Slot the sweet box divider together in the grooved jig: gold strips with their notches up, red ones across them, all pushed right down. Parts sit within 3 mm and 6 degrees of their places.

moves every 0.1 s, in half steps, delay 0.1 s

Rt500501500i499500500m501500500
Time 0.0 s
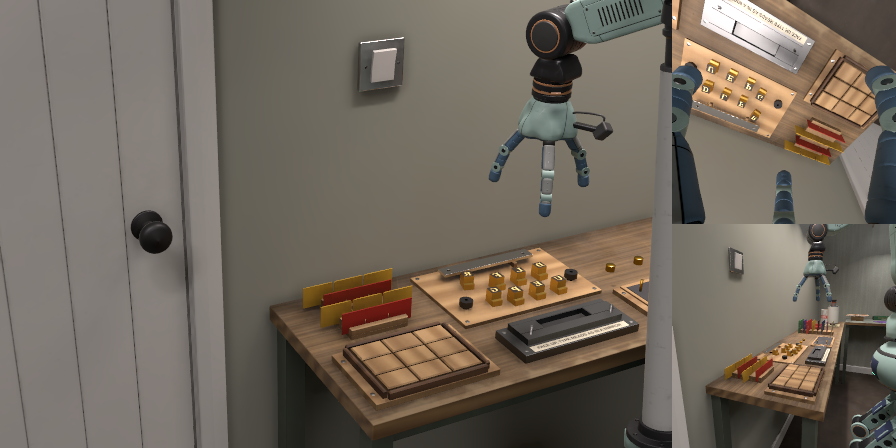C526 R585661624500600500409500459142t500418647i571541647m429541647e645567568

R493504500500504500500t500512500i490494500m510494500
R483510502500510500500
R464520507500522500500t500511499i491495499m509495499
R445532512500536500500t500507499i491495499m509495499
R432540513500544500500t500506500i490495500m510495500
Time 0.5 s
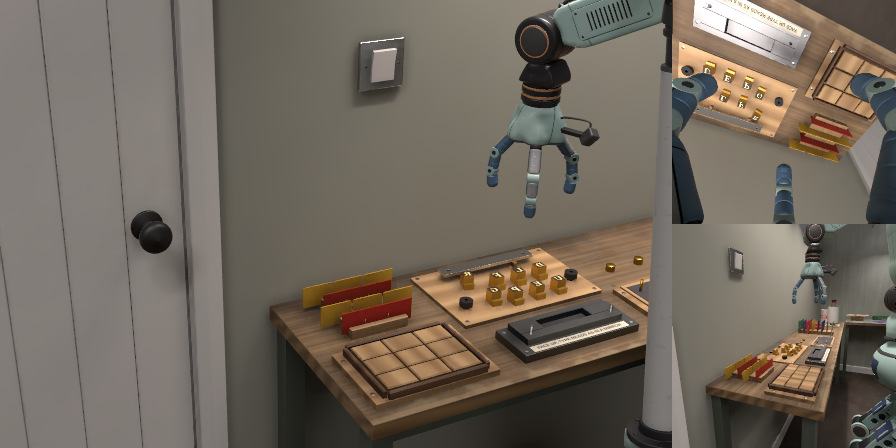C526 R577665625500600500403500475119t500432646i558534647m442534647e639569573

R427542513500546500500t500505500i490494500m510494500
R426542512502548501500t500506500i489494500m511494500
R426542512501548503500t500507500i490494500m510494500
R423544513499548502500t500508500i490494500m510494500
R423544513499548502500t500508500i490494500m510494500
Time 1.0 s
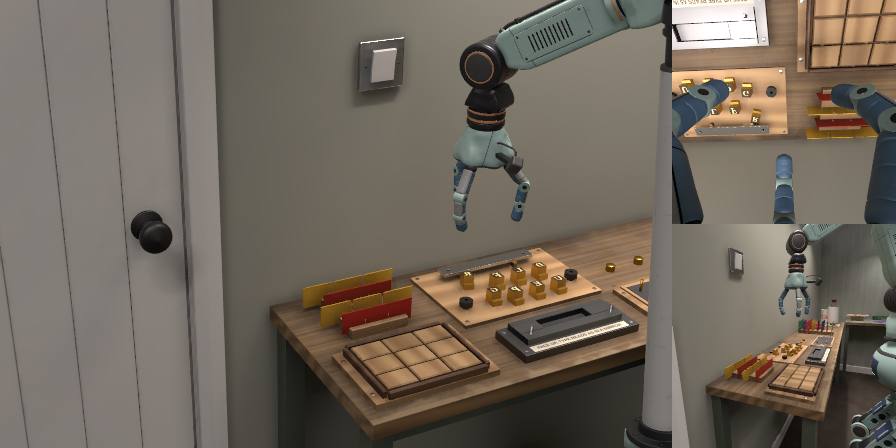C526 R557677629500600500402501519089t500442647i543525647m457525647e621575585

R425544514502548501500t500508500i490494500m510494500
R425542514502550501500t500509500i490494500m510494500
R426542512501548503500t500510500i490494500m510494500
R427542513501548503500t500512500i490494500m510494500
R425544514500548500500t500512500i494497500m506497500
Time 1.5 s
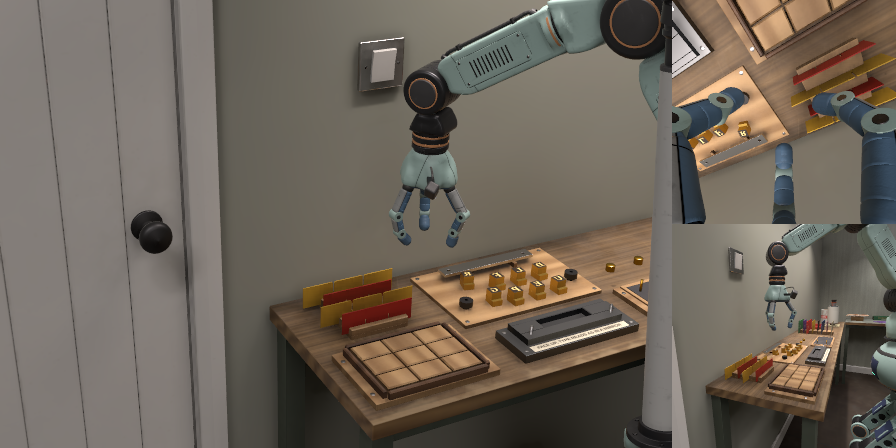C526 R537689633500600500420500561057t500457647i529517647m471517647e604587593

R425542514500548500500t500512500i496497500m504497500
R427542513501546503500t500512500i497498500m503498500
R436538511501542503500t500503499i494496498m506496498
R448530509502534501500t500513495i480489491m520489491
R464520507502524501500t500505499i494497498m506497498
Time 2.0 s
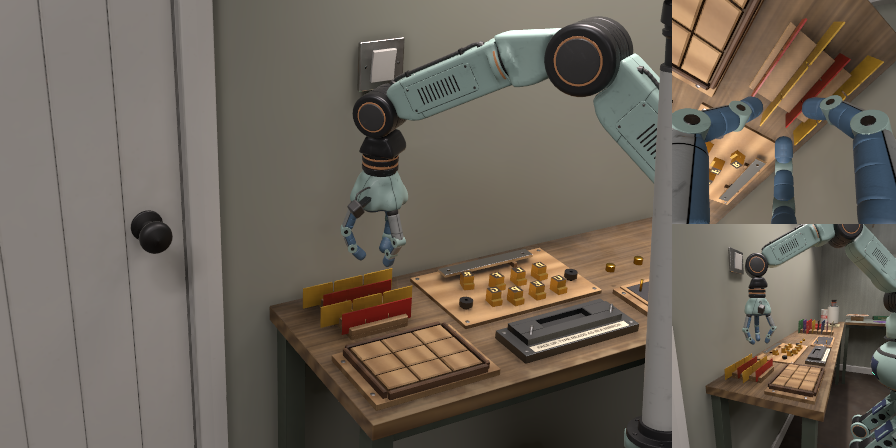C526 R519699636501600500450501587032t500471645i519511644m481511644e589602598

R482510503501512503500t500515495i486492493m514492493
Rt500497503i510506505m490506505
R500500500500500500500
hold
Rt500499501i503502502m497502502
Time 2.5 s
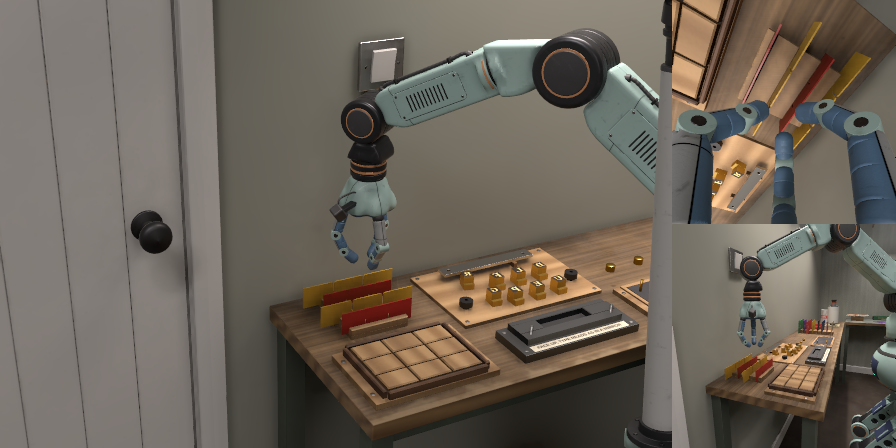C526 R516700637500600500455500589033t500474646i521512646m479512646e587604599

R498516499t500505500i496498500m504498500
R497540498i496497500m504497500
R498558496t500505500i495497500m505497500
R498562496t500505500i496497500m504497500
R499560497t500505500i496497500m504497500
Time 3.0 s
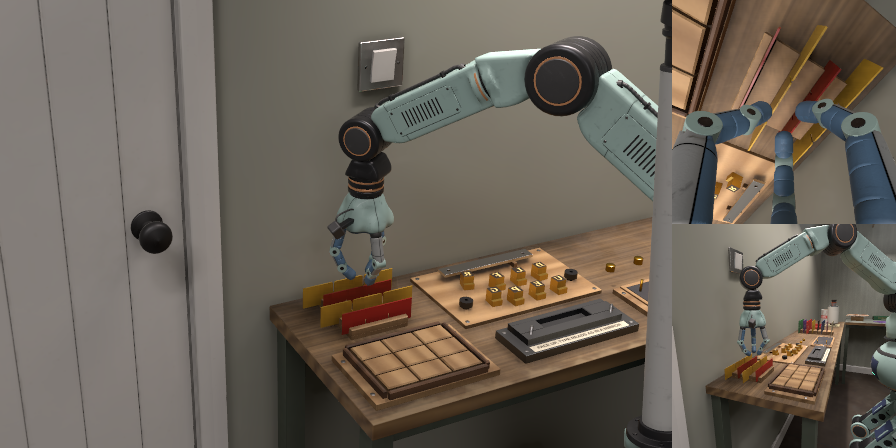C526 R516711636500600500455500589022t500481646i517509647m484509647e584609600

R500548500t500505500i495497500m505497500
R500534500t500505500i495498500m505498500
R500520500t500505500i495498500m505498500
R500512500t500505500i495497500m505497500
Rt500505500i495497500m505497500
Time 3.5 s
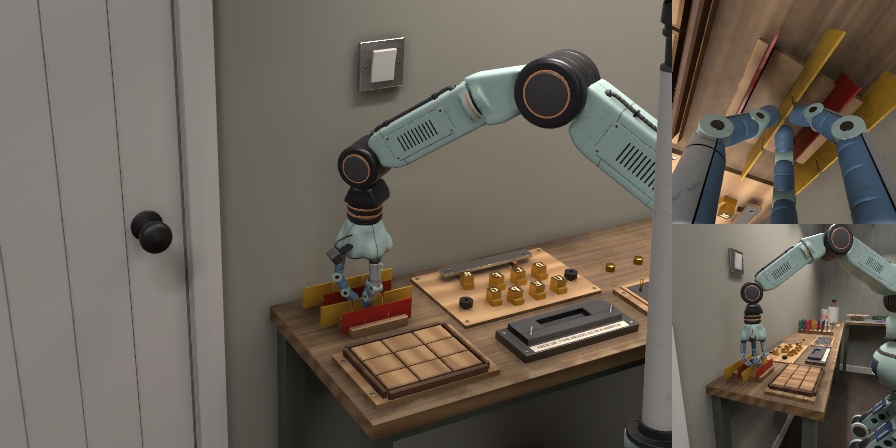C526 R516720636500600500455500589007t500488647i510506647m490506647e582613601

Rt500505500i495497500m505497500
Rt500499500i499499499m505497499
R500500500500498500500t500505497i493495495m507495495
Rt500510494i488492491m512492491
Rt500515492i483490489m515491489
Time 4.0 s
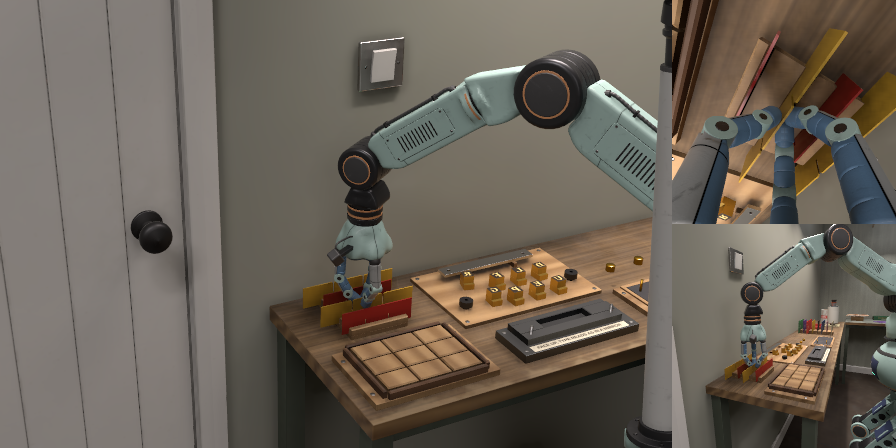C526 R516720636500600500454500589001t500490646i507504646m494504646e582613601

Rm513491490
Rt500513493i485491490
R500490500m515491490
R500478500
R501456498
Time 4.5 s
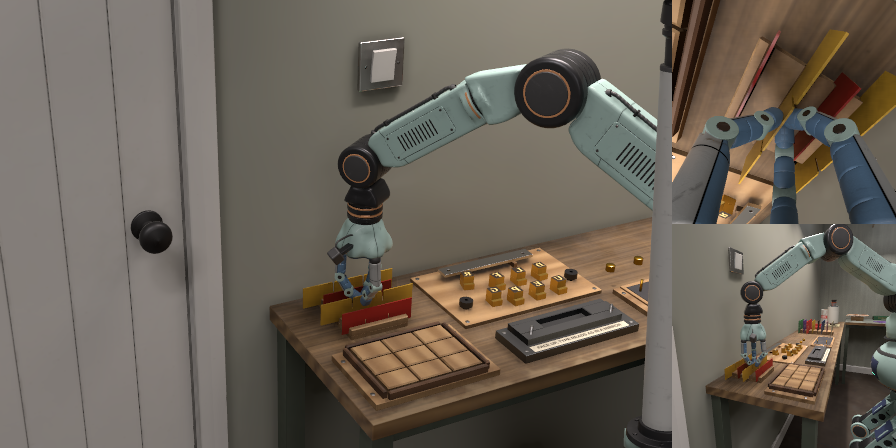C526 R516718636500600500454500589000t500491646i506504646m494504646e583612601

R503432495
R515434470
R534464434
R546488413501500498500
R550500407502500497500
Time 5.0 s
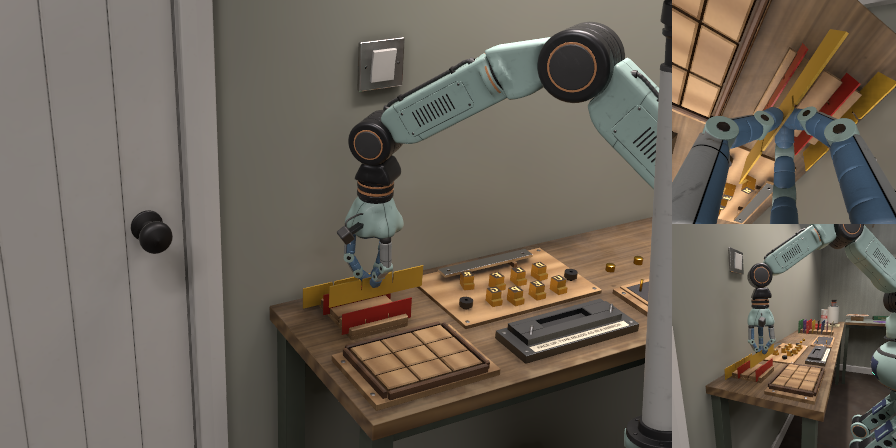C526 R522706624500600501454500589000t500491646i506504646m494504646e590598593

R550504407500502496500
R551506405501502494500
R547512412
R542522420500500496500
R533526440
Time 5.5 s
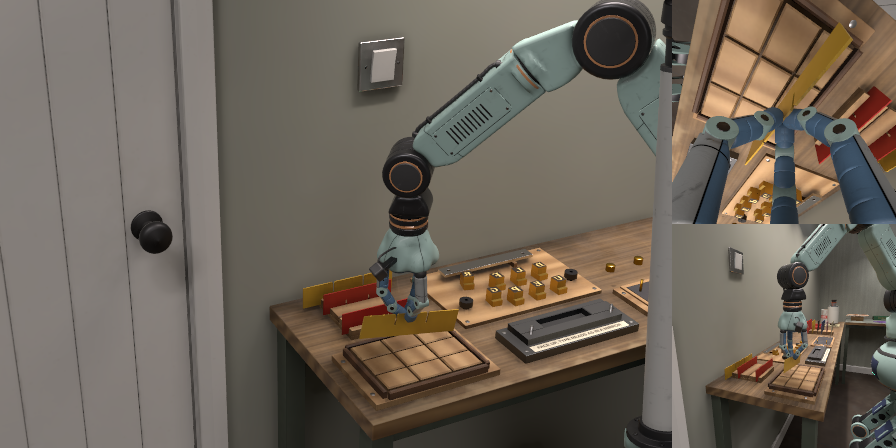C526 R535709599504600502455500589000t500493645i506502645m495502646e596588583

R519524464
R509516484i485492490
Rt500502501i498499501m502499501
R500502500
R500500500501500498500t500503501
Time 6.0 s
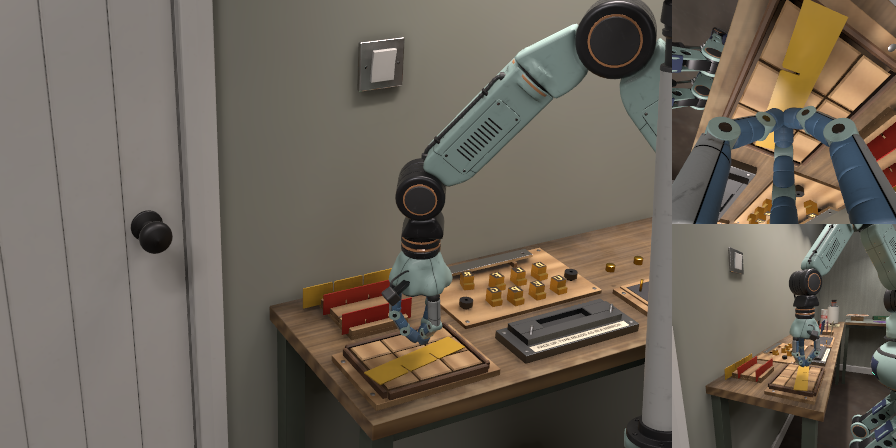C526 R537712594504600502455500589000t500492647i507504648m493504648e595588582

R500500500t500505498i493496496m507496496
Rm508496496
R499502502500498500500t500503498i494497497m506497497
R498506503499494502500t500491500i506504500m494504500
R494514506498486503500t500480500i522513500m478513500
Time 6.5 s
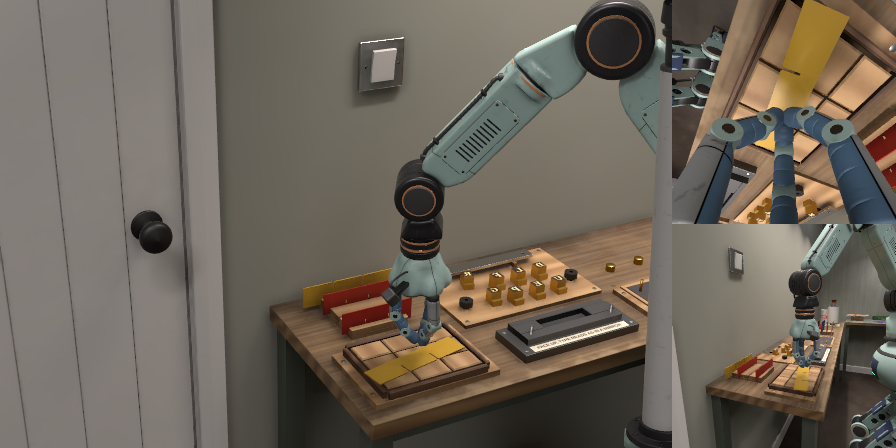C526 R537713594505600502453500588001t500491647i507504648m493504648e595588582

R492524509497478505500t500470500i528516499m473516499
R491526511496476507500t500475499i524514499m476514499
R492520509497482505500
R496512507498488503500t500494499
R499506502
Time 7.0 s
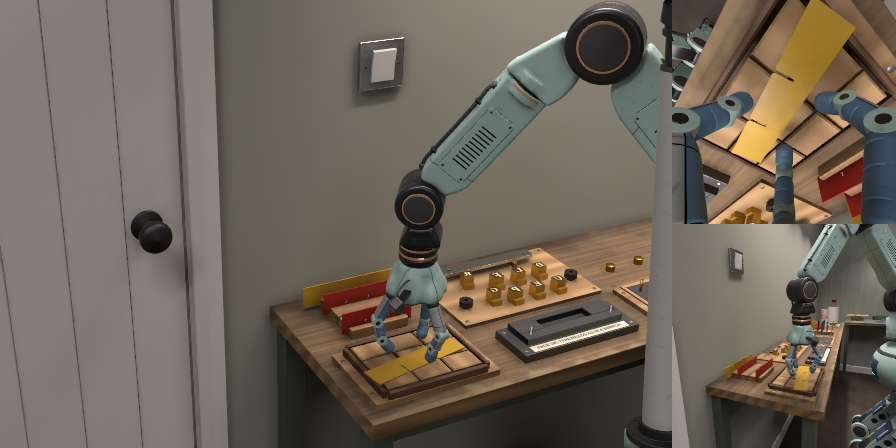C526 R535718597500600500439500579064t500460646i535520646m466520647e592591584

hold
hold
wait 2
R498506499
R498510499
R498512499
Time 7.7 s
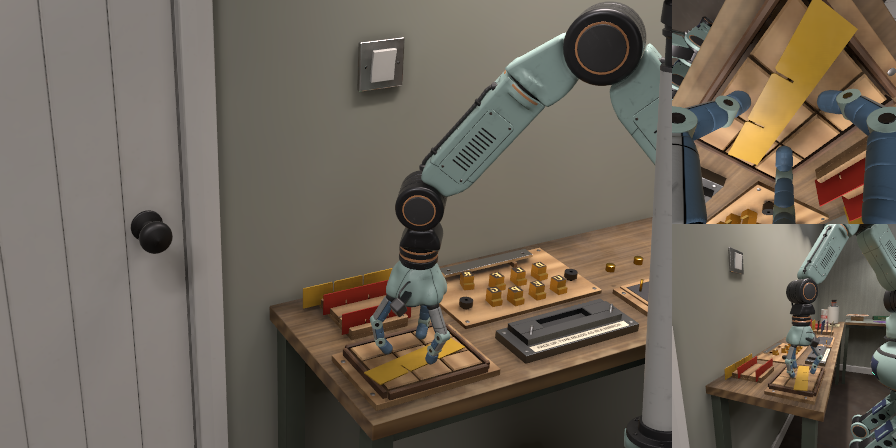C526 R535719597500600500439500579066t500459646i536520646m465521647e592592584

R500512500
R500512500
R500512500
R500500500
hold
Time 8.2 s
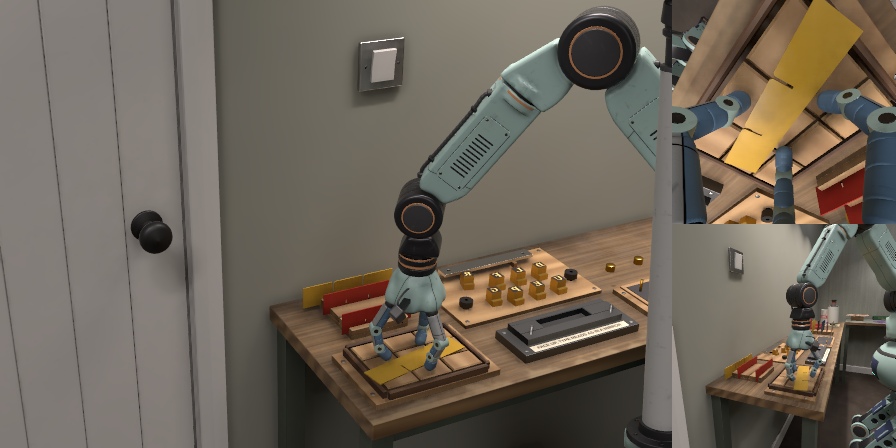C526 R535722597500600500439500579066t500459646i536520646m465520646e591593585

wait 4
Rt500501500i499500500m501499500
Rt500505500i496498500m504497500
hold
Rt500505500i496498500m504497500
Rt500505500i496498500m504498500
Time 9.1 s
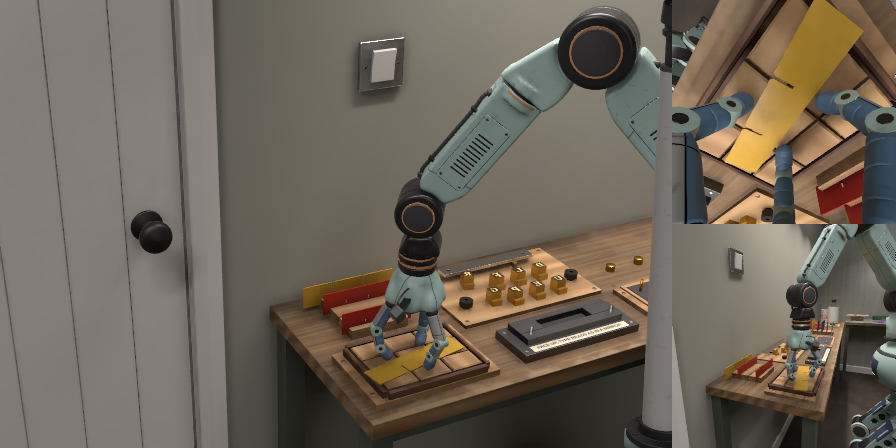C526 R535721597500600500439500579059t500463646i533519646m468519647e591593585

Rt500505500i496498500m504498500
Rt500505500i496498500m504498500
Rt500505500i496498500m504498500
Rt500505500i496498500m504498500
Rt500505500i496498500m504498500
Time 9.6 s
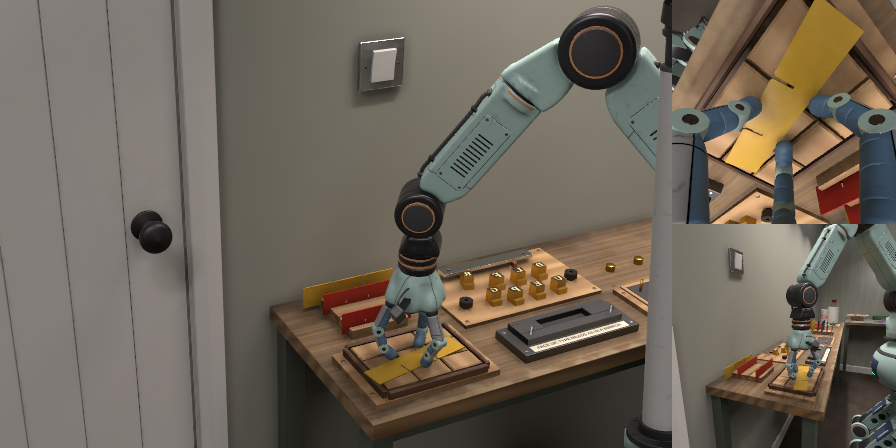C526 R535721597500600500439500579046t500471646i527516646m473516647e591593585

Rt500505500i496497500m500499500
R500502500t500499500m499500500
Ri496496500
Rt500499500i496496500
Ri496496500
Rt500503500i497497499m504498499
Rt500506498i494495497m508495497
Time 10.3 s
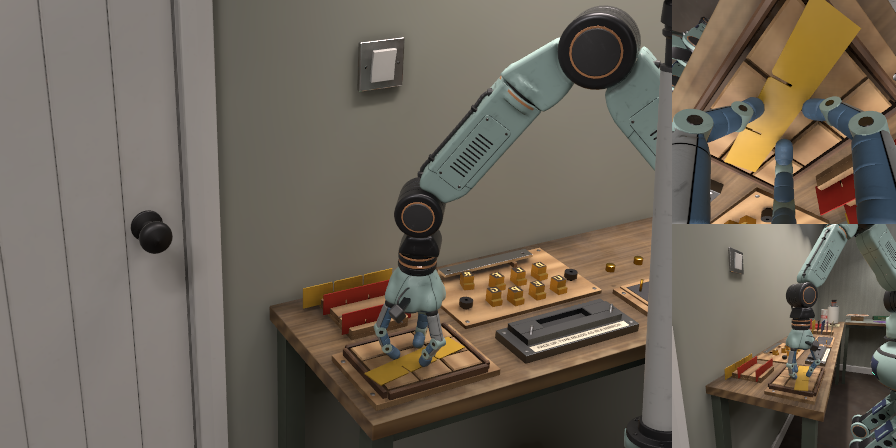C526 R535721597500600500439500579041t500472647i522514647m474515647e591593585

hold
hold
Rm503496499
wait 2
R501496498
R501490498
R500484500
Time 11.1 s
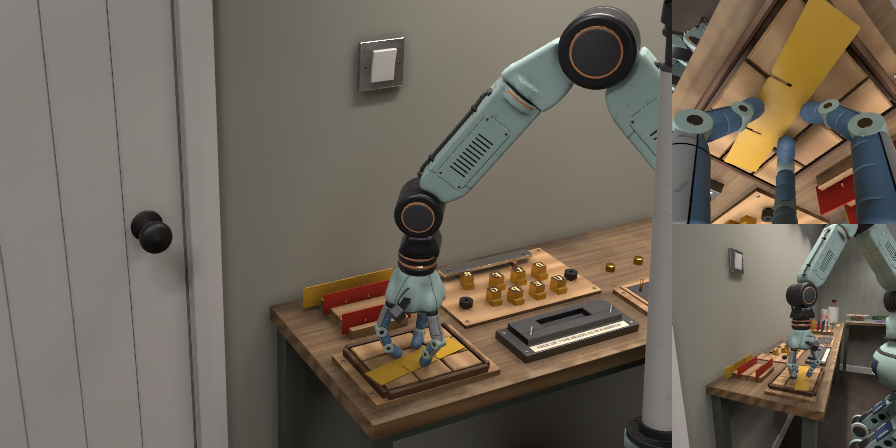C526 R535721596500600500439500579034t500473646i519514646m480513645e591592584

R500480500
R500478500
R500480500t500504500i497497499m502499500
R500488500t500503500
Rt500501501i500500502m500500502
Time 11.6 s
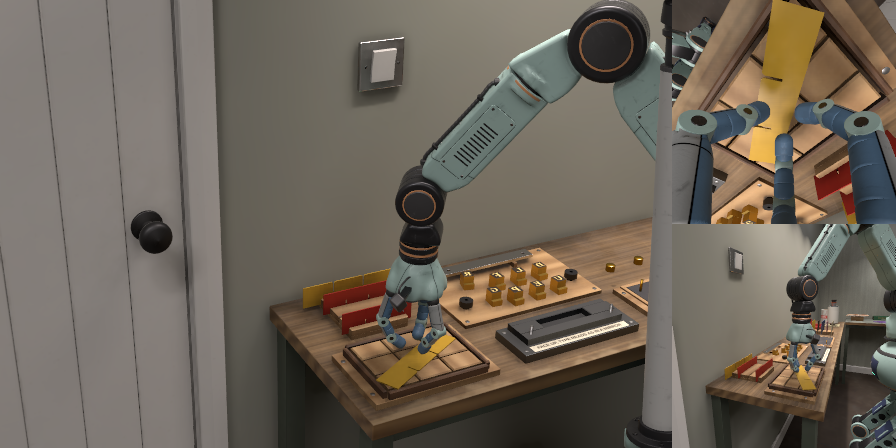C526 R535716596500600500438500579025t500479645i516509644m482511644e594590583

Rt500502501i500501502m500500502
Ri499500502m501499501
Rt500503501i497499501m503498501
Rt500504500i497498500m504498500
Rt500504500i496498500m504498500
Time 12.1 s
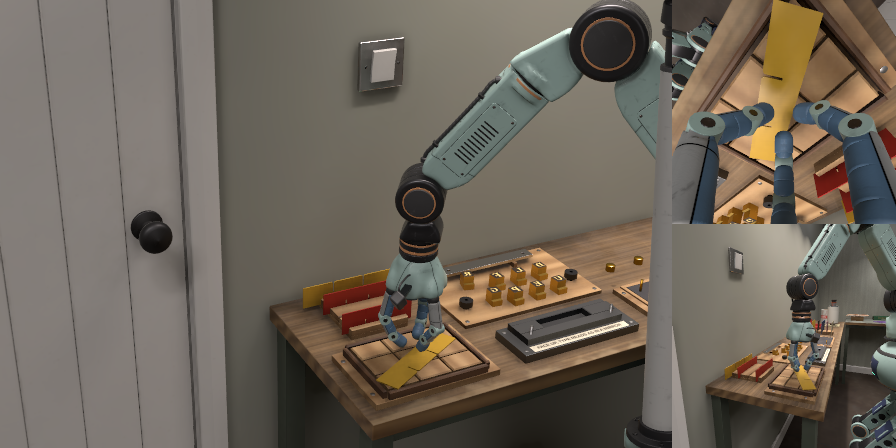C526 R535715596500600500439500579019t500482646i514508647m484509647e594590583

Rt500505500i496497500m505497500
Rt500504500i496498500
Rt500504500i496498500m504498500
Rt500504500i496498500m505497500
Rt500504500i496497500
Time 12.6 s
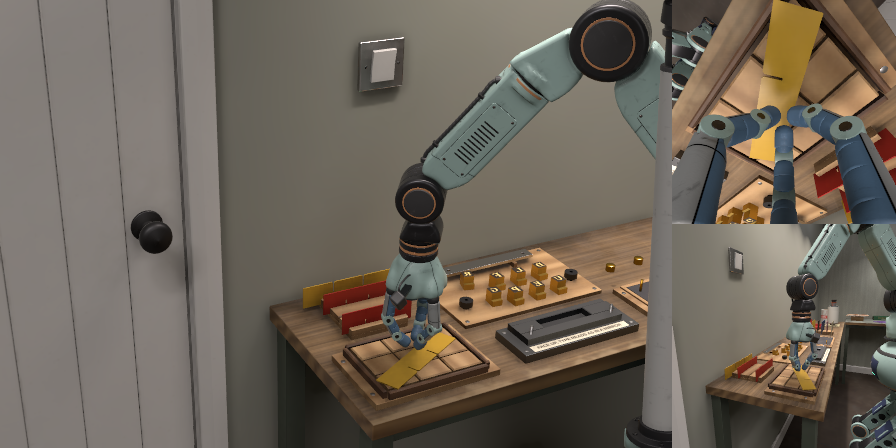C526 R535716596500600500439500579007t500489646i509505647m490506647e594590583

Rt500504500i496497500m505497500
Rt500494500i506503500m495503500
R502504497500504500500
R505508496500510500500
R505510496500512500500
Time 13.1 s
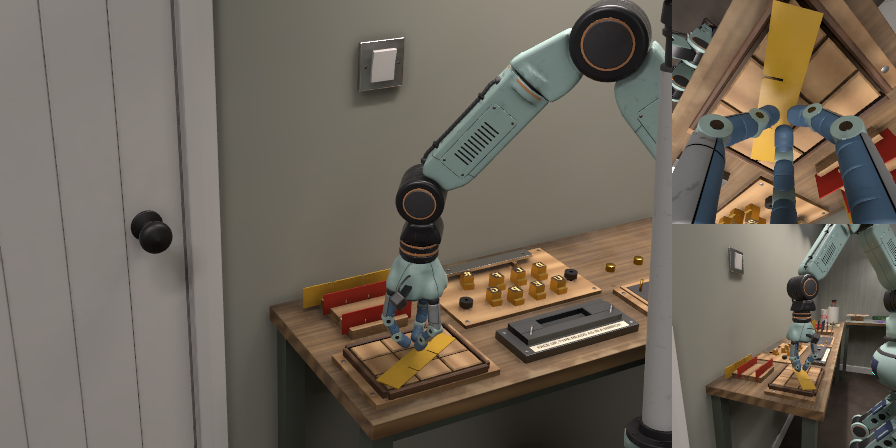C526 R535716596500600500441500581013t500485646i513507647m487507647e594590583

R505510496500510500500
R505510496500508500500
R504510498500506500500
R501510498
R500512500
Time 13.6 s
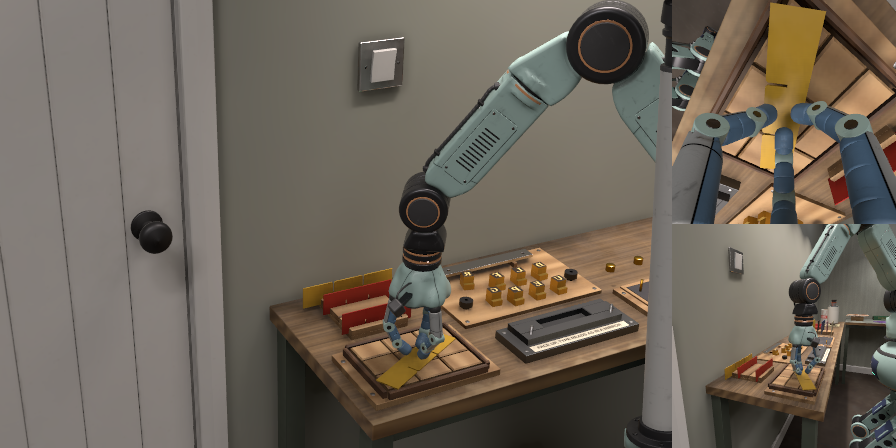C526 R536719595500600500447500585016t500484646i514508647m486508647e593591584

R499512502
R499512502
R500510500
R500500500
hold
R500500500
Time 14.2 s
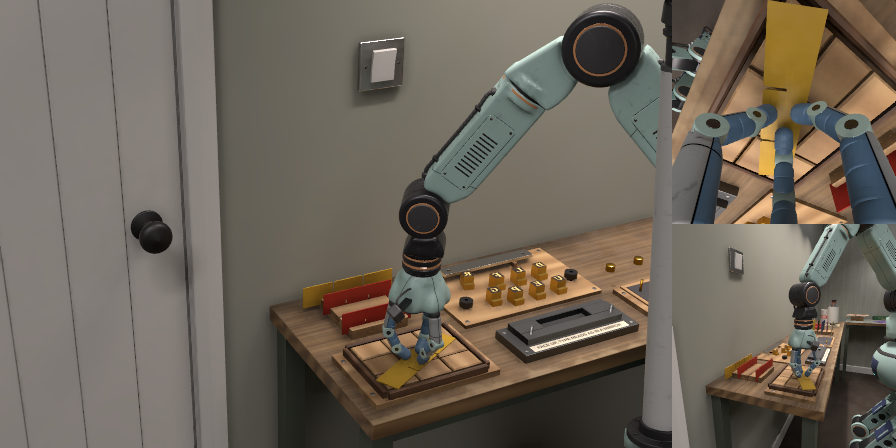C526 R536721595500600500447500585016t500484646i514508647m486508647e592592584

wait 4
R499500497
R499502495
R494502490
R489502487
R487502483
R486502480
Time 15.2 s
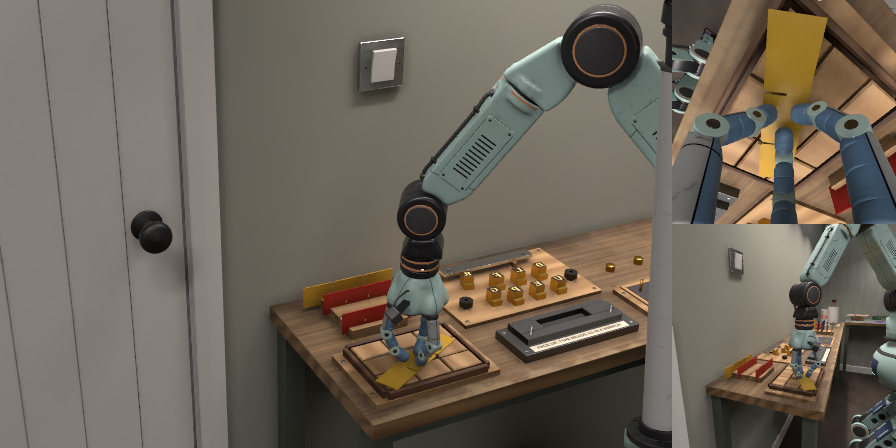C526 R535721593500600500447500585015t500484646i514508647m486508647e591592583

R485502478
R485502478
R486502480i500501500
R486502480
R488502481
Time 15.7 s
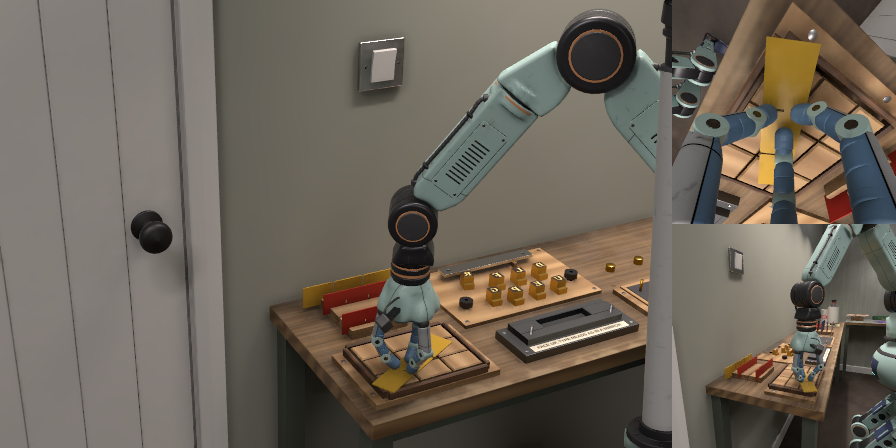C526 R531721587500600500447500585015t500484646i513508647m486508647e588593580

R490502482
R491502488i501500500
R495502493
R498502496
Rm499500500
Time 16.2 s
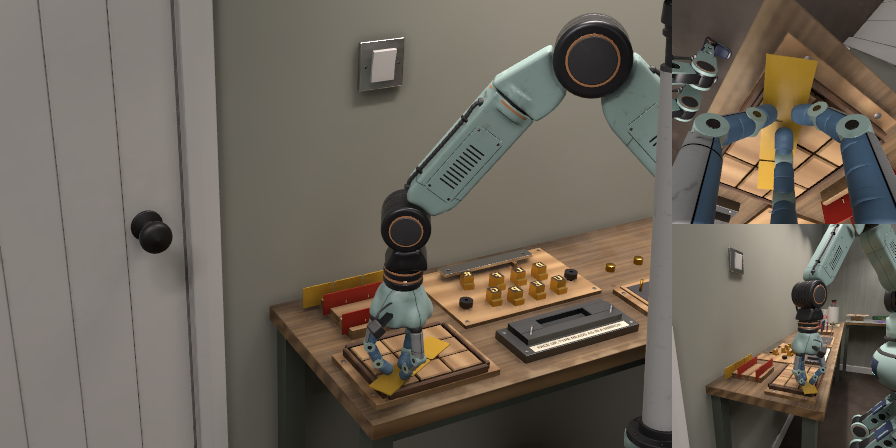C526 R529721584500600500447500585016t500484646i514508646m486508647e587594579

hold
hold
R500492500
R502482504
R515482522500504500500
R530488543500506500500
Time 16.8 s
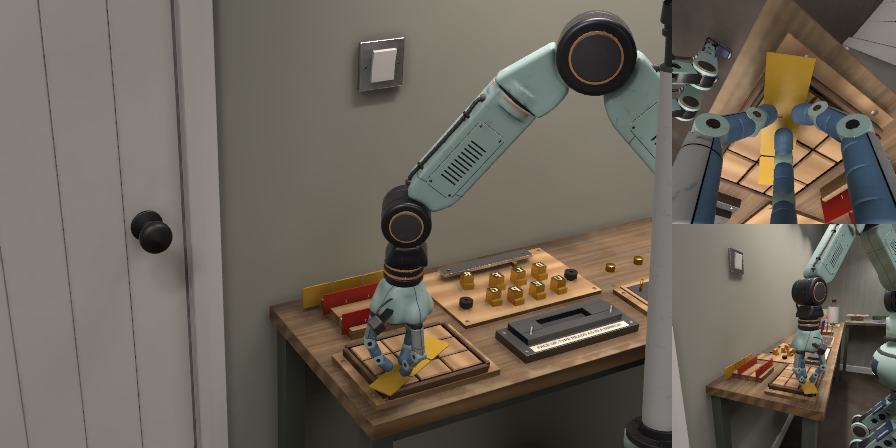C526 R530718586500600500448500585016t500484646i514508646m486508646e589592579

R538496555500506500500
R538500557500506500500
R540500558500508500500
R540500558500508500500
R540500558500506500500
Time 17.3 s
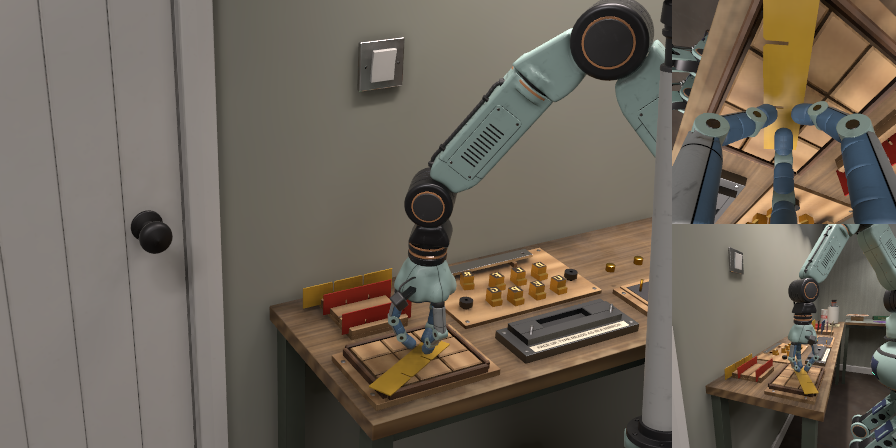C526 R541718601499600500453500588016t500484646i514508646m486508646e596589586

R540500558500506500500
R538502555501506498500
R534504548501506498500
R520510530500504500500
R506516513
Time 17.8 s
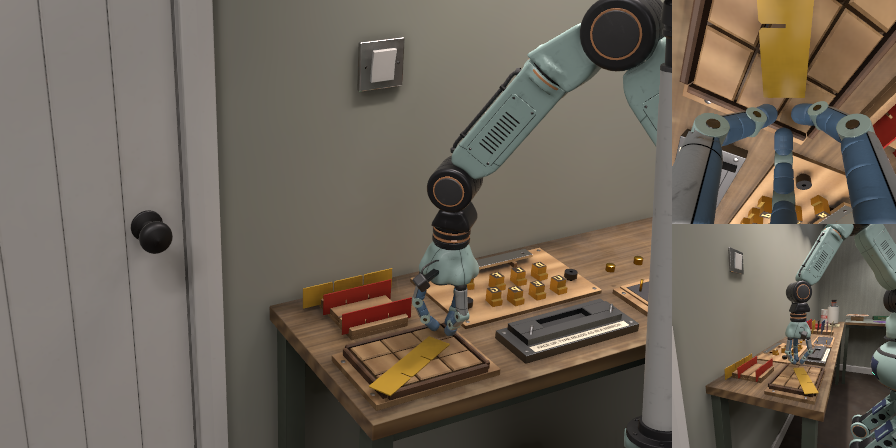C526 R550719614499600499458500591016t500484646i514508646m486508646e601589592

R501516503
R499512497
R497506494
R493502491
R491500488
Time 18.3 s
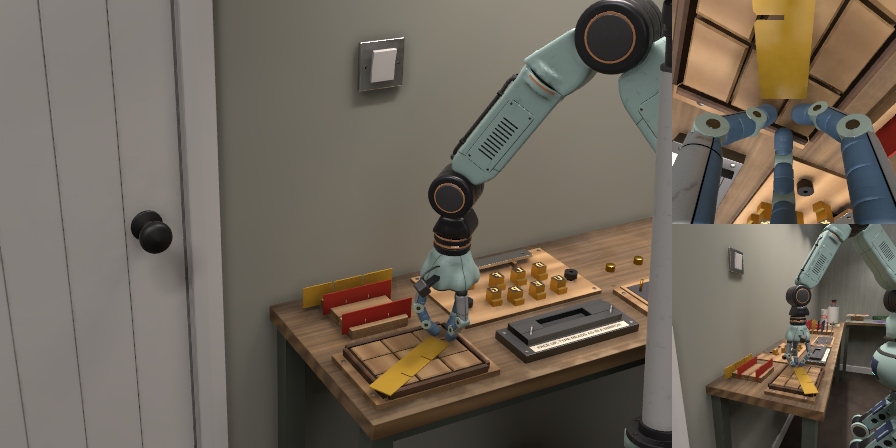C526 R549721613500600500458500591017t500484646i514508646m484508647e599590592

R490502485m502500499
R488502481m505498499
R485504478m508496498
R484506476m512494496
R484508476m517491494
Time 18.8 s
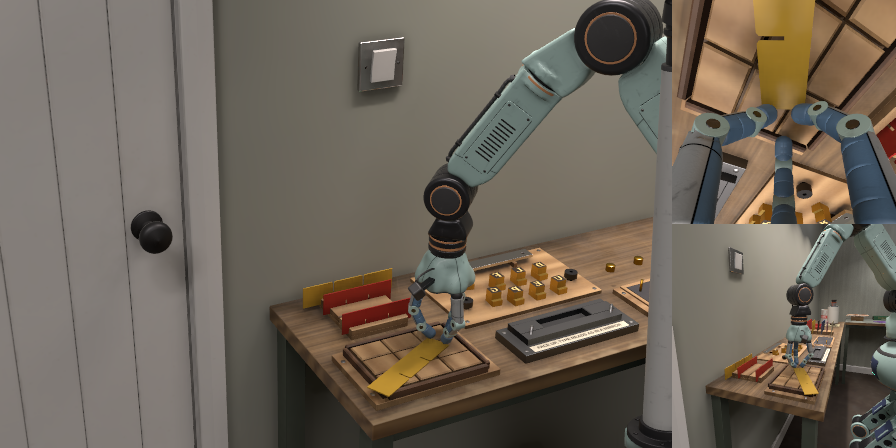C526 R547721610500600501458499591028t500484646i514508646m471516651e598590590

R484508476497500501500m523488492
R484508476m529484490
R484510479m535481488
R487510483m540478485
R489506487m546475481
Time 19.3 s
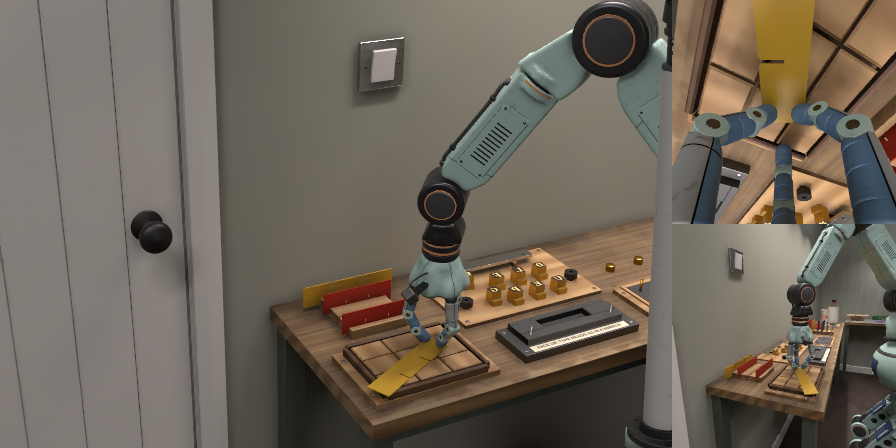C526 R544721606501600501458499591016t500485646i514508646m486509647e596590588

R498498496m511493494
R502488504m492504505
R502480504m485508508
R500484500m488507506
Rm493504503
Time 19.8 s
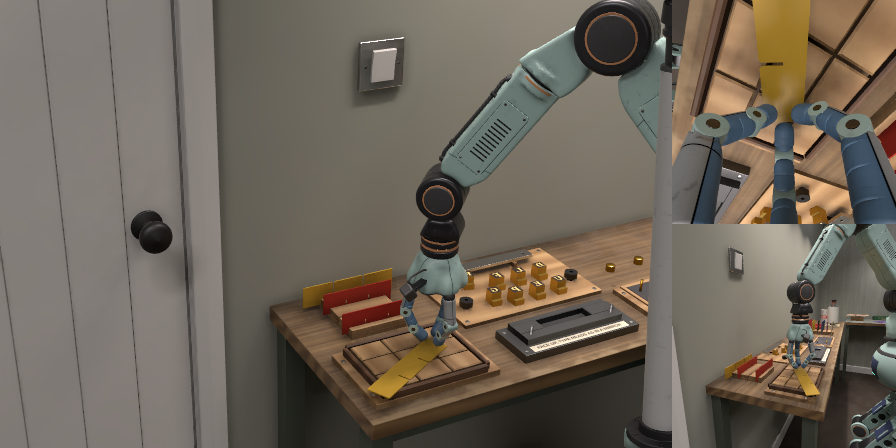C526 R544718605500600500458500591013t500484646i514508646m490506645e598589588

hold
hold
R502488501t500488500i510506500m489506500
R499476497t500479500i518510500m481511500
R490468482t500481500
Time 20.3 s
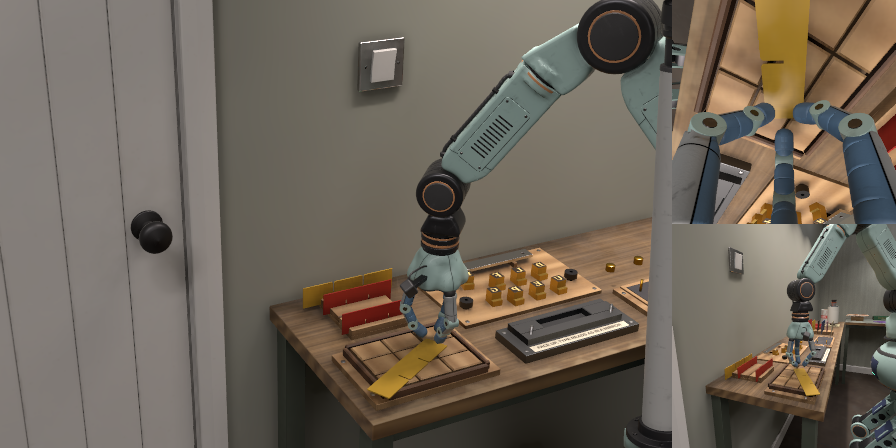C526 R544716605500600500458500591034t500474647i521512646m479512646e599588587

R476466465m489506500
R464478447
R457492435
R453500430500498500500
R452500428
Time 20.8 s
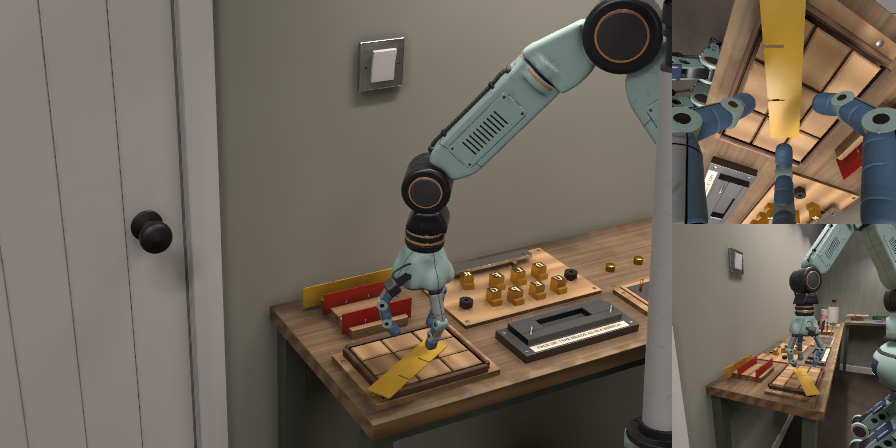C526 R534711591500600500458500591057t500463646i532518646m468518647e596587580

R454500429503498499500
R456500433507498495500
R464500447520500486500
R476504463530500480500
R482510475534500478500
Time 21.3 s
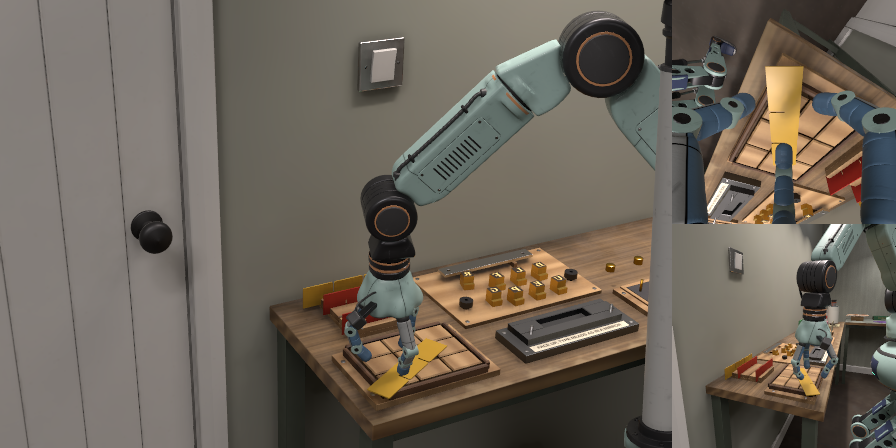C526 R524711576509599514456492590057t500463646i532518646m468518647e585593570

R489518484533500480500
R493524491521500487500
R498522496510500494500
R500514500
hold
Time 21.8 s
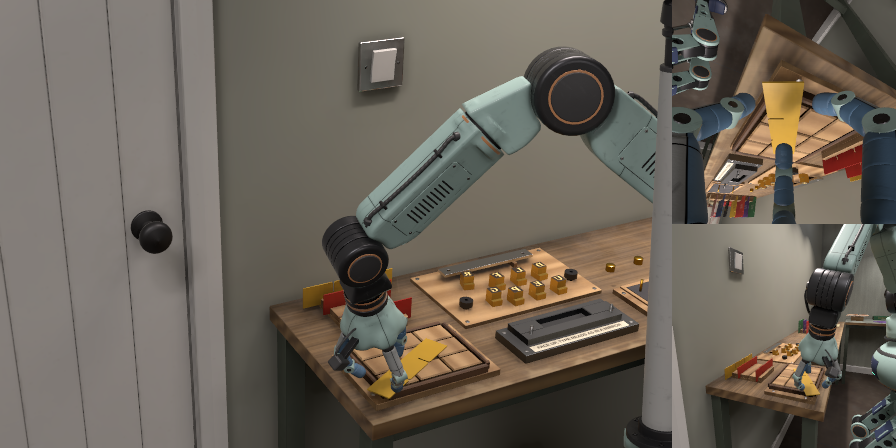C526 R522716574520593530455482587057t500463646i532518646m468518647e576602564

R500500500
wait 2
R502502501
R502506501
R502510504
R504514505
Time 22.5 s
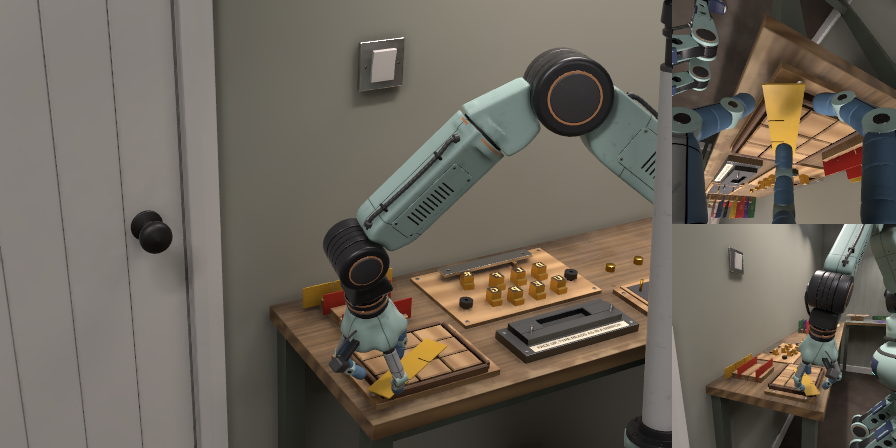C526 R523717574520593530455482587057t500463646i532518646m468518647e576602564

R504516505
R504516505498498499500
R504516505
R504514505500500500500
R502510504
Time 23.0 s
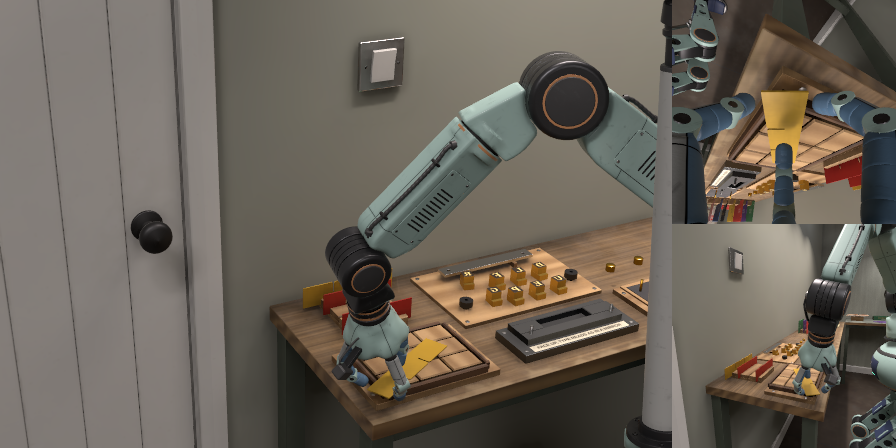C526 R524721575520594529454483587057t500463646i532518646m468518647e575603565

hold
R500502500
hold
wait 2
Rt500512500i490494500m510494500
hold
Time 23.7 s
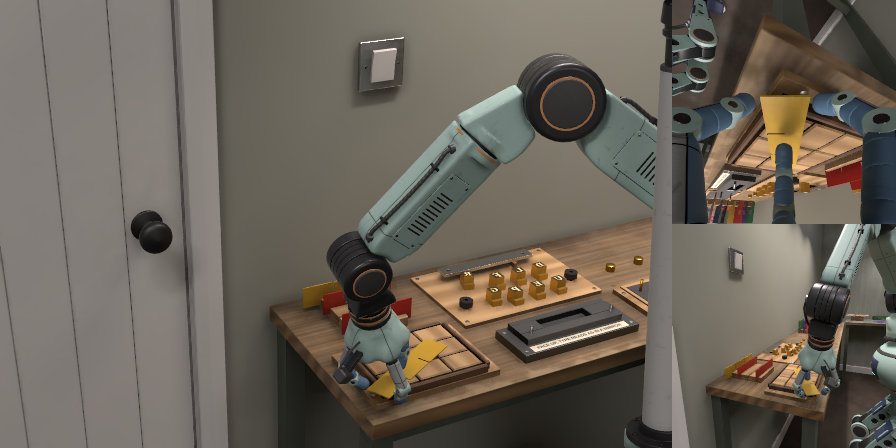C526 R524722576520593529455482587057t500463646i532518646m468518647e575604565

Rt500512500i490494500m510494500
Rt500501500i499499500m508496500
Rt500504498i495495497m502499498
Rt500507497i491492496m505497497
Rt500510496i488490495m506496496
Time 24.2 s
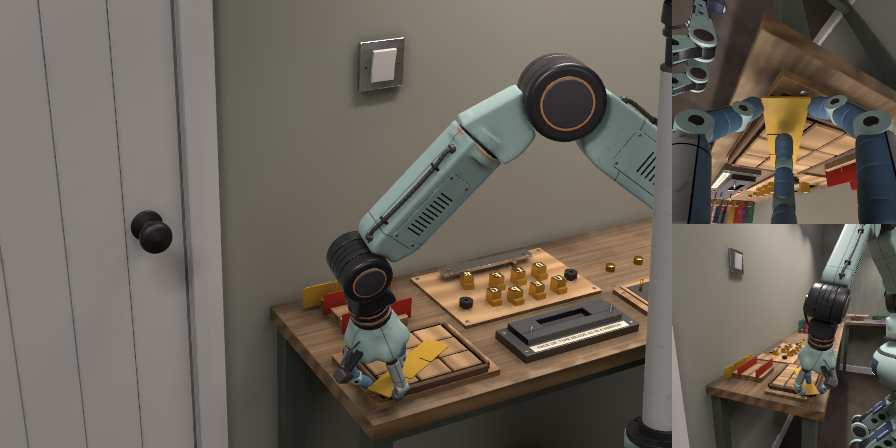C526 R524722576520593529455482587038t500471647i526517647m480511646e575604565

Ri490490495
Rt500510497i490489495m505497498
Rt500508498i493489497m501500500
Ri494493498m499501501
hold
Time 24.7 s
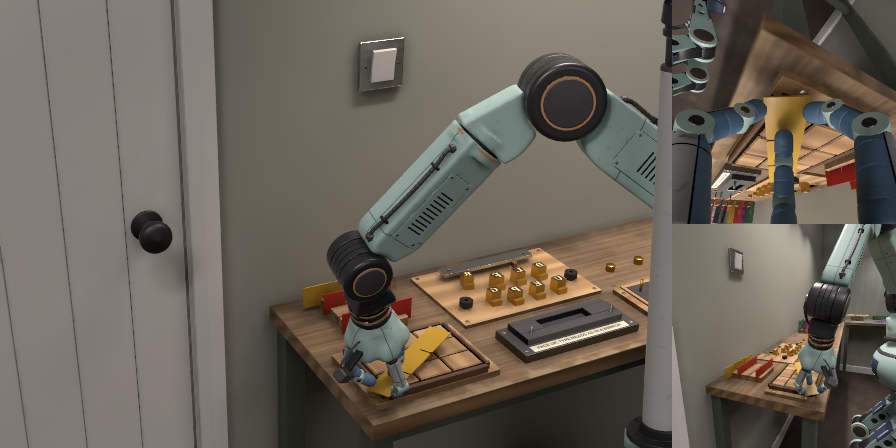C526 R524722576520593529455482587029t500474646i521515645m487508643e575604565

hold
hold
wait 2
R501500503
R501496503
R502494501t500505498i496494498m498501500
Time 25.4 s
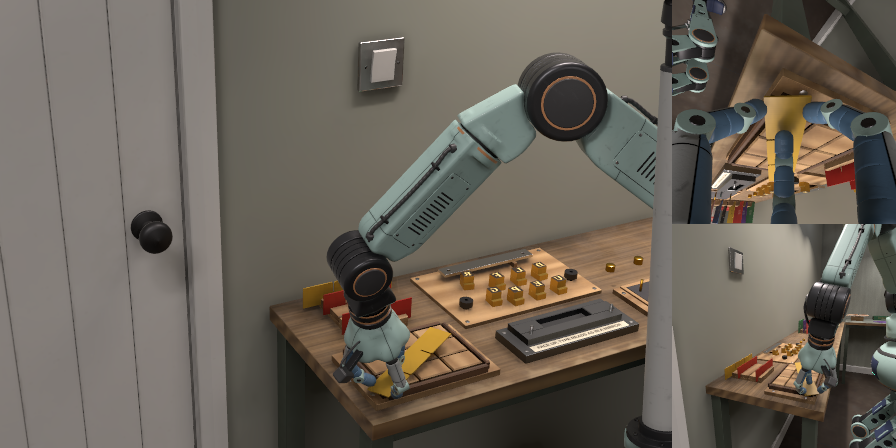C526 R524721576520594529454482587029t500475646i521516646m485509644e575603565

R500490500t500505499i495494498m500500501
R500486500t500505499i495494498m502499500
R500482500t500506498i494493497m503498499
R500480500t500507497i493493497m504498498
R500476500
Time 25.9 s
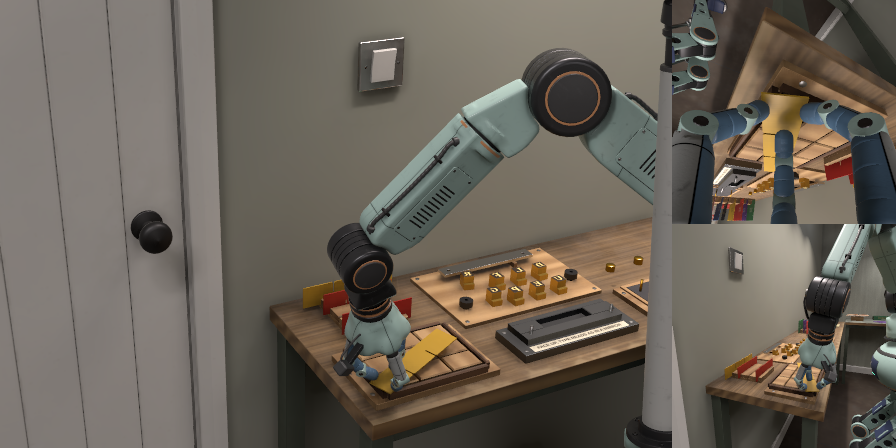C526 R524718576520593529455482587026t500477646i519514645m486508643e577601565

R500476500
R500480500
R500488500
hold
hold
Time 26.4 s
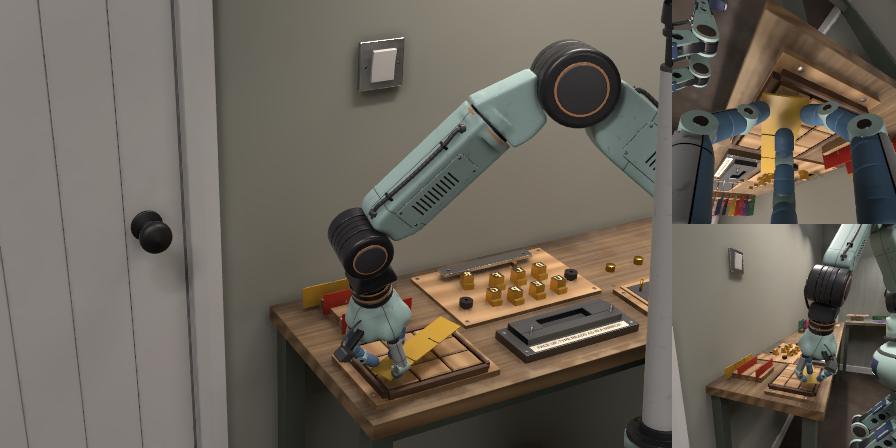C526 R524713576520593529455482587024t500477646i518515646m488507642e579599565

hold
R498488499
R499474502497500501500
R504466509485500510500
R508466518473500519500
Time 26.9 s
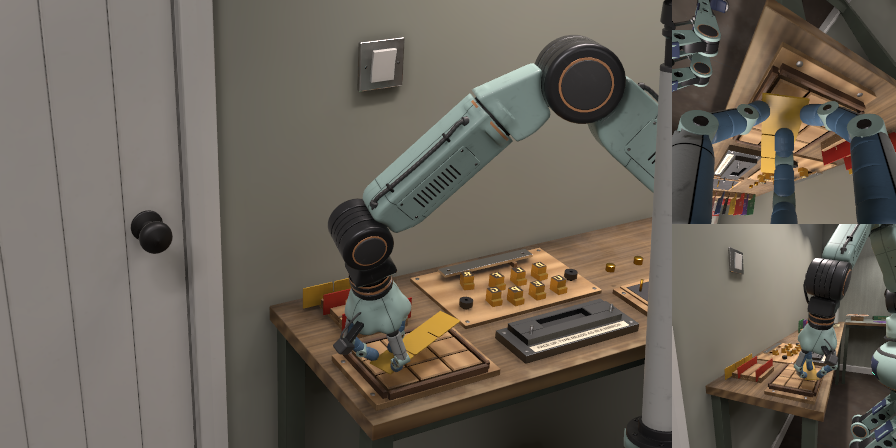C526 R524708576517595525455485588024t500477646i518515646m488507642e582595567

R509476528465496521500
R508490537462488522500
R508500546472474516500
R510500554485460510500
R511500553494454503500
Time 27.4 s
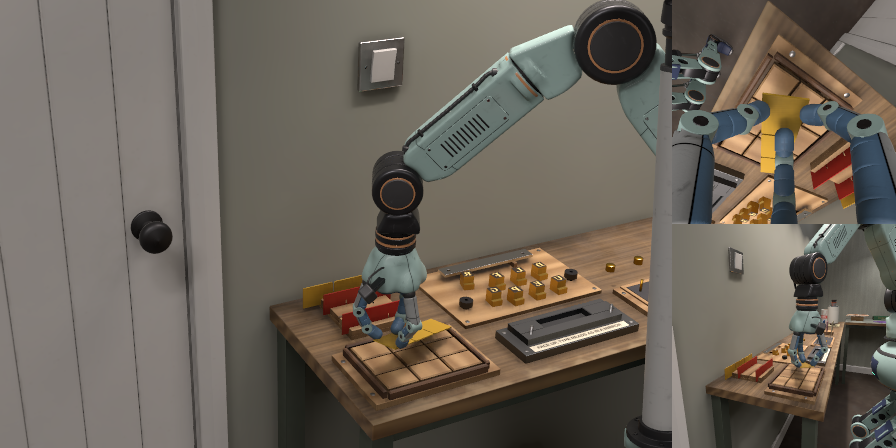C526 R526705587500600500441500580024t500477646i518515646m489507642e594588578

R511500553498452499500
R510500554501450498500
R510500554500452500500
R511500553500452500500
R510500554502450501500
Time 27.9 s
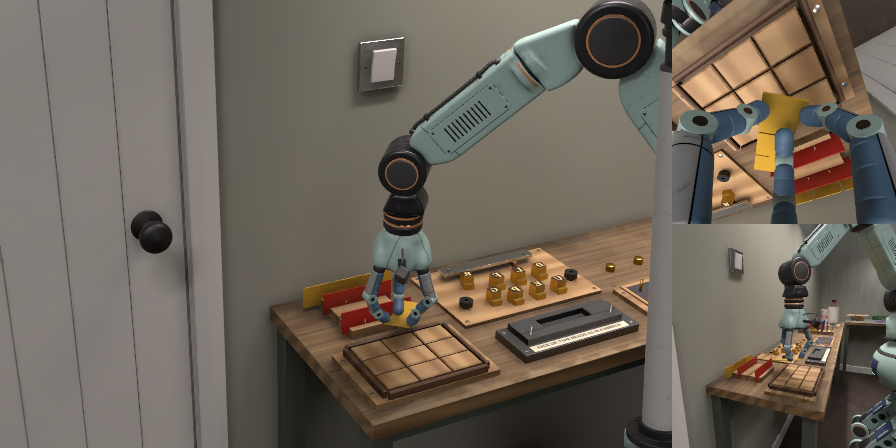C526 R529705601500600499412500547023t500476646i515515645m489507642e596589584

R509500556503450499500
R508500553501452498500
R510500554503452499500
R511500553508454502500
R510502550521464508500t500506498i497495498m502499499
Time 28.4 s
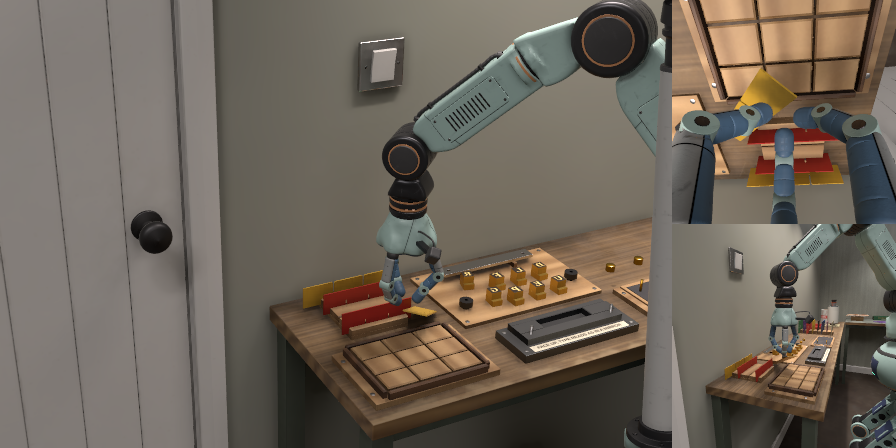C526 R532705616500600502400500503015t500483643i513508643m489507642e597590589

R511506541533478510500t500504500m502498500
R507512523529490510500t500498503i503502504m496502504
R502510508t500494503i506503504m494503504
Rt500499501i500500501m500500501
Rt500499501i502501501m498501501
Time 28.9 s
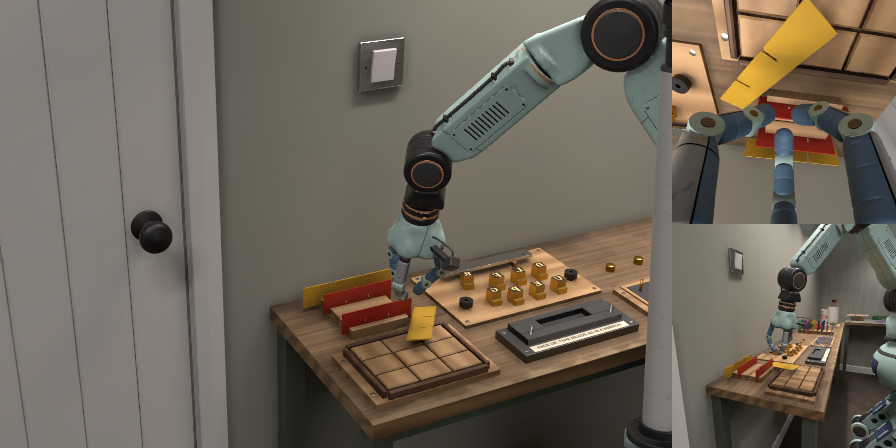C526 R534707622493598519400494492019t500481646i515509645m486508645e599588588

R500500500t500503499i497498499m503498499
Rt500505499i495497498m505497498
R503502502497502505500t500503498i496498498m504498498
R508504507494502510500t500496500i503502500m497502500
R517506515486506520500t500490502i510506503m490506503
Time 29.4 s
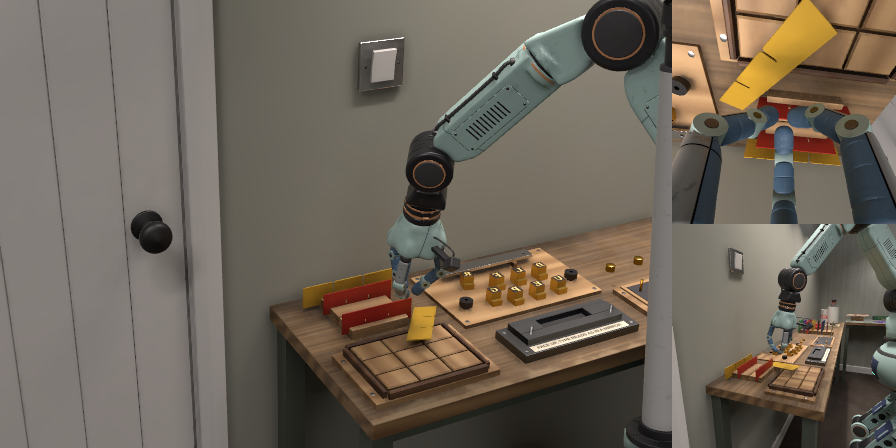C526 R534708623489598517401490494011t500485644i511507644m489506644e601587589

R526512520480510530500t500490502i511506503m489506503
R527512521481512533500
R522510518483510529500
R519508518484508528500
R519508518485508526500m499501500
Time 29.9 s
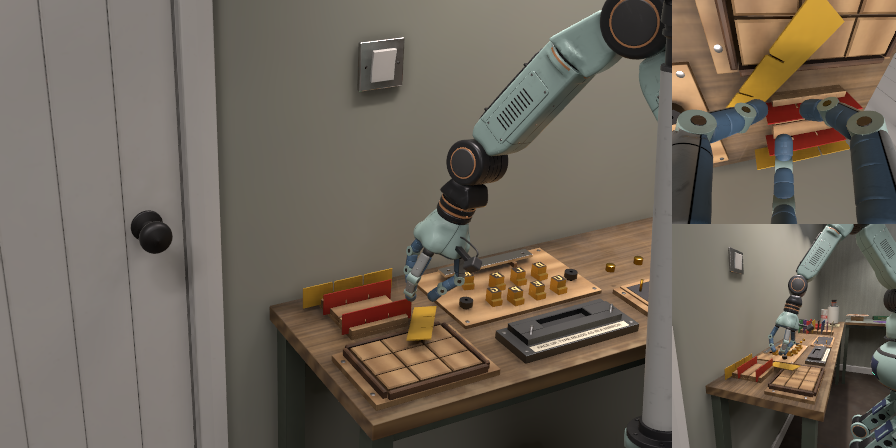C526 R540710627464593504407464506033t500475646i522512647m479512646e609585595

R520510517484508528500
R520510517484508528500
R519514518483510529500
R520524521482510531500
R517530519486508529500
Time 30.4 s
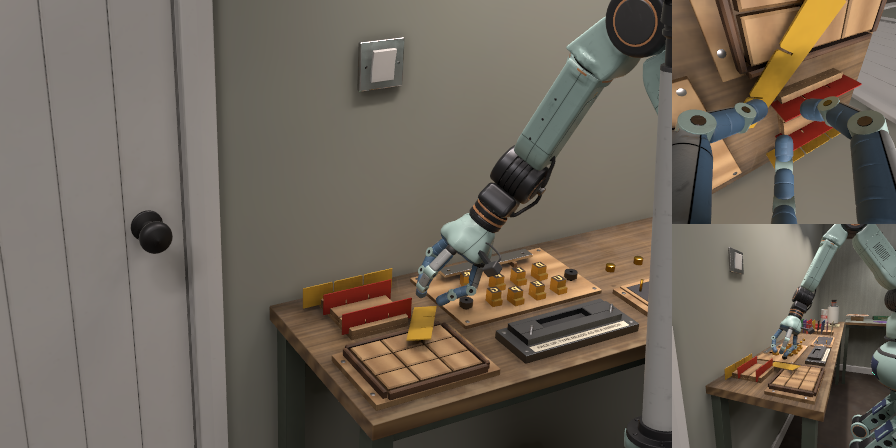C526 R545714632442581494420444521034t500475646i522512647m478513646e613588604

R511530513493506517500
R504524505497502505500
hold
hold
hold
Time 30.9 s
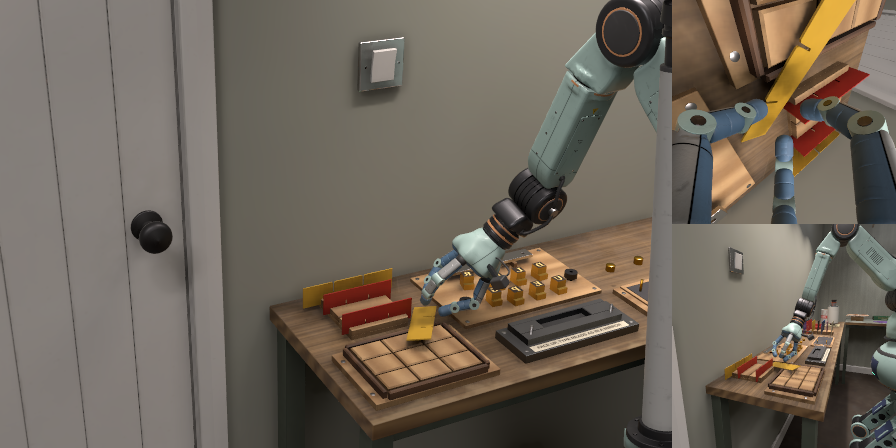C526 R547719634435576493425439525034t500475646i522512647m478513646e612593609

hold
R500504500
R501508503
R502510504
R500510500
R498510499
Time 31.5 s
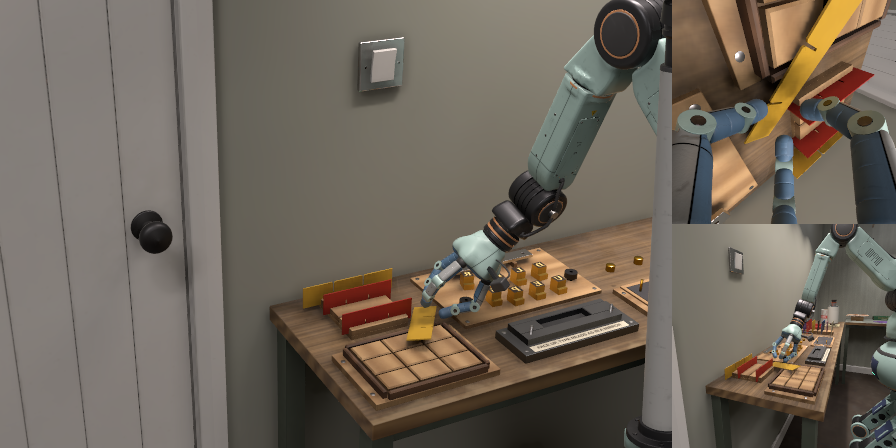C526 R547721634436576493425439525034t500475646i522512647m478513646e612594611

R497510498
R496510500
R494510499
R494506499
R496504500
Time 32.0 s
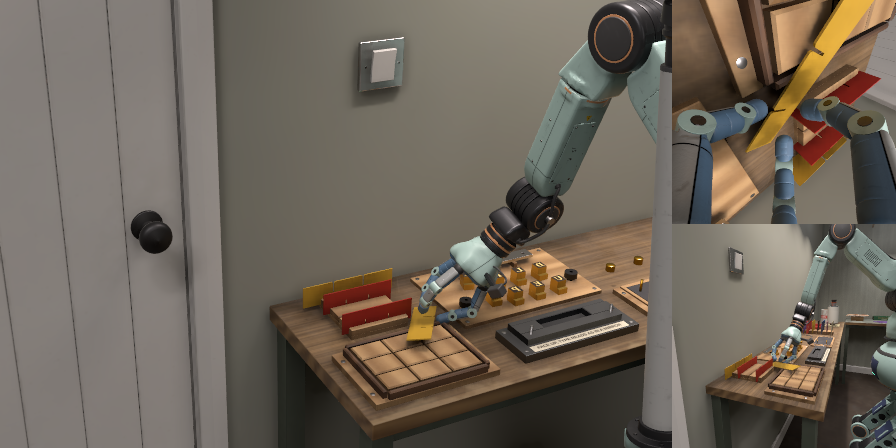C526 R546723633436576493425439525034t500475646i522512647m478513646e610596612

R496506500
R497510498
R499510497
hold
R500498500t500499501
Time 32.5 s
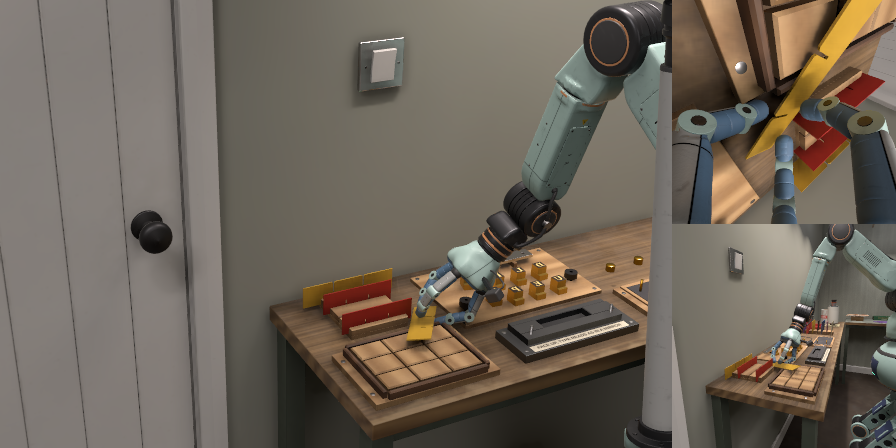C526 R545725633436576493425439525033t500476646i522512647m478513646e609597612

hold
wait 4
R497500501
R495500501
R492500502
R490500501
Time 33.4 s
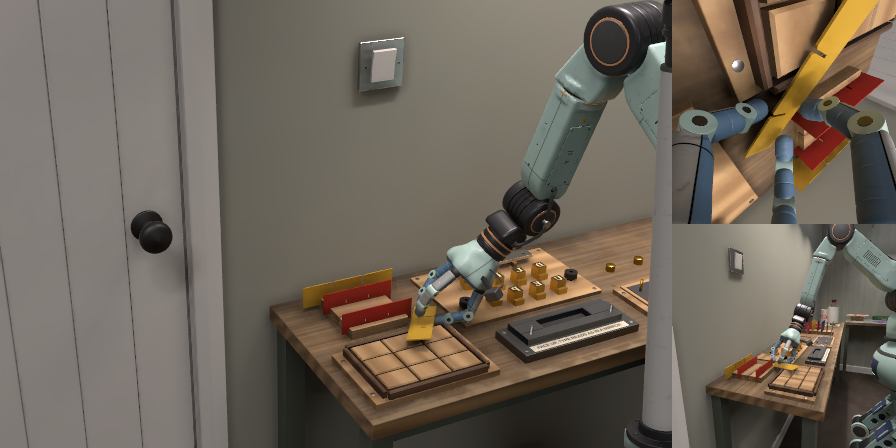C526 R544725633436576493425439525034t500475647i522512647m478513646e609597612

R490500501
R490500501
R492498502
R495496501
R496494502
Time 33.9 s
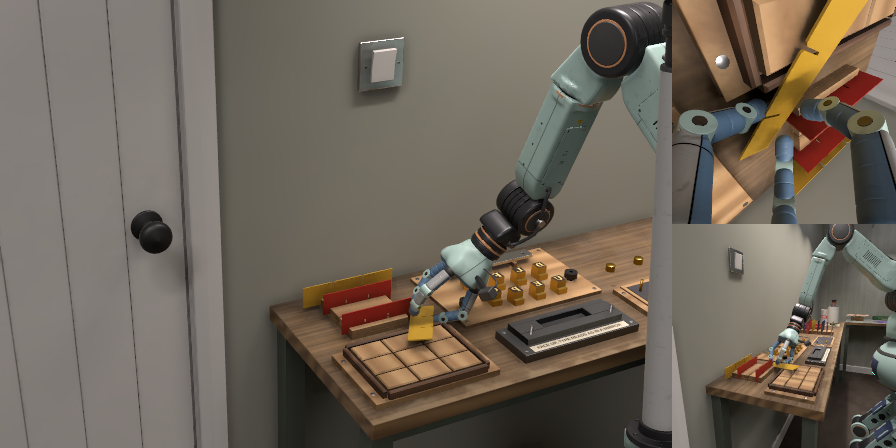C526 R542724634436576493425439525034t500475647i522512647m478513646e608597612

R499492502
R499492502
R499492502
hold
hold
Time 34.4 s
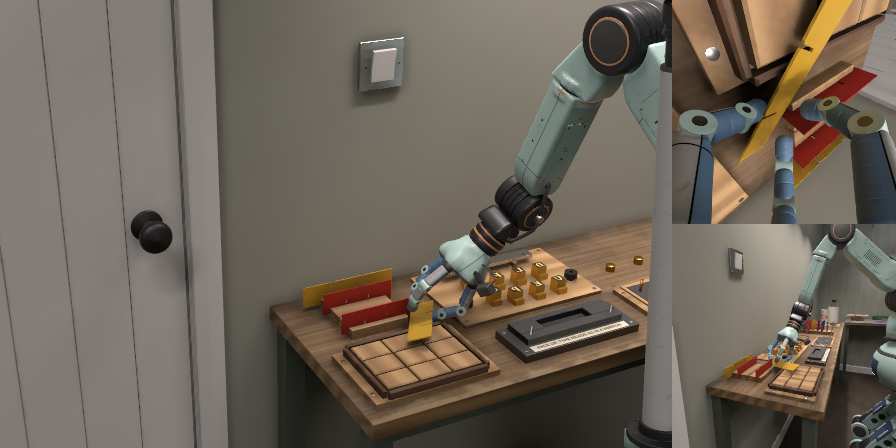C526 R541722634436576493425439525034t500475647i522512647m478513646e608596611

hold
Rt500506500i496498500m504498500
R499498502
Rt500506500i496498500m504498500
Rt500506500i496497500m504497500
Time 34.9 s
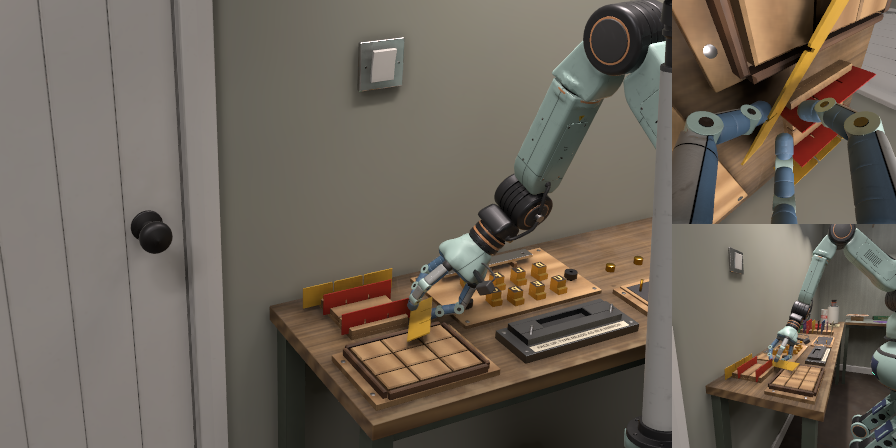C526 R541722635436576493425439525025t500480647i518511647m482511647e609596611

Rt500506500i496497500m504497500
Rt500506500i496497500m504497500
Rt500506500i495498500m504498500
Rt500506500i495498500m505498500
Rt500506500i495498500m505498500
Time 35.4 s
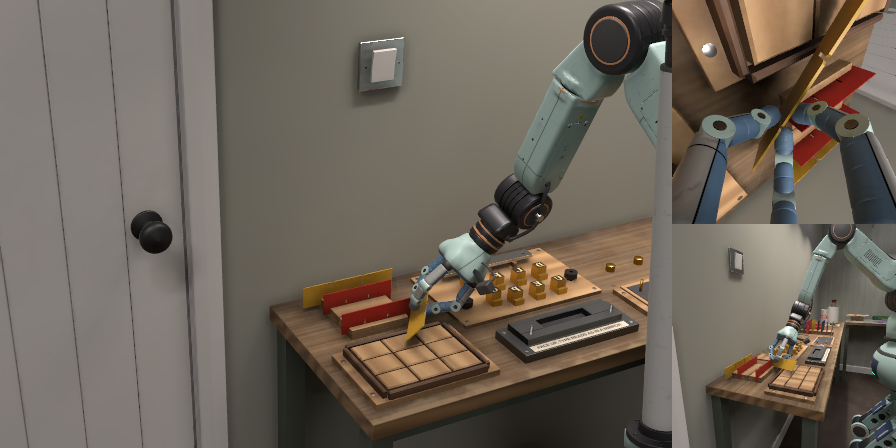C526 R541722635436576493425439525011t500489647i512507647m487507647e609596611

Rt500506500i495497500m505497500
Rt500501500i497498500m505497500
Rt500500499i500499499m505496499
Rm506496499
Rt500507497i495496497m504497497
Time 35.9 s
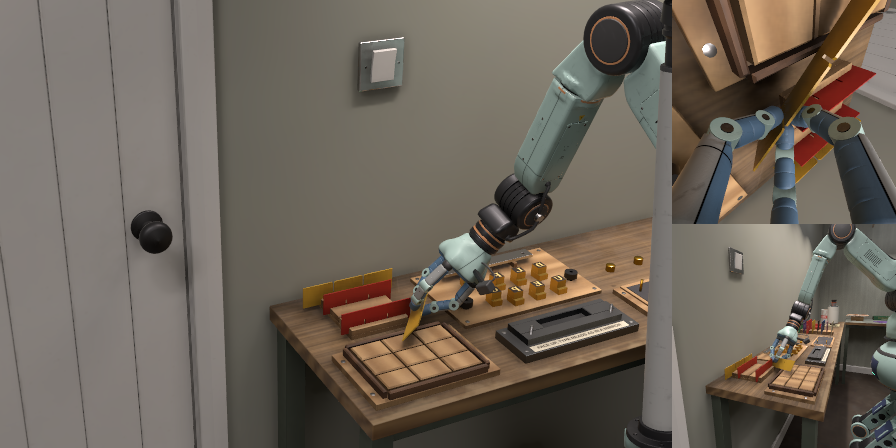C526 R541722635436576493425439525005t500490648i510506647m492505648e609596611

Rt500513494i488493494m508494494
Rt500517492i483489490m513491490
Rt500516491m514489489
R498498499
Rt500515492i487489491
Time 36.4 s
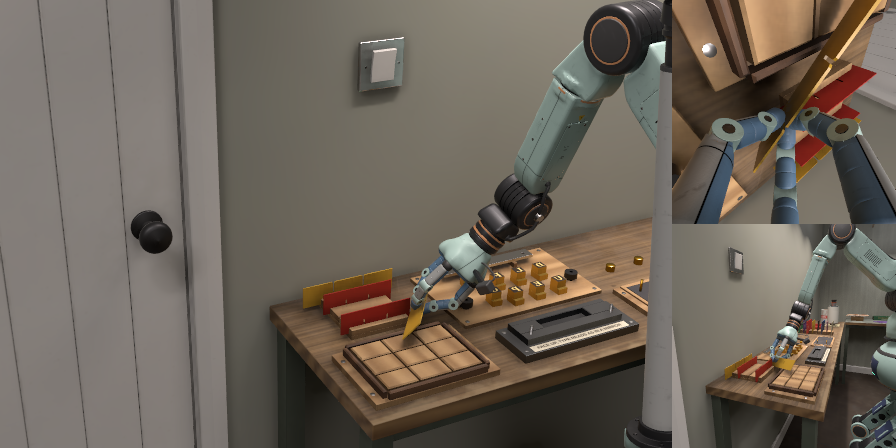C526 R541722634436576493425439525000t500493647i506506646m494506646e608596611

R497498501
R499498502
R499498502
R499498502i485490490m515489490
hold
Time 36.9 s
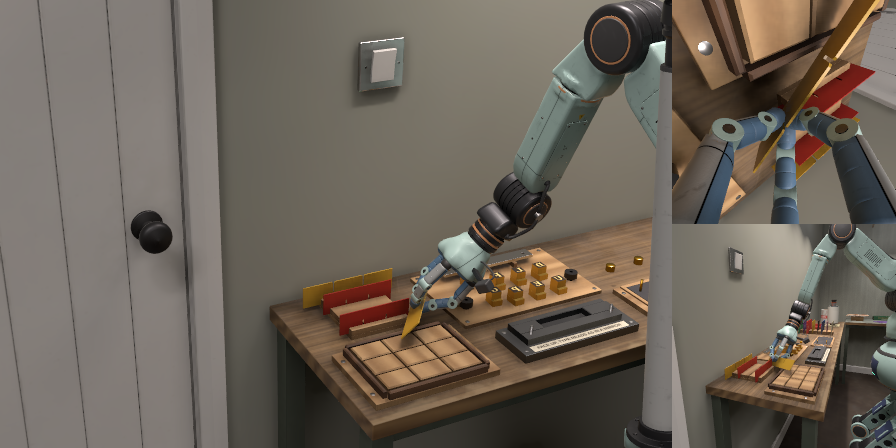C526 R541721635436576493425439525000t500493647i506506646m494506646e609596611

R500498500
hold
hold
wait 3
R500488500
R500472500
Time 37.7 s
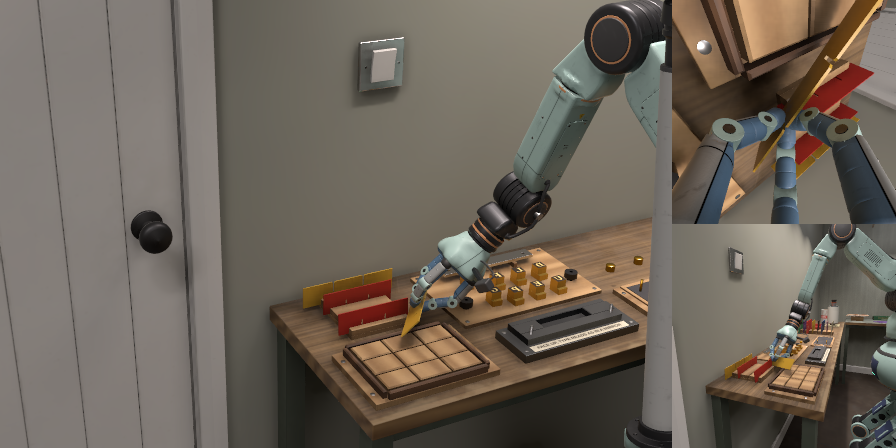C526 R541721635436576493425439525000t500493647i506506646m494506646e609595610

R500450500499500497500
R499438497501500491500
R500448493501500478500
R499472490504500465500
R495484493505500459500
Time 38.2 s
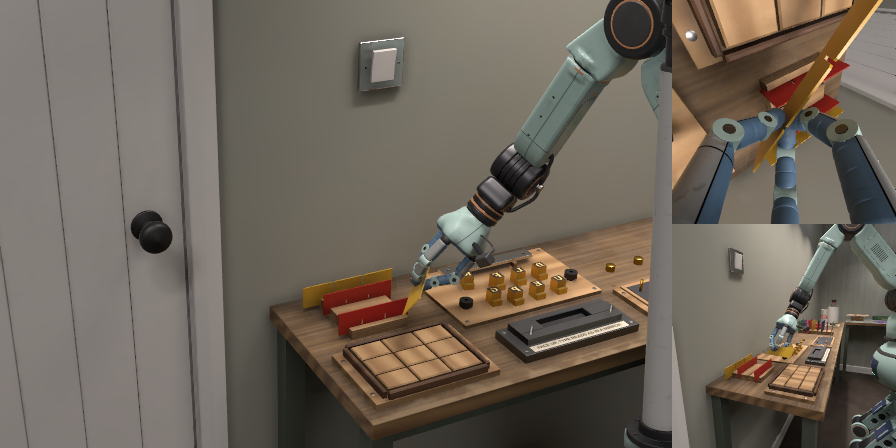C526 R541709634445583493418448525000t500493647i506506646m494506646e613586601

R497492494505500459500
R500498493506500457500i486489490m515489489
R500500488507504453500
R500500484505510452500
R504500474504520458500
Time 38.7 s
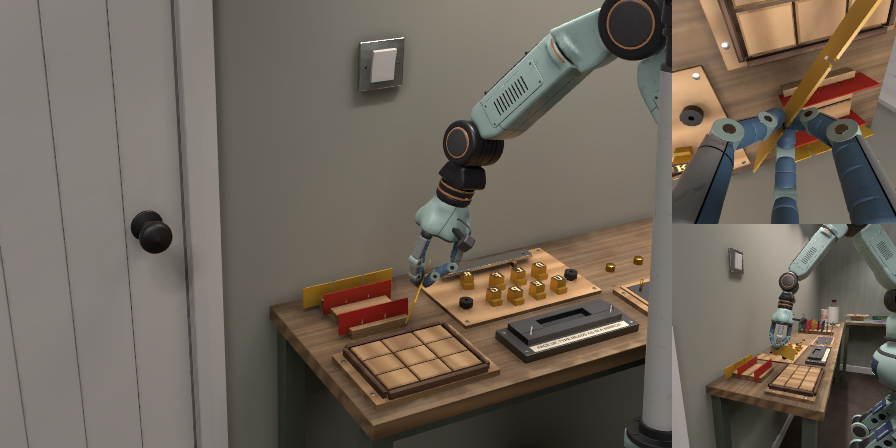C526 R541707631481598498405482524000t500493647i506506646m494506646e605588596

R505500464502530469500
R508500454502538485500
R510500448500544496500
R511500446498546499500
R511500446500548500500
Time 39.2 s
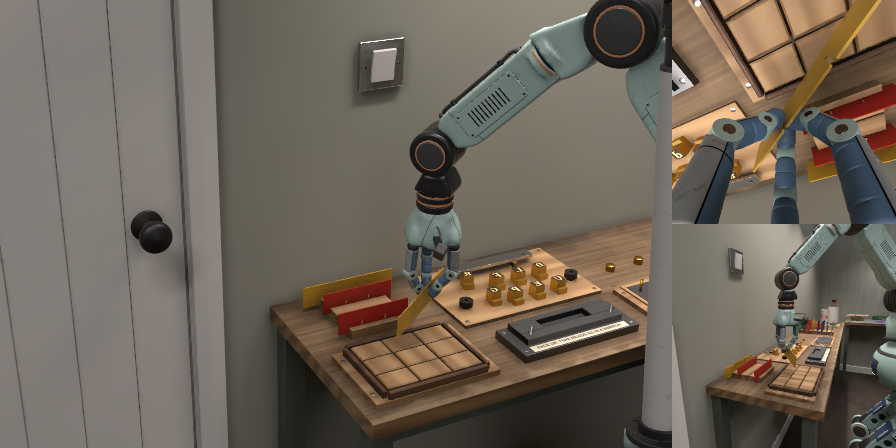C526 R543707620500600501416499554000t500493647i506506646m494506646e603587590

R511500446500548500500
R511500446500546500500
R509500445498546499500
R508506447498540499500
R509520452496528495500
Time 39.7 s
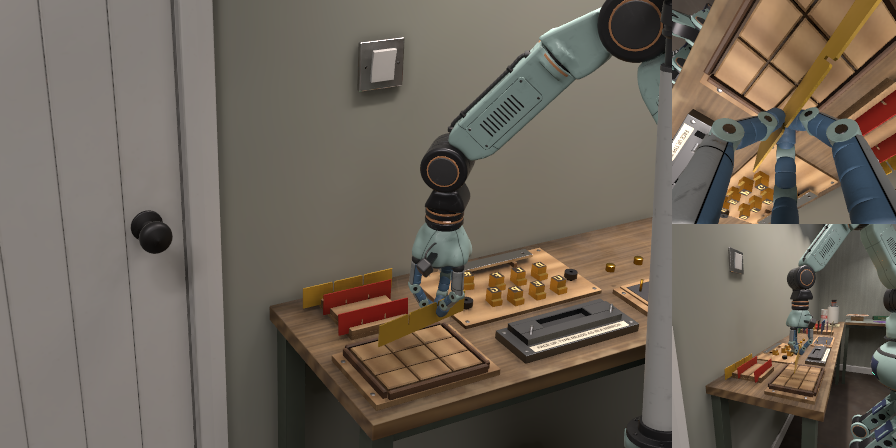C526 R546708605500600501446500584000t500493647i506506646m494506646e604583584

R507528465497514494500
R502530480
R500522496498500499500
R500512500498500499500
hold
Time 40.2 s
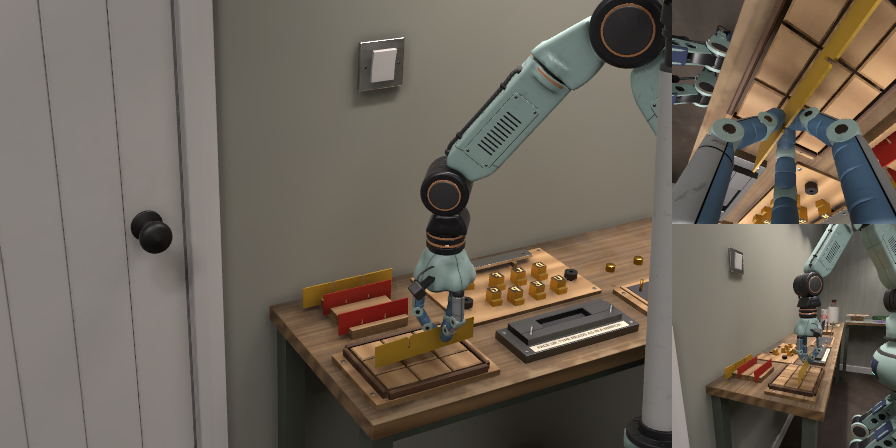C526 R547714598504600499454503589000t500493647i506506646m494506646e600586584

hold
R500504500
R500512500497500501500
R500518500
R497518501
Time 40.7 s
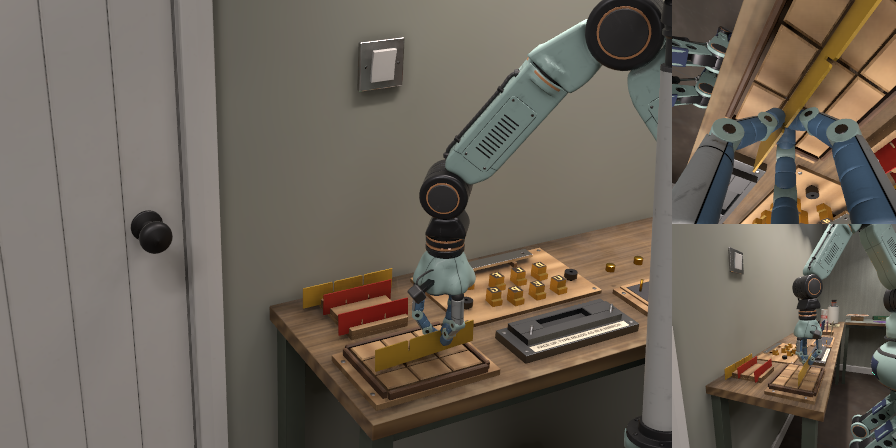C526 R547716598504600497454504589000t500493647i506506646m494506646e599587585

R497512498
R495508497
R497508498
R498510499i487489491m516488488
R500510500498500503500
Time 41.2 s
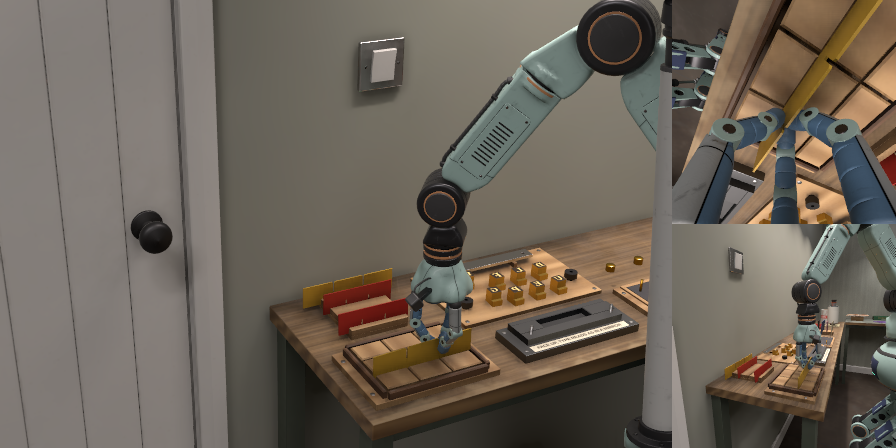C526 R546719598504600497455504589000t500493647i506506646m494506646e597589586

R502510501497500505500
R502510501496500507500
R502510501
R502506501498500503500
hold
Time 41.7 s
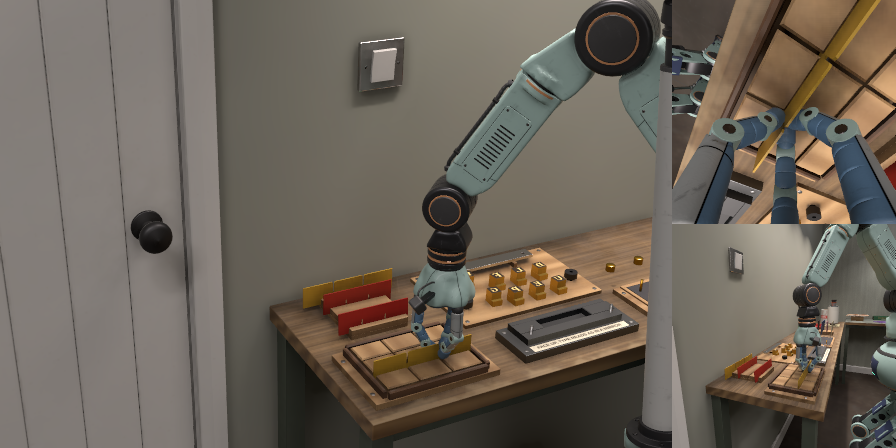C526 R546721598500600495454504589000t500493647i506506646m494506646e597589587

hold
R500500500t500511494i490491493m512491492
R500496500t500504498i496497498m504497497
R500494500t500499500i501501500m499501500
R500490500t500497500i503502500m497502500
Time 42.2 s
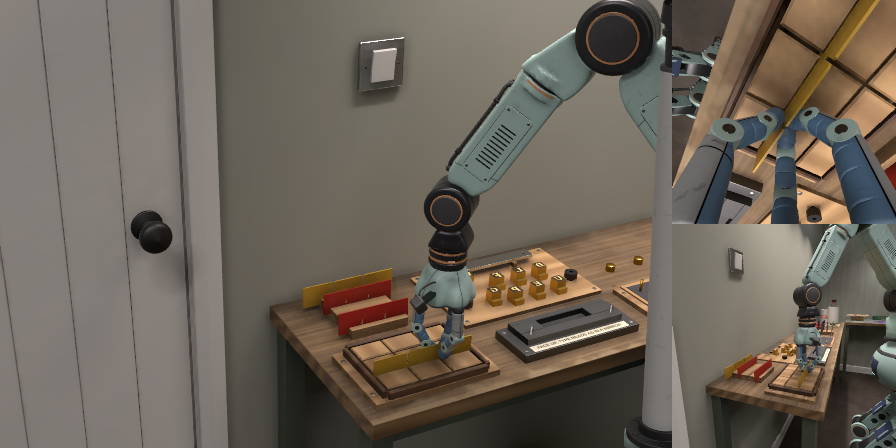C526 R546721598499600495454504589001t500492647i506506646m494506646e598588587

R500470500t500495500i504502500m496502500
R497450505t500483499i513506500m487506500
R478454529502500501500t500485499i512505500m488505500
R457468558504500500500t500491499
R444486576506500501500m496501500
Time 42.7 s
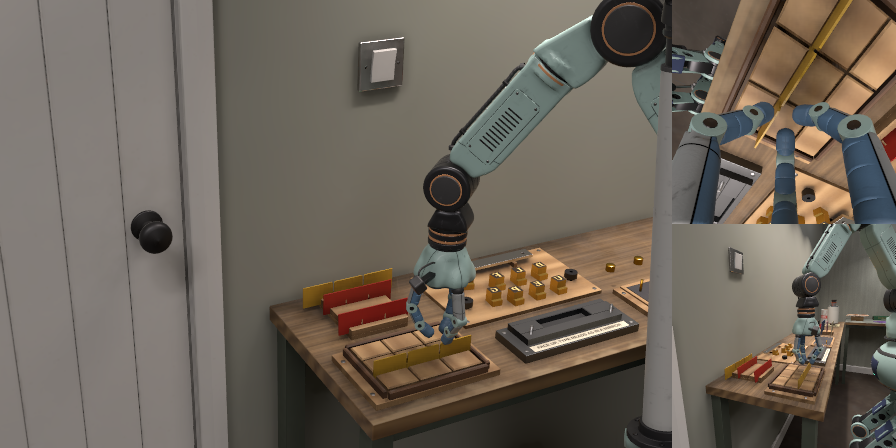C526 R543712602498600496454503589028t500476647i518511646m483511646e601586587

R440496578506500501500
R439500580506500501500i501500500
R438500582506500501500
R438500582508500502500
R438500582508500502500
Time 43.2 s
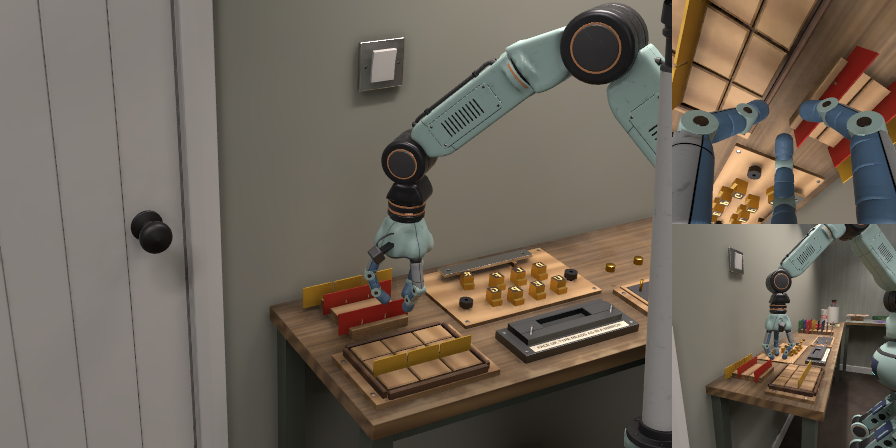C526 R527711625498600501454498589031t500476647i520512646m480512646e592598595

R439502580508500502500
R439504580508500502500
R444508576
R451512568505500503500
R463510548505500503500
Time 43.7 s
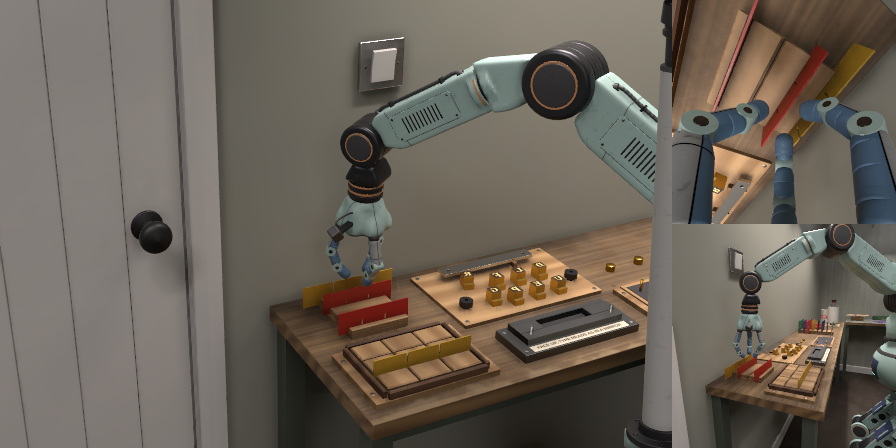C526 R512712646497600506454494589031t500476647i521512646m480512646e582615604

R477506528
R489502515
hold
R500502500502500501500
hold
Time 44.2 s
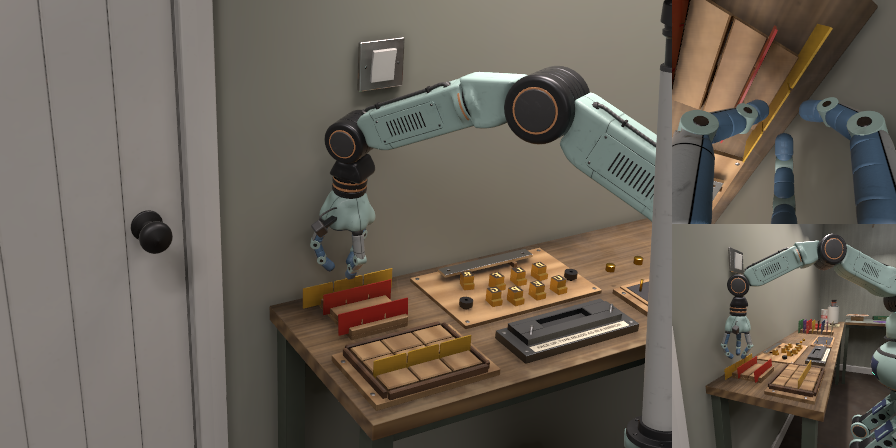C526 R508713652496600508454491589031t500476647i521512646m480512646e580620605

hold
R500516500500502500500t500505500i497498500m504498500
R501532498
R499534497t500505500m504498500
R498524499t500505500i497498500m504497500
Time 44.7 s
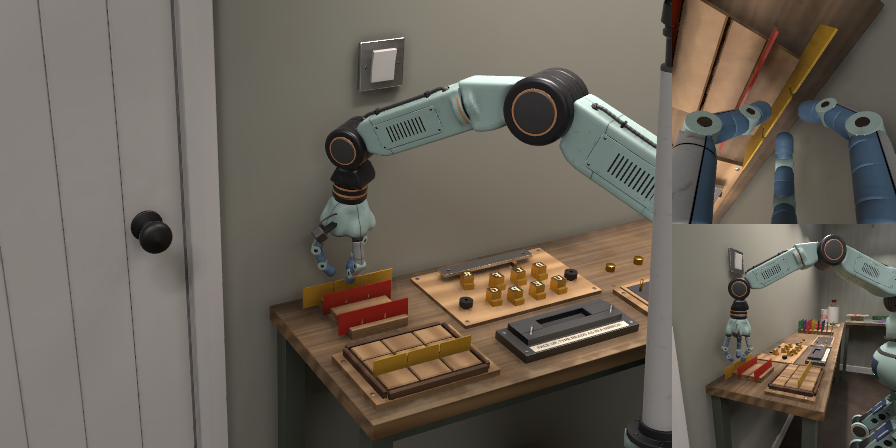C526 R508717652496600508455491589024t500480647i518511646m483510646e579622605

R500516500t500505500i497498500m504497500
R500510500t500505500i497498500
R500504500t500505500i497498500m504498500
Rt500505500i497498500m504498500
Rt500505500i496498500m504498500
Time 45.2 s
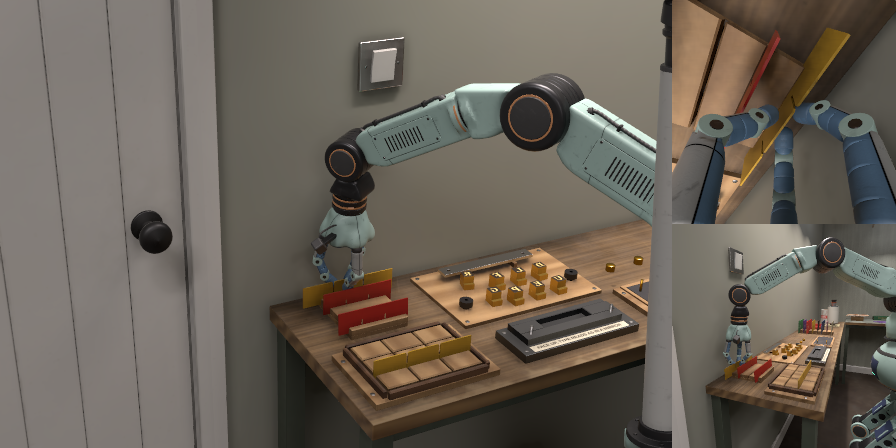C526 R508721652496600508455491589013t500488647i515508646m488507647e579623606

Rt500505500i496498500m504497500
Rt500501500i496498500m500499500
Rt500499499i496498500
Rt500499499i496497500
Ri496497500
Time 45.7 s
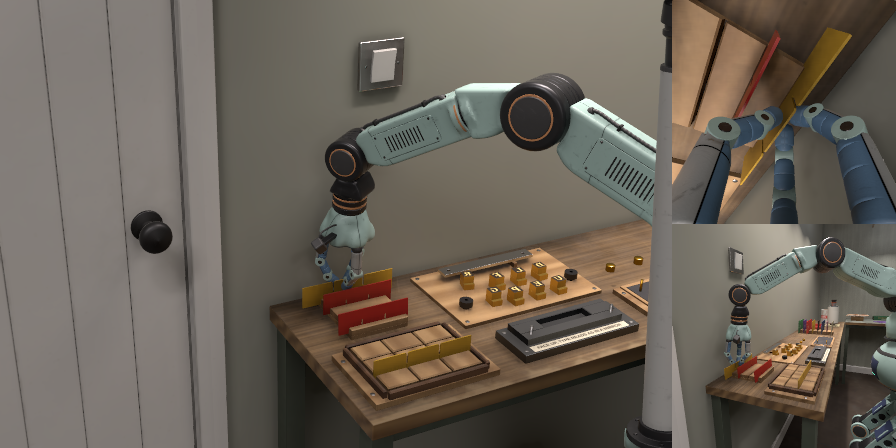C526 R508720652496600508455491589007t500489647i510506647m490506647e579623606

R500498500i496497500
R500488500i499499499m502499499
R500474500t500506497i493496495m508496496
R501450498t500511494i488492491m514492492
R505432491498500499500t500514493i486491490m515491490
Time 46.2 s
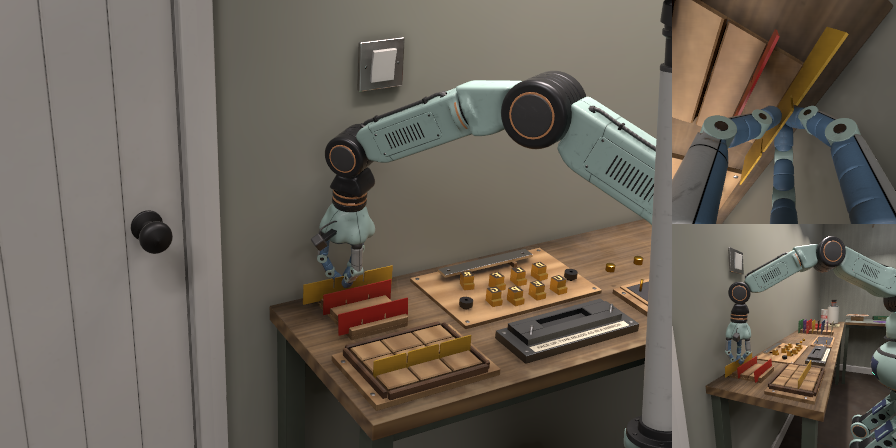C526 R508717652496600508455491589002t500490646i506504646m492505646e580620605

R520444463m513492491
R535470432m512492492
R545488415499500497500i487491491
R547500412499500495500m513492491
R547504412499500495500
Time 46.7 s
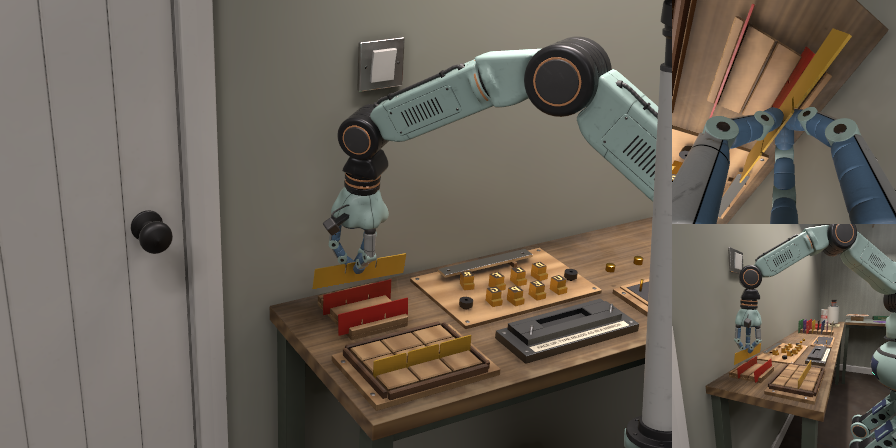C526 R515707637497600508455492589000t500491646i505504645m494504645e587603596

R547504412497500494500
R546504413497500494500
R543506414499500495500
R541514422498500496500
R536524435498500496500
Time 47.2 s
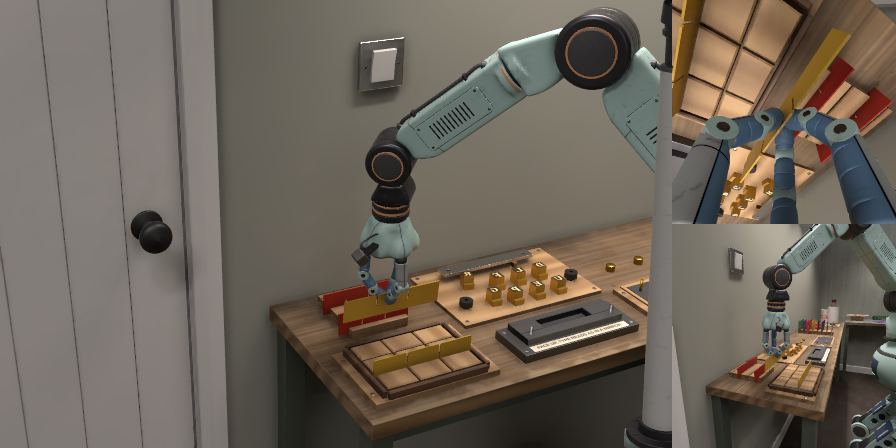C526 R527708613501600507455495589000t500491646i505504645m494504645e593592587

R525526454498500496500
R513522473
R506512490
hold
hold
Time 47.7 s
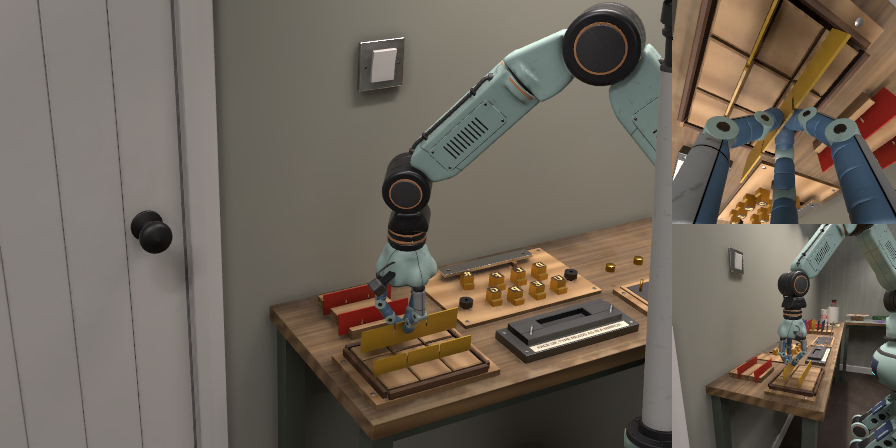C526 R532713604503600505455496589000t500491646i505504645m494504645e592592585

R498506499498502492500
R497514498495502485500
R497518498
R498516499
R497512498
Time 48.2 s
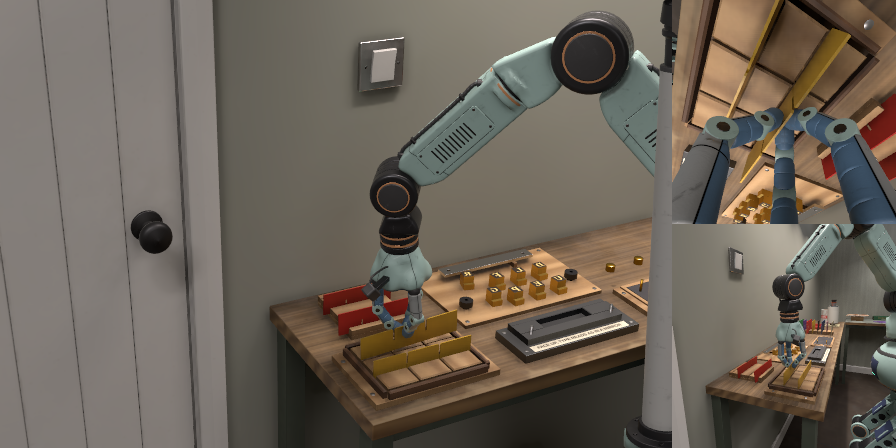C526 R532716604510600503455502589000t500491646i505504645m494504645e588595586

R495508497
R495508497
R498510499
R500510500498500503500
R500508500497502505500
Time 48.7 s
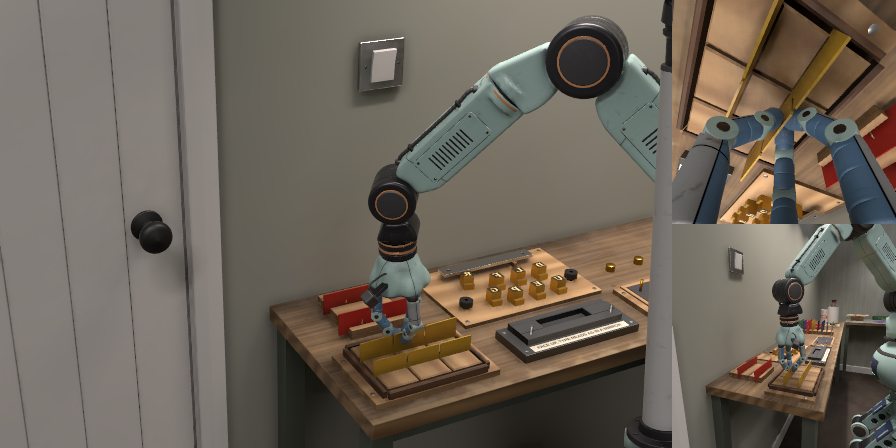C526 R531719603509600503455502589000t500491646i505504645m494504645e588597586

R502508501497502505500
R503508502497500505500
hold
R500502500
hold
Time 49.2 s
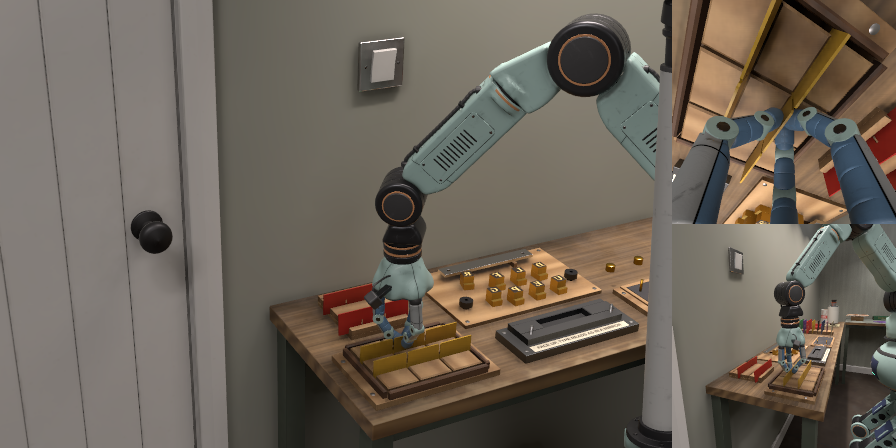C526 R532720604505600500456502590000t500491646i505504645m494504645e588596587

hold
R500500500t500509495i490493493m510494493
R500498500t500503499i496498498m503498498
R500496500t500499500i501501500m499500500
R500490500t500497500i503501500m497501500
R498466503t500495500i504502500m496502500
R491446516501500503500t500486500i512506501m489506501
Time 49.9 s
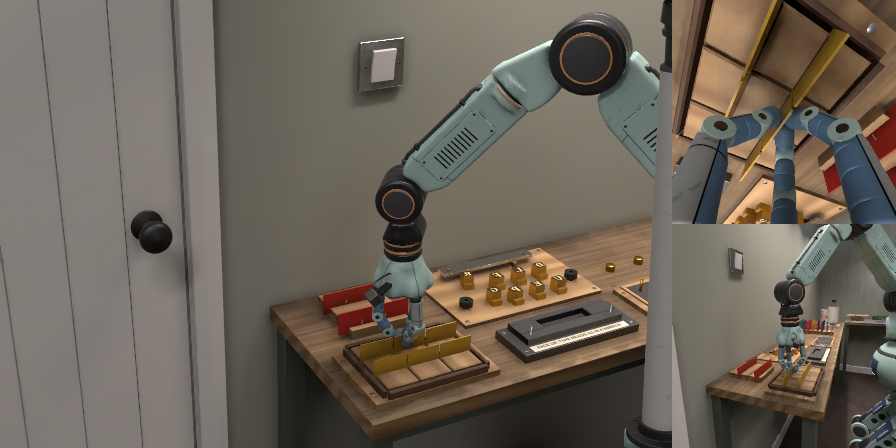C526 R531716604505600500456502590006t500488646i508506645m491506645e590594587

R475458550500500504500t500488500i512506501m489506501
R459482585500500504500t500492500
R454502598500498504500
R458510587500498504500
R470512563
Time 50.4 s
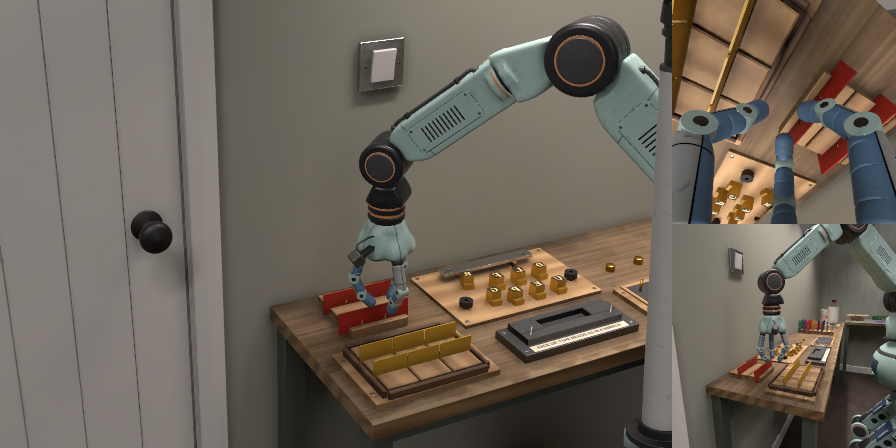C526 R522712624501600500455501589030t500476647i519511646m481512646e588600594

R480512537501500503500i501500500
R491508516
hold
hold
hold
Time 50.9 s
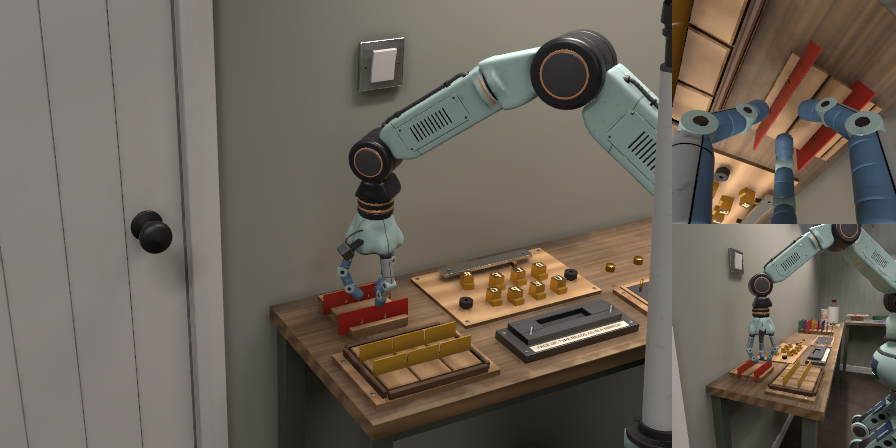C526 R520713629500600500455500589031t500476647i520511646m480512646e586604597

R503514499t500505500i496498500m503498500
R503526499
R502526501499500502500t500505500i496498500
R500518500t500505500i496498500m503498500
R500512500t500505500i496498500m503498500
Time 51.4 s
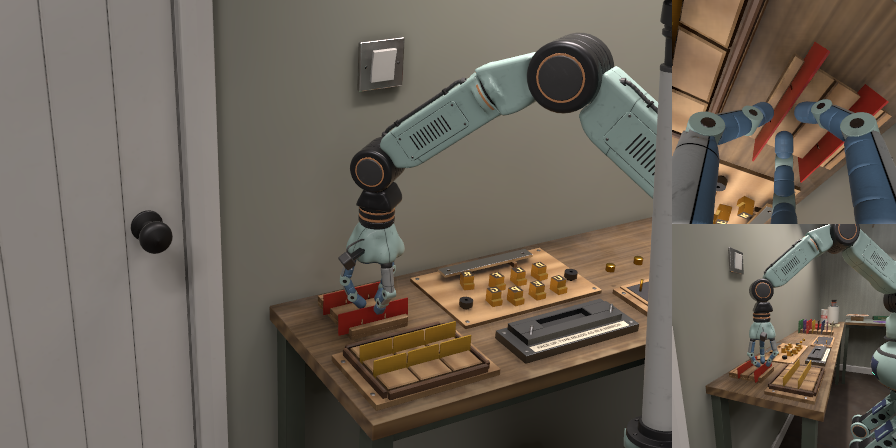C526 R520718629499600500455500589021t500482647i516509647m483510646e585606598

R500508500t500505500i496498500m503498500
Rt500505500i496497500m504498500
Rt500505500i496497500m504498500
Rt500505500i496497500m504498500
Rt500505500i495498500m504498500
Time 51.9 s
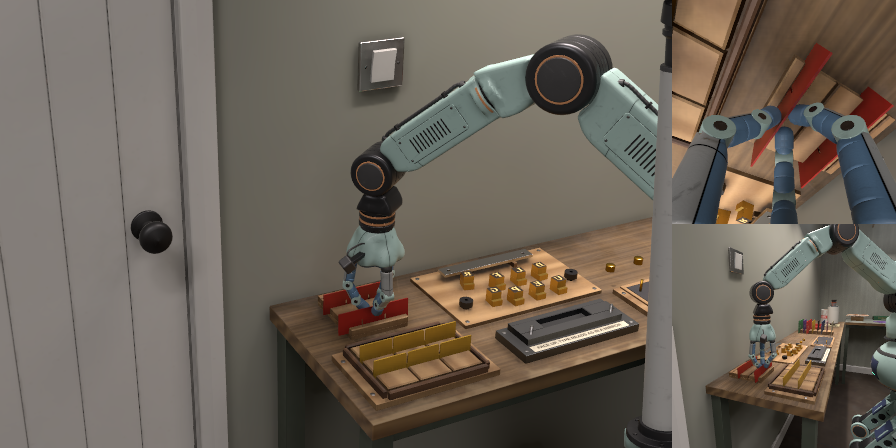C526 R520719629499600500455500589008t500490647i511506647m488507646e585606598

Rt500500499i495497500m504498500
Rt500499499i494497499m504497500
Rt500502499i497498498m501499499
Rt500509497i493495495m506496496
R500498500t500514494i489492491m511493492
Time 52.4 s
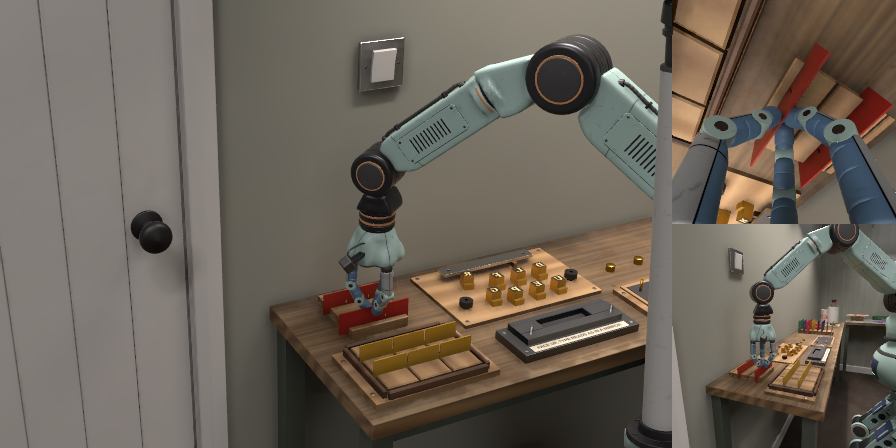C526 R520719629499600500455500589002t500490647i506505647m492505646e585606598

R500488500t500515492i485490489m514491490
R500472500i486490490
R500446496
R503430488500498500500
R512446463500488500500i487490491
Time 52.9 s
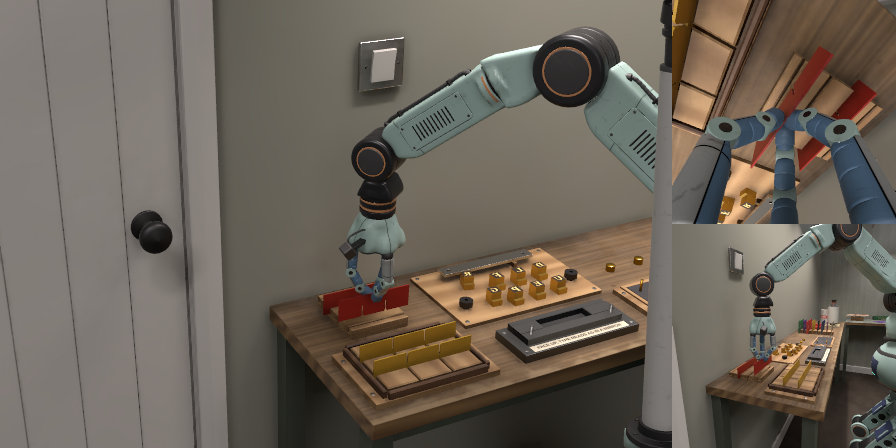C526 R520709627499600500454500589000t500492646i505505646m493505645e588601596

R520474438501474498500
R517492440501460498500
R513498454500450500500
R510500467498446499500
R508500470498446499500
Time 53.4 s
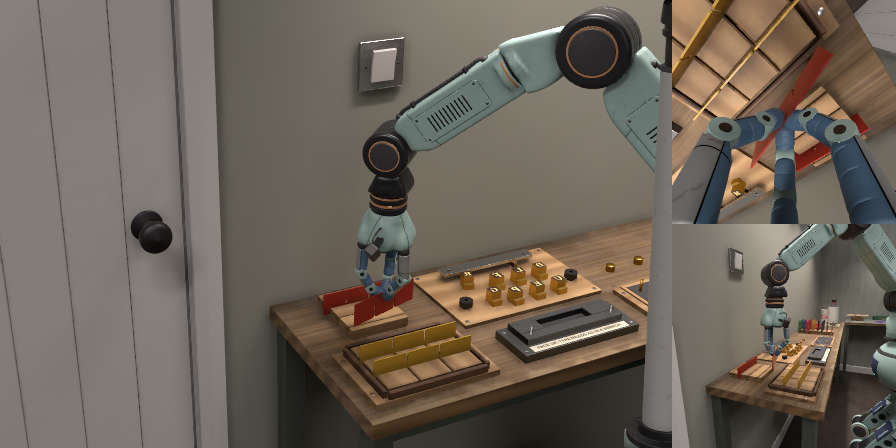C526 R524705614499600500425499566000t500492646i505505646m493505645e592594589

R507500472498446499500
R508502470500446500500
R508502470500446500500
R510500471500446500500i488489491m512491492
R509500473500448500500
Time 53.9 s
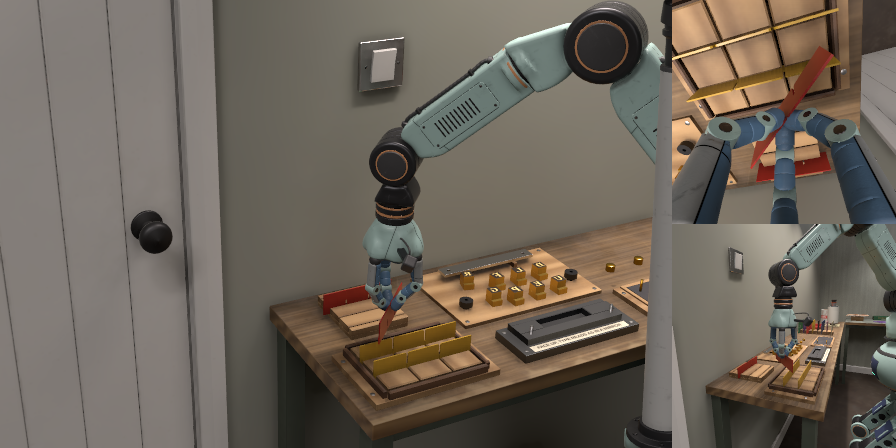C526 R526706606499600500402499521000t500492646i505505646m493505645e594591586

R508500470500446500500
R508502470498446499500
R507502472498448499500
R509504473500450500500
R507506476500454500500
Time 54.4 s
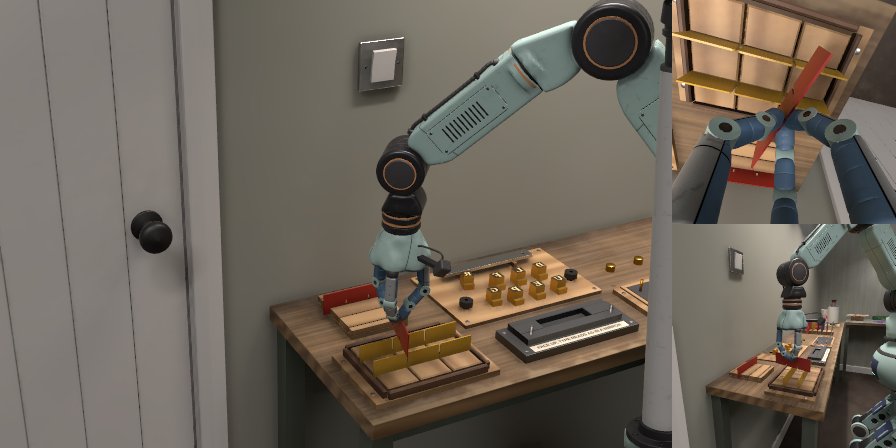C526 R528706598500600500404499472000t500492646i505505646m493505645e595589583

R506506482500466500500
R503504488500480500500
R501502494500490500500t500514492i489489491
hold
hold
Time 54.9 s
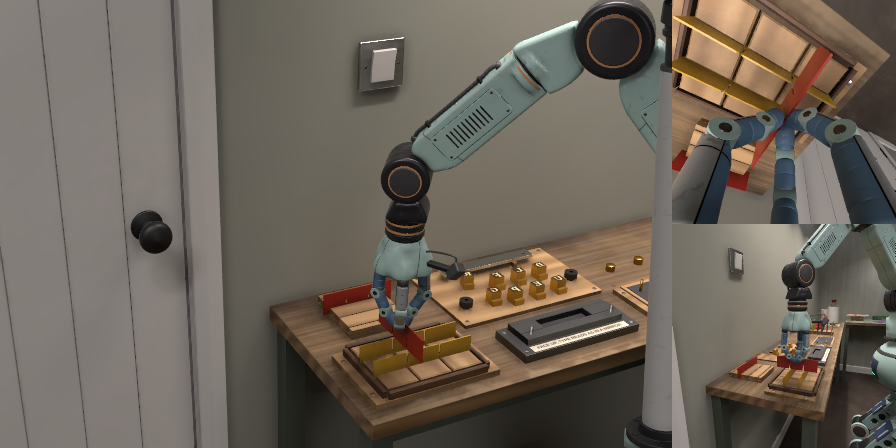C526 R529707595500600500411500454000t500492646i505505646m493505645e595588582

hold
R502504501
R502508501499502497500
R501514503
R499520502
R500522500
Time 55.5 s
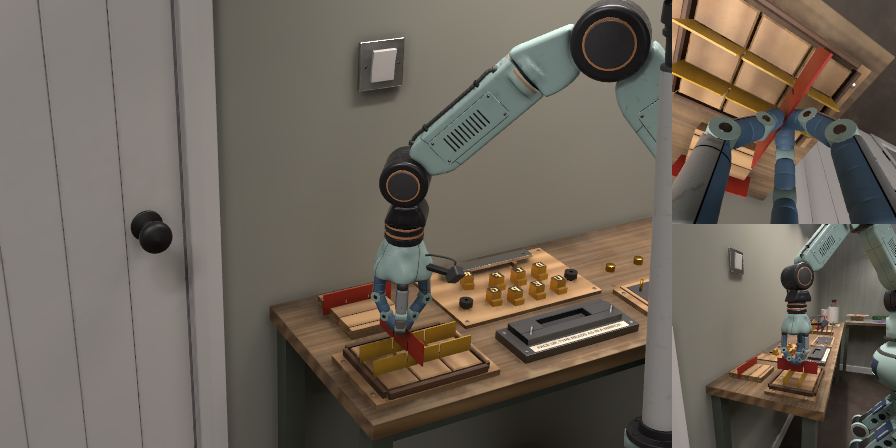C526 R529710596501600499411501455000t500492646i505505646m493505645e593590582

R500524500
R500524500
R500522500t500515491i489489492m511491492
R500520500
R500520500
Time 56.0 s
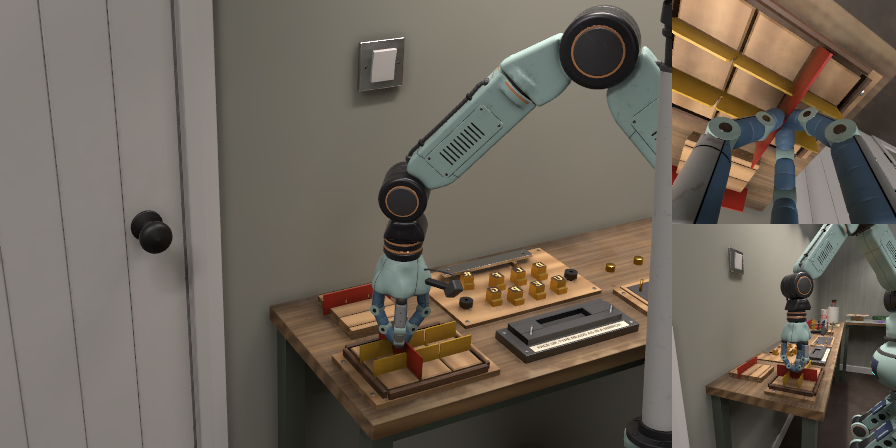C526 R529716596501600499411501455000t500492646i506505646m493505645e590593583

R500516500
R499514502
R499508502
hold
hold
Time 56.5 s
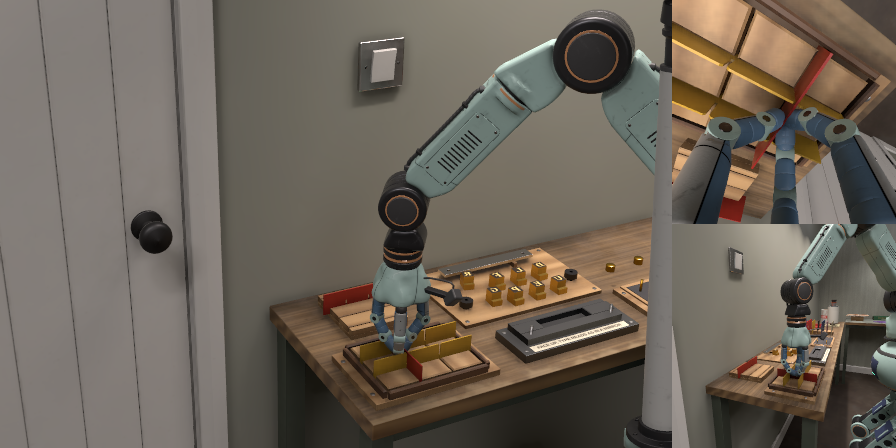C526 R529719596501600499411500455000t500492646i506505646m494505645e589594584

R500496500t500511494i492491494m508493495
R500492500t500504498i497497498m503498498
R500490500t500499500i501501500m499500500
R499486502t500497500i503502500m497501500
R498472508500508500500t500495500i504502500m496502500
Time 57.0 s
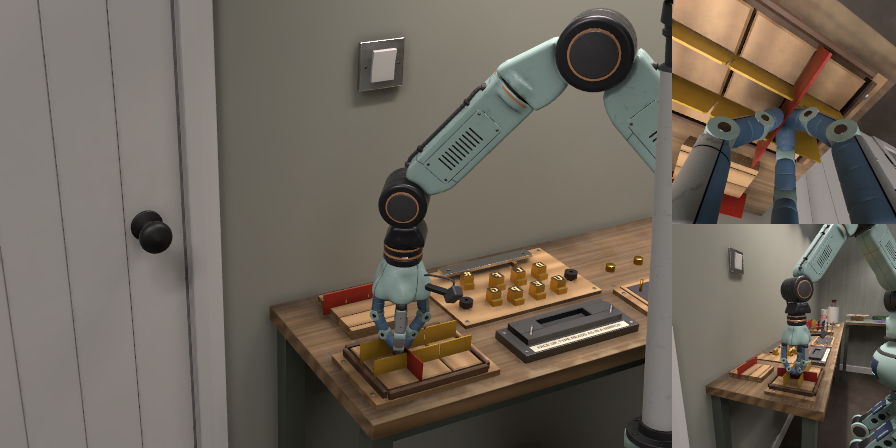C526 R529717596501600499411501455004t500490647i507506646m492506645e590593583

R493460519500518500500t500486500i515507500m486507501
R488470537500534500500t500487500i513506500
R481488552502548501500t500491500i510504500m492504501
R478498561502554501500
R480500562500556500500
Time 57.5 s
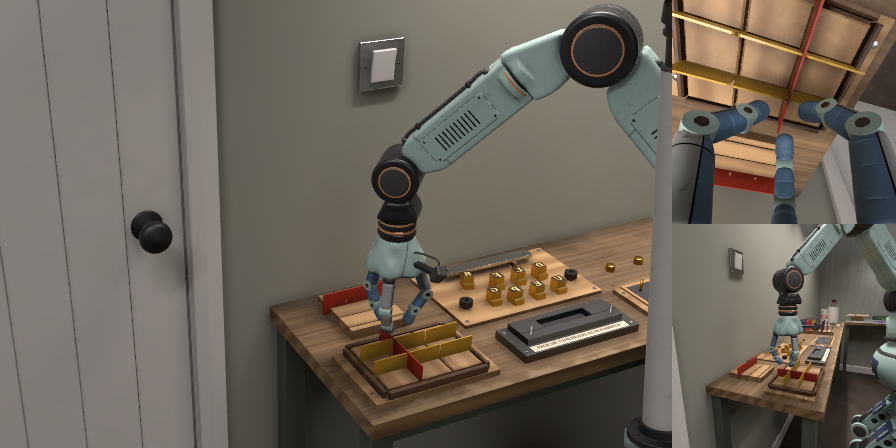C526 R526711607500600500401500488031t500476647i520512646m480512646e591594587

R479500560500556500500
R479500560502556501500
R479500560502554501500
R480500562500556500500m499500500
R480500562500556500500
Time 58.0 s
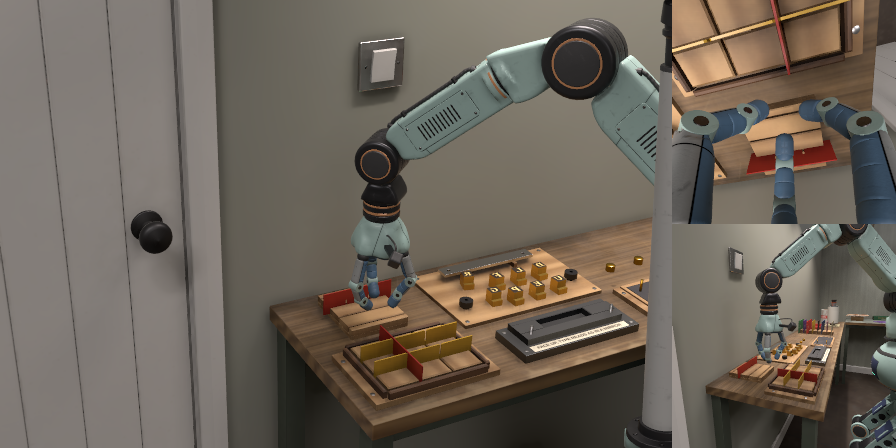C526 R521711623500600499408501540031t500476647i521512646m480512646e588601594

R479502560502554501500
R479504560502554501500
R480506558502554501500
R481508556502552501500
R482510550502546501500
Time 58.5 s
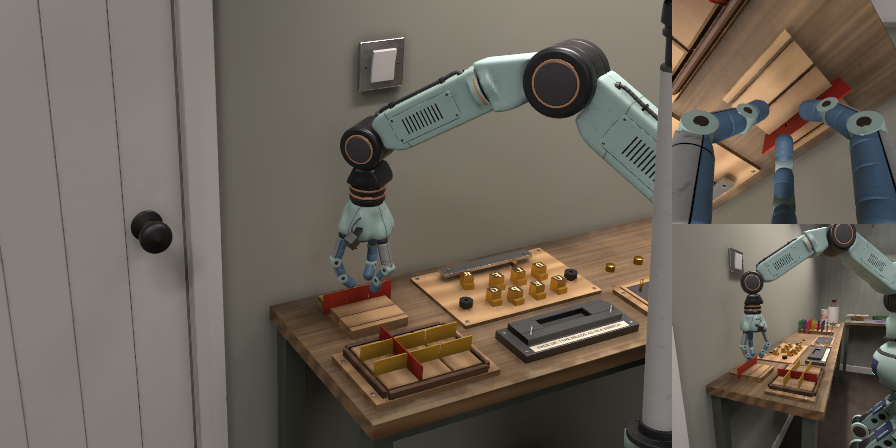C526 R515712639500600500439500579032t500476647i521512646m479512646e584611601

R488510537502534501500
R491506523502520501500
R496502511500510500500
hold
hold
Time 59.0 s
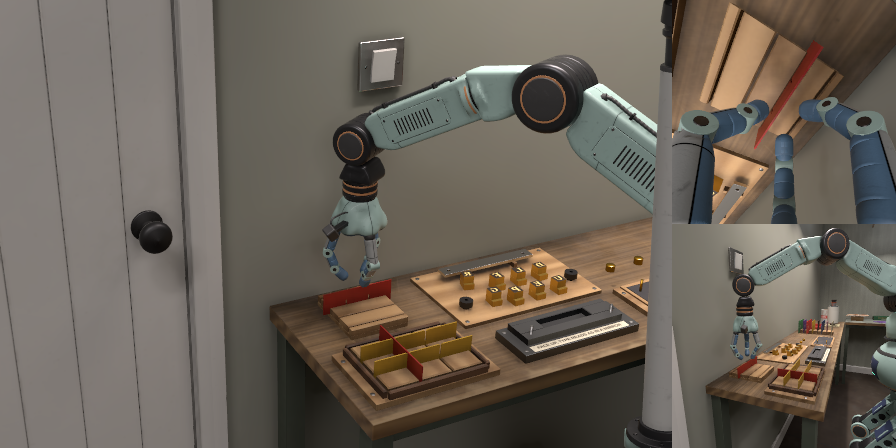C526 R514713645500600500455500589032t500476647i521512646m479512646e582616604

hold
R501512498t500505500i497498500m504497500
R499526497
R498526499t500505500i497498500
R500520500t500505500i496498500m504498500
R502512501t500505500m504498500
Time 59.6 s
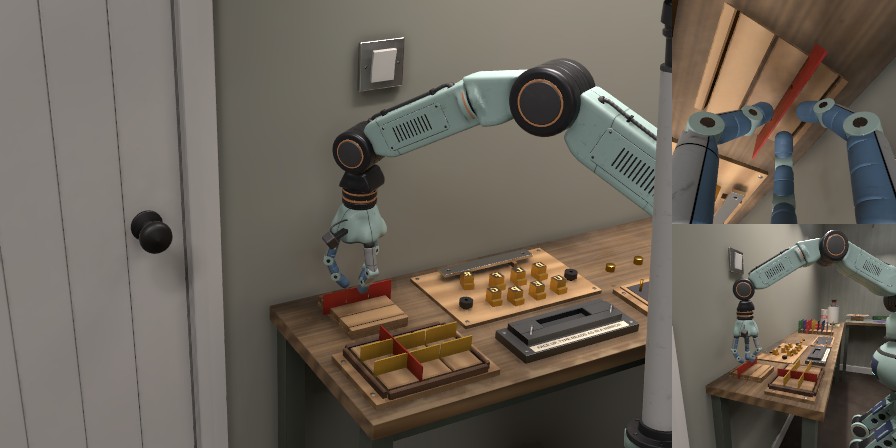C526 R513718645500600500454500589023t500481647i518510646m483510646e581618605

R500508500t500505500i496498500m504498500
Rt500505500i496498500m504498500
Rt500505500i496498500m504498500
Rt500505500i496498500m504498500
Rt500505500i496498500m504497500
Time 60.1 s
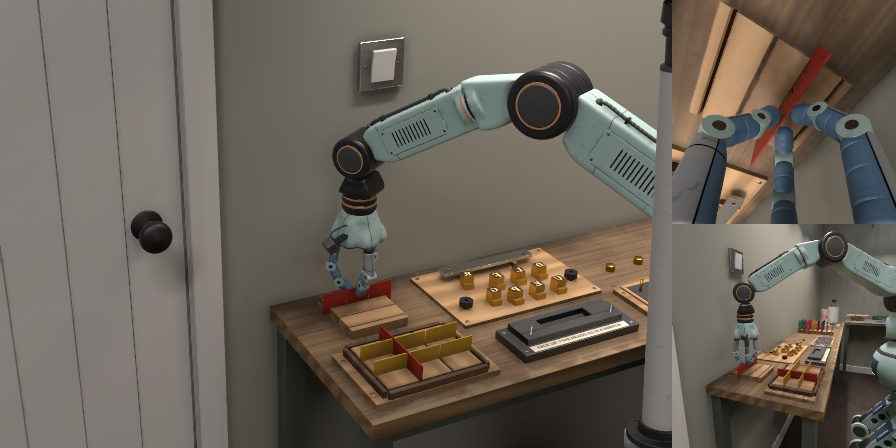C526 R513719645500600500454500589010t500489647i512507646m488507647e581618605

Rt500503500i496497500m505497500
Rt500500499i496497500m500499500
Rt500499499i495497500
Ri495496499m499500499
R500498500t500502499i498498499m502498499
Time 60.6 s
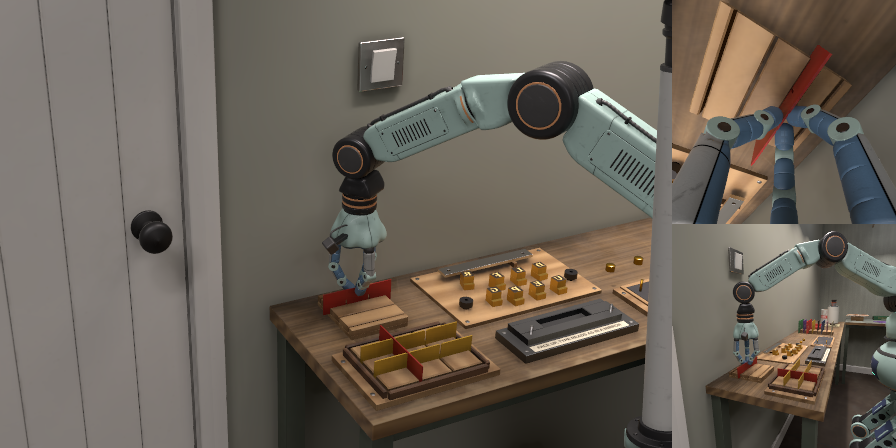C526 R513719645500600500454500589005t500489647i508505647m490506647e581618605

R500488500t500507497i494496496m509495496
R501472498t500512494i489493492m514492492
R503446495t500515492i485490489m516490489
R509430489500498500500m514491491
R526446464500488500500t500513493m515491490
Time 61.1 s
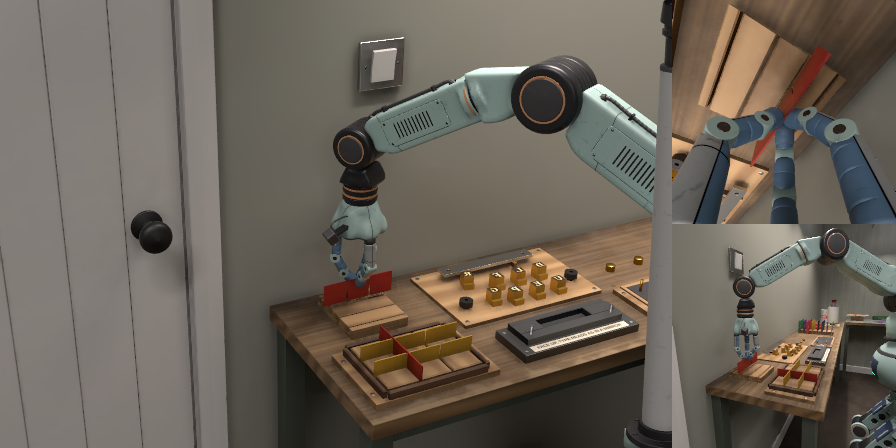C526 R514710644500600500454500589000t500491646i506504646m494504645e584612603

R543476439500476500500
R544492437500462500500m514491490
R537498450500452500500
R532502456498448499500
R531502458499446497500
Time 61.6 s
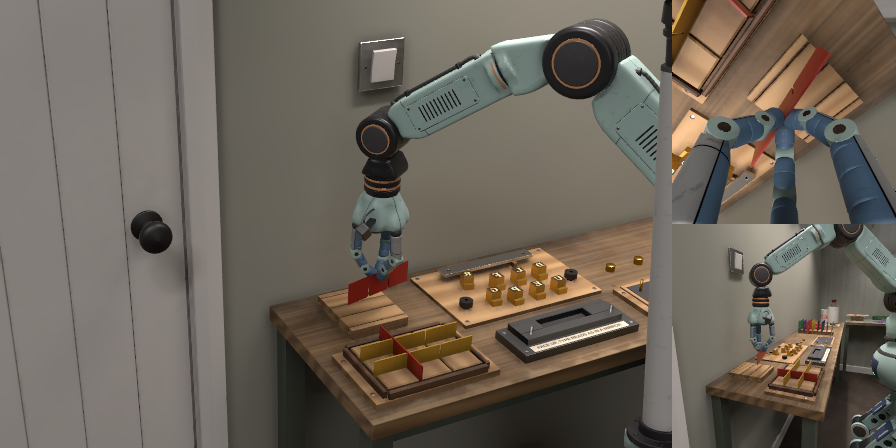C526 R523705630499600501429499570000t500491646i506504646m494504645e592598595

R529500459501446498500
R529498459500446500500
R530500457498446499500
R530500457498444499500
R529500459500446500500
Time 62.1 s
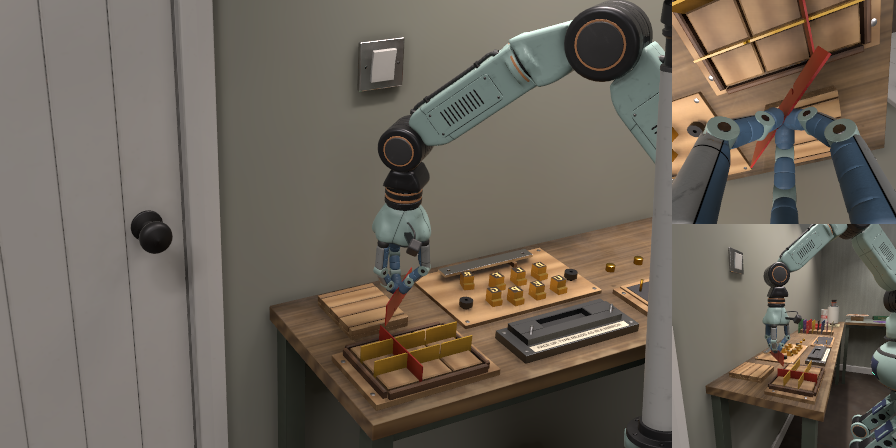C526 R531705619499600500403499526000t500491646i506504646m494504645e597590590

R529500459500446500500
R529502459498446499500
R530502460499446497500
R528504461501450498500
R526506464500454500500
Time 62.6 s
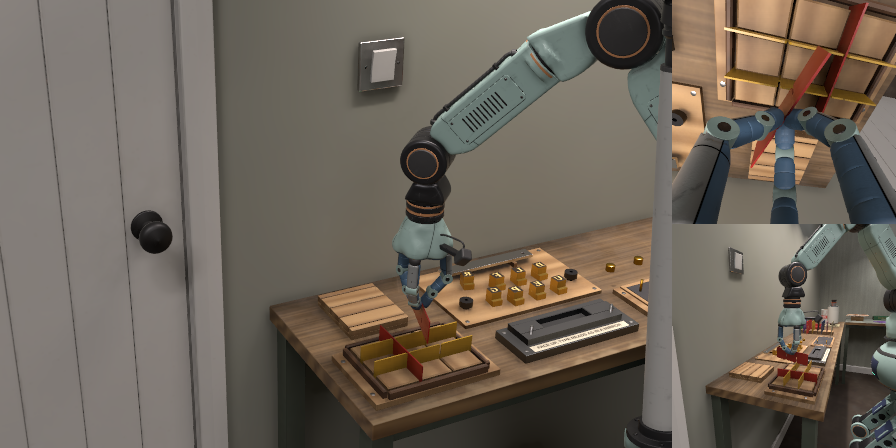C526 R539706607500600500403500476000t500491646i506504646m494504645e602585585

R520506474500466500500
R511504485498480499500
R504502493
R501502498500498500500
R500500500
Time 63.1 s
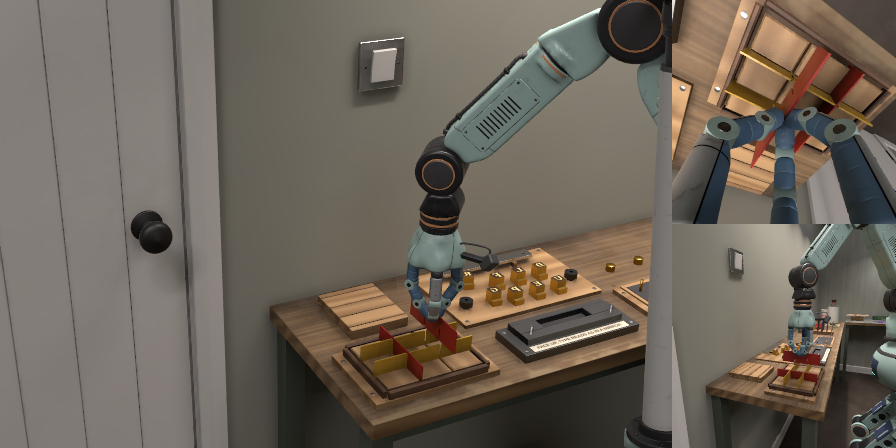C526 R543707602500600500411500455000t500491646i506504646m494504645e603584584

hold
R500500500
R500504500500500496500
R498508499500500493500
R497514501
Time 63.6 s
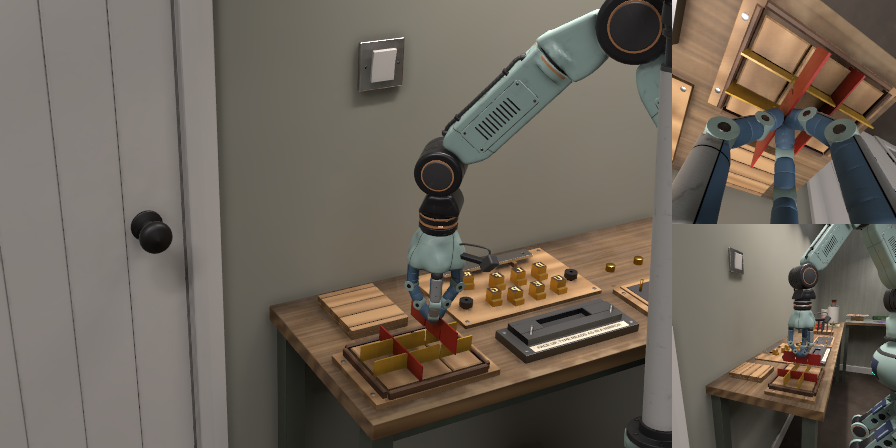C526 R543708602502600500411502455000t500491646i506504646m494504645e602585584

R500520500
R502524501
R500524500
R500522500
R500522500
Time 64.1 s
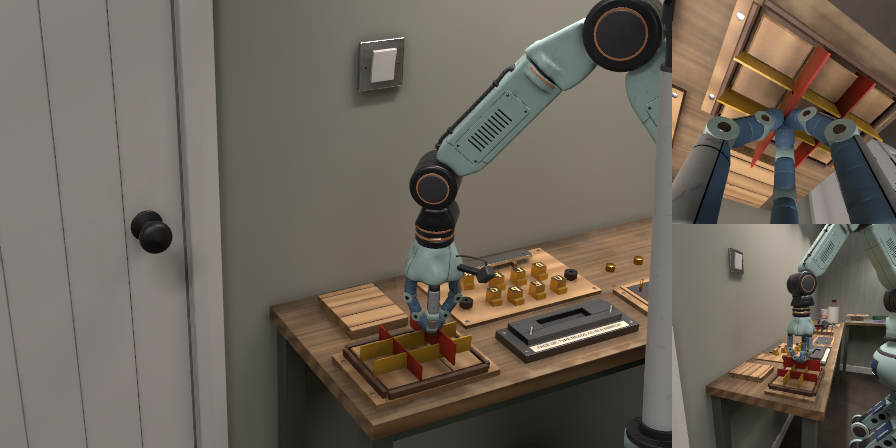C526 R543714602503600500411502455000t500491646i506504646m494504645e598587586

R500520500
R500518500
R499516502
R498516503
R497512501
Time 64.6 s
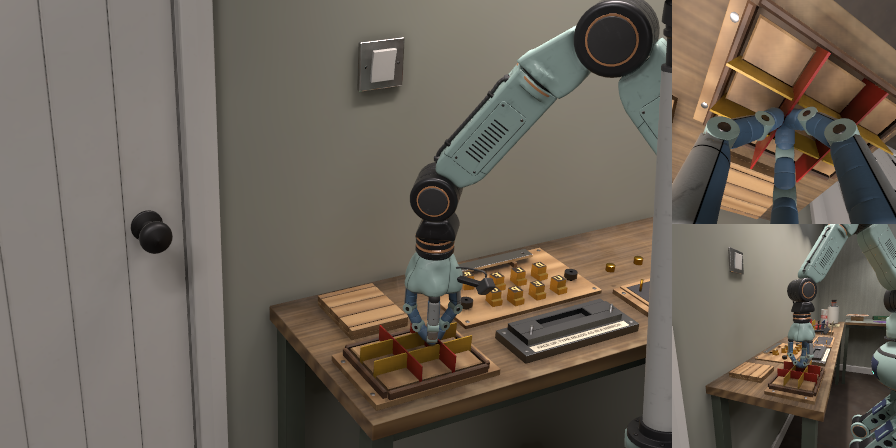C526 R543718602503600500411502455000t500491646i506504646m494504645e596590587

hold
R500502500
hold
hold
R500498500t500510495i489493492m511493493
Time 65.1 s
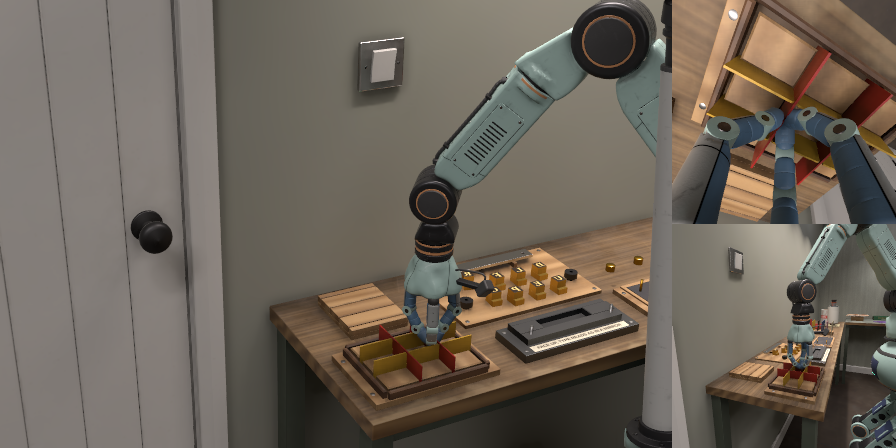C526 R543718602503600500411502455000t500491646i506504646m494504645e596590587

R500494500t500503499i496498498m504498498
R500490500t500499500i501500500m499500500
R498484499t500497500i503501500m497501500
R500462500t500495500i504502500m496502500
R505438499t500483499i515508500m486508500
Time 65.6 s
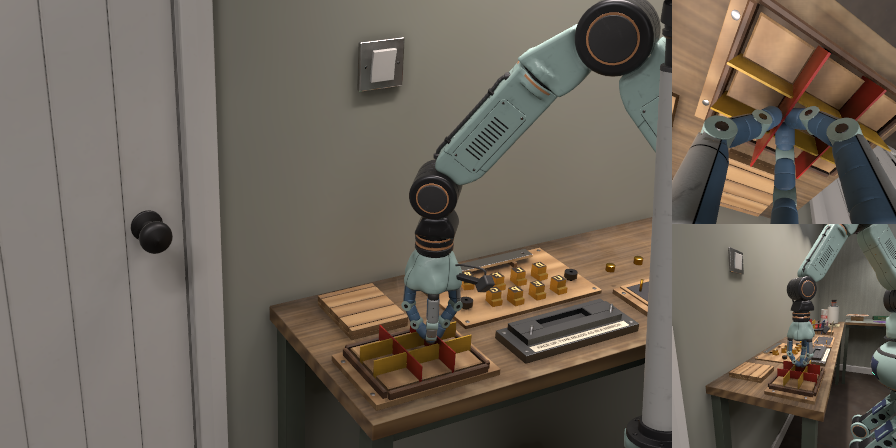C526 R542714602503600500411502455006t500488647i508506646m492506646e598587586

R522416490t500478500i521511501m480511501
R541408482t500483500
R558418476i511505500
R567434472i504502500
R554456479
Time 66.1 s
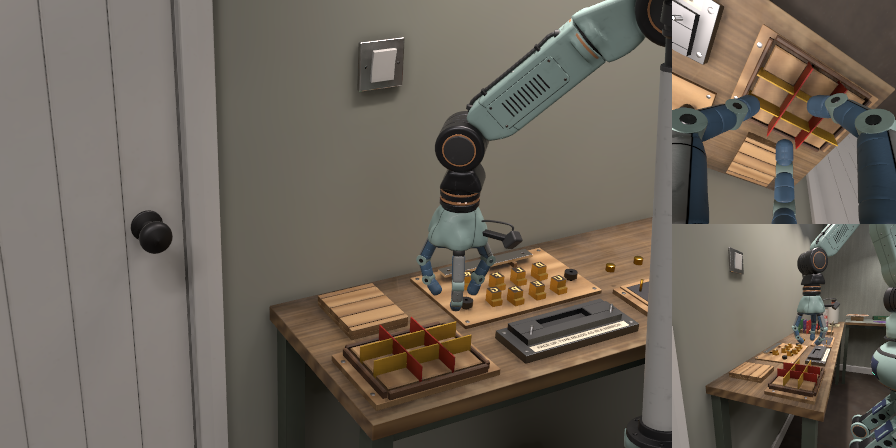C526 R554692597502600500411502455049t500467647i528516647m472517647e618575578

R533476487
R515490495
R504498498
hold
hold
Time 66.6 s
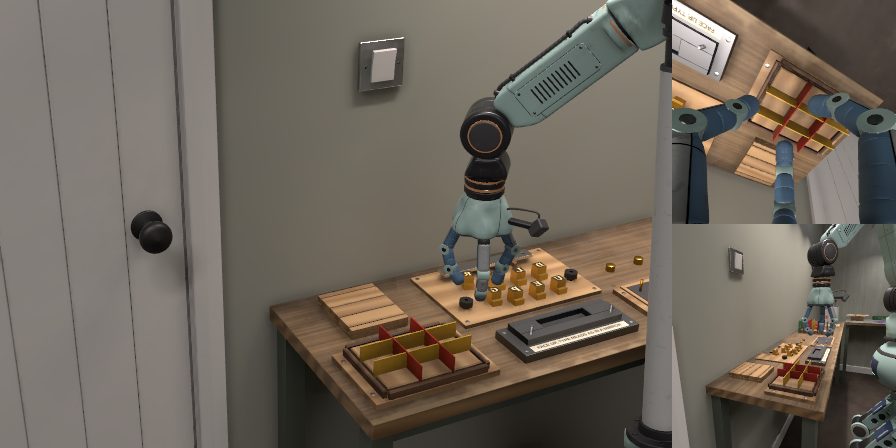C526 R559689595502600500411502455050t500467647i528516647m472517647e623572576

hold
hold
hold
hold
hold
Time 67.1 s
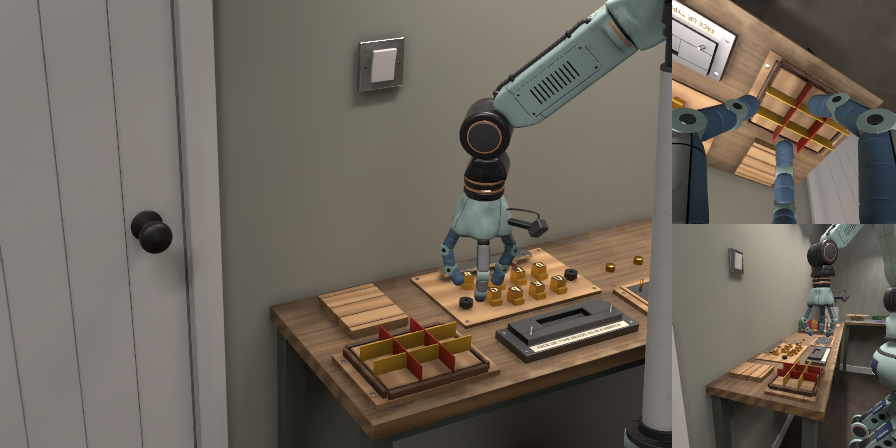C526 R559689595503600500411502455050t500467647i528516647m472517647e623572576

hold
hold
hold
hold
hold
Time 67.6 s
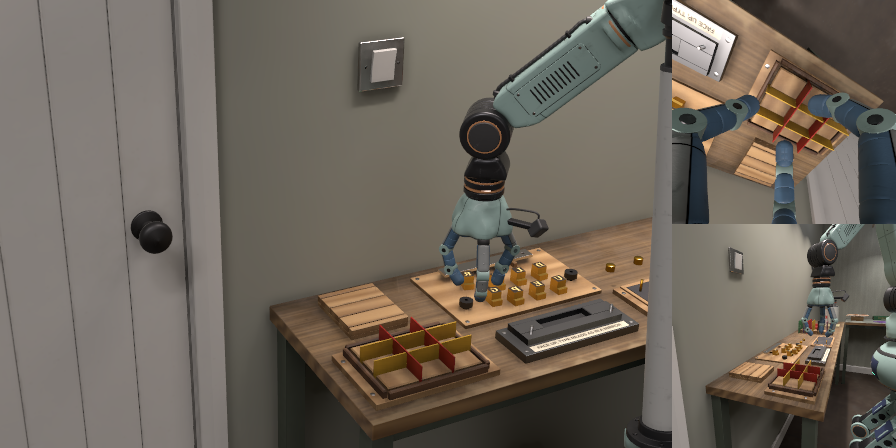C526 R559689595503600500411502455050t500467647i528516647m472517647e623572576

done
